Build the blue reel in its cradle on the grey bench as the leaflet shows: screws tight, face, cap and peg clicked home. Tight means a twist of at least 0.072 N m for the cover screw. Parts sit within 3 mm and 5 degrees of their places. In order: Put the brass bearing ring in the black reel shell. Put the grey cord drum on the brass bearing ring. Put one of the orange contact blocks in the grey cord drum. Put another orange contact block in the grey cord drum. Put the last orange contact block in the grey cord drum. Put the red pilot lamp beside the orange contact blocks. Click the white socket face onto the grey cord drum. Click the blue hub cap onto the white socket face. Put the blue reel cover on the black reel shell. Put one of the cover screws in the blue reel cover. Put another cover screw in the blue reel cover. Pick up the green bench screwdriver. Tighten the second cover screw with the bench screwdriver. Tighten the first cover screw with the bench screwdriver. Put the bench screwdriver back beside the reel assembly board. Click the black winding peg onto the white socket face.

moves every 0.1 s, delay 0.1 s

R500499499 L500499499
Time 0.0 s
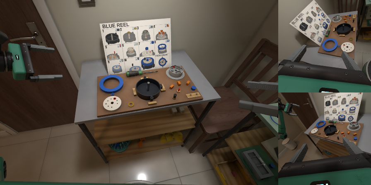C549 R575573314428540557566513574110e626633242 L422577357567548557538544418110e373625271

B504496503
B512486510
B521476517
B526472520
B524475518
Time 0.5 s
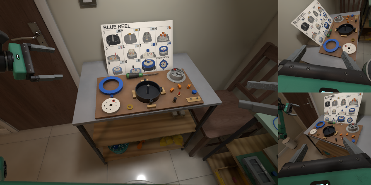C549 R575572315429540557566513574110e625633240 L422577358567548557538544418110e373625272

B514485511
hold
B501499501
hold
B502498502
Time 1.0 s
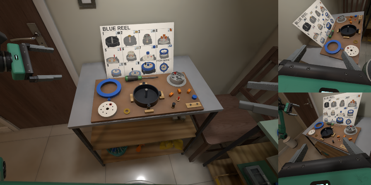C548 R575572314429540557566513574110e627633243 L422577357567548557538544419110e374625272

B503497502
B503496502
B503496503
B504496504
B504495504
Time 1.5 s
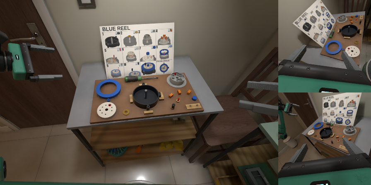C549 R575572314428540557566513574110e626633242 L422577357567548557538544418110e373625271

B505494503
B506494504
B506494505
B506493505
B506493505
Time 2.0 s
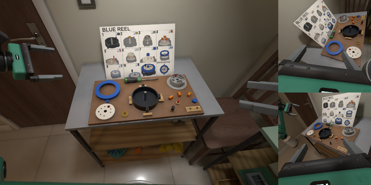C549 R575573314428540557566513574110e626633241 L422577357567548557538544418110e373625271

B507493505
B507492505
B507492506
B507492506
B507492506
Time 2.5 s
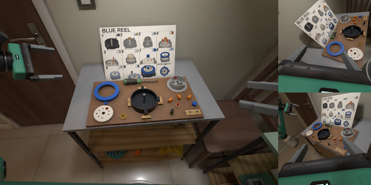C549 R575573314428540557566513574110e626633241 L422577357567548557538544418110e373625271

B507492506
B507493505
B507493505
B506493505
B506493505
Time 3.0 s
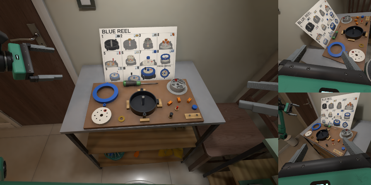C549 R575573314428540557566513574110e626633241 L422577357567548557538544418110e373625271

B506493505
B506493505
B506494505
B505495504
B504495503
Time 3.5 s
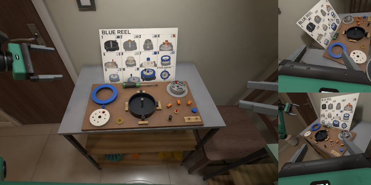C549 R575573314428540557566513574110e626633241 L422577357567548557538544418110e373625271

B504495503
B503496503
B503497502
B502498502
B502498502
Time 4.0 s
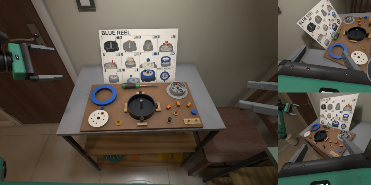C549 R575573314428540557566513574110e626633242 L422577357567548557538544418110e373625271

hold
hold
hold
hold
hold
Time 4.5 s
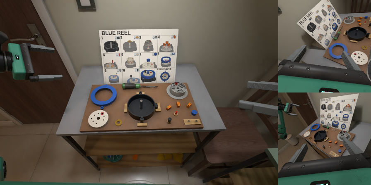C549 R575573314428540557566513574110e626633242 L422577357567548557538544418110e373625271

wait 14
R500499499
R500497499
R500495499e500495500 L500500499e502498497
R500492499e499493499 Le503497495
R500490498e499491499 Le504496493
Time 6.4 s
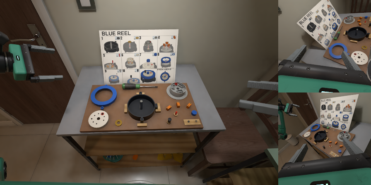C549 R575572314428540557566513574110e627633242 L422579357567548557538544418110e374626271

R500488498e499489500 Le504495493
R500486499e500486500 L500500499e504494491
R500484499e500484500 Le505493490
R500483499e500483500 Le506492489
R500481499e499482500 Le506490488
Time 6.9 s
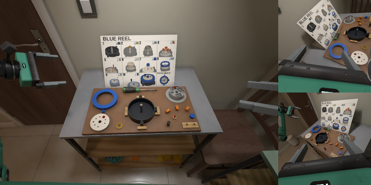C549 R575572314428540557566513574110e626633242 L422586357567548557538544418110e376631266

R500480499e499480500 Le506489488
R500479499e500480500 Le507489488
R500479499e501479501 L500500498e507489488
R500478499e501479502 Le506488488
R500478499e501479502 L500500499e506488489
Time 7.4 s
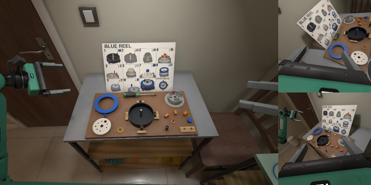C549 R575572314428540557566513574110e627633242 L422597357567548557538544419110e379636259

R500478499e502479501 Le507487489
R500479498e501479500 Le507487490
R500479498e500480500 Le507487490
R500480499e499481500 L500499498e507486490
R500482499e497482499 Le506486490
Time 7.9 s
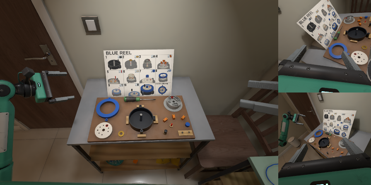C549 R575572314428540557566513574110e627633242 L422609357567548557538544418110e383640253

R500484499e497484498 Le505486491
R500486499e499486499 Le505489494
R499488499e500489500 Le504492496
R500490499e501491501 Le503493497
R500492499e500493501
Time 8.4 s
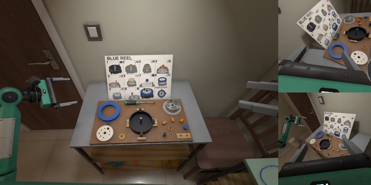C549 R575573314428540557566513574110e626633242 L422617357567548557538544418110e386642248

R500494498e500495501
Re500497500
hold
hold
hold
R499498499
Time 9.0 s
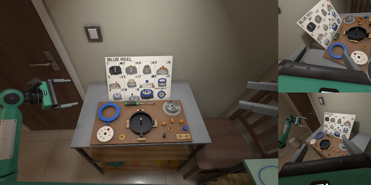C549 R575573314428540557566513574110e626633242 L422619357567548557538544419110e387642247

R497498500500499500500
R495499501501497500500
R492498502501495501500
R489498502501494501500
R487498503501492501500e504496509
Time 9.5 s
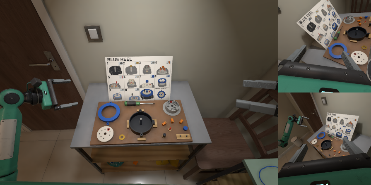C549 R572572315425539553562513577110e626632244 L422619357567548557538544419110e387642247

R484497504501490502500e505495510
R481497504501489502500e504495512
R478498504501489502500e503494514
R476498505501488503500e503494515
R475498505501486503500e504493517
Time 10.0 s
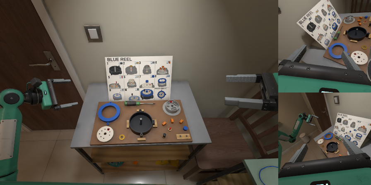C549 R562572318414535538545514588110e628630250 L422619357567548557538544419110e387642247

R474499504501486503500e504491518
R472501504500486503500e504491518
R471502504499486503500e504490519
R470504504499486504500e505488519
R470506504498487504500e505487519
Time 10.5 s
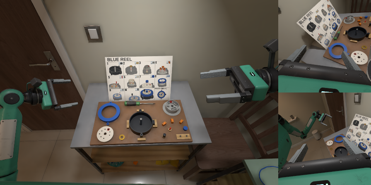C549 R546572321405530513518516597110e631625260 L422619357567548557538544419110e387642247

R471508504497488504500e505486519
R472511504497488503500e505485519
R473515505496489503500e505484519
R474518506495491503500e506483517
R476521506495493502500e506482516
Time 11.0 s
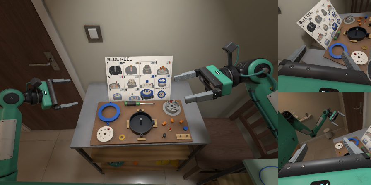C549 R530579324404524488494523597110e634617270 L422619357567548557538544419110e387642247

R479525506495495501500e506481515
R482529507494497500500e506481514
R484532508494498499500e506480514
R487534510495500499500e506479513
R491535513495503499500e507479511
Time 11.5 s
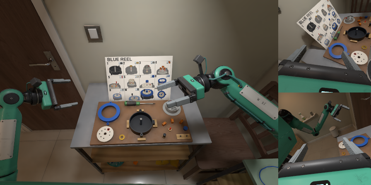C549 R519595329405521477485533593110e637606278 L422619357567548557538544419110e387642247

R494535515497506498500e507479510
R498534519499509498500e506479509
R502533522501511497500e506478508
R506534525503513496500e506477508
R511535527504514495500e506478507
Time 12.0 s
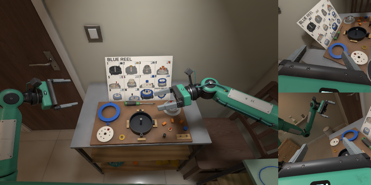C549 R517614339403524491500537593110e640595283 L422619357567548557538544419110e387642247

R516535527504515494500e506479505
R522535526505515492500e505480504
R527535526505515490500e505480503
R531534523505514490500e505481502
R534532521505513489500e505482501
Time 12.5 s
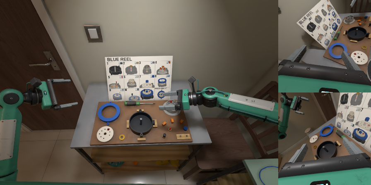C549 R528634355409536520530527592110e644583285 L422619357567548557538544419110e387642247

R535530518505512489500e504484501
R535527515504511489500e503488500
R535524513504511489500e503488500
R532520510504509490500e502488501
R529517508503507491500
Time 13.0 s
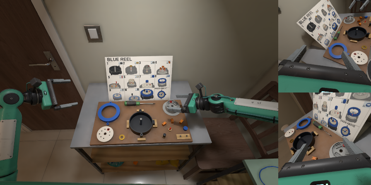C549 R549651365426551543555509583110e647574285 L422619357567548557538544419110e387642246

R525513506502506492500
R522511504502505494500
R516507503501504496500
R510504501500502497500
R504501500501501498500
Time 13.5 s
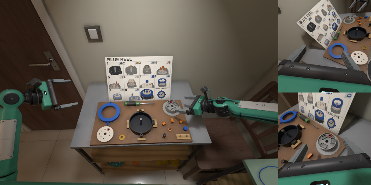C549 R559657367435557550562501579110e648573284 L422619357567548557538544419110e387642246

hold
hold
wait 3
R499498499
hold
hold
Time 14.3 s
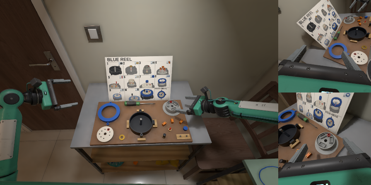C549 R559657367436557551562500578110e648572284 L422619357567548557538544419110e387642246

hold
L500499499
L502499500501501502500
L505500502503502504500
L509500504505504506500
L513501505506506508500
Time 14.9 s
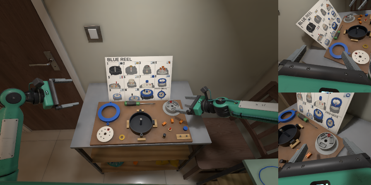C549 R559657367436557551562500578110e648572284 L424619358566549557534548419110e386642247

L516502507508508511500
L520502508510510513500
L524502509512511515500
L527503510514513518500
L529503510516515520500
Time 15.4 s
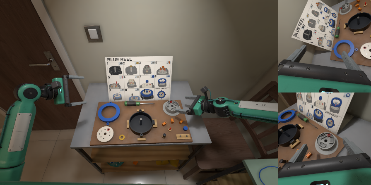C549 R559657367436557551562500578110e648572284 L435621363563554555506567426110e385640254

L531504509518517522500
L533505508520519524500
L534505507522520526500
L535505506523522527500e495489524
L535506504523524529500e493486525
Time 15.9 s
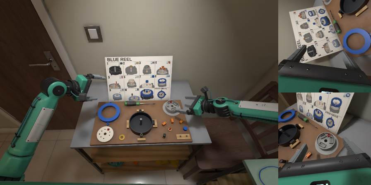C549 R559657367436557551562500578110e648572284 L453624368556561556450579464110e384636264

L534507502525526531500e495485525
L534507500526528532500e496485524
R500499498 L533508498527529533500e495484524
L532509495528530534500e495483524
L530511492528531536500e495482523
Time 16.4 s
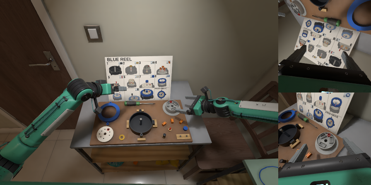C549 R559657367436557551562500578110e648571284 L472629369547564561412533534110e381628277

L526513491528532536500e495480521
L523514489528533536500e494479520
L520515486528533536500e494479519
L516516484527533536500e493479518
L513517482527533536500e493478517
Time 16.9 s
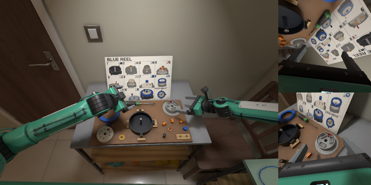C549 R559657367436557551562500578110e648571283 L486637363543559568456448574110e377617289

L510519480527533536500e493478515
L506519478525532535500e493478513
L502520477524532534500e493477512
L498521477524531532500e493477510
L495521477523530530500e493479509
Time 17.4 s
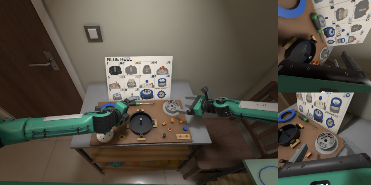C549 R559657367436557551562500578110e648571284 L490648352548555569544418536110e374605296

L493520477521528529500e494481508
L490520477519527527500e494480507
L489518477518526525500e494481506
L488517478517524523500e495483505
L487516479515522520500e495484504
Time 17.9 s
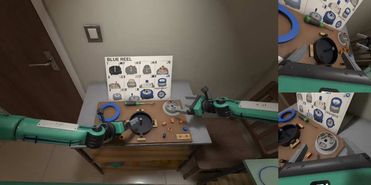C549 R559657367436557551562500578110e648571284 L485659339554555563583451472110e370595300

L486515480513520518500e495485503
L487513482511518516500e496487503
L488511484510516514500e497488503
L489509486508513511500e497490502
L490507488506511509500
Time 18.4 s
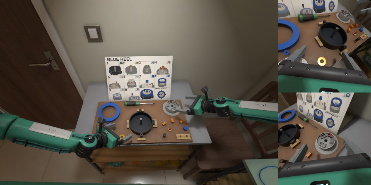C549 R559657367436557551562500578110e648571284 L478667330558558557576488436110e367587301

L492505490505509507500
L495503493504506505500
L497501496502503503500
hold
hold
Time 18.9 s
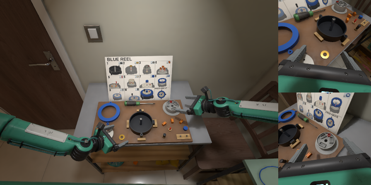C549 R559657367436557551562500578110e648571284 L475669326558560554568500427110e366584301

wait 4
L499499498
hold
hold
hold
L502503500500500500475
L504507501500500500460e504509500
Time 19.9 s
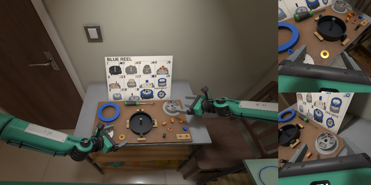C549 R559657367436557551562500578110e648571284 L475669326558560554568500427110e366584301

L504508501501500500460
L504507500501500500460
L504507500500500500474
L503508499500500500493
L502509499
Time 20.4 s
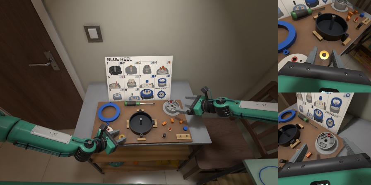C549 R559657367436557551562500578110e648571284 L477673327558560555568500427044e368589301

L501509500
hold
L499501499
hold
hold
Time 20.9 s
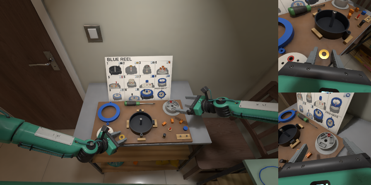C549 R559657367436557551562500578110e648571284 L478677327558560555568500427042e369591301

L500499499500500500460
L500499499500500500460
L500499499500500500466
hold
hold
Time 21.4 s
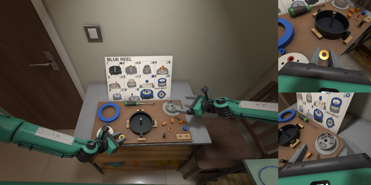C549 R559657367436557551562500578110e648571284 L478677327558560555568500427028e369591301

L499496499
L500489499
L504476502
L508465506
L514458510
L520457514500500499500e512471522
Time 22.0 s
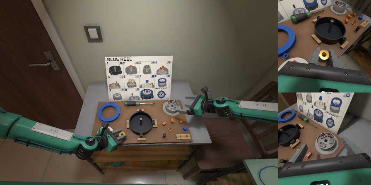C549 R559657367436557551562500578110e648571284 L480667328558560555568500427028e369585304

L529468520
L537482526
L539496528
L536505526
R499498499 L526509518
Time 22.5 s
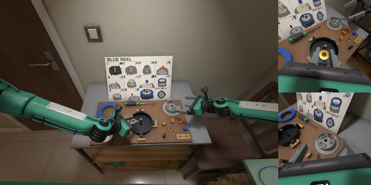C549 R559657367436557551562500578110e647572283 L496655341559560554568500427028e383577318

L514507510
L505503504
hold
hold
hold
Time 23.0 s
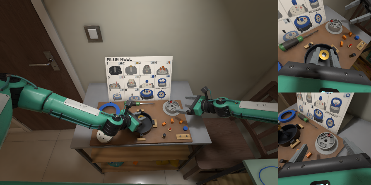C549 R559657367436557551562500578110e648571283 L504658346559560554568500427028e391579322

L500501499
L500503500
L499504500
L499504500
L499504500
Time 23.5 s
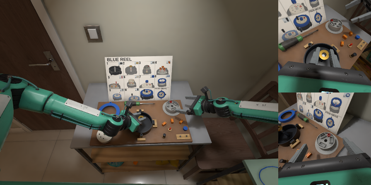C549 R559657367436557551562500578110e648571283 L504660347559560554568500427028e392581322

L499503499
L499503499
L499503499
L499503499
L499504499
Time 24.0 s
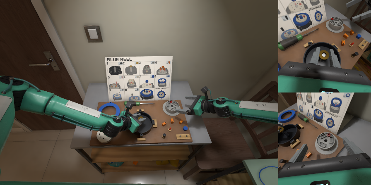C549 R559657367436557551562500578110e648571283 L504662347559560555568500427028e392582322

L500504499
L500504499
L499505499
L499505499
L499504499
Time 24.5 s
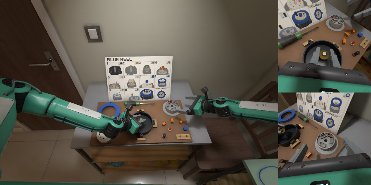C549 R559657367436557551562500578110e647571283 L504665347559560554568500427028e392585321

L499504499
L499505499
L499505499
L499504499
L499504499500500501500
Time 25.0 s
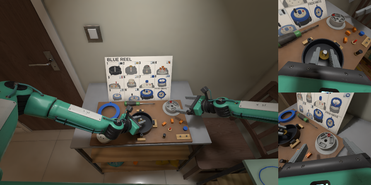C549 R559657367436557551562500578110e647571283 L504668347559560555568500427028e393587321

L499504499
L499505499
L499505499
L499504499
L499504499
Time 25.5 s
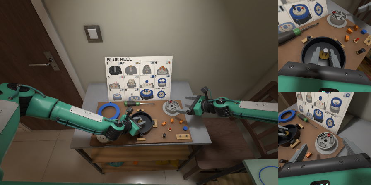C549 R559657367436557551562500578110e647571283 L504671347558560554568501427028e393589320

L499505499
L499504499
L499504499
L499505499
L499505499
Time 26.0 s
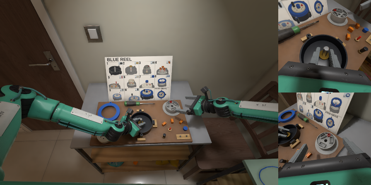C549 R559657367436557551562500578110e647571283 L504674347558560554568501427028e394591320

L499504499
L499504499
L499504499
L499504499
L499506499
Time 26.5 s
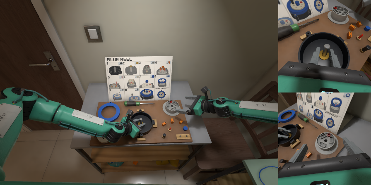C549 R559657367436557551562500578110e648571284 L504676347558560555568501427028e394593319

L499508499
L499499499
hold
L500499500500500500500
hold
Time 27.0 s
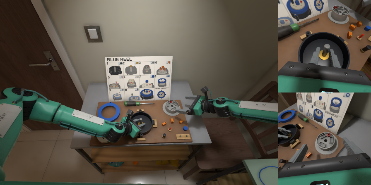C549 R559657367436557551562500578110e647572283 L504676347558560554568501427028e394593319

hold
hold
R497505505501494501492 L499500499500500500511
R495512510502488502500 L499499499
R495515512502486503500 L500495499
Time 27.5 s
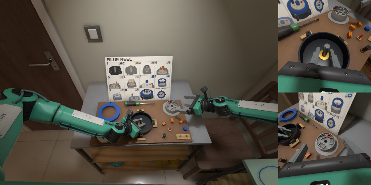C549 R559659369432556547557500582102e647574284 L504677347558560555568500427038e394593319

R495513511501487503500 L500490499
R497507505501493502500 L499482499
R499501501501498500500 L499475499
R499498499 L499470498
L499469499
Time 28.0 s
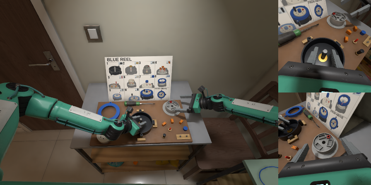C549 R557664373424553537544500590102e643585285 L504668347558560555568500427039e393588320

L497470500
L493474498
L478483494
L462492490500501499500
L452498488
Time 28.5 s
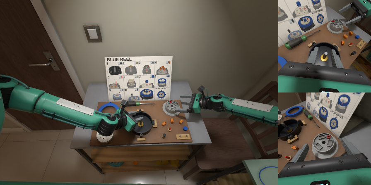C549 R557664373424553538544500590102e642585285 L497655345558560555568500427039e386577320

L447501486501501499500
R500499499 L448502486
L447502486e457491457
L448502486500501500500e462489456
L448502487e463490451
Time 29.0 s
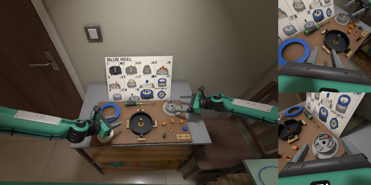C549 R557664373424553538544500590102e643585285 L469656338560559554567500426039e361574299

L450502487501501499500e468492450
L453501487e474494451
L465501491
L479500495
L492500497
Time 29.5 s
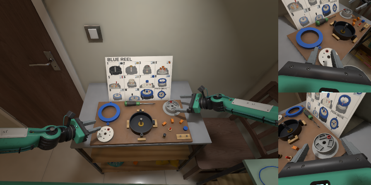C549 R558663373424553538544500590102e643585286 L446657333561558554566500425039e345569274

L498500499
hold
hold
R497501499 L500499499
R494504501500500500497
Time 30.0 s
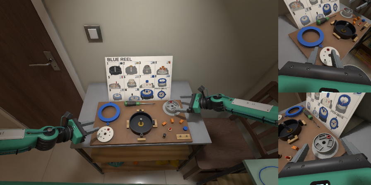C549 R557664373424553538544500590102e643585285 L445657332561558554566500425039e344569271

R489509503
R486512503500500500497
R485514503
R487513503
R490511501
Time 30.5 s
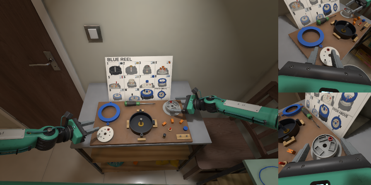C549 R551670375424553537544500590096e639590289 L445657333561558554566500425039e344569271

R495509501
R498505500
R500501499500500500497
hold
hold
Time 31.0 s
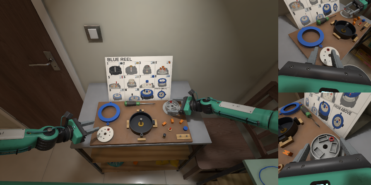C549 R548673375424553537544500590093e636593291 L445657332561558554566500425039e344569271

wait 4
R501499499
hold
hold
hold
R500500499500500500460
R500500499500500500460
R500499499500500500460
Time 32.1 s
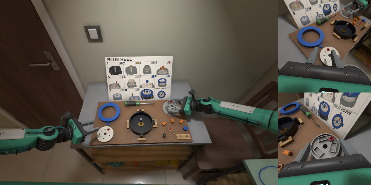C549 R549674376424553537544500590083e636593291 L445657332561558554566500425039e344569271

R500499499500500500490
R500497499500500500490
R500493499500500500490
R498485497500501500500
R494475493500504500500
R488466487500507500500
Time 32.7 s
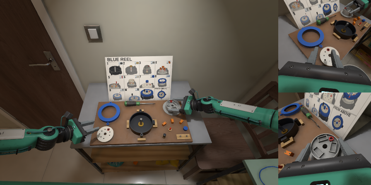C549 R548671375424553538545500589083e637591290 L445657332561558554566500425039e344569271

R482463481500509500500
R476465476501511501500
R473471472500513501500e498469513
R471480469500513500500e492479516
R470489466500513500500e486493518
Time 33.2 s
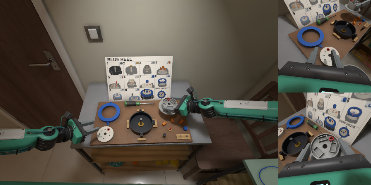C549 R538653364433552552561500579083e641573294 L445657333561558554566500425039e344569271

R469494464500513500500e483506518
R468498463500513500500
R468502463500514500500
R468503464500514500500
R470505466501514500500
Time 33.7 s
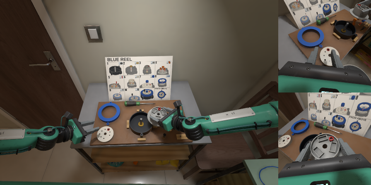C549 R521650345448553567579500561083e631578303 L445657333561558554566500425039e344569271

R473508468501515500500
R480508475500513500500
R487505482500509500500e472524507
R493502490501505500500
R498501496
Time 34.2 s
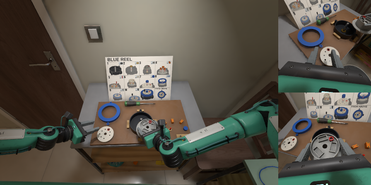C549 R508654330466553578592500540083e613598310 L445657333561558554566500425039e345569271

hold
R501499499500500500500
hold
hold
R499499503
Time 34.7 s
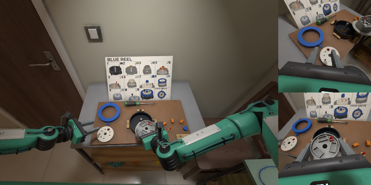C549 R507654329467553578592500538083e611599311 L445657333561558554566500425039e344569271

R498499509
R495498516
R492498522499499500500
R490498527
R490498528
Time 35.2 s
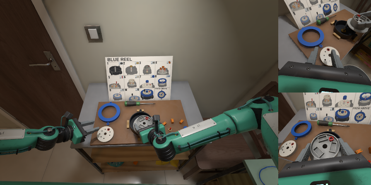C549 R504654338467553578592500539083e609597313 L445657333561558554566500425039e344569271

R492501524
R494503518
R498502508500499500500
hold
R501499499500500500500
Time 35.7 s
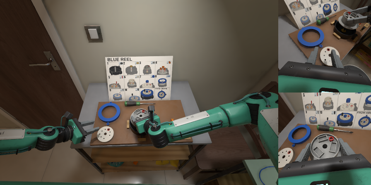C549 R500655348466554577592500540083e606595316 L445657332561558554566500425039e345569271

hold
hold
R501501499
R501502499
R501502498
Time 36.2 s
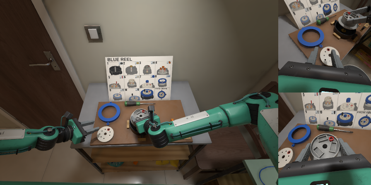C549 R500656348467554577592500540083e606595316 L445657333561558554566500425039e344569271

R501502498
R501502499
R501502499
R501504499
R501506499
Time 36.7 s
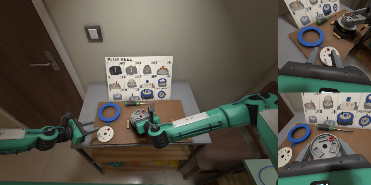C549 R500657348466553578592500540083e606596316 L445657333561558554566500425039e344569271

R501499499
hold
hold
R501499499
hold
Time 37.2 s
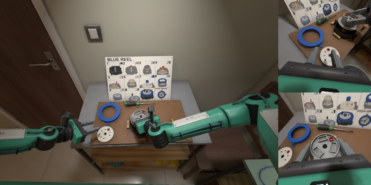C549 R500657347467554577592500540083e606595315 L445657333561558554566500425039e344569271

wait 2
R501500499
R501501499
hold
R500502499
R500503500
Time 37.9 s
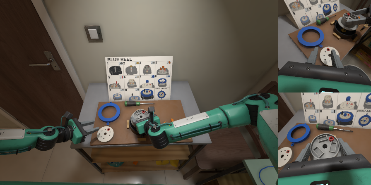C549 R500657348467554577592500540083e606596315 L445657333561558554566500425039e344569271

R501499499
R500497500
hold
hold
hold
hold
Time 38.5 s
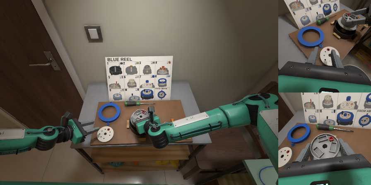C549 R500657348467554577592500540083e606596315 L445657333561558554566500425039e344569271

R501498499
R501494496
R503491493
R506493487
R508497482
R508499480501501500500
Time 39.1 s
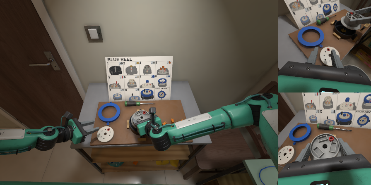C549 R502655344466554577592500540083e607595315 L445657332561558554566500425039e344569271

R508499480
R508499480
R508499480
R508499480500501501500
R507500481
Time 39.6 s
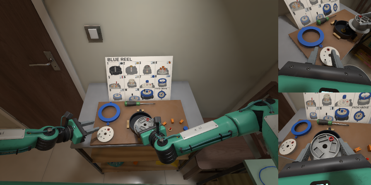C549 R506654333467553578592500539083e611598311 L445657333561558554566500425039e344569271

R504499488
R502499496
hold
hold
R500499503
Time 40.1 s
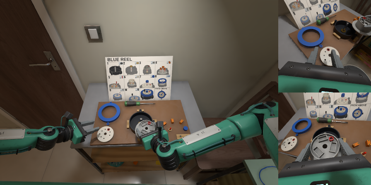C549 R507654329467553578592500538083e612600309 L445657333561558554566500425039e344569271

R498499508
R494499516e494492508
R491498523500499500500
R490498527
R490499527499499500500
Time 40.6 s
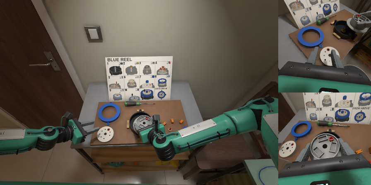C549 R504655338467553578592500539083e610598312 L445657333561558554566500425039e344569271

R491500524
R494502518
R498502509
R500500502
hold
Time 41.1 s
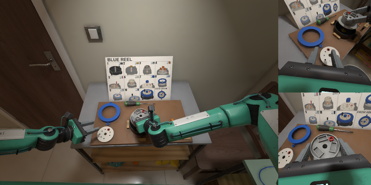C549 R500656348466554577592500540083e606595315 L445657332561558554566500425039e344569271

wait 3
R501501499
R501502498
R501502498
R501502499
R501502499
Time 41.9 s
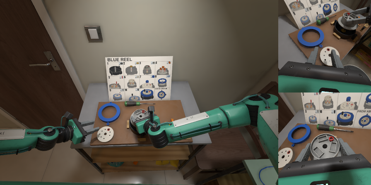C549 R500657348466554577592500540083e606596315 L445657333561558554566500425039e344569271

R501502499
R501504499
R500506500
R500497500
hold
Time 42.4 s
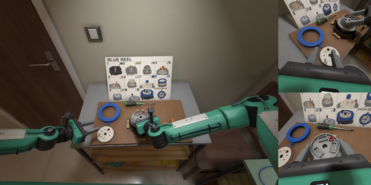C549 R500659348467554577592500540083e606597315 L445657333561558554566500425039e344569271

hold
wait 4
R500500500
hold
R500501500
hold
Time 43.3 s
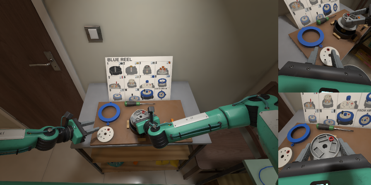C549 R500658348467554577592500540083e606597315 L445657333561558554566500425039e344569271

R500502500
R500503500
R500504499
R500504499
R500504500
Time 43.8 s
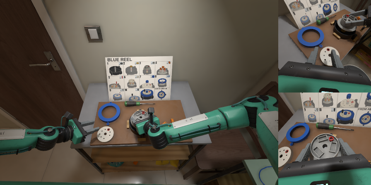C549 R500660348467554577592500540083e605598314 L445657333561558554566500425039e344569271

R500504500
R500505499
R500505499
R500504500
R500504500
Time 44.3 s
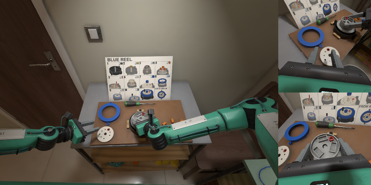C549 R500663348467554577592500540083e605599314 L445657333561558554566500425039e344569271

R500505500
R500505500
R500504500
R500504500
R500505500
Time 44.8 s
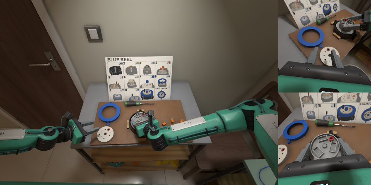C549 R500665348467554577592500540083e605601313 L445657333561558554566500425039e344569271

R500505500
R500505500
R500504499
R500504500
R501505500
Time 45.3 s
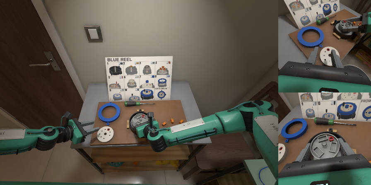C549 R500668348467554577592500540083e604602313 L445657333561558554566500425039e344569271

R500505500
R500505500
R500504500
R500504500
R500504500
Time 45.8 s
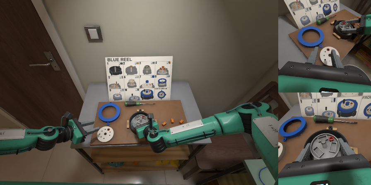C549 R500671348467554577592500540083e604604312 L445657333561558554566500425039e344569271

R501505500
R501499500
hold
hold
hold
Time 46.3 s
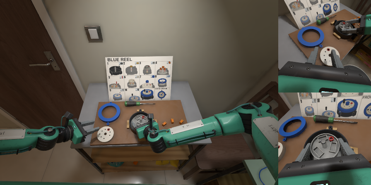C549 R500671348466554577592501540083e604604312 L445657333561558554566500425039e344569271

hold
hold
R500500500500500500510
R500500500500500500508
hold
hold
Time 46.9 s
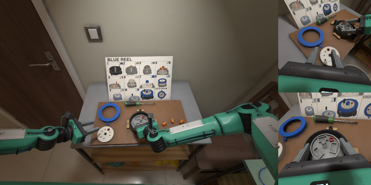C549 R500671348466554577592501540091e604604312 L445657333561558554566500425039e344569271

R502497498
R502494498
R501488499
R500480500
R500473500
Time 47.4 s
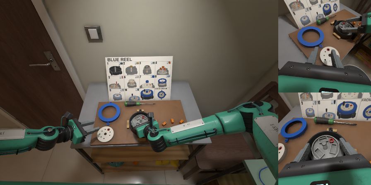C549 R500668348466554577592500540091e604603312 L445657333561558554566500425039e344569271

R501470499
R507473499500501500500
R522486499500506499500
R534498500500509499473
R536504499500508500500e519497489
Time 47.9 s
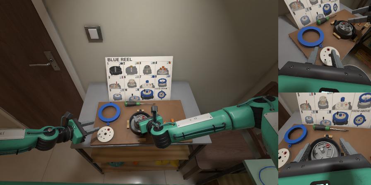C549 R506656348471555579594500534091e609597313 L445657333561558554566500425039e345569271

R533507499500507500460
R530507499500506500471
R531507499499506500481
R538509499499507499500
R545511499500509499500
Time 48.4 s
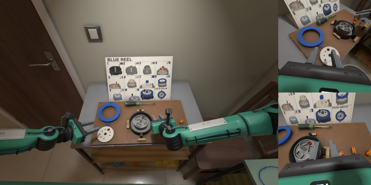C549 R527661348483556581598499520028e623596304 L445657333561558554566500425039e345569271

R549512499500511500500
R547511499499511500500e521495482
R535508499499508500500e515494488
R522504499500506500500
hold
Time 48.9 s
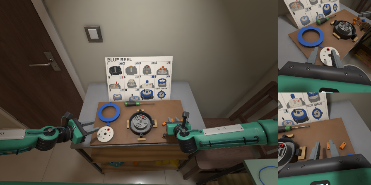C549 R546666348496557582600500505028e631594296 L445657333561558554566500425039e344569271

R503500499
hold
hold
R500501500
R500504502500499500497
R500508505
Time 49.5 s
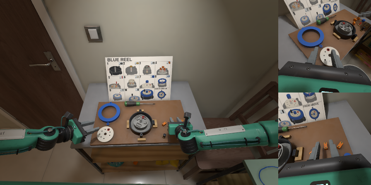C549 R548667348498557582600500503028e632594295 L445657333561558554566500425039e344569271

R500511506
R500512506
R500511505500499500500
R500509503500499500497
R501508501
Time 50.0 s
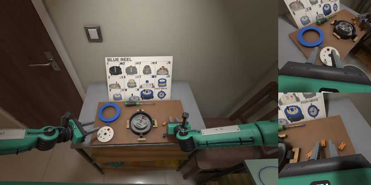C549 R548673352497557582600499505025e630597295 L445657333561558554566500425039e344569271

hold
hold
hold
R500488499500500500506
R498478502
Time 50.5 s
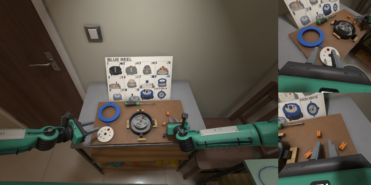C549 R548675352496557582600499505022e630597295 L445657333561558554566500425039e344569271

R491478517502502500500e493492513
R484484529503504501500e481499520
R487492521502503501500e485501515
Re494501505
hold
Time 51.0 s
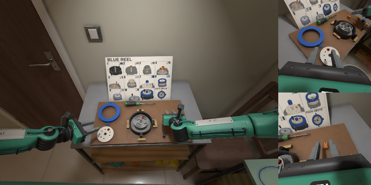C549 R543667361499555584600500501028e626595301 L445657333561558554566500425039e345569271

hold
hold
hold
hold
R501500500
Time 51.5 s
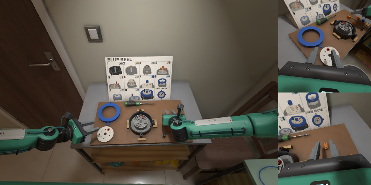C549 R543667361499554584600500501028e626595301 L445657333561558554566500425039e344569271

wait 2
R500499499
hold
R500500500
R501502501
R501505503500501500497
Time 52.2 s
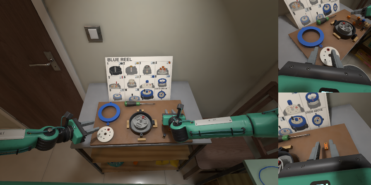C549 R543667361499554584600500501028e626595301 L445657333561558554566500425039e344569271

R501509505
R501512506
R500512506
R500511504500500500497
R501509502
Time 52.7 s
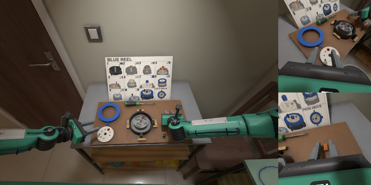C549 R543674365500555584600500500022e623598302 L445657333561558554566500425039e344569271

R501506500
hold
hold
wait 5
R501499499500500500478
hold
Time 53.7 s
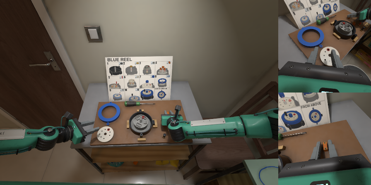C549 R543675365500555584600500500022e622599302 L445657333561558554566500425039e344569271

hold
hold
R501497499
R500493499
R497486498
R492477494
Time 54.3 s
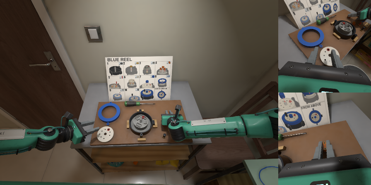C549 R543673365500555584600500500011e623598302 L445657333561558554566500425039e344569271

R483473489500499500500
R472474482e488497512
R464481477500499500500
R460490474
R459496474501499500500
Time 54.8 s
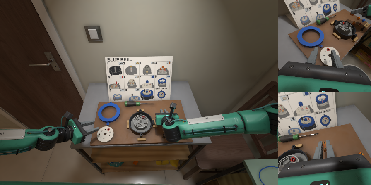C549 R531662358499555583600500502011e618597306 L445657333561558554566500425039e344569271

R461499475501498500500
R469499479
R479499485
R489499492
hold
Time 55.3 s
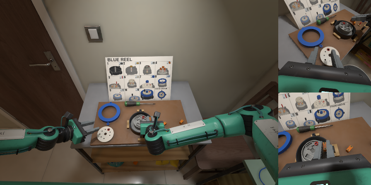C549 R513661346497554584600500503011e604606311 L445657333561558554566500425039e345569271

hold
R501499499
hold
R497499501500499500500
R491500504
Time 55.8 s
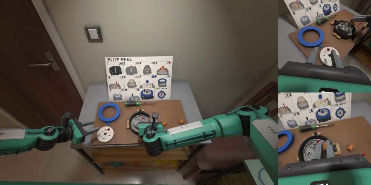C549 R511661345497555584600500504011e603607311 L445657333561558554566500425039e344569271

R490502505e489499506
R493505503
R497504501
hold
R501500499
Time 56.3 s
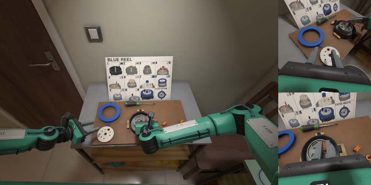C549 R507663347497555584600500504011e598607312 L445657333561558554566500425039e345569271

hold
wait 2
R501501499
R501503499
R501503499500499500500
R501502499
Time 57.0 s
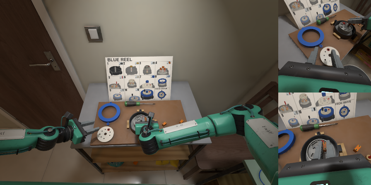C549 R507664348496555584600500504011e598608312 L445657333561558554566500425039e345569271

R501502499
R501502499
R501502499
R501503499
R501504499
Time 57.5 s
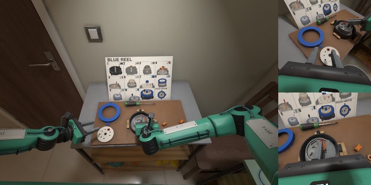C549 R507666348496555584600500505011e598608312 L445657333561558554566500425039e345569271

R501504499
R501503499
R501504499
R501499500
hold
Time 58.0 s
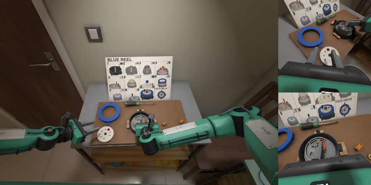C549 R507667348496554584600500505011e598609312 L445657333561558554566500425039e344569271

hold
hold
hold
hold
R500500499500500500510
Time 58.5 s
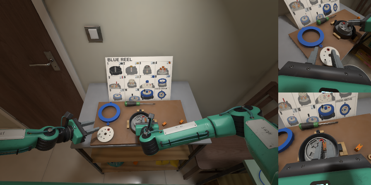C549 R507667348496555584600500505011e598609312 L445657333561558554566500425039e345569271

R500500499500500500504
R499497499
R500493499
R502487499
R504482499500499501500
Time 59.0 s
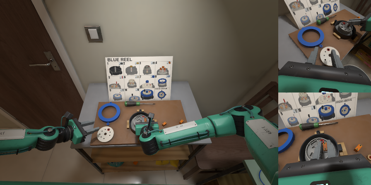C549 R507665348496555584600499505015e598608312 L445657333561558554566500425039e345569271

R511484498499494501500
R519491497499487500503
R527497497499483500524
R532499495499482500500
R534500495499482500500
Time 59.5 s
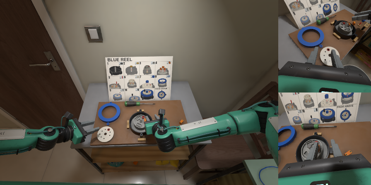C549 R517660347479556580597500525039e613599309 L445657333561558554566500425039e345569271

R535502495499482500500e546468476
R533507495499482500500e539472475
R529513495499483500500e532480475
R523514495499486500500e521488480
R515511496500491500500
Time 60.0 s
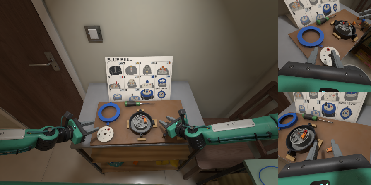C549 R534664344455557568583500555039e636584296 L445657333561558554566500425039e344569271

R508507498500495500500
hold
hold
hold
hold
R500502500
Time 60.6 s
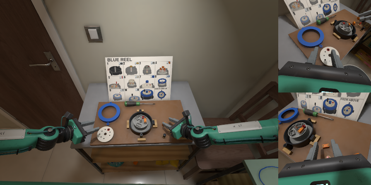C549 R537667344450557565579500561039e640583292 L445657333561558554566500425039e344569271

R499504501
R497508503500499500500
R496511504
R496513504
R496512503500500500496
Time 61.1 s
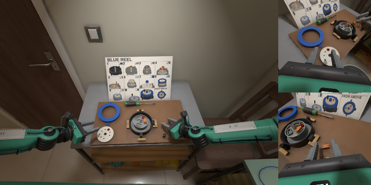C549 R535671345450558564579500561039e638585293 L445657333561558554566500425039e344569271

R498510502
R500508500
R500504499
R500501499
hold
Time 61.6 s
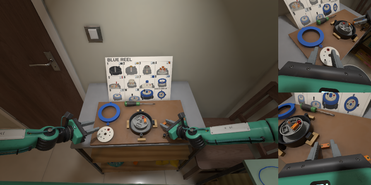C549 R534676346450558564579500561035e635589294 L445657333561558554566500425039e344569271

hold
R500499499500500500465
hold
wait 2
R501498499
R501494499
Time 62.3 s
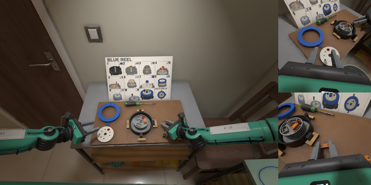C549 R534676346450558564579500561024e635589294 L445657333561558554566500425039e344569271

R500489499
R495477500500501500500
R489465502500502500500
R477463503500503500500e488481522
R466468505500504500500
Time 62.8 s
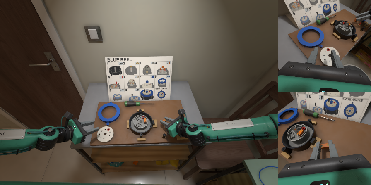C549 R532666347451558565580500560024e636583296 L445657333561558554566500425039e344569271

R459481506500505500500
R456493506500505500500
R466497505501504500500
R479497502
R491498500500501501500
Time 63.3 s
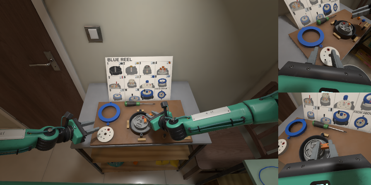C549 R511657350457558569585500553024e618585312 L445657332561558554566500425039e345569271

hold
hold
hold
R497500500
R492501500
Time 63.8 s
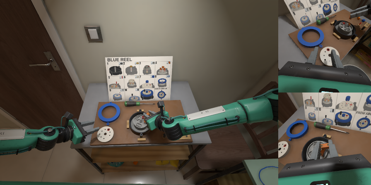C549 R509657350457558569585501553024e617585313 L445657333561558554566500425039e344569271

R484501501500499500500
R478502501500498500500
R477505502
R481507502500499500500e479506509
R489510500e486506505
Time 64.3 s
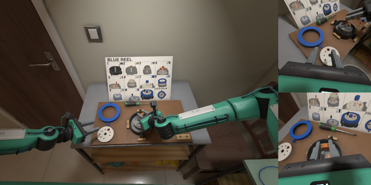C549 R500659351455558568584501554024e609588317 L445657333561558554566500425039e344569271

R497511499
R501508499
hold
hold
hold
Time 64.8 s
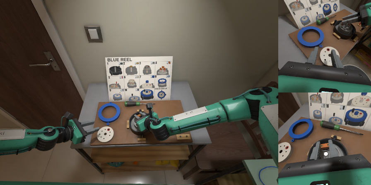C549 R497663352455558568584501555024e605591318 L445657332561558554566500425039e345569271

R501500499
R501501499
R501502499
R501502499
R501502498
R501502498
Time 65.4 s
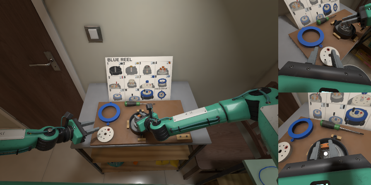C549 R497664352455558568584501555024e605591318 L445657332561558554566500425039e344569271

R501503499
R501503499
R501503499
R501503499
R501504499
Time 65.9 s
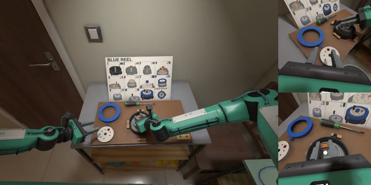C549 R497667352455558568584501555024e605593317 L445657332561558554566500425039e344569271

R501504499
R501503499
R501499499500500500500
hold
hold
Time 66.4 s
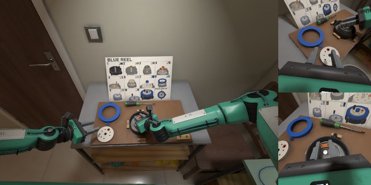C549 R497667352455557568584501555024e605593317 L445657333561558554566500425039e344569271

hold
hold
hold
R501500499500500500510
R501500499500500500508
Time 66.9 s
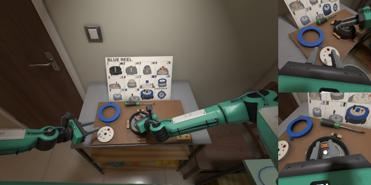C549 R497667352455557568584501555024e605593317 L445657333561558554566500425039e344569271

hold
R501496499
R501492499
R501484499
R500476499
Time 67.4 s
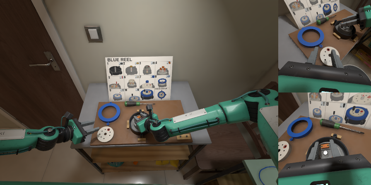C549 R497665352455558568584501555032e605593317 L445657332561558554566500425039e344569271

R506476499500499500500
R515480499500498500500
R529490497500497500500
R544501496500495500506
R553508495501494500500
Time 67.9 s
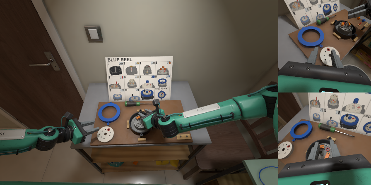C549 R506656351452558566581500558034e614584315 L445657332561558554566500425039e345569271

R554508496501495500500
R553509495500495500500
R553509495500495500500
R554510495500495500500
R554509495500495500503
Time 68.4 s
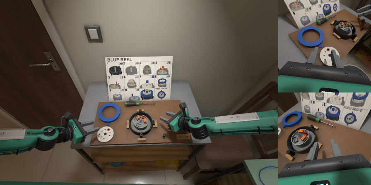C549 R535662349446557562575500566038e638579296 L445657333561558554566500425039e344569271

R552508496500496500500
R550508496500495500500
R540507496500495500500
R528505497500497500500
R514502498
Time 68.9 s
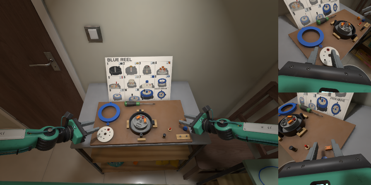C549 R560666348441557557569500572041e652577273 L445657333561558554566500425039e344569271

R505500499500499500500
hold
hold
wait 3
R498499500
hold
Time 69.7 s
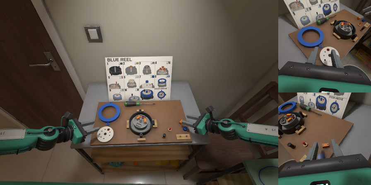C549 R563667347440557556568500573041e653578269 L445657333561558554566500425039e344569271

hold
hold
R499501499
R498504500500501500497
R496508503
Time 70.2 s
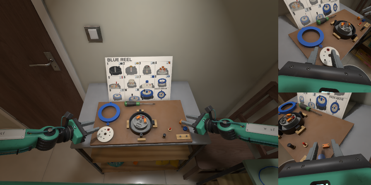C549 R562667348440557556568500573039e653579270 L445657333561558554566500425039e344569271

R494512505
R494513504
R496512503500500500497
R498510502
R499509500
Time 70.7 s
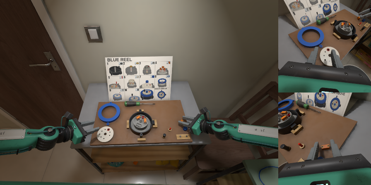C549 R560674350441558556569500573035e650584272 L445657333561558554566500425039e344569271

hold
R499501499
hold
R500499499
hold
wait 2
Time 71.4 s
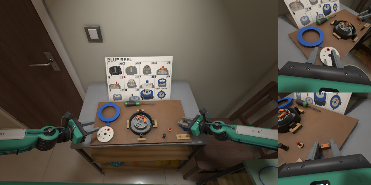C549 R559676350441558556569500573035e649587272 L445657333561558554566500425039e344569271

R501499499
hold
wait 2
R500499500500500500465
hold
R500499499
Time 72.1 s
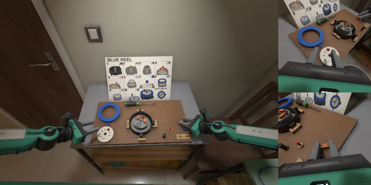C549 R560676350441558556569500573025e650587272 L445657333561558554566500425039e344569271

hold
R500497499
R500493499
R497484499500502500500
R492474498500505500500
R486465499501509500500
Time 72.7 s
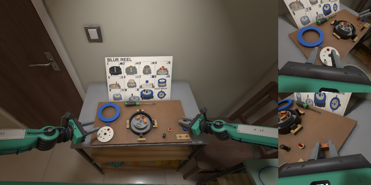C549 R559672350441557557570500572024e650583274 L445657333561558554566500425039e344569271

R480459499500514500500
R475459497500517500500e489477529
R471463496500518500500e484489531
R466470496500520500500
R461478495500522500500
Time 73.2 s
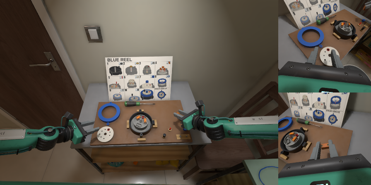C549 R548652349458557571586500551024e646571286 L445657333561558554566500425039e344570271

R457485494500523499500
R455493494500523499500
R454499493501524500500
R454503492501524500500
R455510491501524500500e420545525
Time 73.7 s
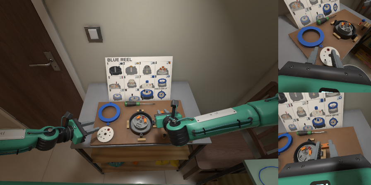C549 R525646346492558581599500510024e618587311 L445657333561558554566500425039e344569271

R459517491501524500500e423543513
R464523491501523500500e430541502
R469527491501522500500
R477525493500518500500
R484518495500512501500e466507500
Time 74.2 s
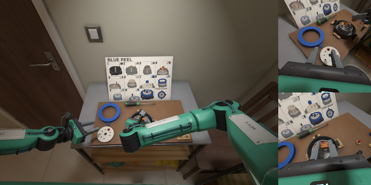C549 R504656342529557577594499466024e579610317 L445657332561558554566500425039e345569271

R492509497500506501500e477489510
R498503499e490489508
hold
hold
hold
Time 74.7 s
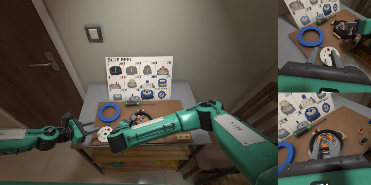C549 R499662341537558573589499455024e568610318 L445657332561558554566500425039e345569271

hold
R501501499
R502503500
R502504500501501500500
R501503500
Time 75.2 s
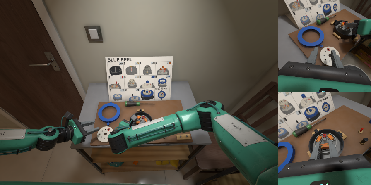C549 R499663341537557573589500455024e568611318 L445657333561558554566500425039e345569271

R501503499
R502503499
R502503499
R501502499
R500502499
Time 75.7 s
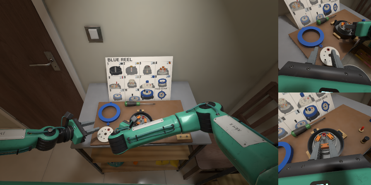C549 R499665341538557573589500454024e568611318 L445657333561558554566500425039e345569271

R500502499
R501503499
R501503499
R501503499
R501503499
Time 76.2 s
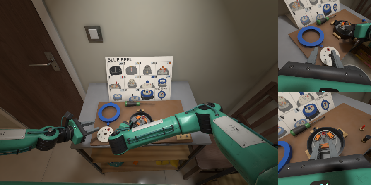C549 R499667341538557573589500454024e568612317 L445657333561558554566500425039e345569271

R501504499
hold
R501499499
hold
hold
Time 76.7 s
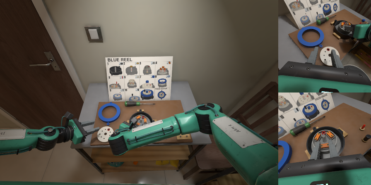C549 R499667341538557573589500454024e567612317 L445657333561558554566500425039e345570271

hold
hold
hold
R501500500500500500510
R501500500500500500508
R501499499
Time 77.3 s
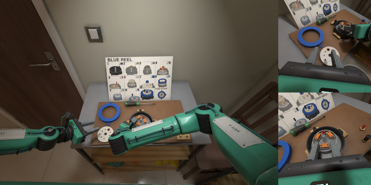C549 R499667342538557573589500454034e568612317 L445657333561558554566500425039e345569271

hold
hold
R501495499
R502491499
R504485499500499500500
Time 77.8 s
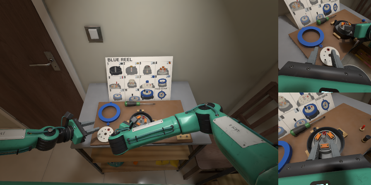C549 R499666341538557573589500454032e568612317 L445657333561558554566500425039e345569271

R507482499500497500500
R515486500500486501500
R525494499499474501496
R535498498499469500500
R541499496500469500500
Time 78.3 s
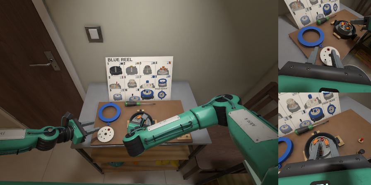C549 R508660341516558580598500481028e582604320 L445657332561558554566500425039e345569271

R543499495500469500500
R544500494499469500500e580457475
R544502492498468500500e585467455
R543505491498469500497e582477439
R539508492499470500500e568486434
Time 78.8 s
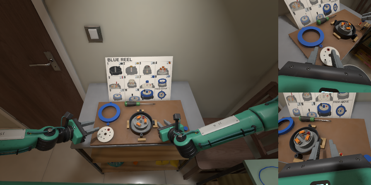C549 R531661338468559574592500539028e624582309 L445657332561558554566500425039e344569271

R533509493500472501500e549487444
R524509494500479501500e527488466
R514506497500487500500e513493482
R506503499500494499500e505499492
Re501501498
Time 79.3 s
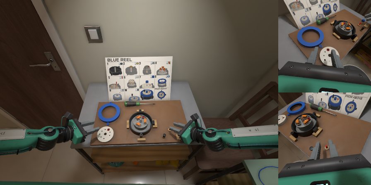C549 R543665335443559557570500571025e646576285 L445657333561558554566500425039e344570271

hold
hold
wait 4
R500500500
hold
hold
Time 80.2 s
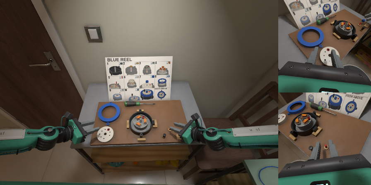C549 R544665336443559556570500571025e647576284 L445657333561558554566500425039e344569271

R500499499
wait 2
R499501500
R499504501500500501497
R498508502
R496512503500500500496
R496513503
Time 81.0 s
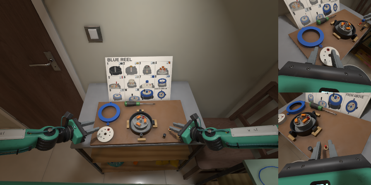C549 R543667337442559556570500571022e646578284 L445657333561558554566500425039e344569271

R497512503
R498510501
R499508500
hold
hold
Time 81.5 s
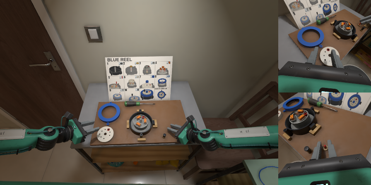C549 R541674338442559556570500572019e643583286 L445657333561558554566500425039e344569271

hold
R500500499500500500481
hold
hold
hold
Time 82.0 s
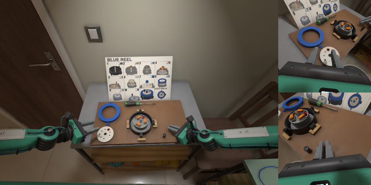C549 R541674338442559556570500572006e643583286 L445657333561558554566500425039e344569271

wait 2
R501493499
R500485500
R495478502
R487476505
R472479511
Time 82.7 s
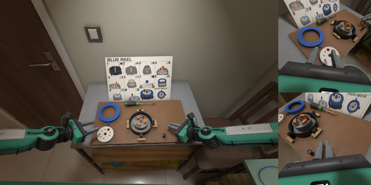C549 R540667339442559556570500572006e644580287 L445657333561558554566500425039e344569271

R458483517e469492542
R454486518e462493545
R457488516
R469490511
R482493506
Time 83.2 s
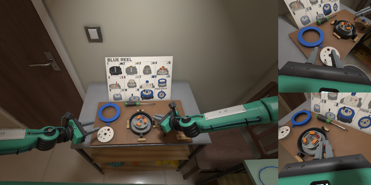C549 R518659347442559556570500572006e629575306 L445657332561558554566500425039e345570271

R492496502
hold
hold
hold
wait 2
R502499499
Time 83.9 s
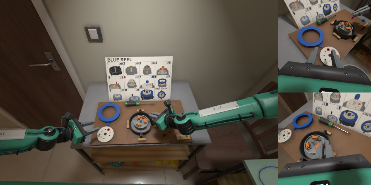C549 R515658349442559556570500572006e624575311 L445657333561558554566500425039e344570271

hold
hold
hold
R485501504
R471502509
R472506508
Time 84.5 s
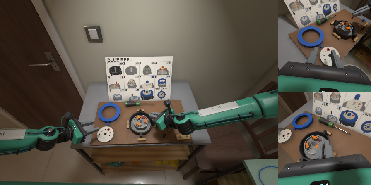C549 R510659350442559556570500572006e618576315 L445657333561558554566500425039e344570271

R481508505
R491505501
hold
hold
hold
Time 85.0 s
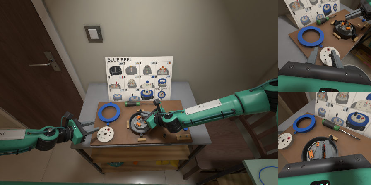C549 R503661352442559556570500572006e614578317 L445657332561558554566500425039e344570271

hold
R501500500
R501502500
R501503499
R501502499
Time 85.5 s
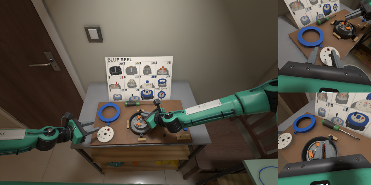C549 R504662352442559556570500572006e614579317 L445657332561558554566500425039e344570271

R501502499
R501502499
R501503499
R501503499
R500503499
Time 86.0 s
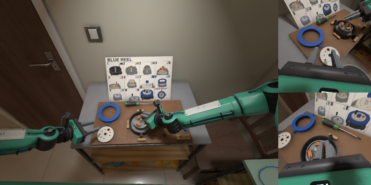C549 R504664352442559556570500572006e614580317 L445657332561558554566500425039e344570271

R500504499
R501504499
R501503499
hold
R501499499500500500500
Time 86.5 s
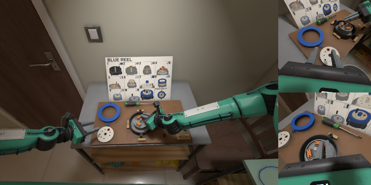C549 R503666353442559556570500572006e613582316 L445657333561558554566500425039e344570271

hold
hold
hold
hold
hold
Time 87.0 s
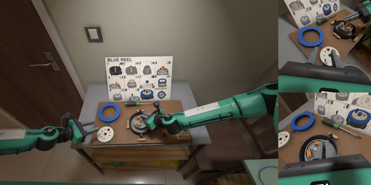C549 R503665353442559556570500572006e613582316 L445657332561558554566500425039e344570271

R501500499500500500510 L502504496500505501508
R501499499500500500508 L502508494499510501532
R501495499 L502508495499509501500
R502490499 L502505496500506501531
R508486497 L502504497500505500500
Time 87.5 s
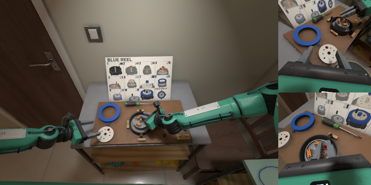C549 R504665353442559556570500572014e614581316 L445660331566559547558500419071e345570271

R516483494500499501503 L503504496500505500516
R532487491500498501500 L503506495499506501500
R546494488500497500516 L504509494499509501500
R553498486500497500500 L506512493500513501500
R554498486500497501507 L505513492500514502500
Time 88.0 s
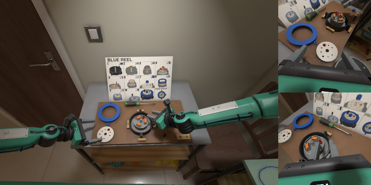C549 R517659349441559555568500573033e627575309 L447664329571560538548500412109e345573271

R552498486 L502507495500509501500
R552498486501498500500
R552498486501497500500
R552498486500497501500
R551498487500498501500
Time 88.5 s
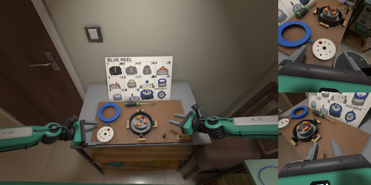C549 R546658342438558552564500577040e649571282 L448668327575561528535500406109e346577271

R546498488500498500500
R535498490500498500500
R521498494
R509499497500499500500
hold
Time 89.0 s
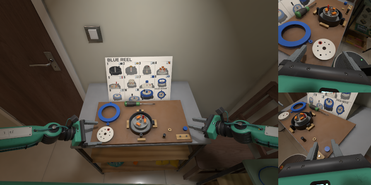C549 R567657337435558550562500579040e658570259 L447668328574561528535500406109e345577272

hold
hold
hold
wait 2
R498499499
hold
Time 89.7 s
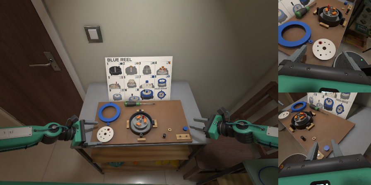C549 R568657337435558550561500579040e658570258 L447668328574561528535500406109e346577272

hold
hold
L503502500
L506505501500500500497
L510508502
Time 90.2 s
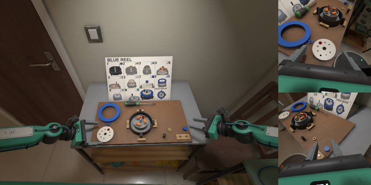C549 R567657337435558550561500579040e658570259 L448669328574561528535500406109e346577272

L513512503500500500497
L513514503
L511513503
L507511502
L504509500
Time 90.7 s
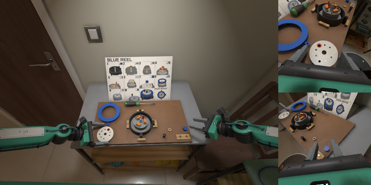C549 R567657337435558550561501579040e658570258 L455675330574561528535500406103e350583278

L502504500
L500501499500500500497
hold
hold
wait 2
L500500499500500500460
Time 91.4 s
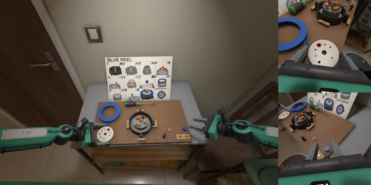C549 R567657337435558550561500579040e658570258 L455677330574561528535500406100e351586279

L500500499500500500460
L500500499500500500490
L500500499500500500490
L500497499500500500490
L500492499
L506485502
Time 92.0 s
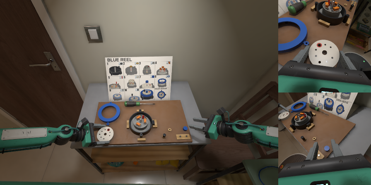C549 R567657337435558550561500579040e658570258 L455677330574561528535500406090e351584279

L518479505500501500500
L532476509
R501500500 L542476513500501500500
L547477515500502500500
L547478514
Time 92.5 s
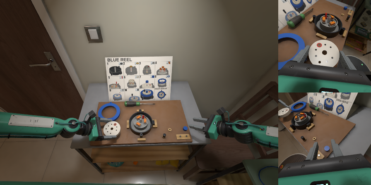C549 R567657337435558550561500579040e658570259 L468667334575561527534500406090e359574296

L538481511500501500500
L525486506
L514491503
hold
L500499500
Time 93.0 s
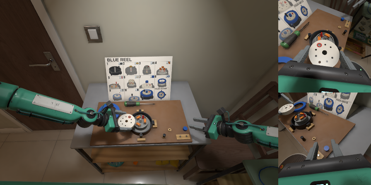C549 R567657337435558550561501579040e658570258 L485658339575561525532500405090e374565314

hold
hold
L503499500
L508499502
L516500505501501500500
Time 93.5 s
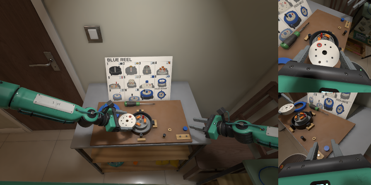C549 R567657337435558550561501579040e658570258 L486658340575561525532500405090e375565315

L522500507
L528500508
L529500509501500501500
L524502507
L517504505
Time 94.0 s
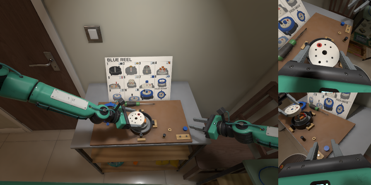C549 R567657337435558550561501579040e658570258 L500659345575561526531501405090e391564325

L509503502
hold
hold
hold
hold
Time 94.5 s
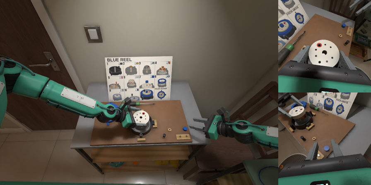C549 R567657336435558550561500579040e658570258 L504660346575561526531501405090e394565326

L499500499
L499502499
L499503499
L499502499
L499502499
L499502499
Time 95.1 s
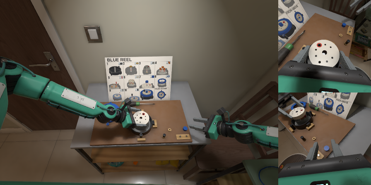C549 R567657336435558550561501579040e658570258 L504662346575561526531501405090e393567326

L499503499
L499504499
L499504499
L499504499
L499504499
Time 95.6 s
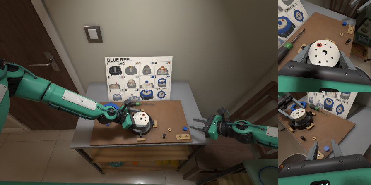C549 R567657336435558550561501579040e658570258 L504664346575561526531501405090e393569326

L499504499
L499505499
L499507498
L499505498
L499504498
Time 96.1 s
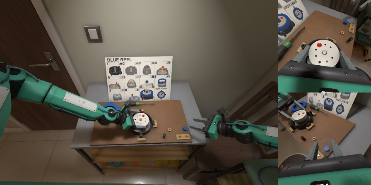C549 R567657336435558550561501579040e658570258 L504667346575561526531502405090e393572325

L499504498
L499499499
L499499499500500500500
hold
hold
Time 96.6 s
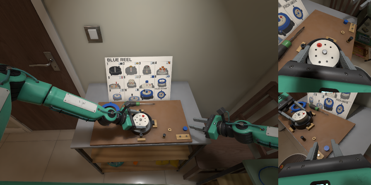C549 R567657337435558550561501579040e658570258 L504668346575561526531502405090e393573325

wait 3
L500500499
L500502498
L500504498
L499505499
L499507499
L499509498
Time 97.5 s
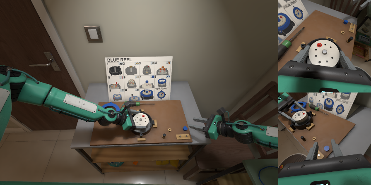C549 R567657337435558550561500579040e658570258 L504668346575561526531502405090e393574325

L499510498
L499499500500500500500
L500499499500500501500
L500499499
hold
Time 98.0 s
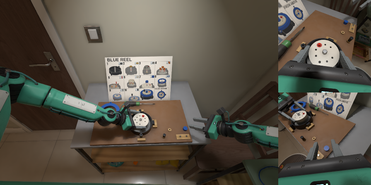C549 R567657337435558550561501579040e658570258 L504668346576560526531502405090e392574324

hold
hold
R498506499500506499500 L499499499499500501512
R498514499500512499500
R497517498500513499500 L500495499
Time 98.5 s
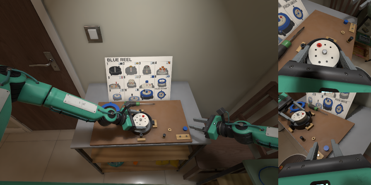C549 R567659337437558552564500577040e658570259 L504668346575561526532502405101e393573325

R496519497499514499500 L499491498
R495518497499514499500 L497484499
R497515498500513499500 L493480501
R498508499500508500500 L479483504500496499500
L465490508499491498478
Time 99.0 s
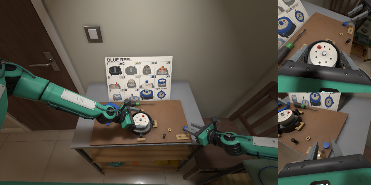C549 R566668336453559566582500558040e655577264 L503662346575561526532502405102e392567325

L460494509499491498500
L461497509500493499460
L464498508500494499460
L465498508500494499460
L462499509500494500460
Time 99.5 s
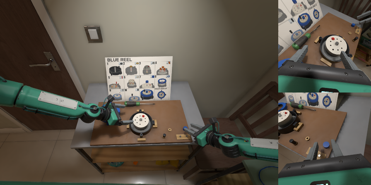C549 R566669336455559567583501556040e655578264 L483659351572560536545500411091e375566314

L458498509500493500470
L454497510501492499500
L450498511501491499500
L450498511501491499500
L455498510501491499500
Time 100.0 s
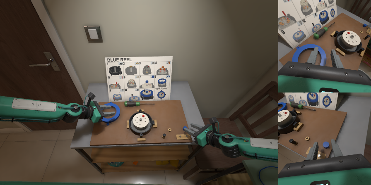C549 R565669336455559566583501556040e655578264 L459658357566559546557499418039e359567298

L467498508500492500500
L480498505500495500500
L491499502
L498499499500499500500
hold
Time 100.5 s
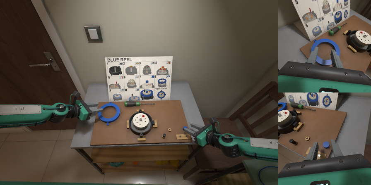C549 R566669336455559566583501556040e655578265 L444657361561558554566499425039e352568287

hold
R499501500
R498504502500500500497
R498508504
R497510505
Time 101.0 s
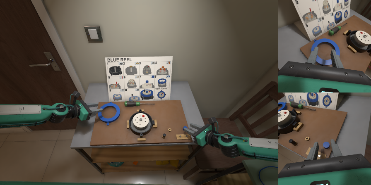C549 R565670337455559566583501556037e654579265 L444657361561558554567499425039e352567288

R496511506
R497511505501500500497
R498510502
R499508501
hold
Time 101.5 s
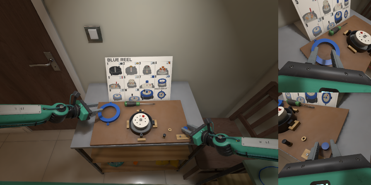C549 R564676340454559567583500556034e652584268 L444657361561558554567499425039e352567288

hold
R500499499
hold
R500499499500500499466
hold
R500499500500500500500
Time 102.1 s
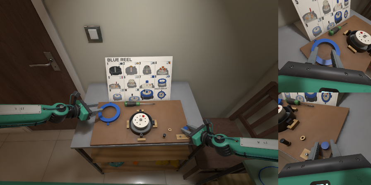C549 R563677340455559567583500556034e651585269 L444657361561558554567499425039e352567288

R500500499
hold
hold
R500498499
R500495499
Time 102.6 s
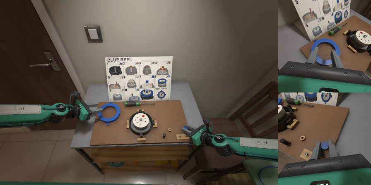C549 R563678340455559567583500556023e651585269 L444657361561558554567499425039e352567288

R499490499
R492481500
R483472500
R472469501
R462470501
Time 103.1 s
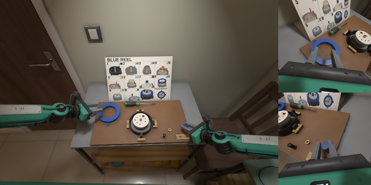C549 R560670340455559567583500556023e652581271 L444657361561558554567499425039e352567288

R455478502
R452486502
R448492502e469514542
R448496502e465516542
R448498502e461517540
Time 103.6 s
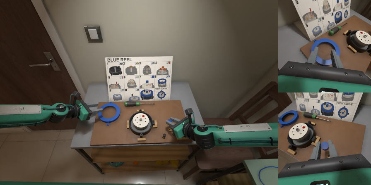C549 R535659341455559567583500556023e641584289 L444657361561558554567499425039e352568288

R449499502
R450499501
R455499501
R467498501
R480498499500500501500
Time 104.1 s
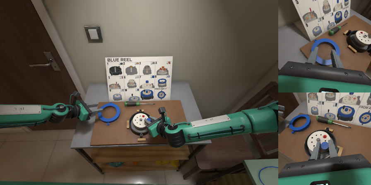C549 R508659343455559567583500556023e620593307 L444657361561558554567499426039e352567287

R492498499 L501499499
R499499499
R501499499
hold
hold
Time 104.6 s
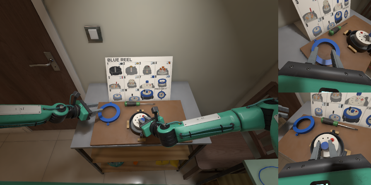C549 R502659343455559567583501556023e615595310 L444658361561558554567499425039e352568287

hold
R502499499
hold
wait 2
R497498505
R494498511
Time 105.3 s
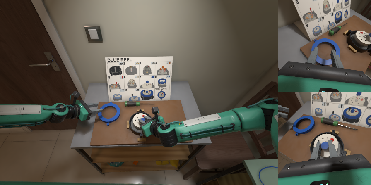C549 R502659343455559567583501556023e615595310 L444658361561558554567499425039e352568287

R495501509
R497503505
R499502501
hold
hold
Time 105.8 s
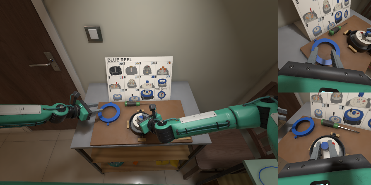C549 R500660347455559567583501556023e613595311 L444658361561558554567499425039e352568287

R501500499
R501501499
R500502499
R500502499
R501502499
R501502499
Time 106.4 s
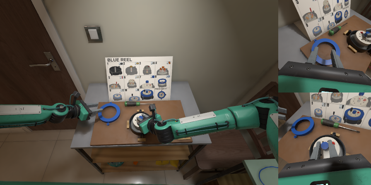C549 R500661347455559567583501556023e613596311 L444658361561558554567499425039e352568287

R501502499
R501503499
R501504499
R501504499
R501504499
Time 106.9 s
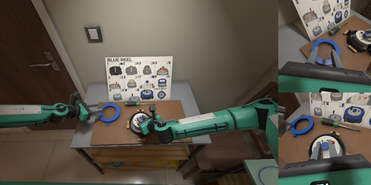C549 R500662347455559567583501556023e612597311 L444658361561558554567499425039e352568287

R501504499
R501506499
R501507499
R501509499
R501511499
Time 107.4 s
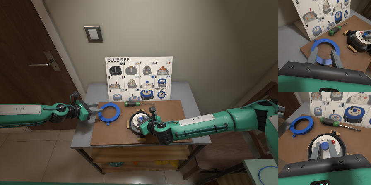C549 R500663347454558567583500556023e612598311 L444658361561558554567499425039e352568288

R501500500499500500500
hold
R500499499499500499500
hold
hold
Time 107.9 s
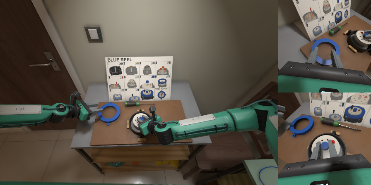C549 R500663347455559567583500556023e612598310 L444658361561558554567499425039e352568287

hold
R501499499499500500510 L502500497500496500500
R501498499 L504502495500490500496
R501495499 L509506491501481500500
R501490499 L512509486502474500494e512519514
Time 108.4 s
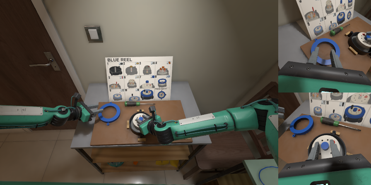C549 R500663347455559567583501556033e612597311 L445658360555558560574499433035e353567289

R501482499 L514512480501469500500e517534515
R502476499 L515513477501468500500e525541520
R512479498501498500500 L515512478502469499500e532542524
R525486495501496500500 L513510481502471499500e536542522
R539494493500494500500 L510506486501478500500
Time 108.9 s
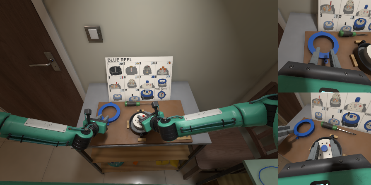C549 R504654346453559566582500558033e616591311 L452665349514556582599499484029e364583299

R549500492500493500506 L506503490501486501500
R553503491500493501500 L503501495501493500500
R552503491500493501500
R552503491500494500500
R553503492501494500500
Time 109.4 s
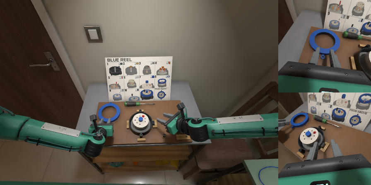C549 R530654342445559560574501567039e639581293 L454667346498555583600499502029e372594303

R552503492501494500500
R552503491500493500500 L500499499
R550502491500493500500
R545502492500493501500
R532502494500495501500
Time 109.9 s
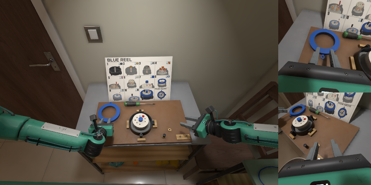C549 R558656338438558553565500576039e655571268 L454667346499555583600499502029e372594303

R521501496500497500500
R509500498
hold
hold
hold
hold
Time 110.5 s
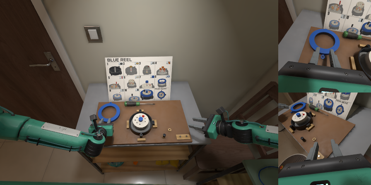C549 R567657337436558550562500579039e658569259 L454667346499555583600499502029e372594303

R498499499
hold
R498499499
hold
hold
L499502499
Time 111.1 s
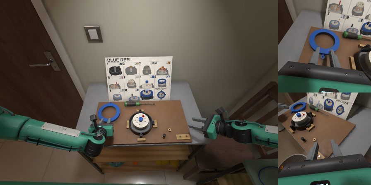C549 R566657337436558550562500579039e658569260 L454667346499555583600499502029e372594303

L499505499
L500511500
L500516500
L499517499
L499515499500500501496
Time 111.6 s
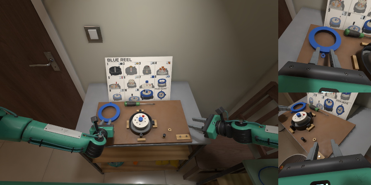C549 R566657337436558550562500579039e658569260 L454672347499555583600499502029e374596303

L499513499
L500509499
L500505499
hold
hold
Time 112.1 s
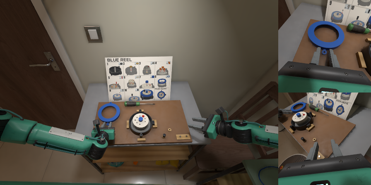C549 R566657337436558550562500579039e658569260 L454678347498555583600500502025e376600303

hold
hold
hold
L499499499500500500474
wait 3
L500497499
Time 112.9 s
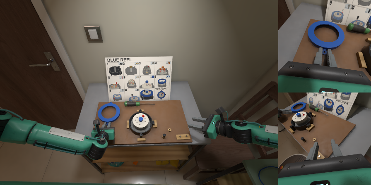C549 R566657337436558550562500579039e658569260 L454678347498555583600500502014e375600302

L500493499
L499487500
L499480500
L500473499e494486503
L499470499e493484503
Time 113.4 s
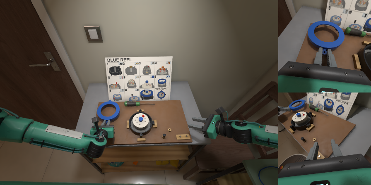C549 R566657337436558550562500579039e658569260 L454671347498556583600500502014e374597303

L499470499e493484502
L500472500
L499477500
L499485499
L500491499
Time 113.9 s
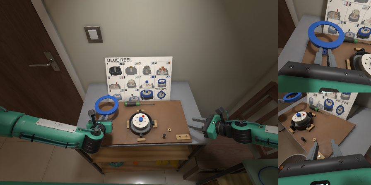C549 R566657337436558550562500579039e658569260 L454657347498556583600500502014e370589303

hold
hold
L499499499
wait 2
L500499499
L504499498
L513500495500501500500
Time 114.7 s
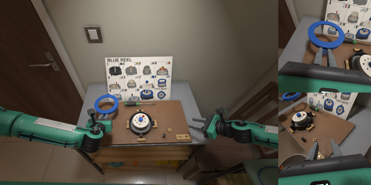C549 R566657337436558550562500579039e658569260 L454656347498556583600500502014e370589303

L526501491500503500500e516518506
L537501486500503500500e524529506
L546501480501503500500e533537507
L551499476e539543504
L552496472e544547499
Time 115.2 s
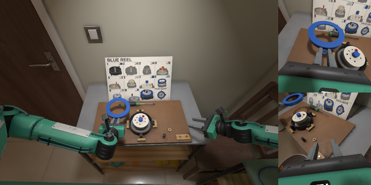C549 R566657337436558550562500579039e658569260 L473656339502555583600501497014e381600307

L549493470e546546494
L544491469500498500500e547544489
L538490470500497499500e545539486
L531491473501497499500e540532485
L522492479501497500500e532524487
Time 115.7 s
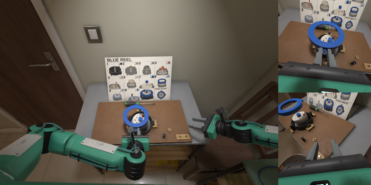C549 R566657337436558550562500579039e657569260 L497652324500556583600500500014e406625302

L515493485500498500500e523516490
L507496492500499500500e512508494
L502498496
hold
hold
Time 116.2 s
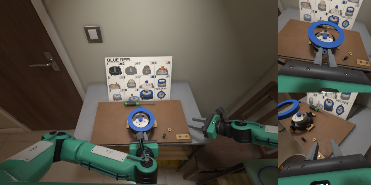C549 R566657337436558550562500579039e657569260 L503650318497555583600500503014e417633298

L499501501
L498510512
L497520523
L497527520
L498527512
R499499499 L499516504
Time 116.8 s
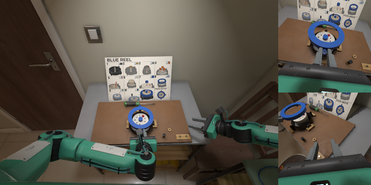C549 R566657337436558550562500579039e658569260 L503658326497555583600501504014e414632297

L499504499
L499500498
hold
hold
L499501499
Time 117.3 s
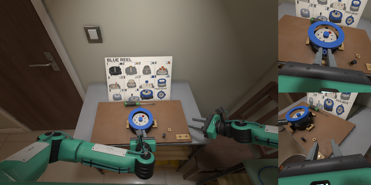C549 R566657337436558550562500579039e657569260 L503663327497555583600500503014e413633297

L499503499
L499504499
L498505500500501500500
L498505500
L499504500
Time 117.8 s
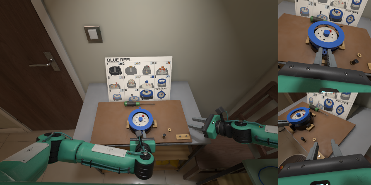C549 R566657337436558550562500579039e657569260 L502665327498556583600500502014e412633296

L499503499
L499503499500501500500
L499503499
L499503499
L499503499
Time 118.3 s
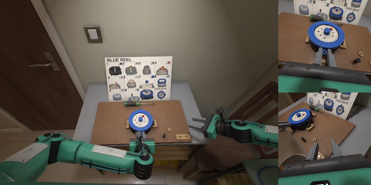C549 R566657337436558550562500579039e657569260 L502668327498556583600501502014e412633296

L499503499
L499503499
L499503499
L499503499
L499503499
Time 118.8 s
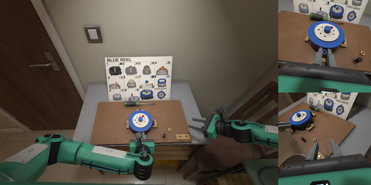C549 R566657337436558550562500579039e657569260 L502670327498556583600500502014e412633295

L499504499
L499499499500500500500
L499499500
hold
hold
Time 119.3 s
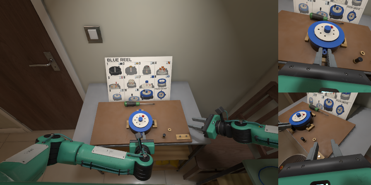C549 R566657337436558550562500579039e657569260 L502670327498555583600500502014e412634295

hold
hold
R498501499497508497500 L499499500500500500510
R497503499493517494500e494488523
R497504499491521492500 L499499499
R497507497489523491500e492499525 L499495499
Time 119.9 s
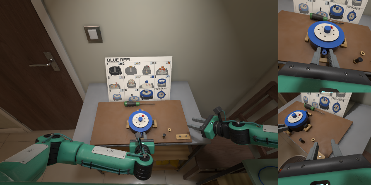C549 R565658337448565556574502567039e656566267 L502670328498555583600501502024e411634295

R497507496488525491494e488508527 L500489499
R496508493486527492500e486507533 L499481499
R495507493485527494493 L495477501500503500500
R493507493485527495500 L484480508500511500500
R492506492485527496500 L472484514500519499504
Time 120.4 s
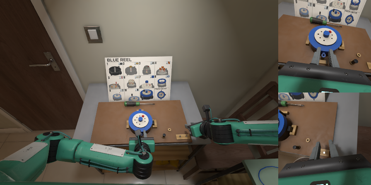C549 R564663335486584552597502524026e647570285 L501662328502556583600500497024e405629298

R491506491485528499500 L463488517500524499500
R490506491485528501500 L458490518500525500509
R491506491485527502500 L455492518500524500500
R491506491485527503500 L455492518500524500503
R491506492486527505500 L455491517499523500500
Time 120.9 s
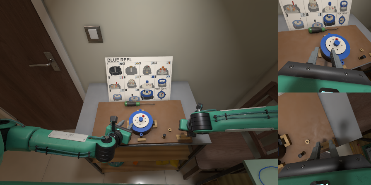C549 R560666330506595529597501476026e639573295 L483656337534556576591500459037e374606296

R491505492486527507500 L454492517499523500500
R491504492487527509500e498505501 L454492518500523500500
R492503493489523508500e498503501 L455492517500523500500
R496501496494513504500e499501501 L459492515500524500500
Re500501500 L464492512500524500500
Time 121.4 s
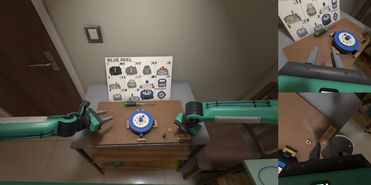C549 R556669327501600501574500432026e636577298 L459652347563556554565500424040e351576282

L473494509499518500500
R501500499 L482496505499511501500
L492498502500506501500
hold
hold
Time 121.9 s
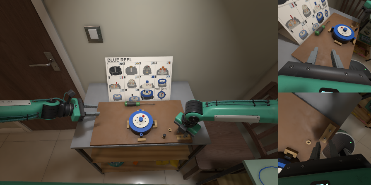C549 R555669326500600500571500430026e636577298 L445650351576556534541500409040e349561283

hold
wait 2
R501499499 L501499499
R502500499 L502499499
hold
hold
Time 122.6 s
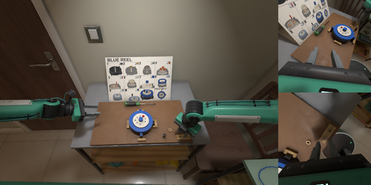C549 R556670326500600500572500430026e637577298 L446650351576556534541500409040e349561284

hold
R500501499
R500504499500500500497
R499509498
R499513498500500500496
R499514498
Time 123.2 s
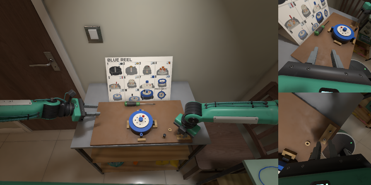C549 R555673326500600500571500430019e636579298 L446650351576556534541500409040e349561284

R499513498
R500510498
R501508499
hold
R500501499
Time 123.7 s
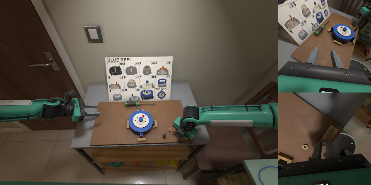C549 R555679326500600500571500430019e634582299 L446650351576556534541500409040e349561284

R500499499500500500481
hold
R500499499
hold
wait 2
R501493499
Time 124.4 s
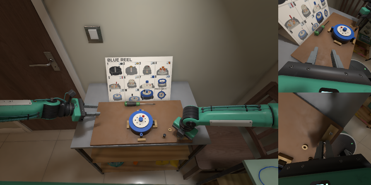C549 R555679326500600500571499430008e634582299 L446650351576556534541500409040e349561284

R500486499
R498479499
R494474499500498500500
R480470499500492501500
R467471499500487501500e481489523
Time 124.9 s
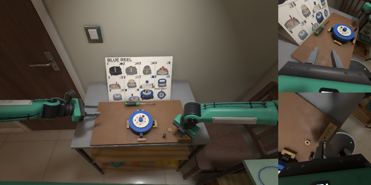C549 R554670326500600500572500431008e635579299 L446650351576556534541500409040e349561284

R458478500500485500500
R452485499500485500500
R451492498500485500500
R450496499500485500500
R450500499500485500500
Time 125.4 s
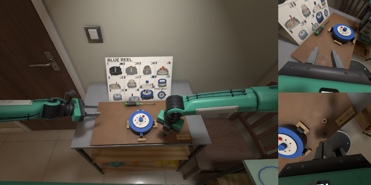C549 R531660325500600500588500453008e620577314 L446650351576556534541500409040e350561284

R452504499500485501500
R457507499500485501500e457507518
R465509498500486500500e462505514 L501499499
R475507498500490500500e472504509
R486504499500494501500
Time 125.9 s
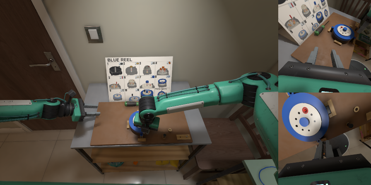C549 R506663325501600499598499480008e595581325 L446650351576556534541500409040e350561284

R495502499
R500500499501499500500
hold
R500499499500500500500
hold
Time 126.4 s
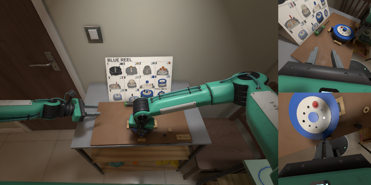C549 R502665325500600500599500486008e591582326 L446650351576556534541500409040e350561284

R501501499
R501503498
R501505498
R501505499
R501504499
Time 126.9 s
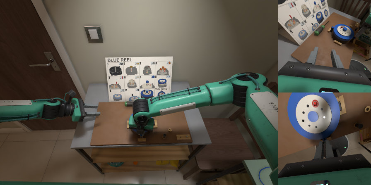C549 R502666325500600499599500486008e591583326 L446650351576556534541500409040e350561284

R501503498
R501503498
R501503499
R501502499
R501502499
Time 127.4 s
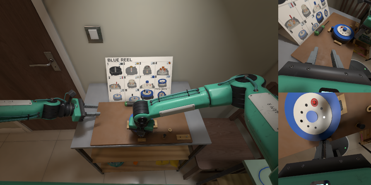C549 R502668325500600499599500486008e591584326 L446650351576556534541500409040e350561284

R501502499
R501502499
R501501499
R501501499
R501502499
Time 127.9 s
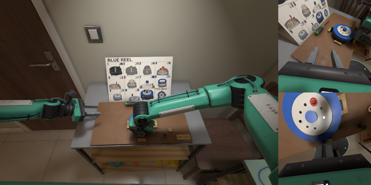C549 R502670325500600499599500486008e590585326 L446650351576556534541500409040e350561284

R500502499
R500502499
R501499499
hold
hold
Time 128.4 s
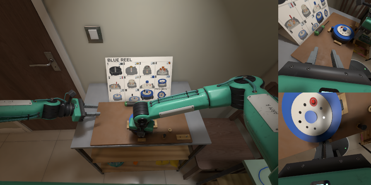C549 R502670325500600499599499486008e590585326 L446650351576556534541500409040e350562284

hold
hold
hold
R500499499500500500510
R500499499500500500507
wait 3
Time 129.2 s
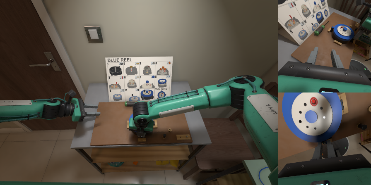C549 R502670325501600499599499486015e590585326 L446650351576556534541500409040e350561284

R501497499
R501493499
R503487499
R506481499
R519485500500497500500
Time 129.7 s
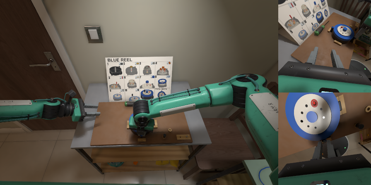C549 R503665325501600499599499486015e592582326 L446650351576556534541500409040e350561284

R536494501500494501507
R548502502500492501500
R553505502500492500504
R553506502500493500500e543489479
R553506502500494500500e541488477
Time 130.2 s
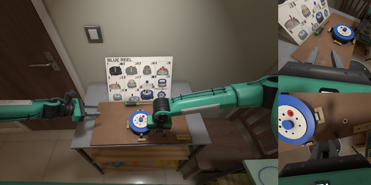C549 R525665326500600500600500498026e609578320 L446650351576556534541500409040e349562284

R553506502500494500500e541489474
R554506502500493500500e539489472
R553505502501493500500
R550505502501493500500
R541505501500493500500
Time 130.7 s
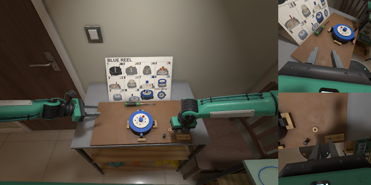C549 R556669328499600500599501512026e635571301 L446650351576556534541500409040e349562284

R527503501500495499500
R514501500500498499500
hold
R501499499
hold
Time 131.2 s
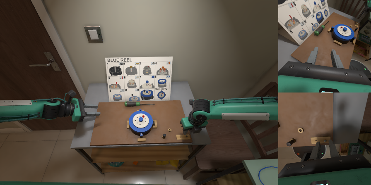C549 R564670329500600500599500517026e639570296 L446650351576556534541500409040e350562284

R500499499500500500496
R500505498
R501513497
R501516497
R501514498500500500496
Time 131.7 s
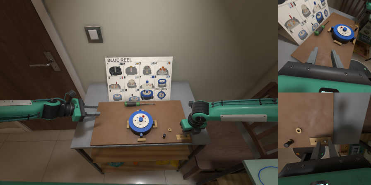C549 R564674328500600500599500517022e639571297 L446650351576556534541500409040e349562284

R501512498
R501509498
R500505499
R500502499
hold
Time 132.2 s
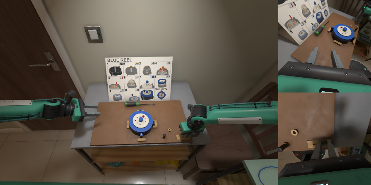C549 R564679328500600500599500517018e638575297 L446650351576556534541500409040e349562284

R501499499500500500482
hold
R500499499
hold
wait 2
R500493499
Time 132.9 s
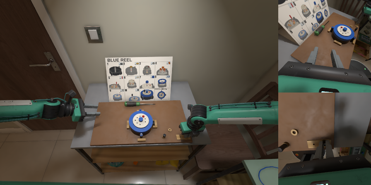C549 R564679328500600500599500517008e638575297 L446650351576556534541500409040e349562284

R500486499
R497478501e502486502
R493473503
R481470510
R468471517
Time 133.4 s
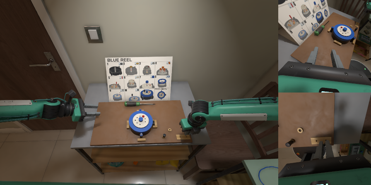C549 R563671328500600500599500517008e638570298 L446650351576556534541500409040e349562284

R461476521
R458483522
R457489523
R455494524e461501530
R455497525e456503529
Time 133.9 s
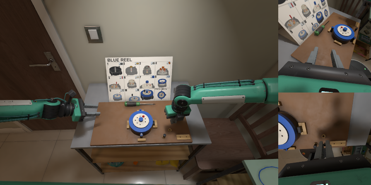C549 R542659340500600499599500517008e623568312 L446650351576556534541500409040e350562284

R455499525e456507525
R455502524e455509522
R456504524e455509519
R459506523501500501500e457510515
R462508521
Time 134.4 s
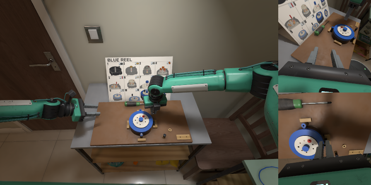C549 R517660354501600499599500517008e599571326 L446650351576556534541500409040e350561284

R473507514
R485505508
R494502504
hold
R501499499
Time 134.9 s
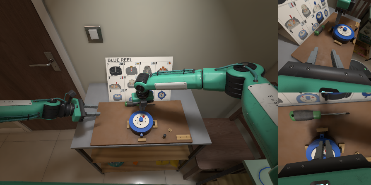C549 R503664361500600500599500517008e585575330 L446650351576556534541500409040e350562284

hold
R500499500
R496502505
R493505510
R495509507
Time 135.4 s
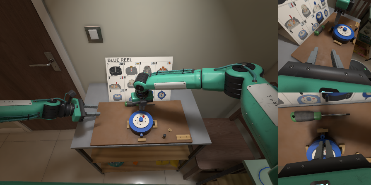C549 R502664363500600500599500517008e582576330 L446650351576556534541500409040e350562284

R499510503
R501506500
R501501499
hold
hold
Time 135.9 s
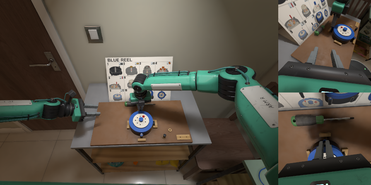C549 R501668365500600500599500517008e581578330 L446650351576556534541500409040e350562284

hold
R501500499
R501501499
R501502499
R501502499
R501502499
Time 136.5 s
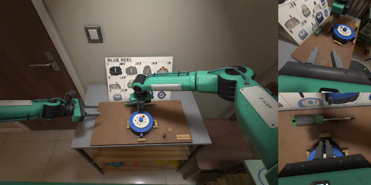C549 R501669365500600500599500517008e581579330 L446650351576556534541500409040e350562284

R501502499
R501502499
R501501499
R501501499
R500502499
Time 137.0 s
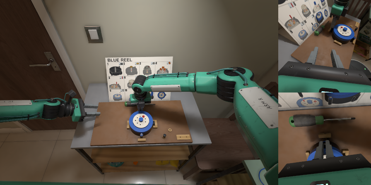C549 R501670365500600500599500517008e580580330 L446650351576556534541500409040e350562284

R500502499
R501499499
hold
hold
hold
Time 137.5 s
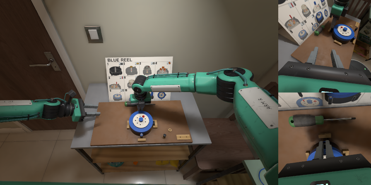C549 R501671365500600500599500517008e580580330 L446650351576556534541500409040e350562284

hold
hold
R500499499500500500510
R500499499500500500507
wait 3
R501497499
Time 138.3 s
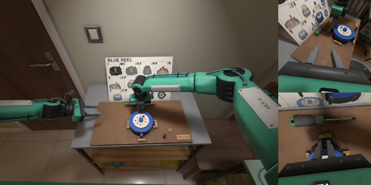C549 R500671365500600500599500517015e580580330 L446650351576556534541500409040e350562284

R501493499
R501487499
R501481500
R501484503506494502500
R500491507515485505500
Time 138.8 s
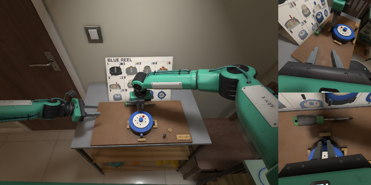C549 R500665366499600501598500518015e581577330 L446650351576556534541500409040e350562284

R500497511521480507500
R500500512522479508519
R500502513520477510500
R499502512518476511537e524506491
R498502512516475513500e522506491
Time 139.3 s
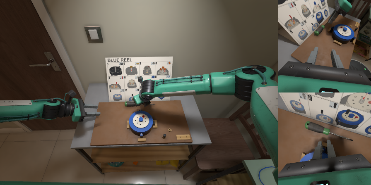C549 R500664372477592533583501555015e593576327 L446650351576556534541500409040e350562284

R498502512515475513500
R499501510511479511500
R500501506506486507500
R500500503503491504500
R500500502502492504500
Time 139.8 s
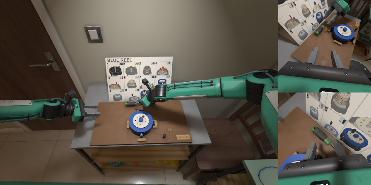C549 R498665377448578536557500582052e601577324 L446650351576556534541500409040e350562284

R499500502502492504500e491483507
R496501499501492504500e479472513
R494501497501491504500e456450521
R501498505503493503500e448444520
R506495509503493502500e459463512
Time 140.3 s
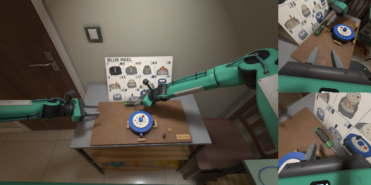C549 R496666378437573528543502590052e592563329 L446650351576556534541500409040e349561284

R503497503502491502500e479487505
R501502498501490502500
R501501500501491503500e491503502
R500500501501491503500e495506502
R500501501501489503500e494511500
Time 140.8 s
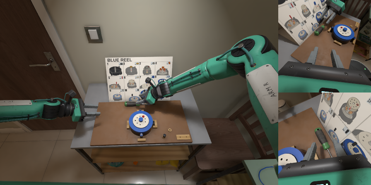C549 R498666381430569520528500596052e582555332 L446650351576556534541500409040e350562284

R499501503501481504500e490516501
R501502503501475504500e484522502
R503502501500483502500
R502500499500494501500
hold
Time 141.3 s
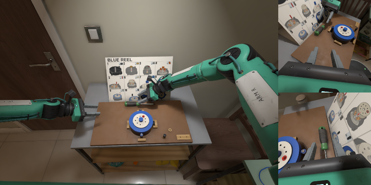C549 R498667382424565497497501600052e577562332 L446650351576556534541500409040e350561283

hold
hold
hold
R500502499e501508499
R499505498500500500496e501512499
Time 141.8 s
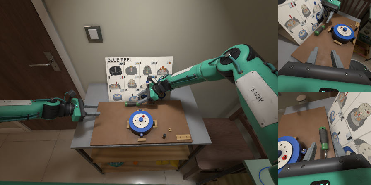C549 R498667382423564497497500600052e577562333 L446650351576556534541500409040e350561284

R498511497e500517498
R496515496500501500496e499521498
R496516496e500523497
R498515497500500500496e500522496
R500513498e498520497
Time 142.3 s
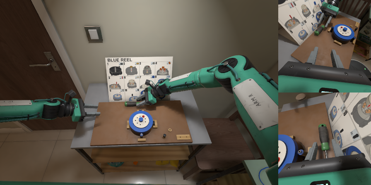C549 R495676381424564497497501600040e579573331 L446650351576556534541500409040e350562284

R501511499e497516497
Re498510498
R500501498
hold
hold
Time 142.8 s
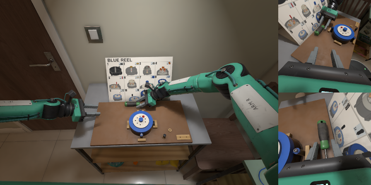C549 R495679381424564497497501600040e579577330 L446650351576556534541500409040e350562284

hold
hold
R501499499501500500460
hold
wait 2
R501496499 L503496501500501500503
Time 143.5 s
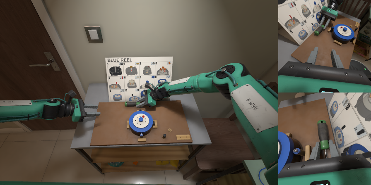C549 R495679381424565498497500600026e579577330 L446650351576556534541500409040e350562284

R501492499 L507492503501504498500
R501486499e506494500 L513484508501507496509
R500478498499500500500e510490500 L519476513501511495500
R500470494499500503500e518489498 L525469517502515494510
R498465488500500508500e528494494 L527467519502516492500
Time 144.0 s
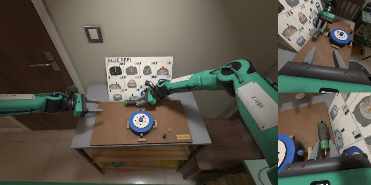C549 R495673380424565498497500600026e582573331 L451644355582552526531499405052e353560289

R496461481500500512500 L527470517502516492508
R495459476499499514500 L527477513502514494500
R495459476499499515500 L528487509501509496500
R495461476500499515500 L529498506501504497500
R497468480500500513500 L528505503e518507519
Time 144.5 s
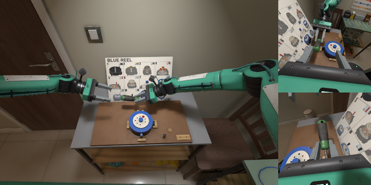C549 R492653371412547497497500600026e600571325 L466631363591541504505500400070e362560302

R498478487500500509500 L527509501500500500500e518506518
R499488492500499505500 L523508501e515508514
R500495497 L515506500
L509503499
hold
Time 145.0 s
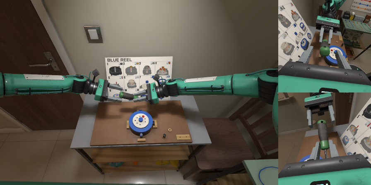C549 R491642365406535496496500600026e608573321 L479635365592540503503500400070e370564310

hold
hold
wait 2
L500499498
hold
hold
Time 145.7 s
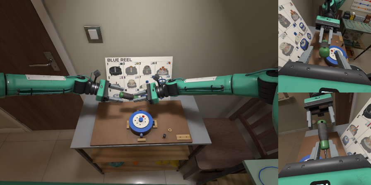C549 R491642365406535496496500600026e608573321 L479635365592540503504500400070e370564310

hold
L506501499500500500489
L512504499500500500478
L515506499
L514506498
L508503498
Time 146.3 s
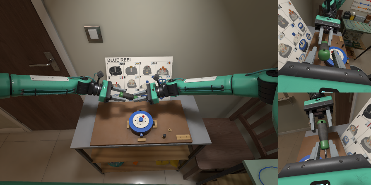C549 R491642365406535496496500600026e608573321 L483637365592540503503500400048e372566312

L503500499
hold
L500499499500499500460
L500499499500499500460
L500499499500500500462
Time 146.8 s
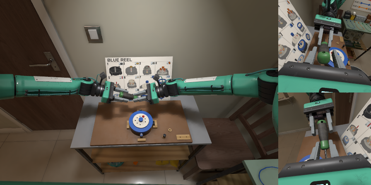C549 R491642365406535496496500600026e608573321 L485638364592540504504500400038e373567312

hold
R501499500500501500520
hold
hold
hold
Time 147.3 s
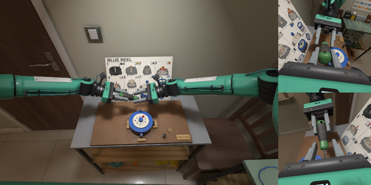C549 R491642365406535497496500600046e608573321 L485638364592540504504499400032e373567312

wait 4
R500499498
hold
hold
hold
R506497499
R513494499 L501497498499499501500
R525491498e514490494 L502489497490494509500
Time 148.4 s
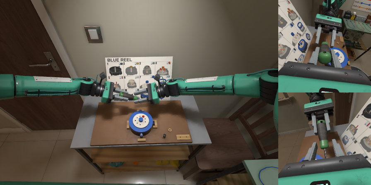C549 R493642365406535497496500600046e609573321 L485638364592540504504499400032e374567312

R536491497500501500500e521487490 L503480496480488517500e519436517
R543496495500504498500 L505477498476485520500
R546503493499507495500 L507478499475484520500
R545506492499508495500 L506482499478481518500
R541507491499508495500 L503487497481479514500e545446506
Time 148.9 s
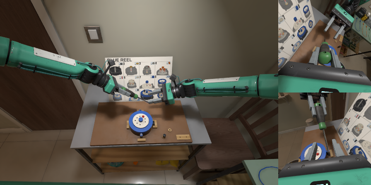C549 R516641362408540505506501600046e626566310 L487628364571570504539466414032e392526320

R538508491499507495500 L503491496483478511500e531467502
R536507492499507495500 L503491498484478511500e525478501
R537508491499508495500 L505491498483478511500e526482502
R542509490499509495500 L508492500481476511500e532484504
R546509490499509494500 L510493501481473512500e535485504
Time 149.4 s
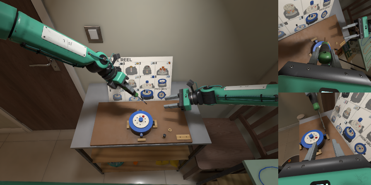C549 R535645359414547517520501598046e637563300 L489624363554584505573456448032e405514321

R545509490499508494500 L511495497485471513500e535485502
R540508491499508495500 L511497494489469513500e536485500
R528506493500506496500 L511499493491468512500e540487500
R518503495500503497500 L513501494491467513500e545490500
R508501497 L514503497492467513500e547496501
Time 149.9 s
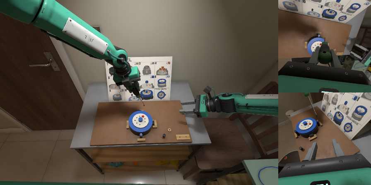C549 R556650355421555528533500594046e646559287 L495623362528596507596472507032e424504321

L514505499492467513500e547502502
R499499500500501500500 L513505502492467513500e544509504
L512505503492470512500e538515506
L508503502495481507500e523513505
hold
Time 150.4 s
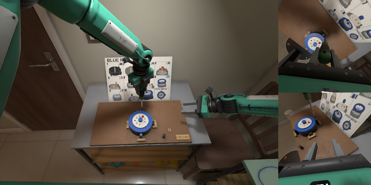C549 R557651354422555529534500594046e647559286 L502626363501600500578499562032e448505321

L498499498
L498499498500500500500
hold
hold
L499499499
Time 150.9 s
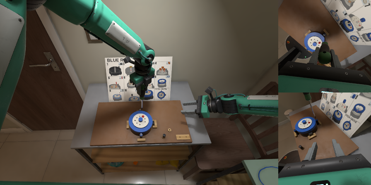C549 R557650354422556528534500594046e647558286 L503626363500600500576500565032e451506322

hold
R498498499 L497499499
R497498499 L496499499
hold
hold
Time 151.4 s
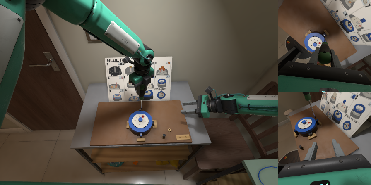C549 R557650354422555528534500594046e647558286 L502627363500600500576500565032e450506322

hold
L496501500
L493502501e493507505
L492503501e490509506
L494503501e492509506
L496502500e496506504
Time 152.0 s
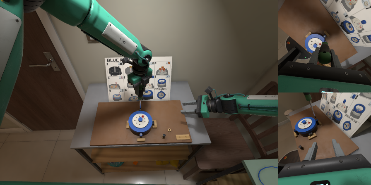C549 R557650354422555528534500594046e647558286 L500628364500600500576500564032e447507323

Le499504502
hold
hold
hold
hold
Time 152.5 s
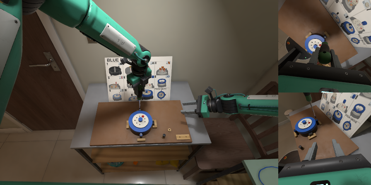C549 R557650354422555528534500594046e647558286 L499628364500600500576500564032e446508323

hold
L499501499e497507504
L500502499e495509506
L499502499e494510506
L499502499e494509505
L499502499e495509505
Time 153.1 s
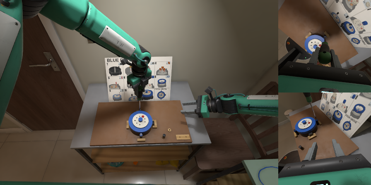C549 R557650355422555528534500594046e647558286 L499630364500600500576500564032e444510325

L499502499e495509505
L499503499e495510505
L498503499e496510505
L498499499e503502501
Le506499499
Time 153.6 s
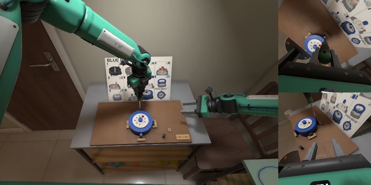C549 R557650355422555529534500594046e647559286 L500631364500600500577500564032e441513327

hold
hold
hold
hold
L497500499
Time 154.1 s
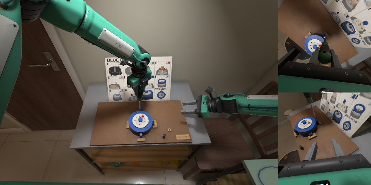C549 R557650354422555528534500594046e647558286 L500630364500600500577500564032e442512326

L497501499500504501500e493511506
L497502499500523501500e473528513
L497502499500544501500e458545517
L496502501500552500500e463544514
L496502501500554500500e479531508
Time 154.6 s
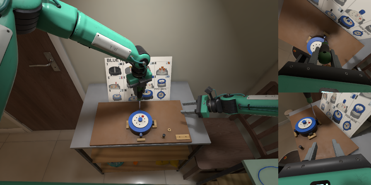C549 R557650355422555529534500594046e647558286 L499631364500600501594500534032e431522330

L497502500500555501500e490521505
L499502500501554502500
L498501500501555501500
L497501500501555501500
L498501500501554501500e497512502
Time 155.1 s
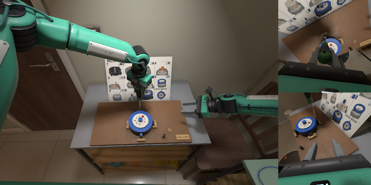C549 R557650355422555529534500594046e647559286 L499631365501600500577500436032e422533333

L498501500501554501500
L498501500501555501500
L499501500501555501500e501509502
L499501499501555501500
L499501499501555501500
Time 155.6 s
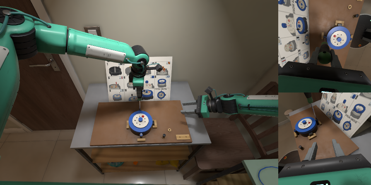C549 R557650355422555528534500594046e647559286 L500631365501600500483500401032e420538333

L499501499500555501500
L499501499500555501500e502510502
L498502498500554501500
L498502498501554501500
L498502498501555501500e501507501
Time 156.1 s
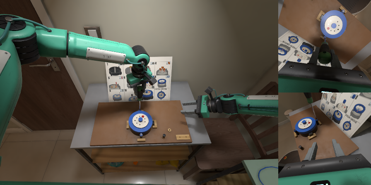C549 R557650355422555528534500594046e647559286 L500631365501600500406501465032e418543334

L498501498500551501500
L498496499500532502500
L498491499500507502500
L498491499500478501500
L500496499500455500500e505494500
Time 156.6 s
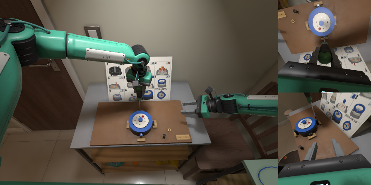C549 R557650354422555528534500594046e647559286 L500629364500600500405500531032e417544333

L499499499500445500500e506493500
L499498500500443499500
L499498500500443499500
L498499499500443500500e505494500
L498499499500442500500
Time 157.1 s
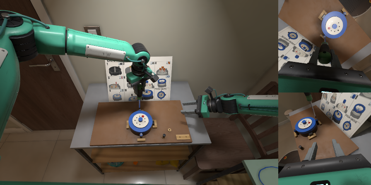C549 R557650354422555528534500594046e647558286 L500628365500600500430500429032e419538333

L499499499500443499500e504492499
L499499499500443499500
L498498499500443500500
L498498498500443500500e507490499
L498499498500443500500
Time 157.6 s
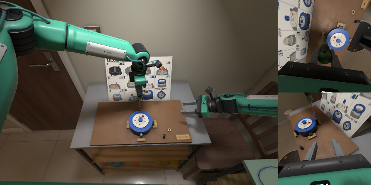C549 R557650354422555528534500594046e647558286 L499628365500600500521500402032e421535333

L499499498500442500500
L499499498500443499500e509488498
L499498498500443499500
L499498498500442500500
L499499498499442500500
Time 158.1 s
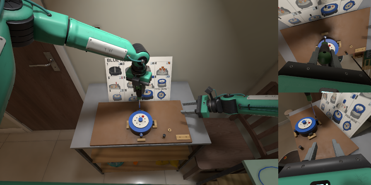C549 R557650354422555528534500594046e647558286 L499629365500600500597500474032e425527331

L499499498499443500500e505498500
L499499498500443500500
L499500498500443500500e503502501
L500500498500442500500e502503501
L500501499500447500500
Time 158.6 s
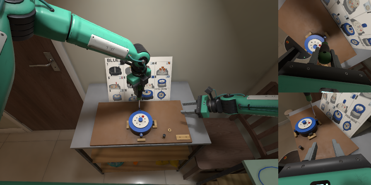C549 R557650354422555528534500594046e647559286 L499629364500600500558500582032e428524331

L500502499500467500500
L499503499500489500500
L499504499
L499504499
hold
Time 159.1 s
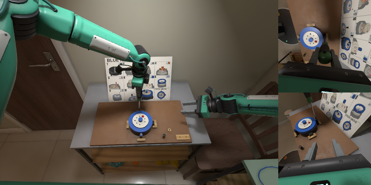C549 R557650354422555528534500594046e647558286 L499630364500600500521500598032e430523331

hold
hold
L498504499500524500500
L498504499500549500500
L497505499500557499500
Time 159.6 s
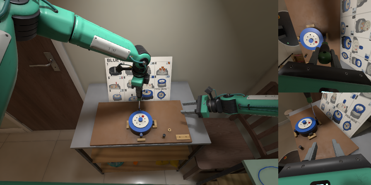C549 R557650355422555529534500594046e647559286 L500630365499600500535500594032e429524331

L497505499500557499500
L497505499500558500500
L498505499500559500500
L498505499500558500500
L498505499500558500500e496515503
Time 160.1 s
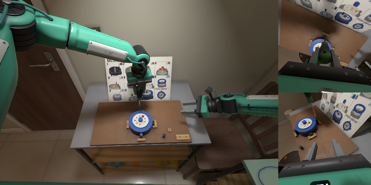C549 R557650355422555529534500594046e647559286 L499630365500600500599500512032e423532333

L498505500500559500500e497512502
L498505499500559500500
L498505499500558500500
L498505499500558501500
L498505499500558501500
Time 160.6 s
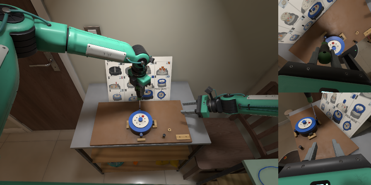C549 R557650355422555529534500594046e647558286 L500630365500600501555500417032e420537333

L498505499499559501500
L498505499500559501500e501511502
L497505498500558501500e502509502
L497505498500558501500e502510502
L497505498500558502500
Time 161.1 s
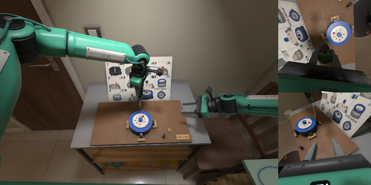C549 R557650355422555529534500594046e647559286 L500630365501600501451501413032e418542334

L497505498500558502500
L497505498500558502500
L497505498500558502500
L498503498500555501500e502506501
L498498498500534501500
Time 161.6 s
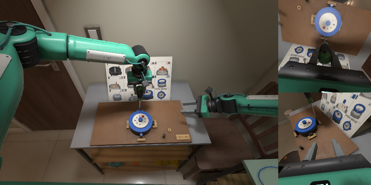C549 R557650355422555528534500594046e647559286 L500631365501600500400501504032e417546334

L498493498500508501500
L498492499500478501500
L498495499500454500500
L499498499500444500500e504495500
L499499500500443499500
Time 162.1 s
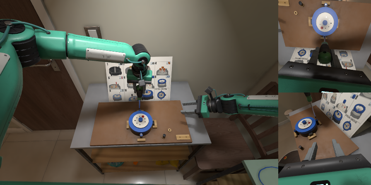C549 R557650354422555528534500594046e647559286 L500629365500600500400500498032e417545334

L499499500500443499500
L498499499500443500500e504494500
L498499499500443500500
L498499499500442499500e505493500
L498499499500442499500
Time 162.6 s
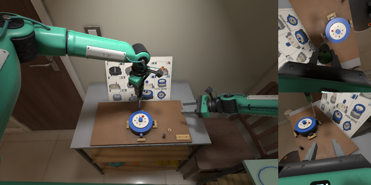C549 R557650354422555528534500594046e647558286 L500629365500600500456500410032e418541333

L499498499500443500500
L498499498500443500500
L498499499500443500500e506490499
L498499498500443500500
L499498498500443500500
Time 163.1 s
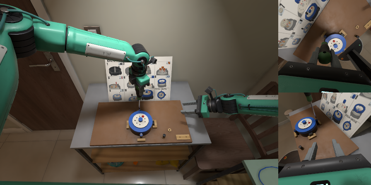C549 R557650354422555528534500594046e647558286 L499629365500600500569500428032e421534333

L499498498500443500500
L499499498500443500500
L499499498500442500500e509488498
L500498498500443499500
L500499498500443499500
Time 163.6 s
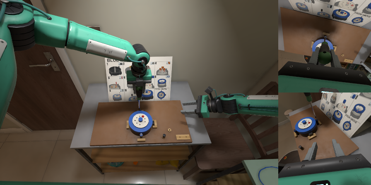C549 R557650354422555528534500594046e647558286 L499629364500600500598500518032e424530332

L499499498500443500500
L500500498499443500500e515488498
L500502498499447500500
L500503499500467500500
L499503499500488500500
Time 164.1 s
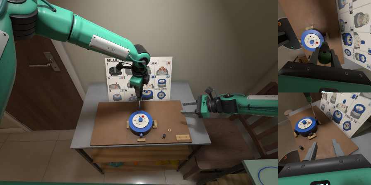C549 R557651354422555528534500594046e647559286 L499630364500600500531501595032e430523330

L498503499500498500500
L498505499
hold
hold
L498506499500525500500
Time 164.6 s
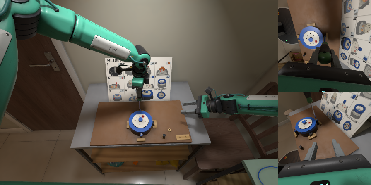C549 R557651355422555529534500594046e647559286 L500631365500600500520500598032e431523331

L497506499500550500500
L496506499500557500500
L497506499500558500500
L497506499500558500500
L497506499500558500500
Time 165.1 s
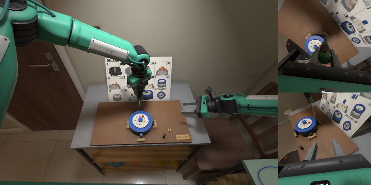C549 R557651355422555529534500594046e647559286 L500631365500600500585500553032e426529332

L497506500500559500500e494516503
L497506500500559501500
L498506499500558501500
L497506499500558501500
L497506499500558500500
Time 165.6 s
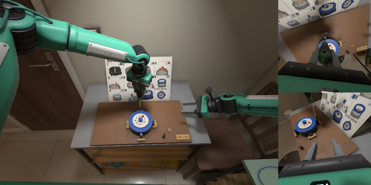C549 R557650355422555529534500594046e647559286 L500630365500600500586500448032e422535333

L497506500500558501500e498513502
L498506499500558501500e501511502
L498507499500559501500e500512502
L498507499501559501500
L497507499500559501500
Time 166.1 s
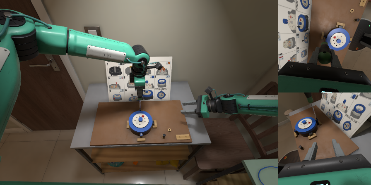C549 R557650355422555528534500594046e647559286 L500630365501600500493500400032e419540334

L497507499500558501500
L497507499501558501500
L498507498501559501500e501508501
L498507498501558501500
L498507498501558502500
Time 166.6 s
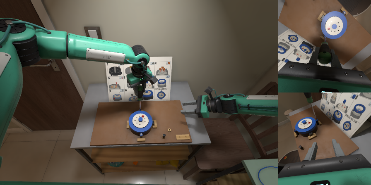C549 R557650355422555529534500594046e647559286 L500631365501600500408501461032e418544334

L497506499501555501500
L497501499500534501500
L497496499500509501500
L498495500500478501500e504493500
L499496499500454500500
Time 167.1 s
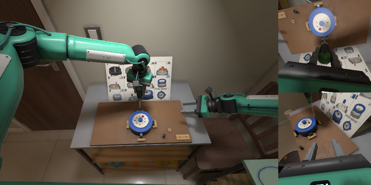C549 R557650354422556528534500594046e647558286 L500630364500600499404500526032e417544333

L499498499500446500500
L498499499500443500500
L498499500500443500500e504494500
L498499500500442500500
L499499499500443500500
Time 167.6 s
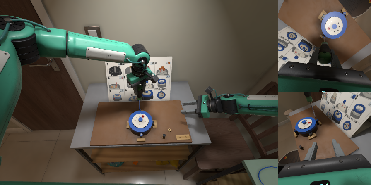C549 R557650354422555528534500594046e647559286 L500630365500600499422499437032e418542333

L499499498500442499500e505494500
L498498499501443499500
L498498499500443500500
L498499498500442500500
L498499499500443500500e506490499
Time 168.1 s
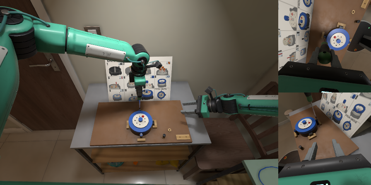C549 R557650354422555528534500594046e647558286 L500629365500600500521500402032e420538333

L499499498500443500500
L499499498500443500500
L499499498500444500500
L498499498500443500500e509491499
L499499498500442500500
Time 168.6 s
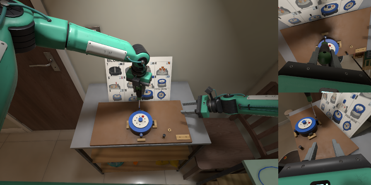C549 R557650354422555528534500594046e647559286 L499630365500600500597500474032e422532332

L500498498500443500500e511488498
L500499498500443499500
L500499498500443499500
L499500498499442500500e505499500
L499501499499447500500
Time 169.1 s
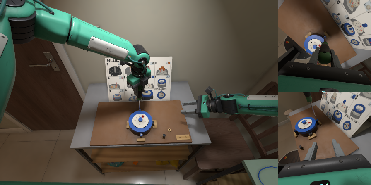C549 R557650354422555528534500594046e647559286 L499630364500600500566500575032e427525331

L499504499500467500500
L499503499500489500500
L499504498
L499506498
hold
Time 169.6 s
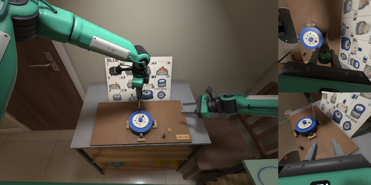C549 R557650355422555529534500594046e647559286 L500630364500600500520500598032e429524331

hold
L498506499500525500500
L498506499500550500500
L497506499500558500500
L497506499500558500500
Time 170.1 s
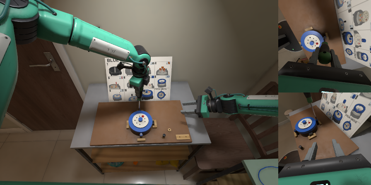C549 R557650355422555529534500594046e647559286 L500630365499600500554500584032e427527332

L497506499500558500500
L497506499499559500500
L497506499499558500500
L497506499500558501500
L497506499500558501500e497513502
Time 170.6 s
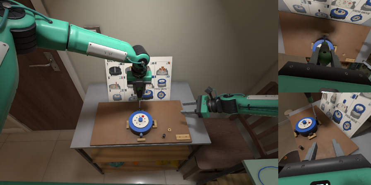C549 R557650355422555528534500594046e647559286 L500630365500600501599500490032e422535333

L497506499500559501500e498512502
L497506499500559501500e500515503
L497506499500558502500e499513502
L497506499500559502500e500513502
L497507499500559502500e501512502
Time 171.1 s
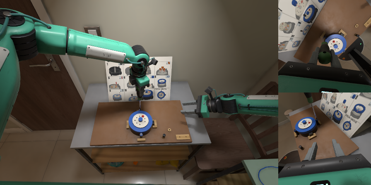C549 R557650355422555529534500594046e647559286 L500631365501600500537500407032e419539334

L497507499500559502500e501513502
L497507499500558501500e501512502
L498507499500558501500
L498507499501558501500
L498507498501559501500
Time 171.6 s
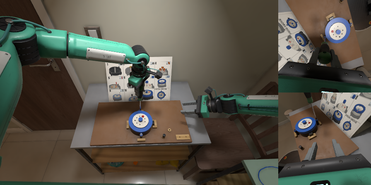C549 R557650355422555529534500594046e647559286 L500631365501600500433500425032e418544334

L498507498501559501500
L497507499501558501500e502507501
L497506499501554501500
L497501499501535501500
L497496499501509501500
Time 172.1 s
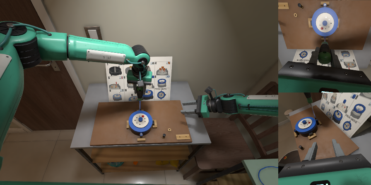C549 R557650355422555528534500594046e647559286 L500630365501600499403501523032e417546334

L498495500500478501500
L499496499500454500500
L499498499500445500500e503495500
L498499499500443500500
L499499500500444499500
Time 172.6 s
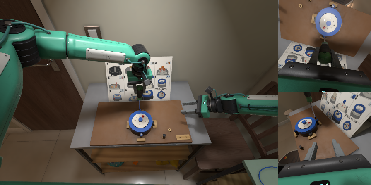C549 R557650354422555528534500594046e647558286 L500629365500600500403500476032e417544334

L498499500500443499500e504494500
L498499499500442500500
L499498498500443500500
L498499498500443500500
L498499499500442500500e505493500
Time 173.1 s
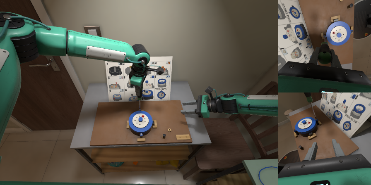C549 R557650354422555528534500594046e647558286 L500629365500600500477500403032e419541333

L498499499500443500500
L499499499500442500500
L499499498500442499500e506491499
L499498498500442499500
L499498498500443500500
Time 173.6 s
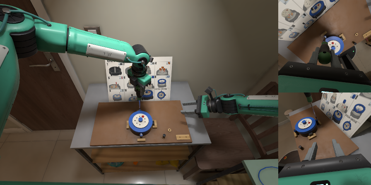C549 R557650354422555528534500594046e647559286 L499630365500600500577500436032e421536333

L499499498500444500500
L499499498500443500500
L499499498500443500500e511489499
L499499498499443500500
L500499498499442500500
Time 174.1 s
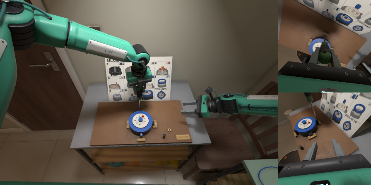C549 R557650354422555528534500594046e647559286 L499630364500600500592500539032e424530332

L500500498500443500500
L500502498500448500500e515490498
L499503499500468500500
L499503499
L499504499
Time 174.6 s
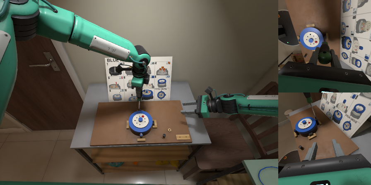C549 R557650354422555528534500594046e647558286 L500631364500600500522500598032e430524331

L498506499500500500500
hold
hold
L498506499500525500500
L498506499500550500500
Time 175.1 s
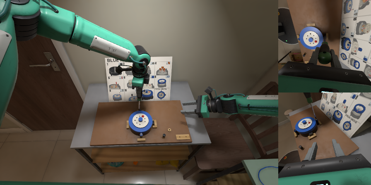C549 R557650355422555529534500594046e647559286 L500631365500600500520500598032e430524331

L497506499500558500500
L497506499500558499500
L497506499500558500500
L497506499500559500500
L497506499499559500500e494516503
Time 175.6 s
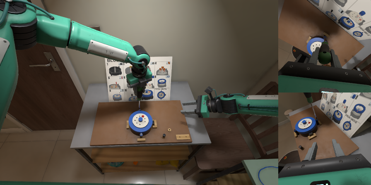C549 R557650355422556529534500594046e647559286 L500631365500600501594500534032e425531333

L497506499500559501500
L497506499500559501500
L497506499500559501500
L497506499500559501500
L497506499500559501500e499512502
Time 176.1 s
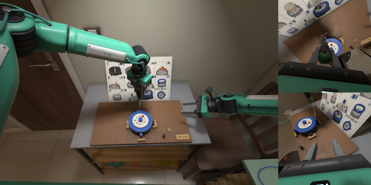C549 R557650355422555529534500594046e647559286 L500631365501600501573500431032e420537333

L497506500500558502500
L498506499500558502500
L497506499500559502500
L497506499500559501500
L497506499500558501500e500509501
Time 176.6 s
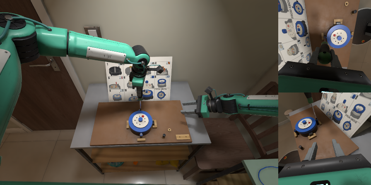C549 R557650355422555529534500594046e647559286 L500631365501600500471501404032e418542334

L498506499501558501500
L498506498501559502500
L497506498501558502500
L497506499501559501500
L497505499500555501500e501508501
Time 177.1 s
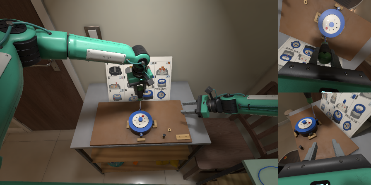C549 R557650355422555529534500594046e647558286 L500631365501600500402501482032e417545334

L497501499500534501500e503502501
L497496499501508501500
L497495499500478501500
L499496499500455500500
L499498499500445500500e504495500
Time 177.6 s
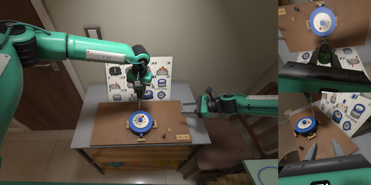C549 R557651354422555528534500594046e647559286 L500630364500600500402500518032e417545333

L499498500500443500500
L498499500500443500500
L498499499500443500500e504494500
L498499499500443499500
L498499499500443499500
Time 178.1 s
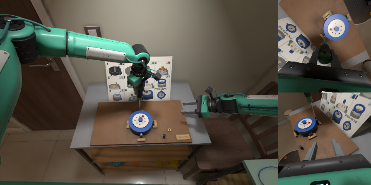C549 R557650354422555528534500594046e647558286 L500629365500600500438500422032e418541333

L498499499500443500500e505494500
L499498499500442500500
L499499499500442500500
L498499498500442500500e505491499
L498499498500443500500
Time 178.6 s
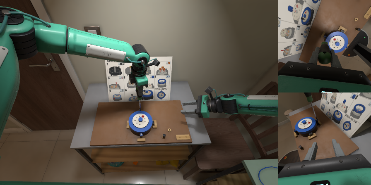C549 R557650354422555528534500594046e647558286 L499630365500600500542500409032e420538333

L499498498500443500500
L499499498500443500500e508491499
L499499498500442500500
L499499498500442500500
L499498498500443500500e510488498
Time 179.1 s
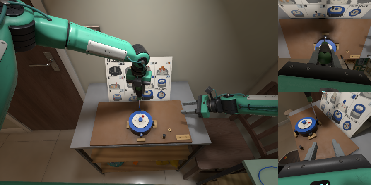C549 R557650354422555528534500594046e647558286 L499630364500600500600500497032e423531332

L500499497500443499500
L500499498500443500500
L500500499499443500500
L500501499500447500500
L499503499500467500500
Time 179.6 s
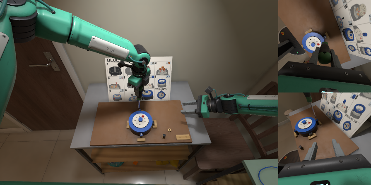C549 R557650354422555528534500594046e647558286 L500630364500600500548500587032e428524331

L499504498500489500500
L498504499
L499504499500500499500
hold
hold
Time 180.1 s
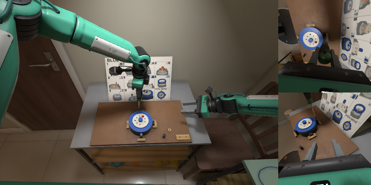C549 R557650355422555528534500594046e647558286 L500632364499600500521501598032e431524331

L499502499500524499500e496507502
L499502499500549499500
L498502499500557499500
L498502500500558499500
L498502500500558499500
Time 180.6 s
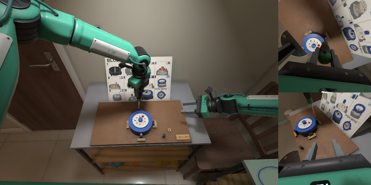C549 R557650355422555528534500594046e647559286 L499632364499600500571501571032e428527332

L499502500501558499500
L499503500501557499500
L499503500500558499500e494513502
L499503500500558499500
L500503499500558499500
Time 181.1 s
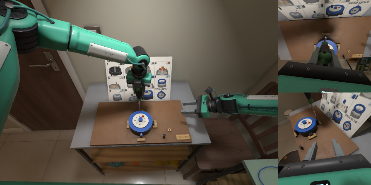C549 R557650355422555529534500594046e647559286 L499632365499600500595501470032e423534333

L500503499500559499500
L499503498499554499500
L499503498499533499500
L499503497498512499500
hold
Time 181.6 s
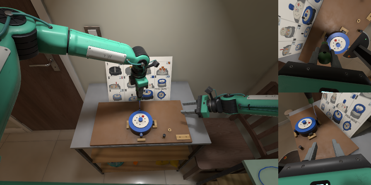C549 R557650355422555528534500594046e647558286 L499632366500600502532502405032e420539333

hold
L500503497498510500500
L500503497498519500500
L500503496498522499500e500506501
L499503496498522499500
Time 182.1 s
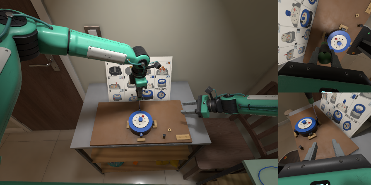C549 R557650355422555528534500594046e647558286 L500632366499600502517502402032e420539334

L499503496498522500500
L499503496498522500500
L499503496497522500500
L499503496497522500500
L499503496497522500500
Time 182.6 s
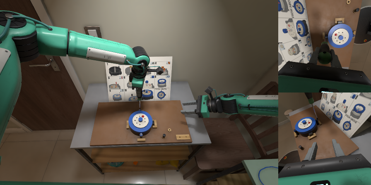C549 R557650355422555528534500594046e647558286 L500632366500600502477502403032e419540334

L499503496497522500500
L499503496498522500500
L498503496498522500500
L498503496497522501500
L499503496497522501500
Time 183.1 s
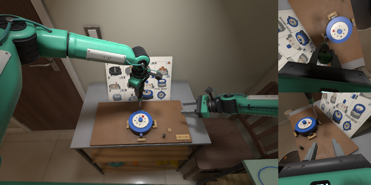C549 R557650354422555528534500594046e647558286 L500632366501600502436502423032e418543334

L498503496498522501500e503504501
L498503497498520501500
L498503497498513501500
hold
hold
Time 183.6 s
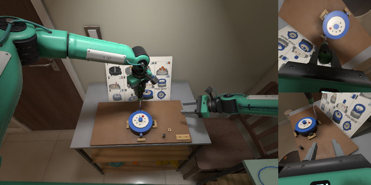C549 R557650355422555528534500594046e647558286 L500632365501600502416502446032e418543334

L498503497498509501500
L498503497498517501500
L498503496498520501500
L497503496498520501500
L497503497498521501500
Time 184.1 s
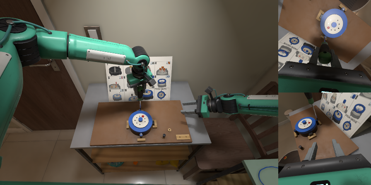C549 R557650355422555528534500594046e647558286 L500632365501600501407502464032e418544334

L498503497499521502500
L498503497499520502500
L497503497499520501500
L497503498499521501500
L497503498499521501500e504502501
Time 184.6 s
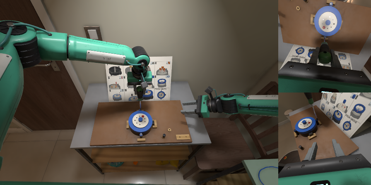C549 R557650355422555528534500594046e647558286 L500632365501600501400501505032e417546334

L498503498499520502500
L498503497499518502500
L497503497499512501500
L497503498
hold
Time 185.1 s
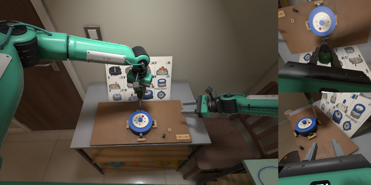C549 R557650355422555528534500594046e647558286 L500632365501600501406501533032e417546334

hold
L498503498499498501500
L498502498499495501500
L498497498
L498493498500495501500
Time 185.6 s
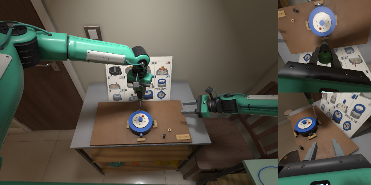C549 R557650355422555528534500594046e647558286 L500632365501600500405501530032e417546334

L498492499500475501500
L499495499499454500500
L499498499500445500500e504494500
L498499500500443500500
L499499500500443499500
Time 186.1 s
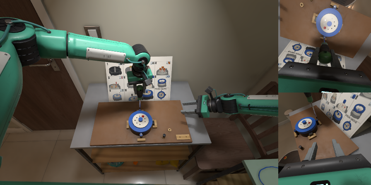C549 R557650354422555528534500594046e647558286 L500630365500600500404500471032e418543334

L498499500500442499500e504494500
L498499499500443500500
L499499499500443500500
L498499499500442500500
L498498499500443500500e504492499
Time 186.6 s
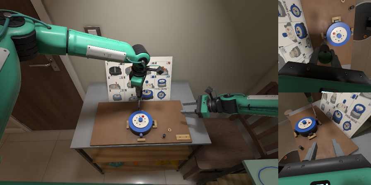C549 R557650354422555528534500594046e647558286 L500630365500600500482500402032e419539333

L498499498500443500500
L499499498500443500500
L499499498500443500500e506491499
L499499498500443500500
L499498498500443500500
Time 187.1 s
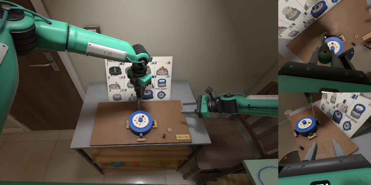C549 R557650354422555528534500594046e647558286 L499630365500600500580500440032e422534333

L499499498500443500500e509488498
L499499498500443500500
L500498498500443500500
L500498498500443500500
L499499498500442500500e507495499
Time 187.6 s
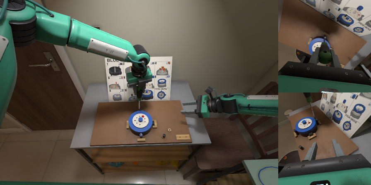C549 R557650354422555528534500594046e647558286 L499630364500600500590500544032e426527331

L499500498500442500500e504499500
L499502499500447500500
L500503499500467500500
L500504499500488500500
L499505498
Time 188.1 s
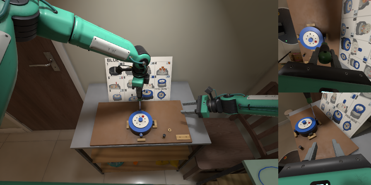C549 R557650354422555528534500594046e647558286 L500631364499600500517500598032e430524331

L499507499500501499500
hold
L499507499
hold
hold
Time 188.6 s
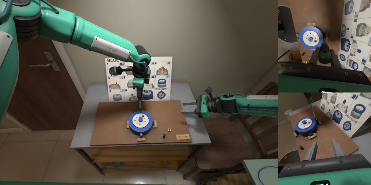C549 R557650355422555529534500594046e647559286 L500631365499600500516500599032e430525331

L499506498500509499500
L498506498500519499500
L498506498500522499500
L498506498500522499500
L499506498500522500500
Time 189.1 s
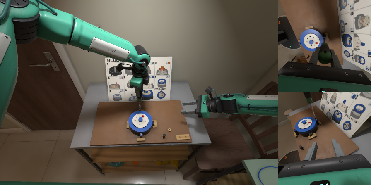C549 R557650355422555528534500594046e647559286 L500631365499600500540500592032e428526332

L499506499499523500500
L498506499499523499500
L497506498500522499500
L498506498500522500500
L498506498499522500500
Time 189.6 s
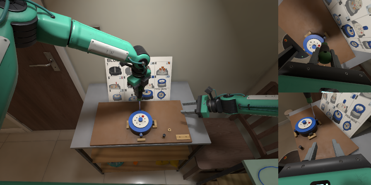C549 R557650355422555529534500594046e647559286 L500631365500600501573500568032e426529332

L498506498499522500500
L498506498500522500500
L498506498499522500500
L497506498499523500500
L497506498499523500500
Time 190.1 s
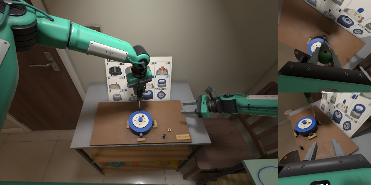C549 R557650355422555529534500594046e647559286 L500631365500600500594500534032e424532333

L498506498499521500500
L498506498499513501500
hold
hold
L497506497500510500500
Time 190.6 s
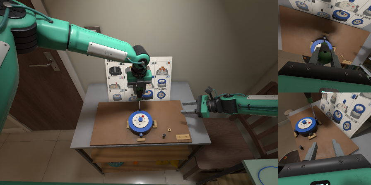C549 R557650355422555529534500594046e647559286 L500631365500600500599500511032e423534333

L497506498500519500500
L497506498499522501500
L498506499499522501500
L498506498499522501500e503507502
L497506498499522501500
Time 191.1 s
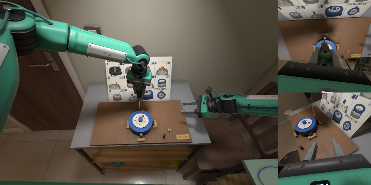C549 R557650355422555529534500594046e647559286 L500631365500600501597500477032e422535333

L497506498500522501500
L497506498499523501500
L497506499499523501500
L497506498499522501500
L497506498500522501500
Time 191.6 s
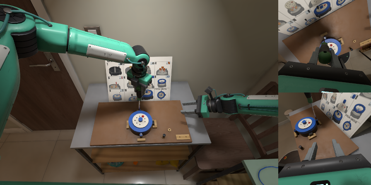C549 R557650355422555529534500594046e647559286 L500631365501600500580500440032e421537333

L497506498500522501500
L497506499499522501500
L497506499499522501500
L497506498500522501500
L497506498500521501500
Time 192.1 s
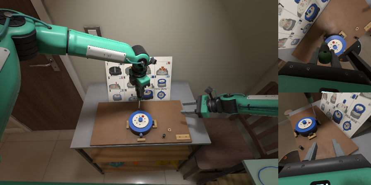C549 R557650355422555528534500594046e647559286 L500631365501600500550500413032e419539334

L497506499500513502500
L497506499499505502500
hold
hold
L496506498500510501500e503503501
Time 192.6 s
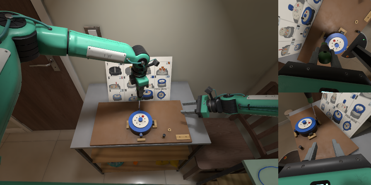C549 R557650355422555529534500594046e647559286 L500631365501600500536500407032e419540334

L496506498500519501500e503503501
L496506499500522501500
L497506499500522502500
L497506499500522502500
L497506499500522502500
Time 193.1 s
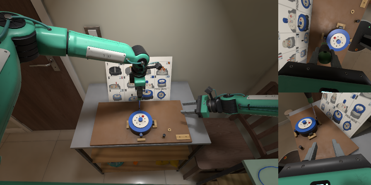C549 R557650355422555529534500594046e647559286 L500631365501600500503500400032e419541334

L496506499500522501500
L496506499500522501500
L497506499500522502500
L497506499500522502500
L497506499500522502500
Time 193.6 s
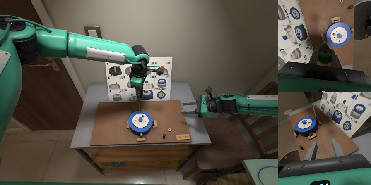C549 R557650355422555529534500594046e647559286 L500631365501600500463500407032e418543334

L497506499501523502500
L497506499501522501500
L497506499500522501500
L497506499500522502500e504503501
L497506499501521502500e504502501
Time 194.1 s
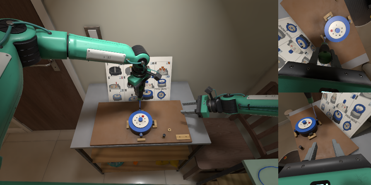C549 R557650355422555529534500594046e647559286 L501631365501600499429501429032e418545334

L497506499501513501500e503503501
Le503504501
hold
hold
L497506499501510502500
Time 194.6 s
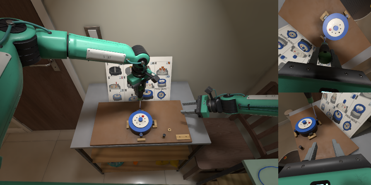C549 R557650355422555529534500594046e647559286 L500631365501600499419501441032e418544334

L497506499501518502500
L497506499501520501500
L497506499501521501500
L497506499501521501500
L497506500501521501500
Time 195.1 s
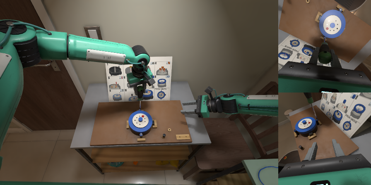C549 R557650355422555529534500594046e647559286 L501631365501600500405501469032e417545334

L497506500501521501500
L497506500501521501500
L497506499501521501500
L498506499501521501500
L498506499500521501500
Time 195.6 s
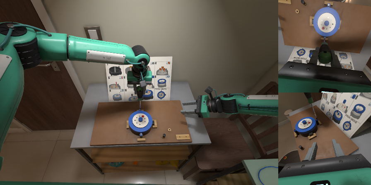C549 R557650355422555529534500594046e647559286 L500631365501600500400501507032e417547334

L498506499500520501500e504503501
L497506499500513501500
hold
hold
L498506499500498501500
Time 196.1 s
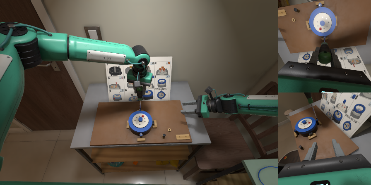C549 R557650355422555529534500594046e647559286 L500631365500600500404501529032e417547334

L498505499500496501500
L498500499500497500500
L497495499500495500500
L498494499500476501500
L499496499500454500500
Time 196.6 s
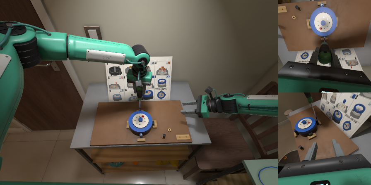C549 R557650354422556528534500594046e647558285 L500630365500600499400500508032e417545333

L499498499500445500500e503495500
L499499499500443500500
L498499499500443500500
L498499500500443500500e504495500
L498499500501443500500
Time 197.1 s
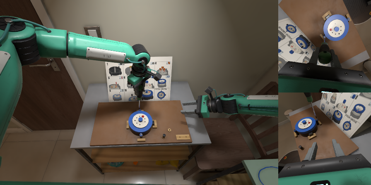C549 R557650354422555528534500594046e647558286 L500630365500600499437499422032e418543334

L498499499501443500500
L498499498500443499500e505493500
L498499498500443499500
L498499498500443500500
L499499499500443500500
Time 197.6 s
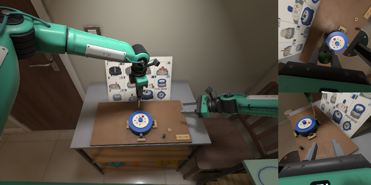C549 R557650354422555528534500594046e647558286 L499630365500600500541500409032e419538333

L499498499500443500500e507490499
L499498498500443500500
L499499497500443500500
L499499498500442500500
L499499498500442500500e509491499
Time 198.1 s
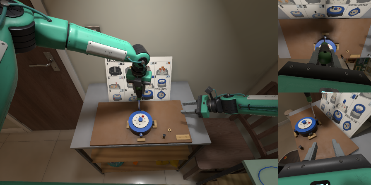C549 R557650354422555528534500594046e647558286 L499630364499600500600501496032e422533332

L499499498500443500500
L500499498500444499500e511488498
L500499498500443499500
L500500498500443500500
L500502499499447500500
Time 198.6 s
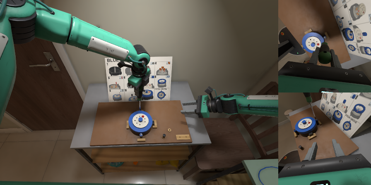C549 R557650354422555528534500594046e647558286 L500630364500600500549500587032e427526331

L499503499499467500500
L499503499500489500500
L499503499
L498505499
hold
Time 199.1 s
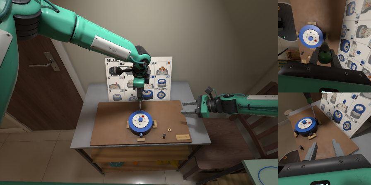C549 R557650355422555529534500594046e647559286 L500631364499600500511500599032e431523331

hold
L499506500500510500500
L498506500500519500500
L498506499501522499500
L498506499501522499500
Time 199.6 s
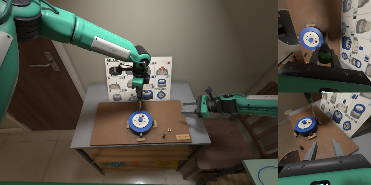C549 R557650355422555529534500594046e647559286 L500631365500600499528501596032e430525331

L498506499500522500500
L498506499500522500500
L498506498500522500500
L497506498500523500500
L497506498500523500500
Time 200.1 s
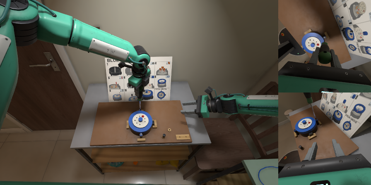C549 R557650355422555528534500594046e647559286 L500631365500600500563500577032e427528332

L497506498500522501500
L498506498500522501500
L497506499500522501500
L497506499499516501500
L497506499499511501500
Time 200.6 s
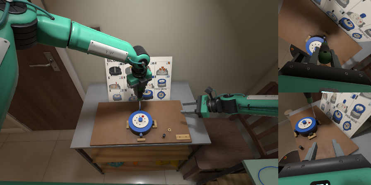C549 R557650355422555529534500594046e647559286 L500631365501600500588499547032e425530333

L497506498500509501500
L497506498500508501500
L497506498500508501500e503503501
L497506498500509501500
L497506498500514501500
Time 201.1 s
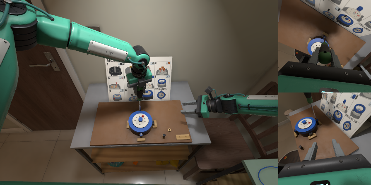C549 R557650355422555529534500594046e647559286 L500631365501600500594499534032e424531333

L497506499500518501500
L497506499499513501500
hold
L497506498
hold
L497506498500502501500
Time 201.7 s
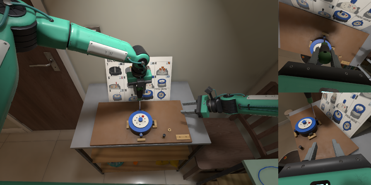C549 R557650355422555529534500594046e647559286 L500631365501600500599499516032e423532333

L497506498500510501500
L497506498500518501500
L497505498500521502500
L497505498500522502500
L497505499499522502500
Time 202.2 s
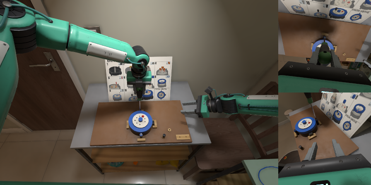C549 R557650355422555528534500594046e647559286 L500631365501600501600499494032e423533333

L497504499499522501500
L497503499500522501500
L497503498500522501500
L497503499500523501500
L497503499500523501500
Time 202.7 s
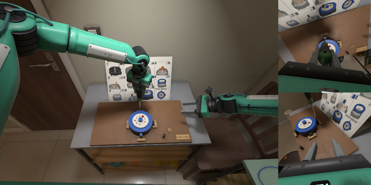C549 R557650355422555528534500594046e647558286 L500632365501600500590499455032e421536333

L497503499500522502500e502505501
L497503499500521502500
L497503499500517502500
L497503499500512501500
L499499499500498500500
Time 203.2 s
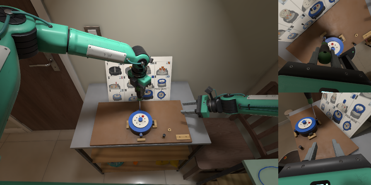C549 R557650355422555528534500594046e647558286 L500631365501600500568499426032e420538333

L499499499
hold
hold
hold
L499497499
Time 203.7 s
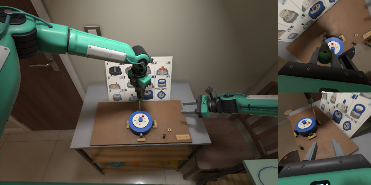C549 R557650354422555528534500594046e647558286 L500631365501600500569499428032e420538333

L499494499
L499491499
L499490499
L498493499
hold
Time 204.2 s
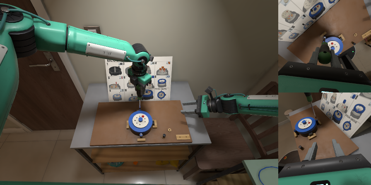C549 R557650354422555528534500594046e647558286 L500628365501600500569499428032e420536333

hold
hold
hold
L500499498
hold
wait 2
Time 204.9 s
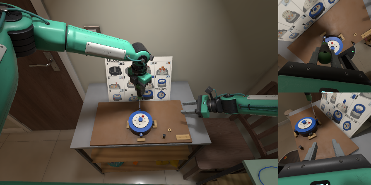C549 R557650354422555528534500594046e647558286 L500628365501600500569499428032e420536333

L500496496500496500500
L500491492500491500500
L500485485500483500500
L501481478500476501500
L501485471500472501500e503479495
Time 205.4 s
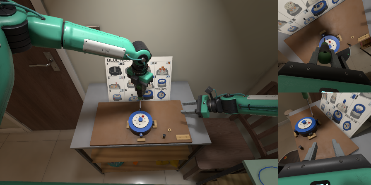C549 R557650354422555528534500594046e647558285 L501624360501600500582500443032e419533332

L501491466500470500500e502479494
L501495464500469500500
L500498463499469500500
L500499463499468500500
L500500464499469500500
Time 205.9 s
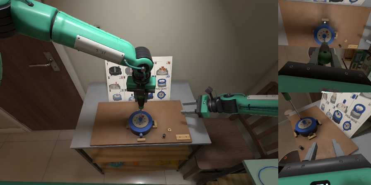C549 R557650355422555528534500594046e647558286 L501620342500600500600500497032e421521329

L501503467500470500500
L501507472500473500500
L500510477500476500500e513494499
L499511482499479500500e512497500
L499508488499485500500
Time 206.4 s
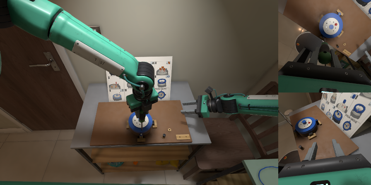C549 R557650355422555528534500594046e647558286 L502624327499600500588500548032e426515327

L500505493500491500500
L499502496
hold
L499499499500500499500
hold
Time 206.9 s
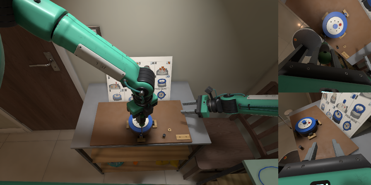C549 R557650355422555528534500594046e647558286 L502627324499600500582501558032e429514327

hold
L497501501
L496503502
L496504502
L497503502
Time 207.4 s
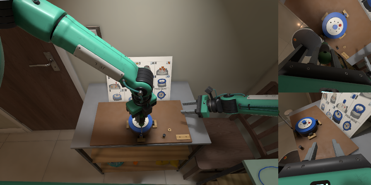C549 R557650355422555528534500594046e647558286 L501628325500600500582500558032e428515327

hold
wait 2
L499500498
L499502499
L499502499
L499502499
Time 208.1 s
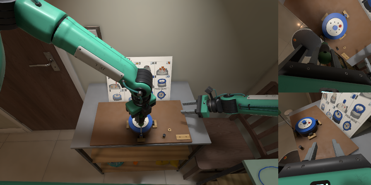C549 R557650355422555528534500594046e647558286 L501629326500600500582500558032e428516328

L499502499
L499503499
L499503499
L499502498
L499499499
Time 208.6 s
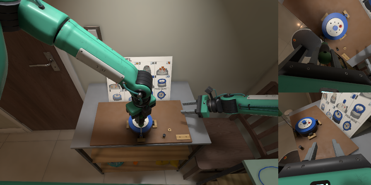C549 R557650355422555528534500594046e647558286 L501631326500600500582500558032e429517328

hold
hold
hold
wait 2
L499500498
L499501498500503500500
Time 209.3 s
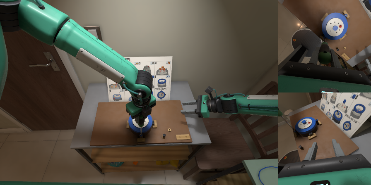C549 R557650355422555528534500594046e647558286 L501631326500600500582500558032e429517328

L499502499500523500500
L499502499500545500500
L499502500500555500500
L499502500500556500500e494512504
L499502499500556500500
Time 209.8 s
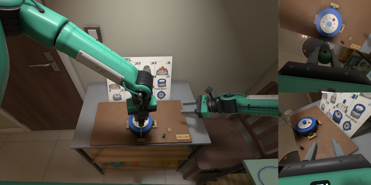C549 R557650355422555528534500594046e647558286 L501631326500600500600500505032e426521330

L499502499501556500500
L499502499501557500500e496510503
L499502499500556500500
L499502499500556500500
L499502498500557500500e498508502
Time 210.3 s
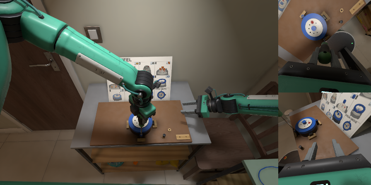C549 R557650355422555529534500594046e647558286 L502631326500600500552500415032e424525331

L499502498501557500500
L499502498501557500500
L499502498500557500500
L498502499500556500500e498508502
L498502498500556500500
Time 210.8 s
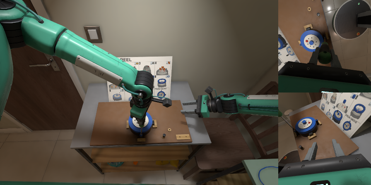C549 R557650355422555528534500594046e647558286 L502631326500600500449500414032e422529332

L498502498500557500500
L498502498500557500500e499506501
L498502498500557500500
L498502498501557500500
L498502498500556500500
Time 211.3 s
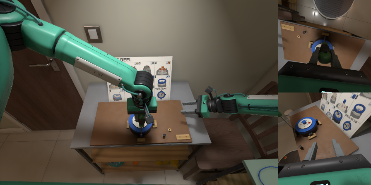C549 R557650355422555528534500594046e647558286 L502631325500600500400500504032e420531332

L497502499500556500500e499506501
L497501499500553500500
L498497499500533500500
L499492499500507500500
L499492498500478500500
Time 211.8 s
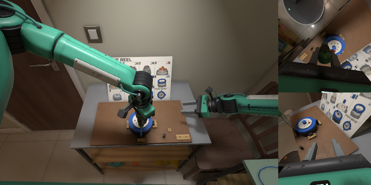C549 R557650355422555528534500594046e647558286 L501630325500600500443500582032e418533332

L500496498500454500500e504494499
L500499499500444500500e507493499
L500499500500443500500
L500499499499443499500
L500499499499443499500e503495499
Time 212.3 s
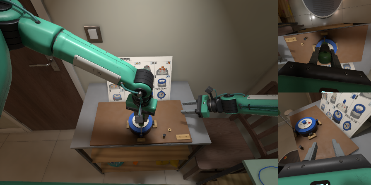C549 R557650355422555528534500594046e647558286 L501629325500600500402500517032e420530331

L499499499500443500500
L500499499500443500500
L500499500500443500500e504496500
L499499501500443500500
L499499500500443499500e505492498
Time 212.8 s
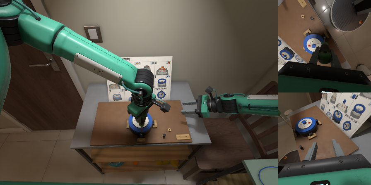C549 R557650355422555528534500594046e647558286 L502629325500600500440500420032e422527331

L498499499500443499500
L498498499500443500500
L499499499500442500500e507492498
L499499500500442500500
L498499500499444500500e507490497
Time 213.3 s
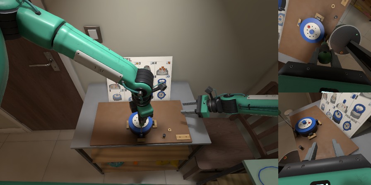C549 R557650355422555528534500594046e647558286 L502629326500600500545500411032e425522329

L498499499499443500500
L498499499500443500500
L498499498500442500500
L498499498500443500500e511487495
L498500498500443500500
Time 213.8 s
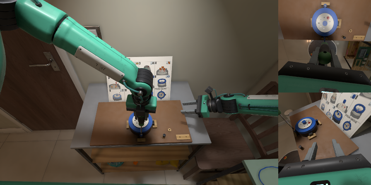C549 R557650355422555528534500594046e647558286 L501629326500600500600500499032e428516327

L498502498500447500500
L499503498500467500500
L499504499
L499504499
L498503499500500500500
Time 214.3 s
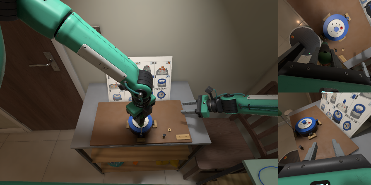C549 R557650355422555528534500594046e647558286 L501630326499600500575500566032e434511326

L498502499
hold
hold
L499502499500524500500
L499502500500549500500e490515507
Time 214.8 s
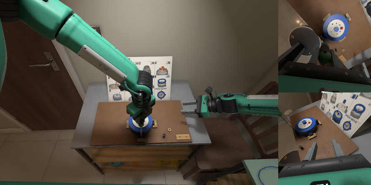C549 R557650355422555529534500594046e647558286 L501631326500600500575500566032e434511326

L498502500500557500500
L498502499500558500500
L499502499500558500500e492516506
L499502499500558500500
L499502499501558500500e494513504
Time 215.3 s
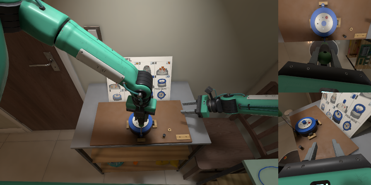C549 R557650355422556528534500594046e647558286 L501631326500600500596500471032e428518329

L499502499501558500500
L499502499500558500500
L499502499500559500500e496512504
L499502498500559500500
L499503498501558500500
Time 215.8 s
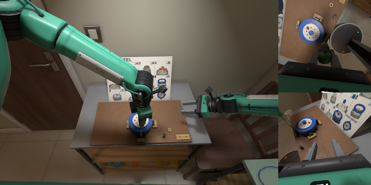C549 R557650355422555528534500594046e647558286 L502631326500600500517500401032e425524330

L499503498501558500500e496511503
L498503498500558500500
L498503498500559500500e497509502
L498503498500558500500
L498503498500558500500
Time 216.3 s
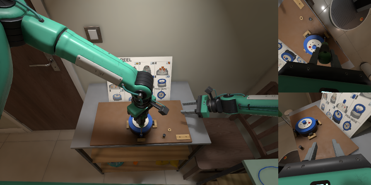C549 R557650355422555529534500594046e647558286 L502631326500600500420500440032e423528331

L498503498500557500500e498508502
L497503498500558500500
L497503499500559500500
L497503499500558500500e498507501
L498502499500554500500
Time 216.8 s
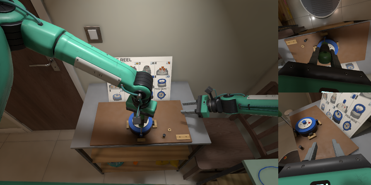C549 R557650355422555529534500594046e647558286 L501631325500600500411500545032e420531332

L498497498500535501500
L498492498500508501500
L499492498500478500500
L500496498500454500500e503496500
L500499499500445500500e504495500
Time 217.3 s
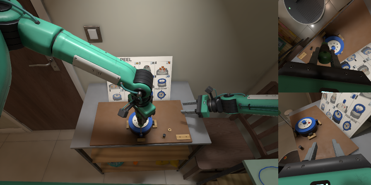C549 R557650355422555528534500594046e647558286 L501629325500600500432500573032e419530331

L500499500500444499500
L500499499500443499500e504493498
L500499499500443500500
L500499499500442500500
L500499500500443499500e504494499
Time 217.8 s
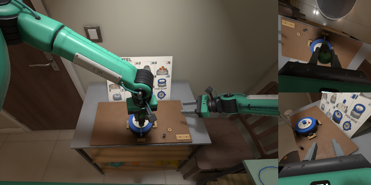C549 R557650355422555528534500594046e647558286 L502629325500600500404500474032e422526331

L499499500500442499500
L498499500499443500500e505493498
L499499500499443500500
L499499500500443500500
L499499499500442500500e509489497
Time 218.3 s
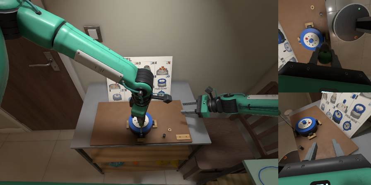C549 R557650355422555528534500594046e647558286 L502629326500600499479499402032e425522330

L498499499500443500500
L498499500500443500500
L498499499500443500500
L498499499500443500500e511486495
L498499499500443500500
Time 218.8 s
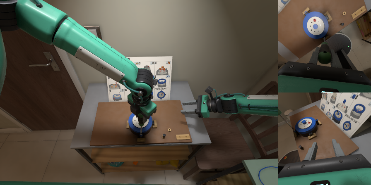C549 R557650355422555528534500594046e647558286 L501629326500600500579500438032e428516328

L498499498500443500500
L499499498500443500500
L498500498500442500500
L498502498500447500500e517489494
L499503499500468500500
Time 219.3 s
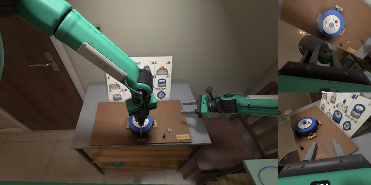C549 R557650355422555528534500594046e647558286 L501629326500600500591500542032e436508324

L499504499500489500500
L499504499
L498503499
L498503499
L499503499500500500500
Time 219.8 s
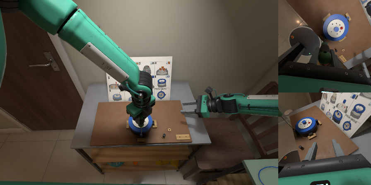C549 R557650355422555528534500594046e647558286 L501631326500600500575500566032e439506323

L499503499
hold
L498503499500504500500
L498502499500524500500
L498502499500547500500e488515508
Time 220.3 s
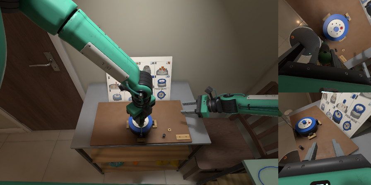C549 R557650355422555528534500594046e647558286 L501631326500600500576500565032e439507324

L499502500500557500500
L499502500500557500500
L499502499501557500500
L499502499501558500500e490516507
L499502499500559500500
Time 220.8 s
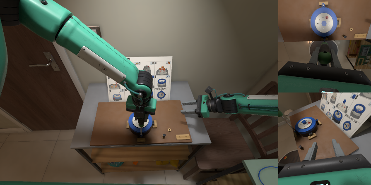C549 R557650355422556528534500594046e647558286 L501631326500600500596500472032e432514327

L499502499500558500500
L499502499500558500500e492514505
L499502498500558500500
L499502498501558500500
L499502498501559500500e496511503
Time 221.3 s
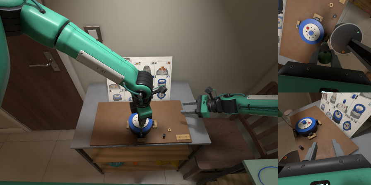C549 R557650355422555528534500594046e647558286 L502631326500600500518500402032e427521330

L498502499500558500500
L498502498500558500500
L498502498500558500500e496510503
L498502498500559500500
L498502498500559500500
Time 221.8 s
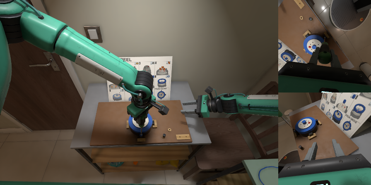C549 R557650355422555528534500594046e647558286 L502631325500600500420500440032e424525331

L498502498501558500500e497509502
L497502498500558500500
L497502499500558501500
L497502499500559501500e498508502
L497501499500555500500
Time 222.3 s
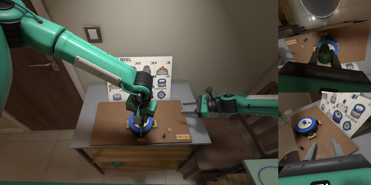C549 R557650355422555528534500594046e647558286 L501631325500600500410500544032e421529332

L498497499500534500500
L498492498500508501500
L499492498500478501500e503493499
L500496498500454500500e504493499
L500499499500444500500e505493499
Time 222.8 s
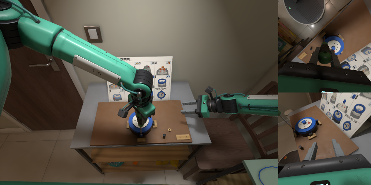C549 R557650354422556528534500594046e647558286 L501629325499600500432500573032e420529331

L500499499500444499500
L500499500500443499500e504493498
L500499500500442500500
L500498499500443500500
L500499499500443499500e504494499
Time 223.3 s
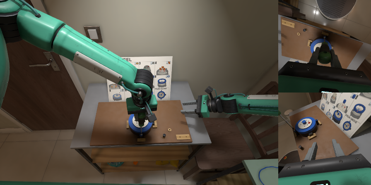C549 R557650355422556528534500594046e647558286 L502629325500600500404500474032e423524330

L499499500500442499500
L499499500500442500500e507491498
L499499500499443500500
L499499500499443500500e508490497
L498499500500443500500
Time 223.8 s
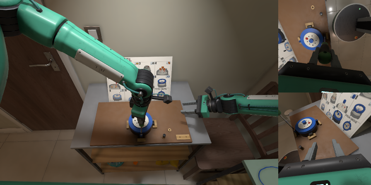C549 R557650355422555528534500594046e647558286 L502629326500600500480500402032e426520329

L499499499500443500500
L498499499500443500500e511488495
L498499499500443500500
L498499499500442500500
L498499499500443500500e515485493
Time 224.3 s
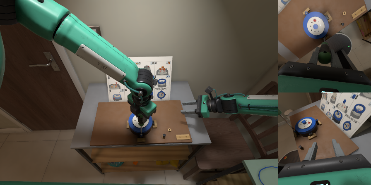C549 R557650355422555528534500594046e647558286 L501629326500600500578500438032e432512326

L498499499500443500500
L498499498500443500500
L498500497500443500500
L499502498500447500500
L499503499500467500500
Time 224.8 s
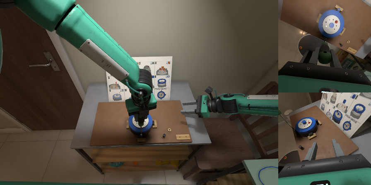C549 R557650355422555528534500594046e647558286 L501629326500600500591500542032e441503321

L499504499500489500500e500506504
L498504499e494511507
L498503499e494510507
hold
hold
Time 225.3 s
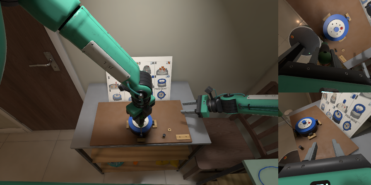C549 R557650355422556528534500594046e647558286 L501631326500600500575500567032e443504321

L499502499
hold
L498502499500504500500
L498502499500525500500
L498502499500547500500
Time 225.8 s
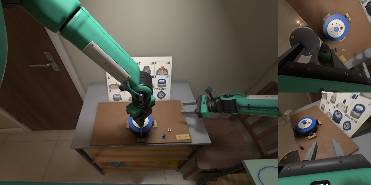C549 R557650355422555529534500594046e647559286 L501631326500600500576500565032e442504322

L498502500500556500500
L498502500500557500500
L499502499500558500500
L499502499501559501500e490517507
L499502499500559501500
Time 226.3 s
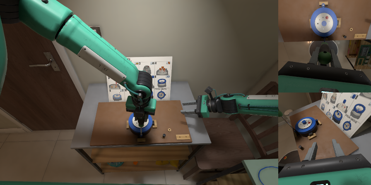C549 R557650355422556528534500594046e647558286 L501631326500600500592500461032e432514327

L499502499500558500500e492515506
L498502499500558500500
L499503498501558500500
L499503498501558500500
L498503499500558501500e495512504
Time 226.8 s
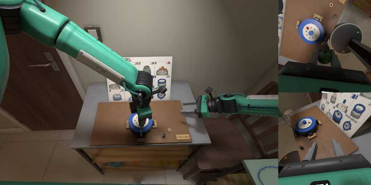C549 R557650355422555528534500594046e647558286 L502631326500600500517500402032e428520329

L498503499500557501500
L498503498501558500500
L498503498501559500500e496510503
L498503498500558500500
L498503498500558501500
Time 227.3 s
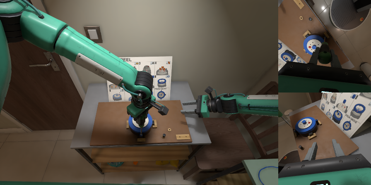C549 R557650355422555528534500594046e647558286 L502631326500600500420500440032e424524331

L497503498500558500500e497509502
L497503499500558500500
L497503499501559500500
L497503499501558501500e498510503
L497502499500554501500
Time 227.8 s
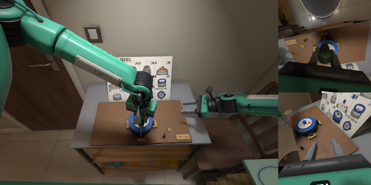C549 R557650355422555528534500594046e647558286 L501631325500600500410500544032e422528331

L498497499500533501500e499501500
L498492499500509500500
L499492498500478500500
L500496498500454500500e505493499
L500499498500445500500e507492499
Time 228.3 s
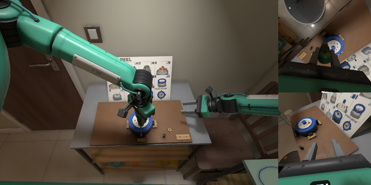C549 R557650354422555528534500594046e647558286 L501629325500600500431500573032e420528331

L500499499500443500500
L500499500499443500500e504495499
L500499500499442499500
L499499499500443499500e506492498
L499499499500443500500
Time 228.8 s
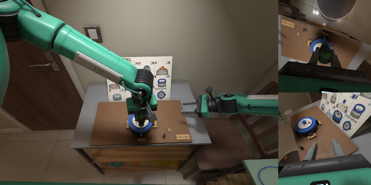C549 R557650355422555528534500594046e647558286 L501629325500600499404500473032e423524330

L500499500500443500500
L500499500500443500500e508493498
L499499500500443500500
L498499500500443500500e509489496
L498499499500443499500
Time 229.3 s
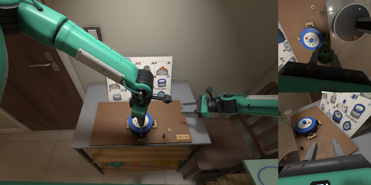C549 R557650355422555528534500594046e647558286 L502629326500600500481500402032e427519329

L498499500500443499500e510488495
L498499499500443500500
L498499499500443500500
L498499499500443500500e514487494
L498499499499443500500
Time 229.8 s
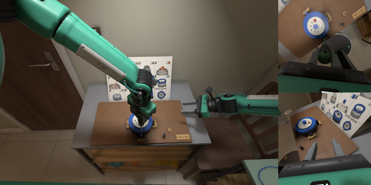C549 R557650355422555528534500594046e647558286 L501629326500600500585500447032e434509325

L498499499499443500500
L499499498500443500500e509494496
L499500498500443500500
L498502498500447500500
L498503498500467500500
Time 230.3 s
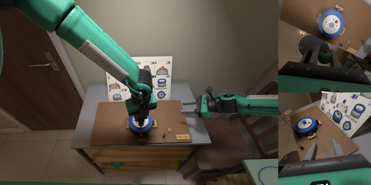C549 R557650355422555528534500594046e647558286 L501629326500600500591500542032e440504322

L499503498500488500500
L499504499e498508506
L498504499e494511508
L498503499
hold
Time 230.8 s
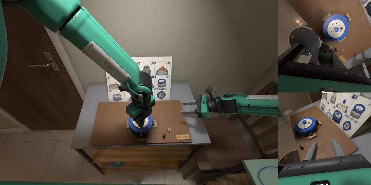C549 R557650355422555528534500594046e647558286 L501631326500600501574500567032e442504322

hold
L499502499500525501500
L499502499500549501500
L498502500500557500500
L498502500500558500500
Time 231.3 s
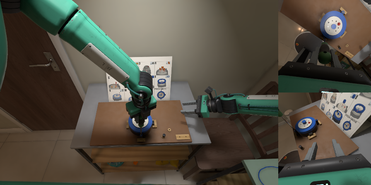C549 R557650355422555529534500594046e647558286 L501631326499600501593500536032e438507324

L498502499500558500500e485519509
L499502499500558501500
L499502499500559501500e491516507
L499502499500559500500
L498502499500558500500
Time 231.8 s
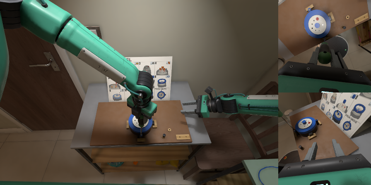C549 R557650355422555528534500594046e647558286 L501631326500600500574500433032e431516328

L498502499500558500500e492515505
L498502498501558500500
L499502498501559501500e496512504
L499502498501558501500
L498502499500558501500e497510503
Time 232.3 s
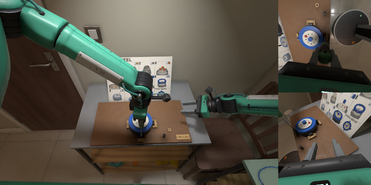C549 R557650355422555528534500594046e647558286 L502631326500600500474500404032e426522330

L498502499500558500500
L497502498500558500500
L497502498501559500500e495511503
L497503498500559500500
L498503499500558501500e499508502
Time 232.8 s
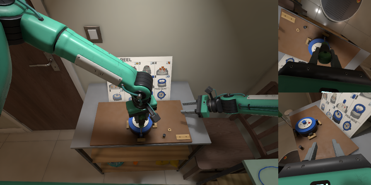C549 R557650355422555528534500594046e647558286 L501631325501600500402501480032e423527331

L498503499500558501500
L497503499500559501500e498508502
L497502499500554500500
L497497499500533500500
L498492498500508501500
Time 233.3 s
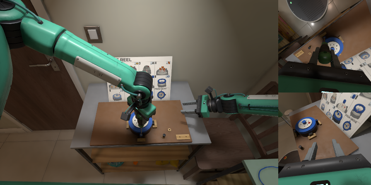C549 R557650355422555528534500594046e647558286 L501631325500600500436500577032e421529332

L499492498500478501500e502493499
L500496498500455500500e504493499
L500499499500445499500e503495499
L500499499500442499500
L500499500500443500500e505494499
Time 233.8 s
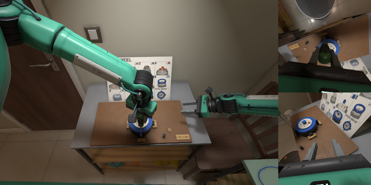C549 R557650355422555528534500594046e647558286 L501630325500600500407500538032e422527331

L500499500500444500500
L500499499500443500500e506492498
L500499499500443499500
L499499500500443499500e507490497
L499499500499442499500
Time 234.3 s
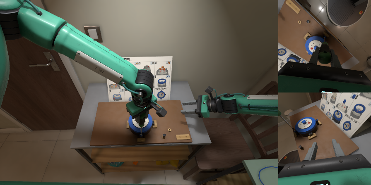C549 R557650355422555528534500594046e647558286 L502629325500600500424500435032e425522330

L499499500499443500500
L499499500500443500500e509490497
L499499499500443500500
L498499499500443500500e511488495
L498499500500443500500
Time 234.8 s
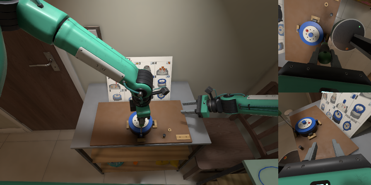C549 R557650355422555528534500594046e647558286 L502630326500600500524500403032e429516328

L498499499500443500500
L498499499500443500500e514486494
L498499499500442500500
L498498498500442500500
L498499498500443500500e507495497
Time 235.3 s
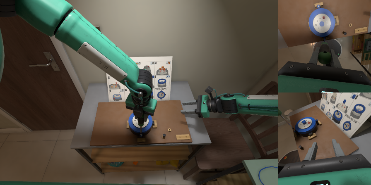C549 R557650355422555528534500594046e647558286 L501629326500600500598500478032e436508324

L498501498500444500500
L498502498499447500500
L499503498499467500500
L500503499
L499504499
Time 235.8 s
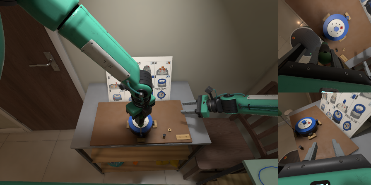C549 R557650355422555528534500594046e647558286 L501630326499600500575501566032e443503321

L498504499500500500500
hold
L498503499500500500500
hold
hold
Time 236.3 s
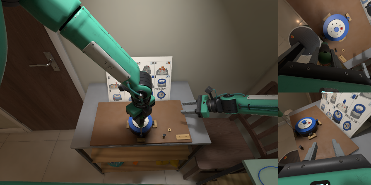C549 R557650355422555529534500594046e647558286 L501631326500600500574500567032e443503321

L498502499500519500500
L498502499500538500500
L498502499500544500500
L499501499500545500500
L499501499500545501500
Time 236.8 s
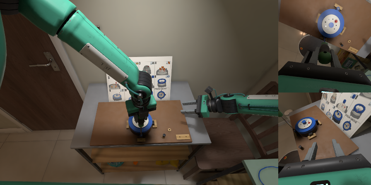C549 R557650355422555528534500594046e647558286 L501631326500600500598500520032e438507324

L499501499501546501500
L499501499500546500500e491513506
L498501499500542500500
L498501499500526500500
hold
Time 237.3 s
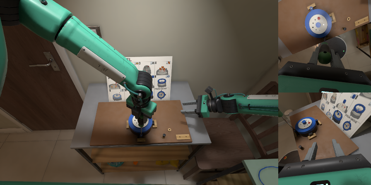C549 R557650355422555528534500594046e647558286 L501631326501600500583500444032e432513327

L499501499500502501500
hold
L498501499500502500500
L498501499500509500500
L498501499500517500500
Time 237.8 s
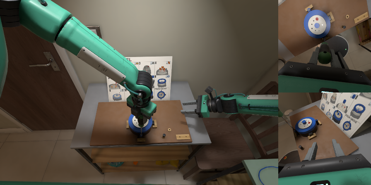C549 R557650355422555528534500594046e647558286 L501631326500600500579500439032e431514327

L498501499500521500500
L499501499501522501500
L499501499501522501500
L499501499500522500500
L498501499500522500500
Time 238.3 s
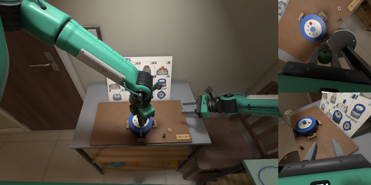C549 R557650355422555528534500594046e647558286 L501631326500600500550500413032e430517328

L498501499501522500500e500504502
L499501499501522500500
L499501499500521501500
L499501499500516501500
L498501499500511500500
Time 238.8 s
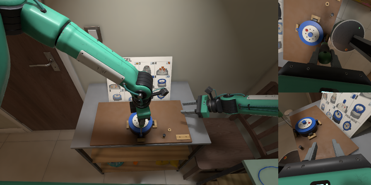C549 R557650355422555528534500594046e647558286 L502632326500600500513500401032e428519329

L498501499500509500500
L498501499500509500500
L499501499500508500500
L499499499500498500500
hold
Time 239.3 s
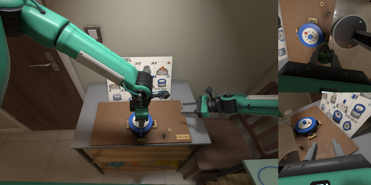C549 R557650355422555528534500594046e647558286 L502632326500600500503500400032e427520329

hold
hold
hold
L499499499500502500500
L499499499500505500500
L499497499
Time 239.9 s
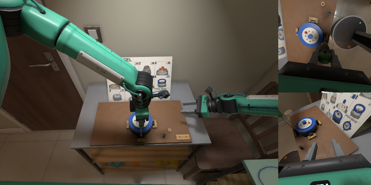C549 R557650355422555528534500594046e647558286 L502632326500600499502499400032e427520329

L499494499
L499490498
L499489498
hold
L499497497
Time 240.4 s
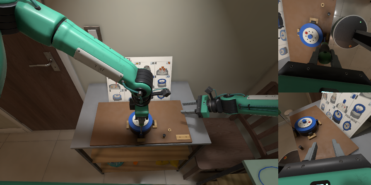C549 R557650354422555528534500594046e647558286 L502628326500600501500501400032e426519328

hold
hold
L499501498
L499504498
L499507498
L499505499
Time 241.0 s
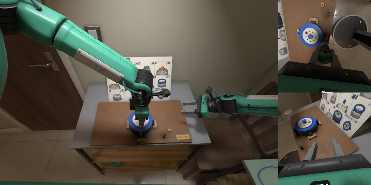C549 R557650355422555529534500594046e647558286 L502630326500600500500500400032e426519329

L499503499
L499502499500499500500
L499501499501495500500
L499499500501492500500
L499499500501494500500
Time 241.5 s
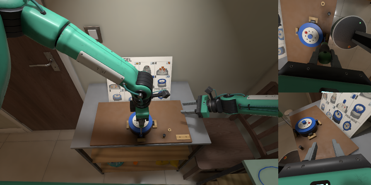C549 R557650355422555528534500594046e647558286 L502632326500600499505499400032e427521330

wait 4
L499499500
hold
hold
hold
L499499499
L499498498
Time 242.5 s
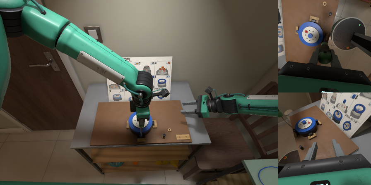C549 R557650355422555528534500594046e647558286 L502632326500600499509499400032e427521330

L499496499
L499494499
L499494499e499497499
L499493498e500495498
L499493498
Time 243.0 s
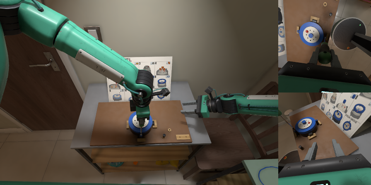C549 R557650355422555528534500594046e647558286 L502630326500600500509500400032e427519329

L499495498
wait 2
L499499499
hold
L499497501500498499500
L498492505500496499500
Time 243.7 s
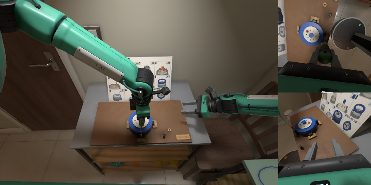C549 R557650355422555528534500594046e647558286 L502628326500600500509500400032e427518328

L498487512500492500500
L498482520500486500500
L497483528500481500500
L496490534500480500500
L496496537500479500500e501504502
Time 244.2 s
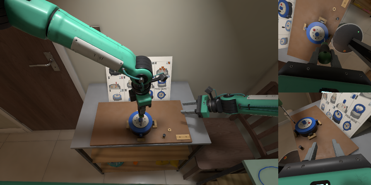C549 R557650355422555528534500594046e647558286 L501621337501600500533500406032e423516327

L496498540500479500500e504505503
L496500538501479500500
L496504534501480500500
L497508528501483500500
L497513521501485500500
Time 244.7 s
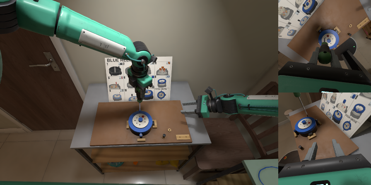C549 R557650354422555528534500594046e647558286 L500622358500600500567500425032e425520329

L497513514500488500500
L498509509500492500500
L499505504501496500500
hold
hold
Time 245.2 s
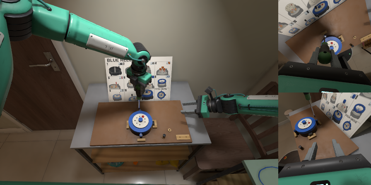C549 R557650354422556528534500594046e647558286 L499628364500600500578500437032e427524330

hold
hold
L500501501
L502503502499499500500
L502503501
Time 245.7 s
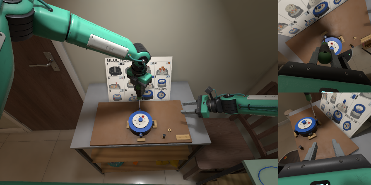C549 R557650354422555528534500594046e647558286 L500628365500600501578500437032e427524330

L501503500
hold
hold
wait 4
L500499498
hold
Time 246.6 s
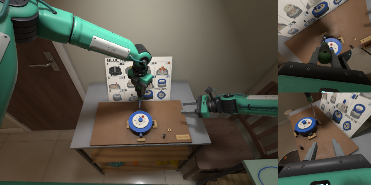C549 R557650354422555528534500594046e647558286 L500630365500600500578500438032e428525331

hold
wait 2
L498501499
L498502499
L499502499
L499502499
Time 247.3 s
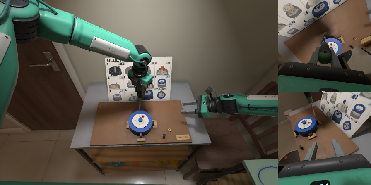C549 R557650354422555528534500594046e647558286 L500630365500600500578500438032e429526331

L499502499
L499502499
L499503499
L499504499501500500500
L499499499500500500500
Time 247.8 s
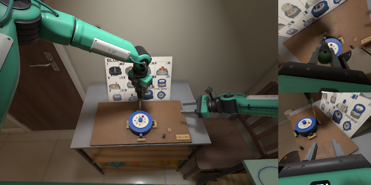C549 R557650355422555529534500594046e647559286 L501632365500600499578500438032e429527332

hold
hold
L499499498501500500500
hold
hold
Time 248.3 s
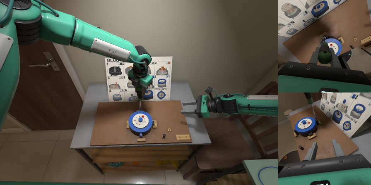C549 R557650354422555528534500594046e647558286 L501632365500600499578500438032e429527331

L498500500
L498502500500501500500
L498502499501504500500
L499502499501508500500
L499502500501510500500
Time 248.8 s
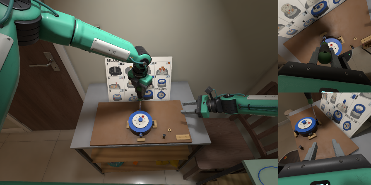C549 R557650355422555529534500594046e647559286 L500632365500600500577500436032e428527332

L499502500500511500500
L499502499501511500500
L498502499501510500500
L498502499501510499500
L499499499500499500500
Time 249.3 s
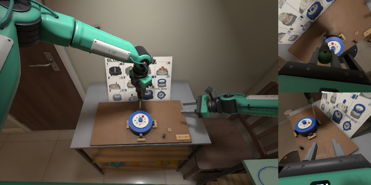C549 R557650355422555529534500594046e647559286 L501632365500600500563500423032e428529332

hold
hold
hold
hold
L499499499500497500500
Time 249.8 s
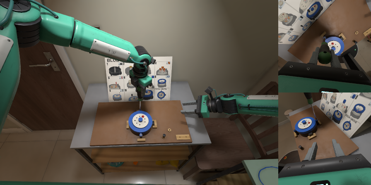C549 R557650354422555528534500594046e647558286 L501632365500600499564500423032e428529332

L499499499500494500500
L499497499
L499494499
L499491499
L499490498
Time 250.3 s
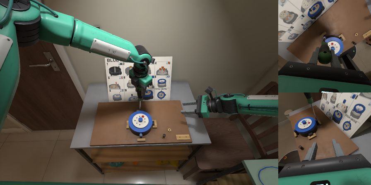C549 R557650354422555528534500594046e647558286 L501631365500600500568500427032e428528332

L499493498
hold
hold
L498495500501502498500
L498490501501506497500
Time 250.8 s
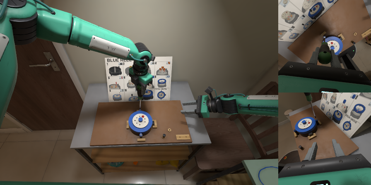C549 R557650354422555528534500594046e647558286 L501628365500600500568500427032e427526331

L498483503501511494500
L498480504502515491500
L493485505504517485500
L488494506506518480500
L484503508507518476500
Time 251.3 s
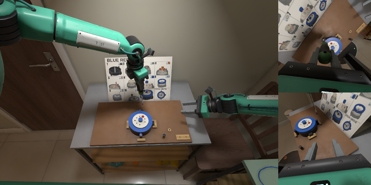C549 R557650354422555528534500594046e647558286 L499621367520598502546493411032e408530329

L484511510507518474500
L485519510508516473500
L486525510509514473500
L486531509510511473500e466572479
L488534508509509474500e478575477
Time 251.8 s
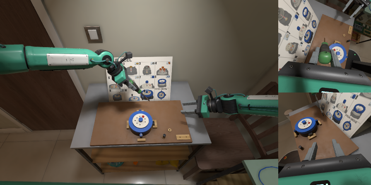C549 R557650354422556528534500594046e648558286 L492630373565576503512493401032e382563319

L491534507507506480500e491567481
L497533505504502487500
L501532503502500491500
L501532502501500493500
L500531502500500493500
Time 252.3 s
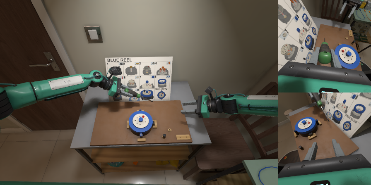C549 R557650354422556529534500594046e648559286 L490647377584554503504500400032e380587313

L500529501500500494500
L500523500500500495500
L500515500
L500507499501499498500
L500501499501499499500
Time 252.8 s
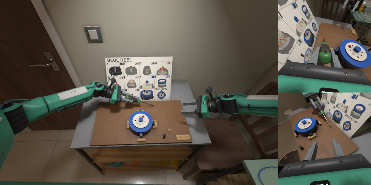C549 R557650354422556528534500594046e648559286 L490661378589546503503499400032e386602309

hold
hold
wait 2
L500498499
L501498499
hold
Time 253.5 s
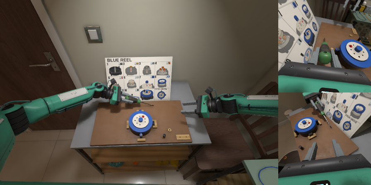C549 R557650354422556528534500594046e647559286 L490661378589545504504500400032e386603308

hold
L498504499500500500507
L497509499
L495513498
L493516498
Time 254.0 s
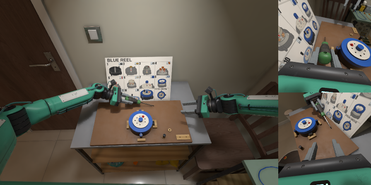C549 R557650355422556528534500594046e648559286 L490664378589545504504500400032e387604308

L493517499
L493517499
L494515499
L495515499
L496514499
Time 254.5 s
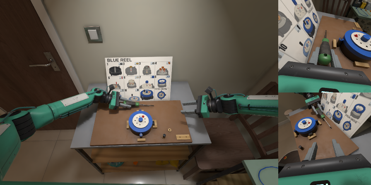C549 R557650355422556528534500594046e647559286 L486674378589545504504500400032e389609306

L496512499
L497510499
L499506499
hold
hold
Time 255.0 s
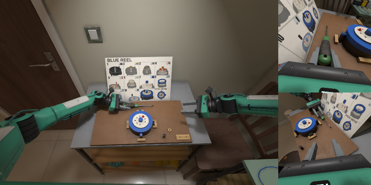C549 R557650355422555529534500594046e648559286 L485678378589545504504500400032e391613305

hold
L499500500500500500500
hold
hold
L500500499
L499499499
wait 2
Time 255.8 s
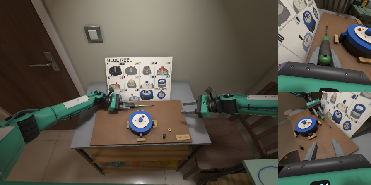C549 R557650355422556528534500594046e647559286 L485678378589545504504500400031e391612305

hold
L500499499500500500516
hold
hold
hold
hold
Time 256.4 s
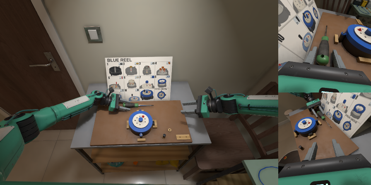C549 R557650355422556528534500594046e648559286 L485678378589545504504500400047e391612305

L499499499
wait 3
L499497499
L497492498500501501500
L493483498
L488476496500499501500
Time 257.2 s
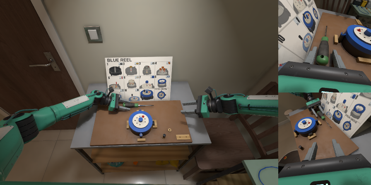C549 R557650355422555528534500594046e647559286 L485677378589545503504500400047e390611305

L478475487500495502500
L467476478500490503493
L461478472500489503500
R498499498 L458477470500490503500
R495502494 L458478469499490503500
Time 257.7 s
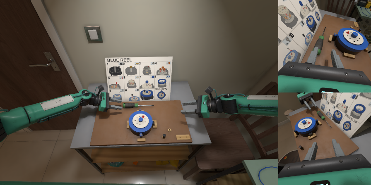C549 R557650354422555528534500594046e648559286 L471665370586549514516500401040e370600296

R491506488500499499493 L459479470499490503500e462466467
R483512477500497499500 L461480471499490503500
R475516468499496498492 L464481473499490503500
R471519463499496498500 L473485479499492502500
R470520462500496498500 L483491487499495501500
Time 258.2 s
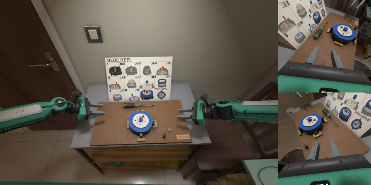C549 R548656344422557525530500595032e647564287 L448653353577555531537500407040e347579274

R471521462500496498500 L492496494
R474518465499496498500
R481513474499497499500 L501499499500500500500
R488508483500498499500
R495503491
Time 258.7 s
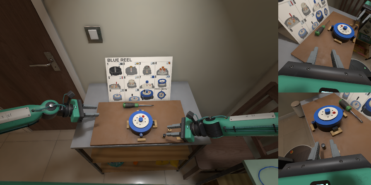C549 R535665327422560519524500597032e644572289 L445651351576556533540500408040e346577272

R499500497 L500499499
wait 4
R501500499
hold
hold
R501499500
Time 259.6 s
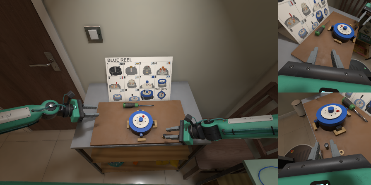C549 R534666325422560519523500597032e644573290 L444651351576556533540500408040e346577272

hold
hold
R499502499
R498504500500500500497
R496507501
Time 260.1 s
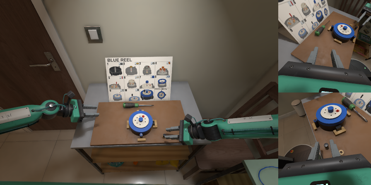C549 R534667325422560519523500597032e644574290 L444651351576556533540500408040e346577272

R495511501500500500496
R495513501
R496512501
R497509500
R499507500
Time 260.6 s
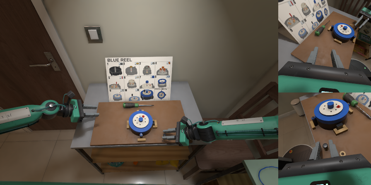C549 R531673326422560518523500597026e641580291 L444651351576556533540500408040e346577272

R500504499
hold
hold
R501500499500500500474
hold
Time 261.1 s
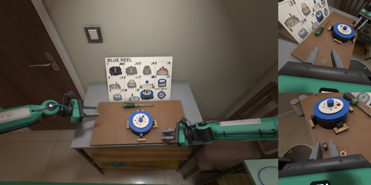C549 R531675327422560519523500597022e641582291 L444651351576556533540500408040e346577272

hold
R500499499
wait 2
R500493499
R500486499
R498478500
R495471502
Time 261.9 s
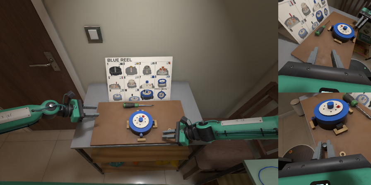C549 R531672326422560519523500597014e641579291 L444651351576556533540500408040e346577272

R486466506
R475466511
R465475516
R459486519
R458494519
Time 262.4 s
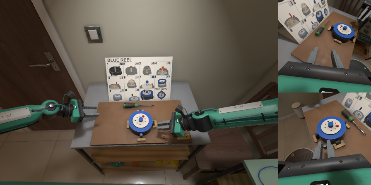C549 R518656333422560518523500597014e631566306 L444651351576556533540500408040e346577272

R462498518
R473498513501500501500
R484498506
R493498502
R499499500500500500500
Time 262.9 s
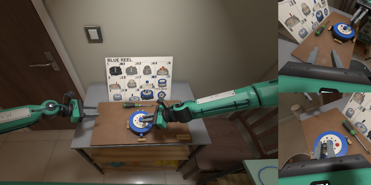C549 R503655340422560518523500597014e621567315 L445651350576556533540500408040e347577272

hold
hold
R497499500
R493500502
R487501505e488506507
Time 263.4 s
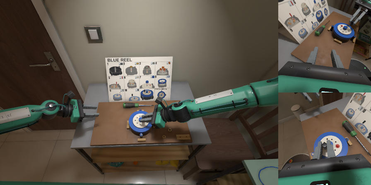C549 R502655340422560518523500597014e619567316 L444651351576556533540500408040e346577272

R482502507
R480504508
R481505508
R488508504
R496511500
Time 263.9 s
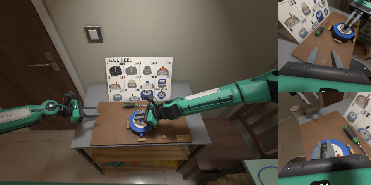C549 R492657344422560518523500597014e611570321 L445651351576556533540500408040e346577272

R501507499
hold
hold
hold
R501500499
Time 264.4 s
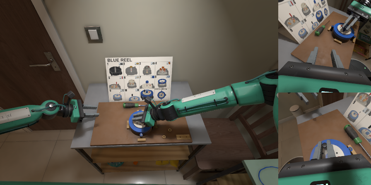C549 R491660345422560518523500597014e609574321 L445651351576556533540500408040e346577272

R501502500
R501502500
R501502499
R501502499
R500503499
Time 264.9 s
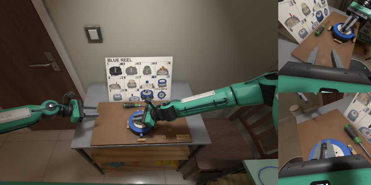C549 R491662345422560518523500597014e609575321 L445651351576556533540500408040e346577272

R500504499
R501499499
hold
R500499499
hold
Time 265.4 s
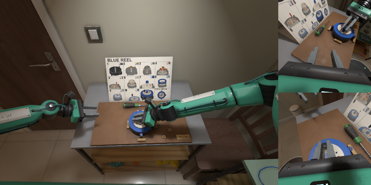C549 R491662345422560518523500597014e609575320 L445651351576556533540500408040e346577272

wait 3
R500500499
R500501499
hold
R500502498
R500503499
R500504499
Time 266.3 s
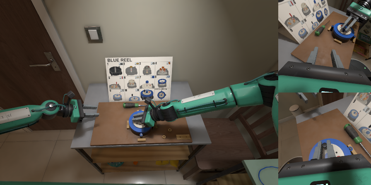C549 R491662345422560518523500597014e609575321 L444651351576556533540500408040e346577272

R500506499
R500499499
hold
hold
hold
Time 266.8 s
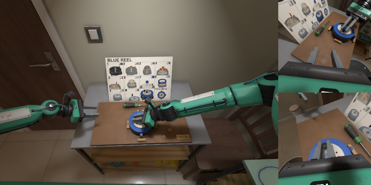C549 R491662345422560518523500597014e609575320 L445651351576556533540500408040e346577272

hold
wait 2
R501501499
R501502499
R501504499
R501506499
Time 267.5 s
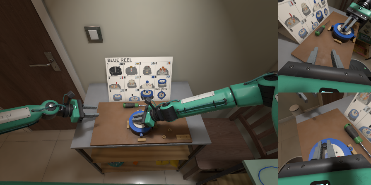C549 R491662345422560518523500597014e609576320 L445651351576556533540500408040e346577272

R501507499
R501508499
R501508499
R501508498
hold
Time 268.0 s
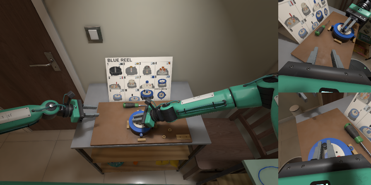C549 R491663345422559518523500597014e609577320 L445651351576556533540500408040e346578272

hold
R501500499
hold
R500500499500500500500
hold
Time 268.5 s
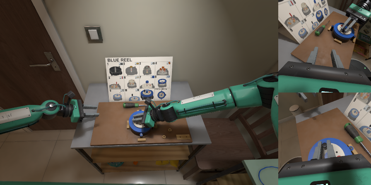C549 R491663345422560518523500597014e609576320 L445652351576556533540500408040e346577272

hold
hold
R501500499500500499510
hold
hold
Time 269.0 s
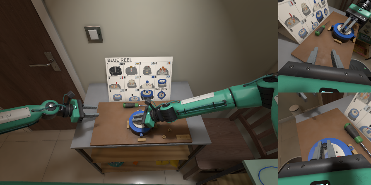C549 R491663345422560518523500597023e609577320 L445651351576556533540500408040e346577272

hold
R501497499
R501493499
R504487499
R510480500499501501500
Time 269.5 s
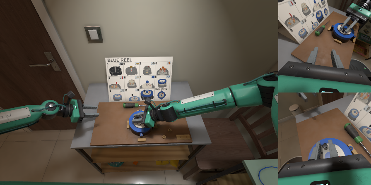C549 R491662345422560518523500597024e609575320 L445651351576556533540500408040e346577272

R523476502499501501503
R539478504500502501500
R550483506500503501517
R554490506500502501500
R555494506501502501508
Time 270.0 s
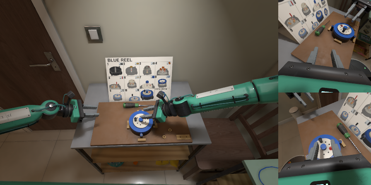C549 R507652347422559521526501597042e622564314 L445651351576556533540500408040e346577272

R555497506501502501500
R555499506500502501500
R554499507500502501500e525491473
R553499507500502501500e521492475
R552499506500503501500e519495475
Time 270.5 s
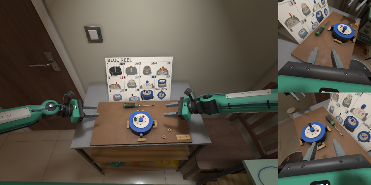C549 R537650351422558524530500595050e640559297 L444651351576556533540500408040e346577272

R545499505500503501500e515497479
R530499503
R516499501501501500500
R506499501
R501499500500500500500
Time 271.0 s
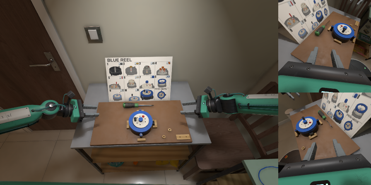C549 R557650354422556528534500594050e647557287 L444651351576556533540500408040e346577272

R500499499
hold
hold
hold
hold
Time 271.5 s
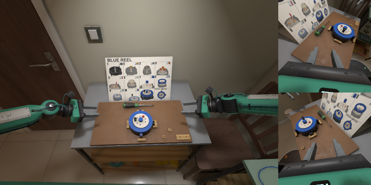C549 R558650354422556528534500594050e647557287 L444651351576556533540500408040e346577272

hold
hold
hold
hold
hold
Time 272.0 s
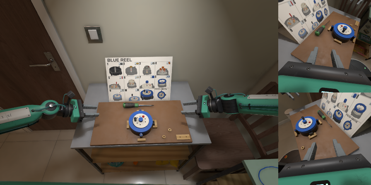C549 R557650354422556528534500594050e647557287 L444651351576556533540500408040e346577272

done
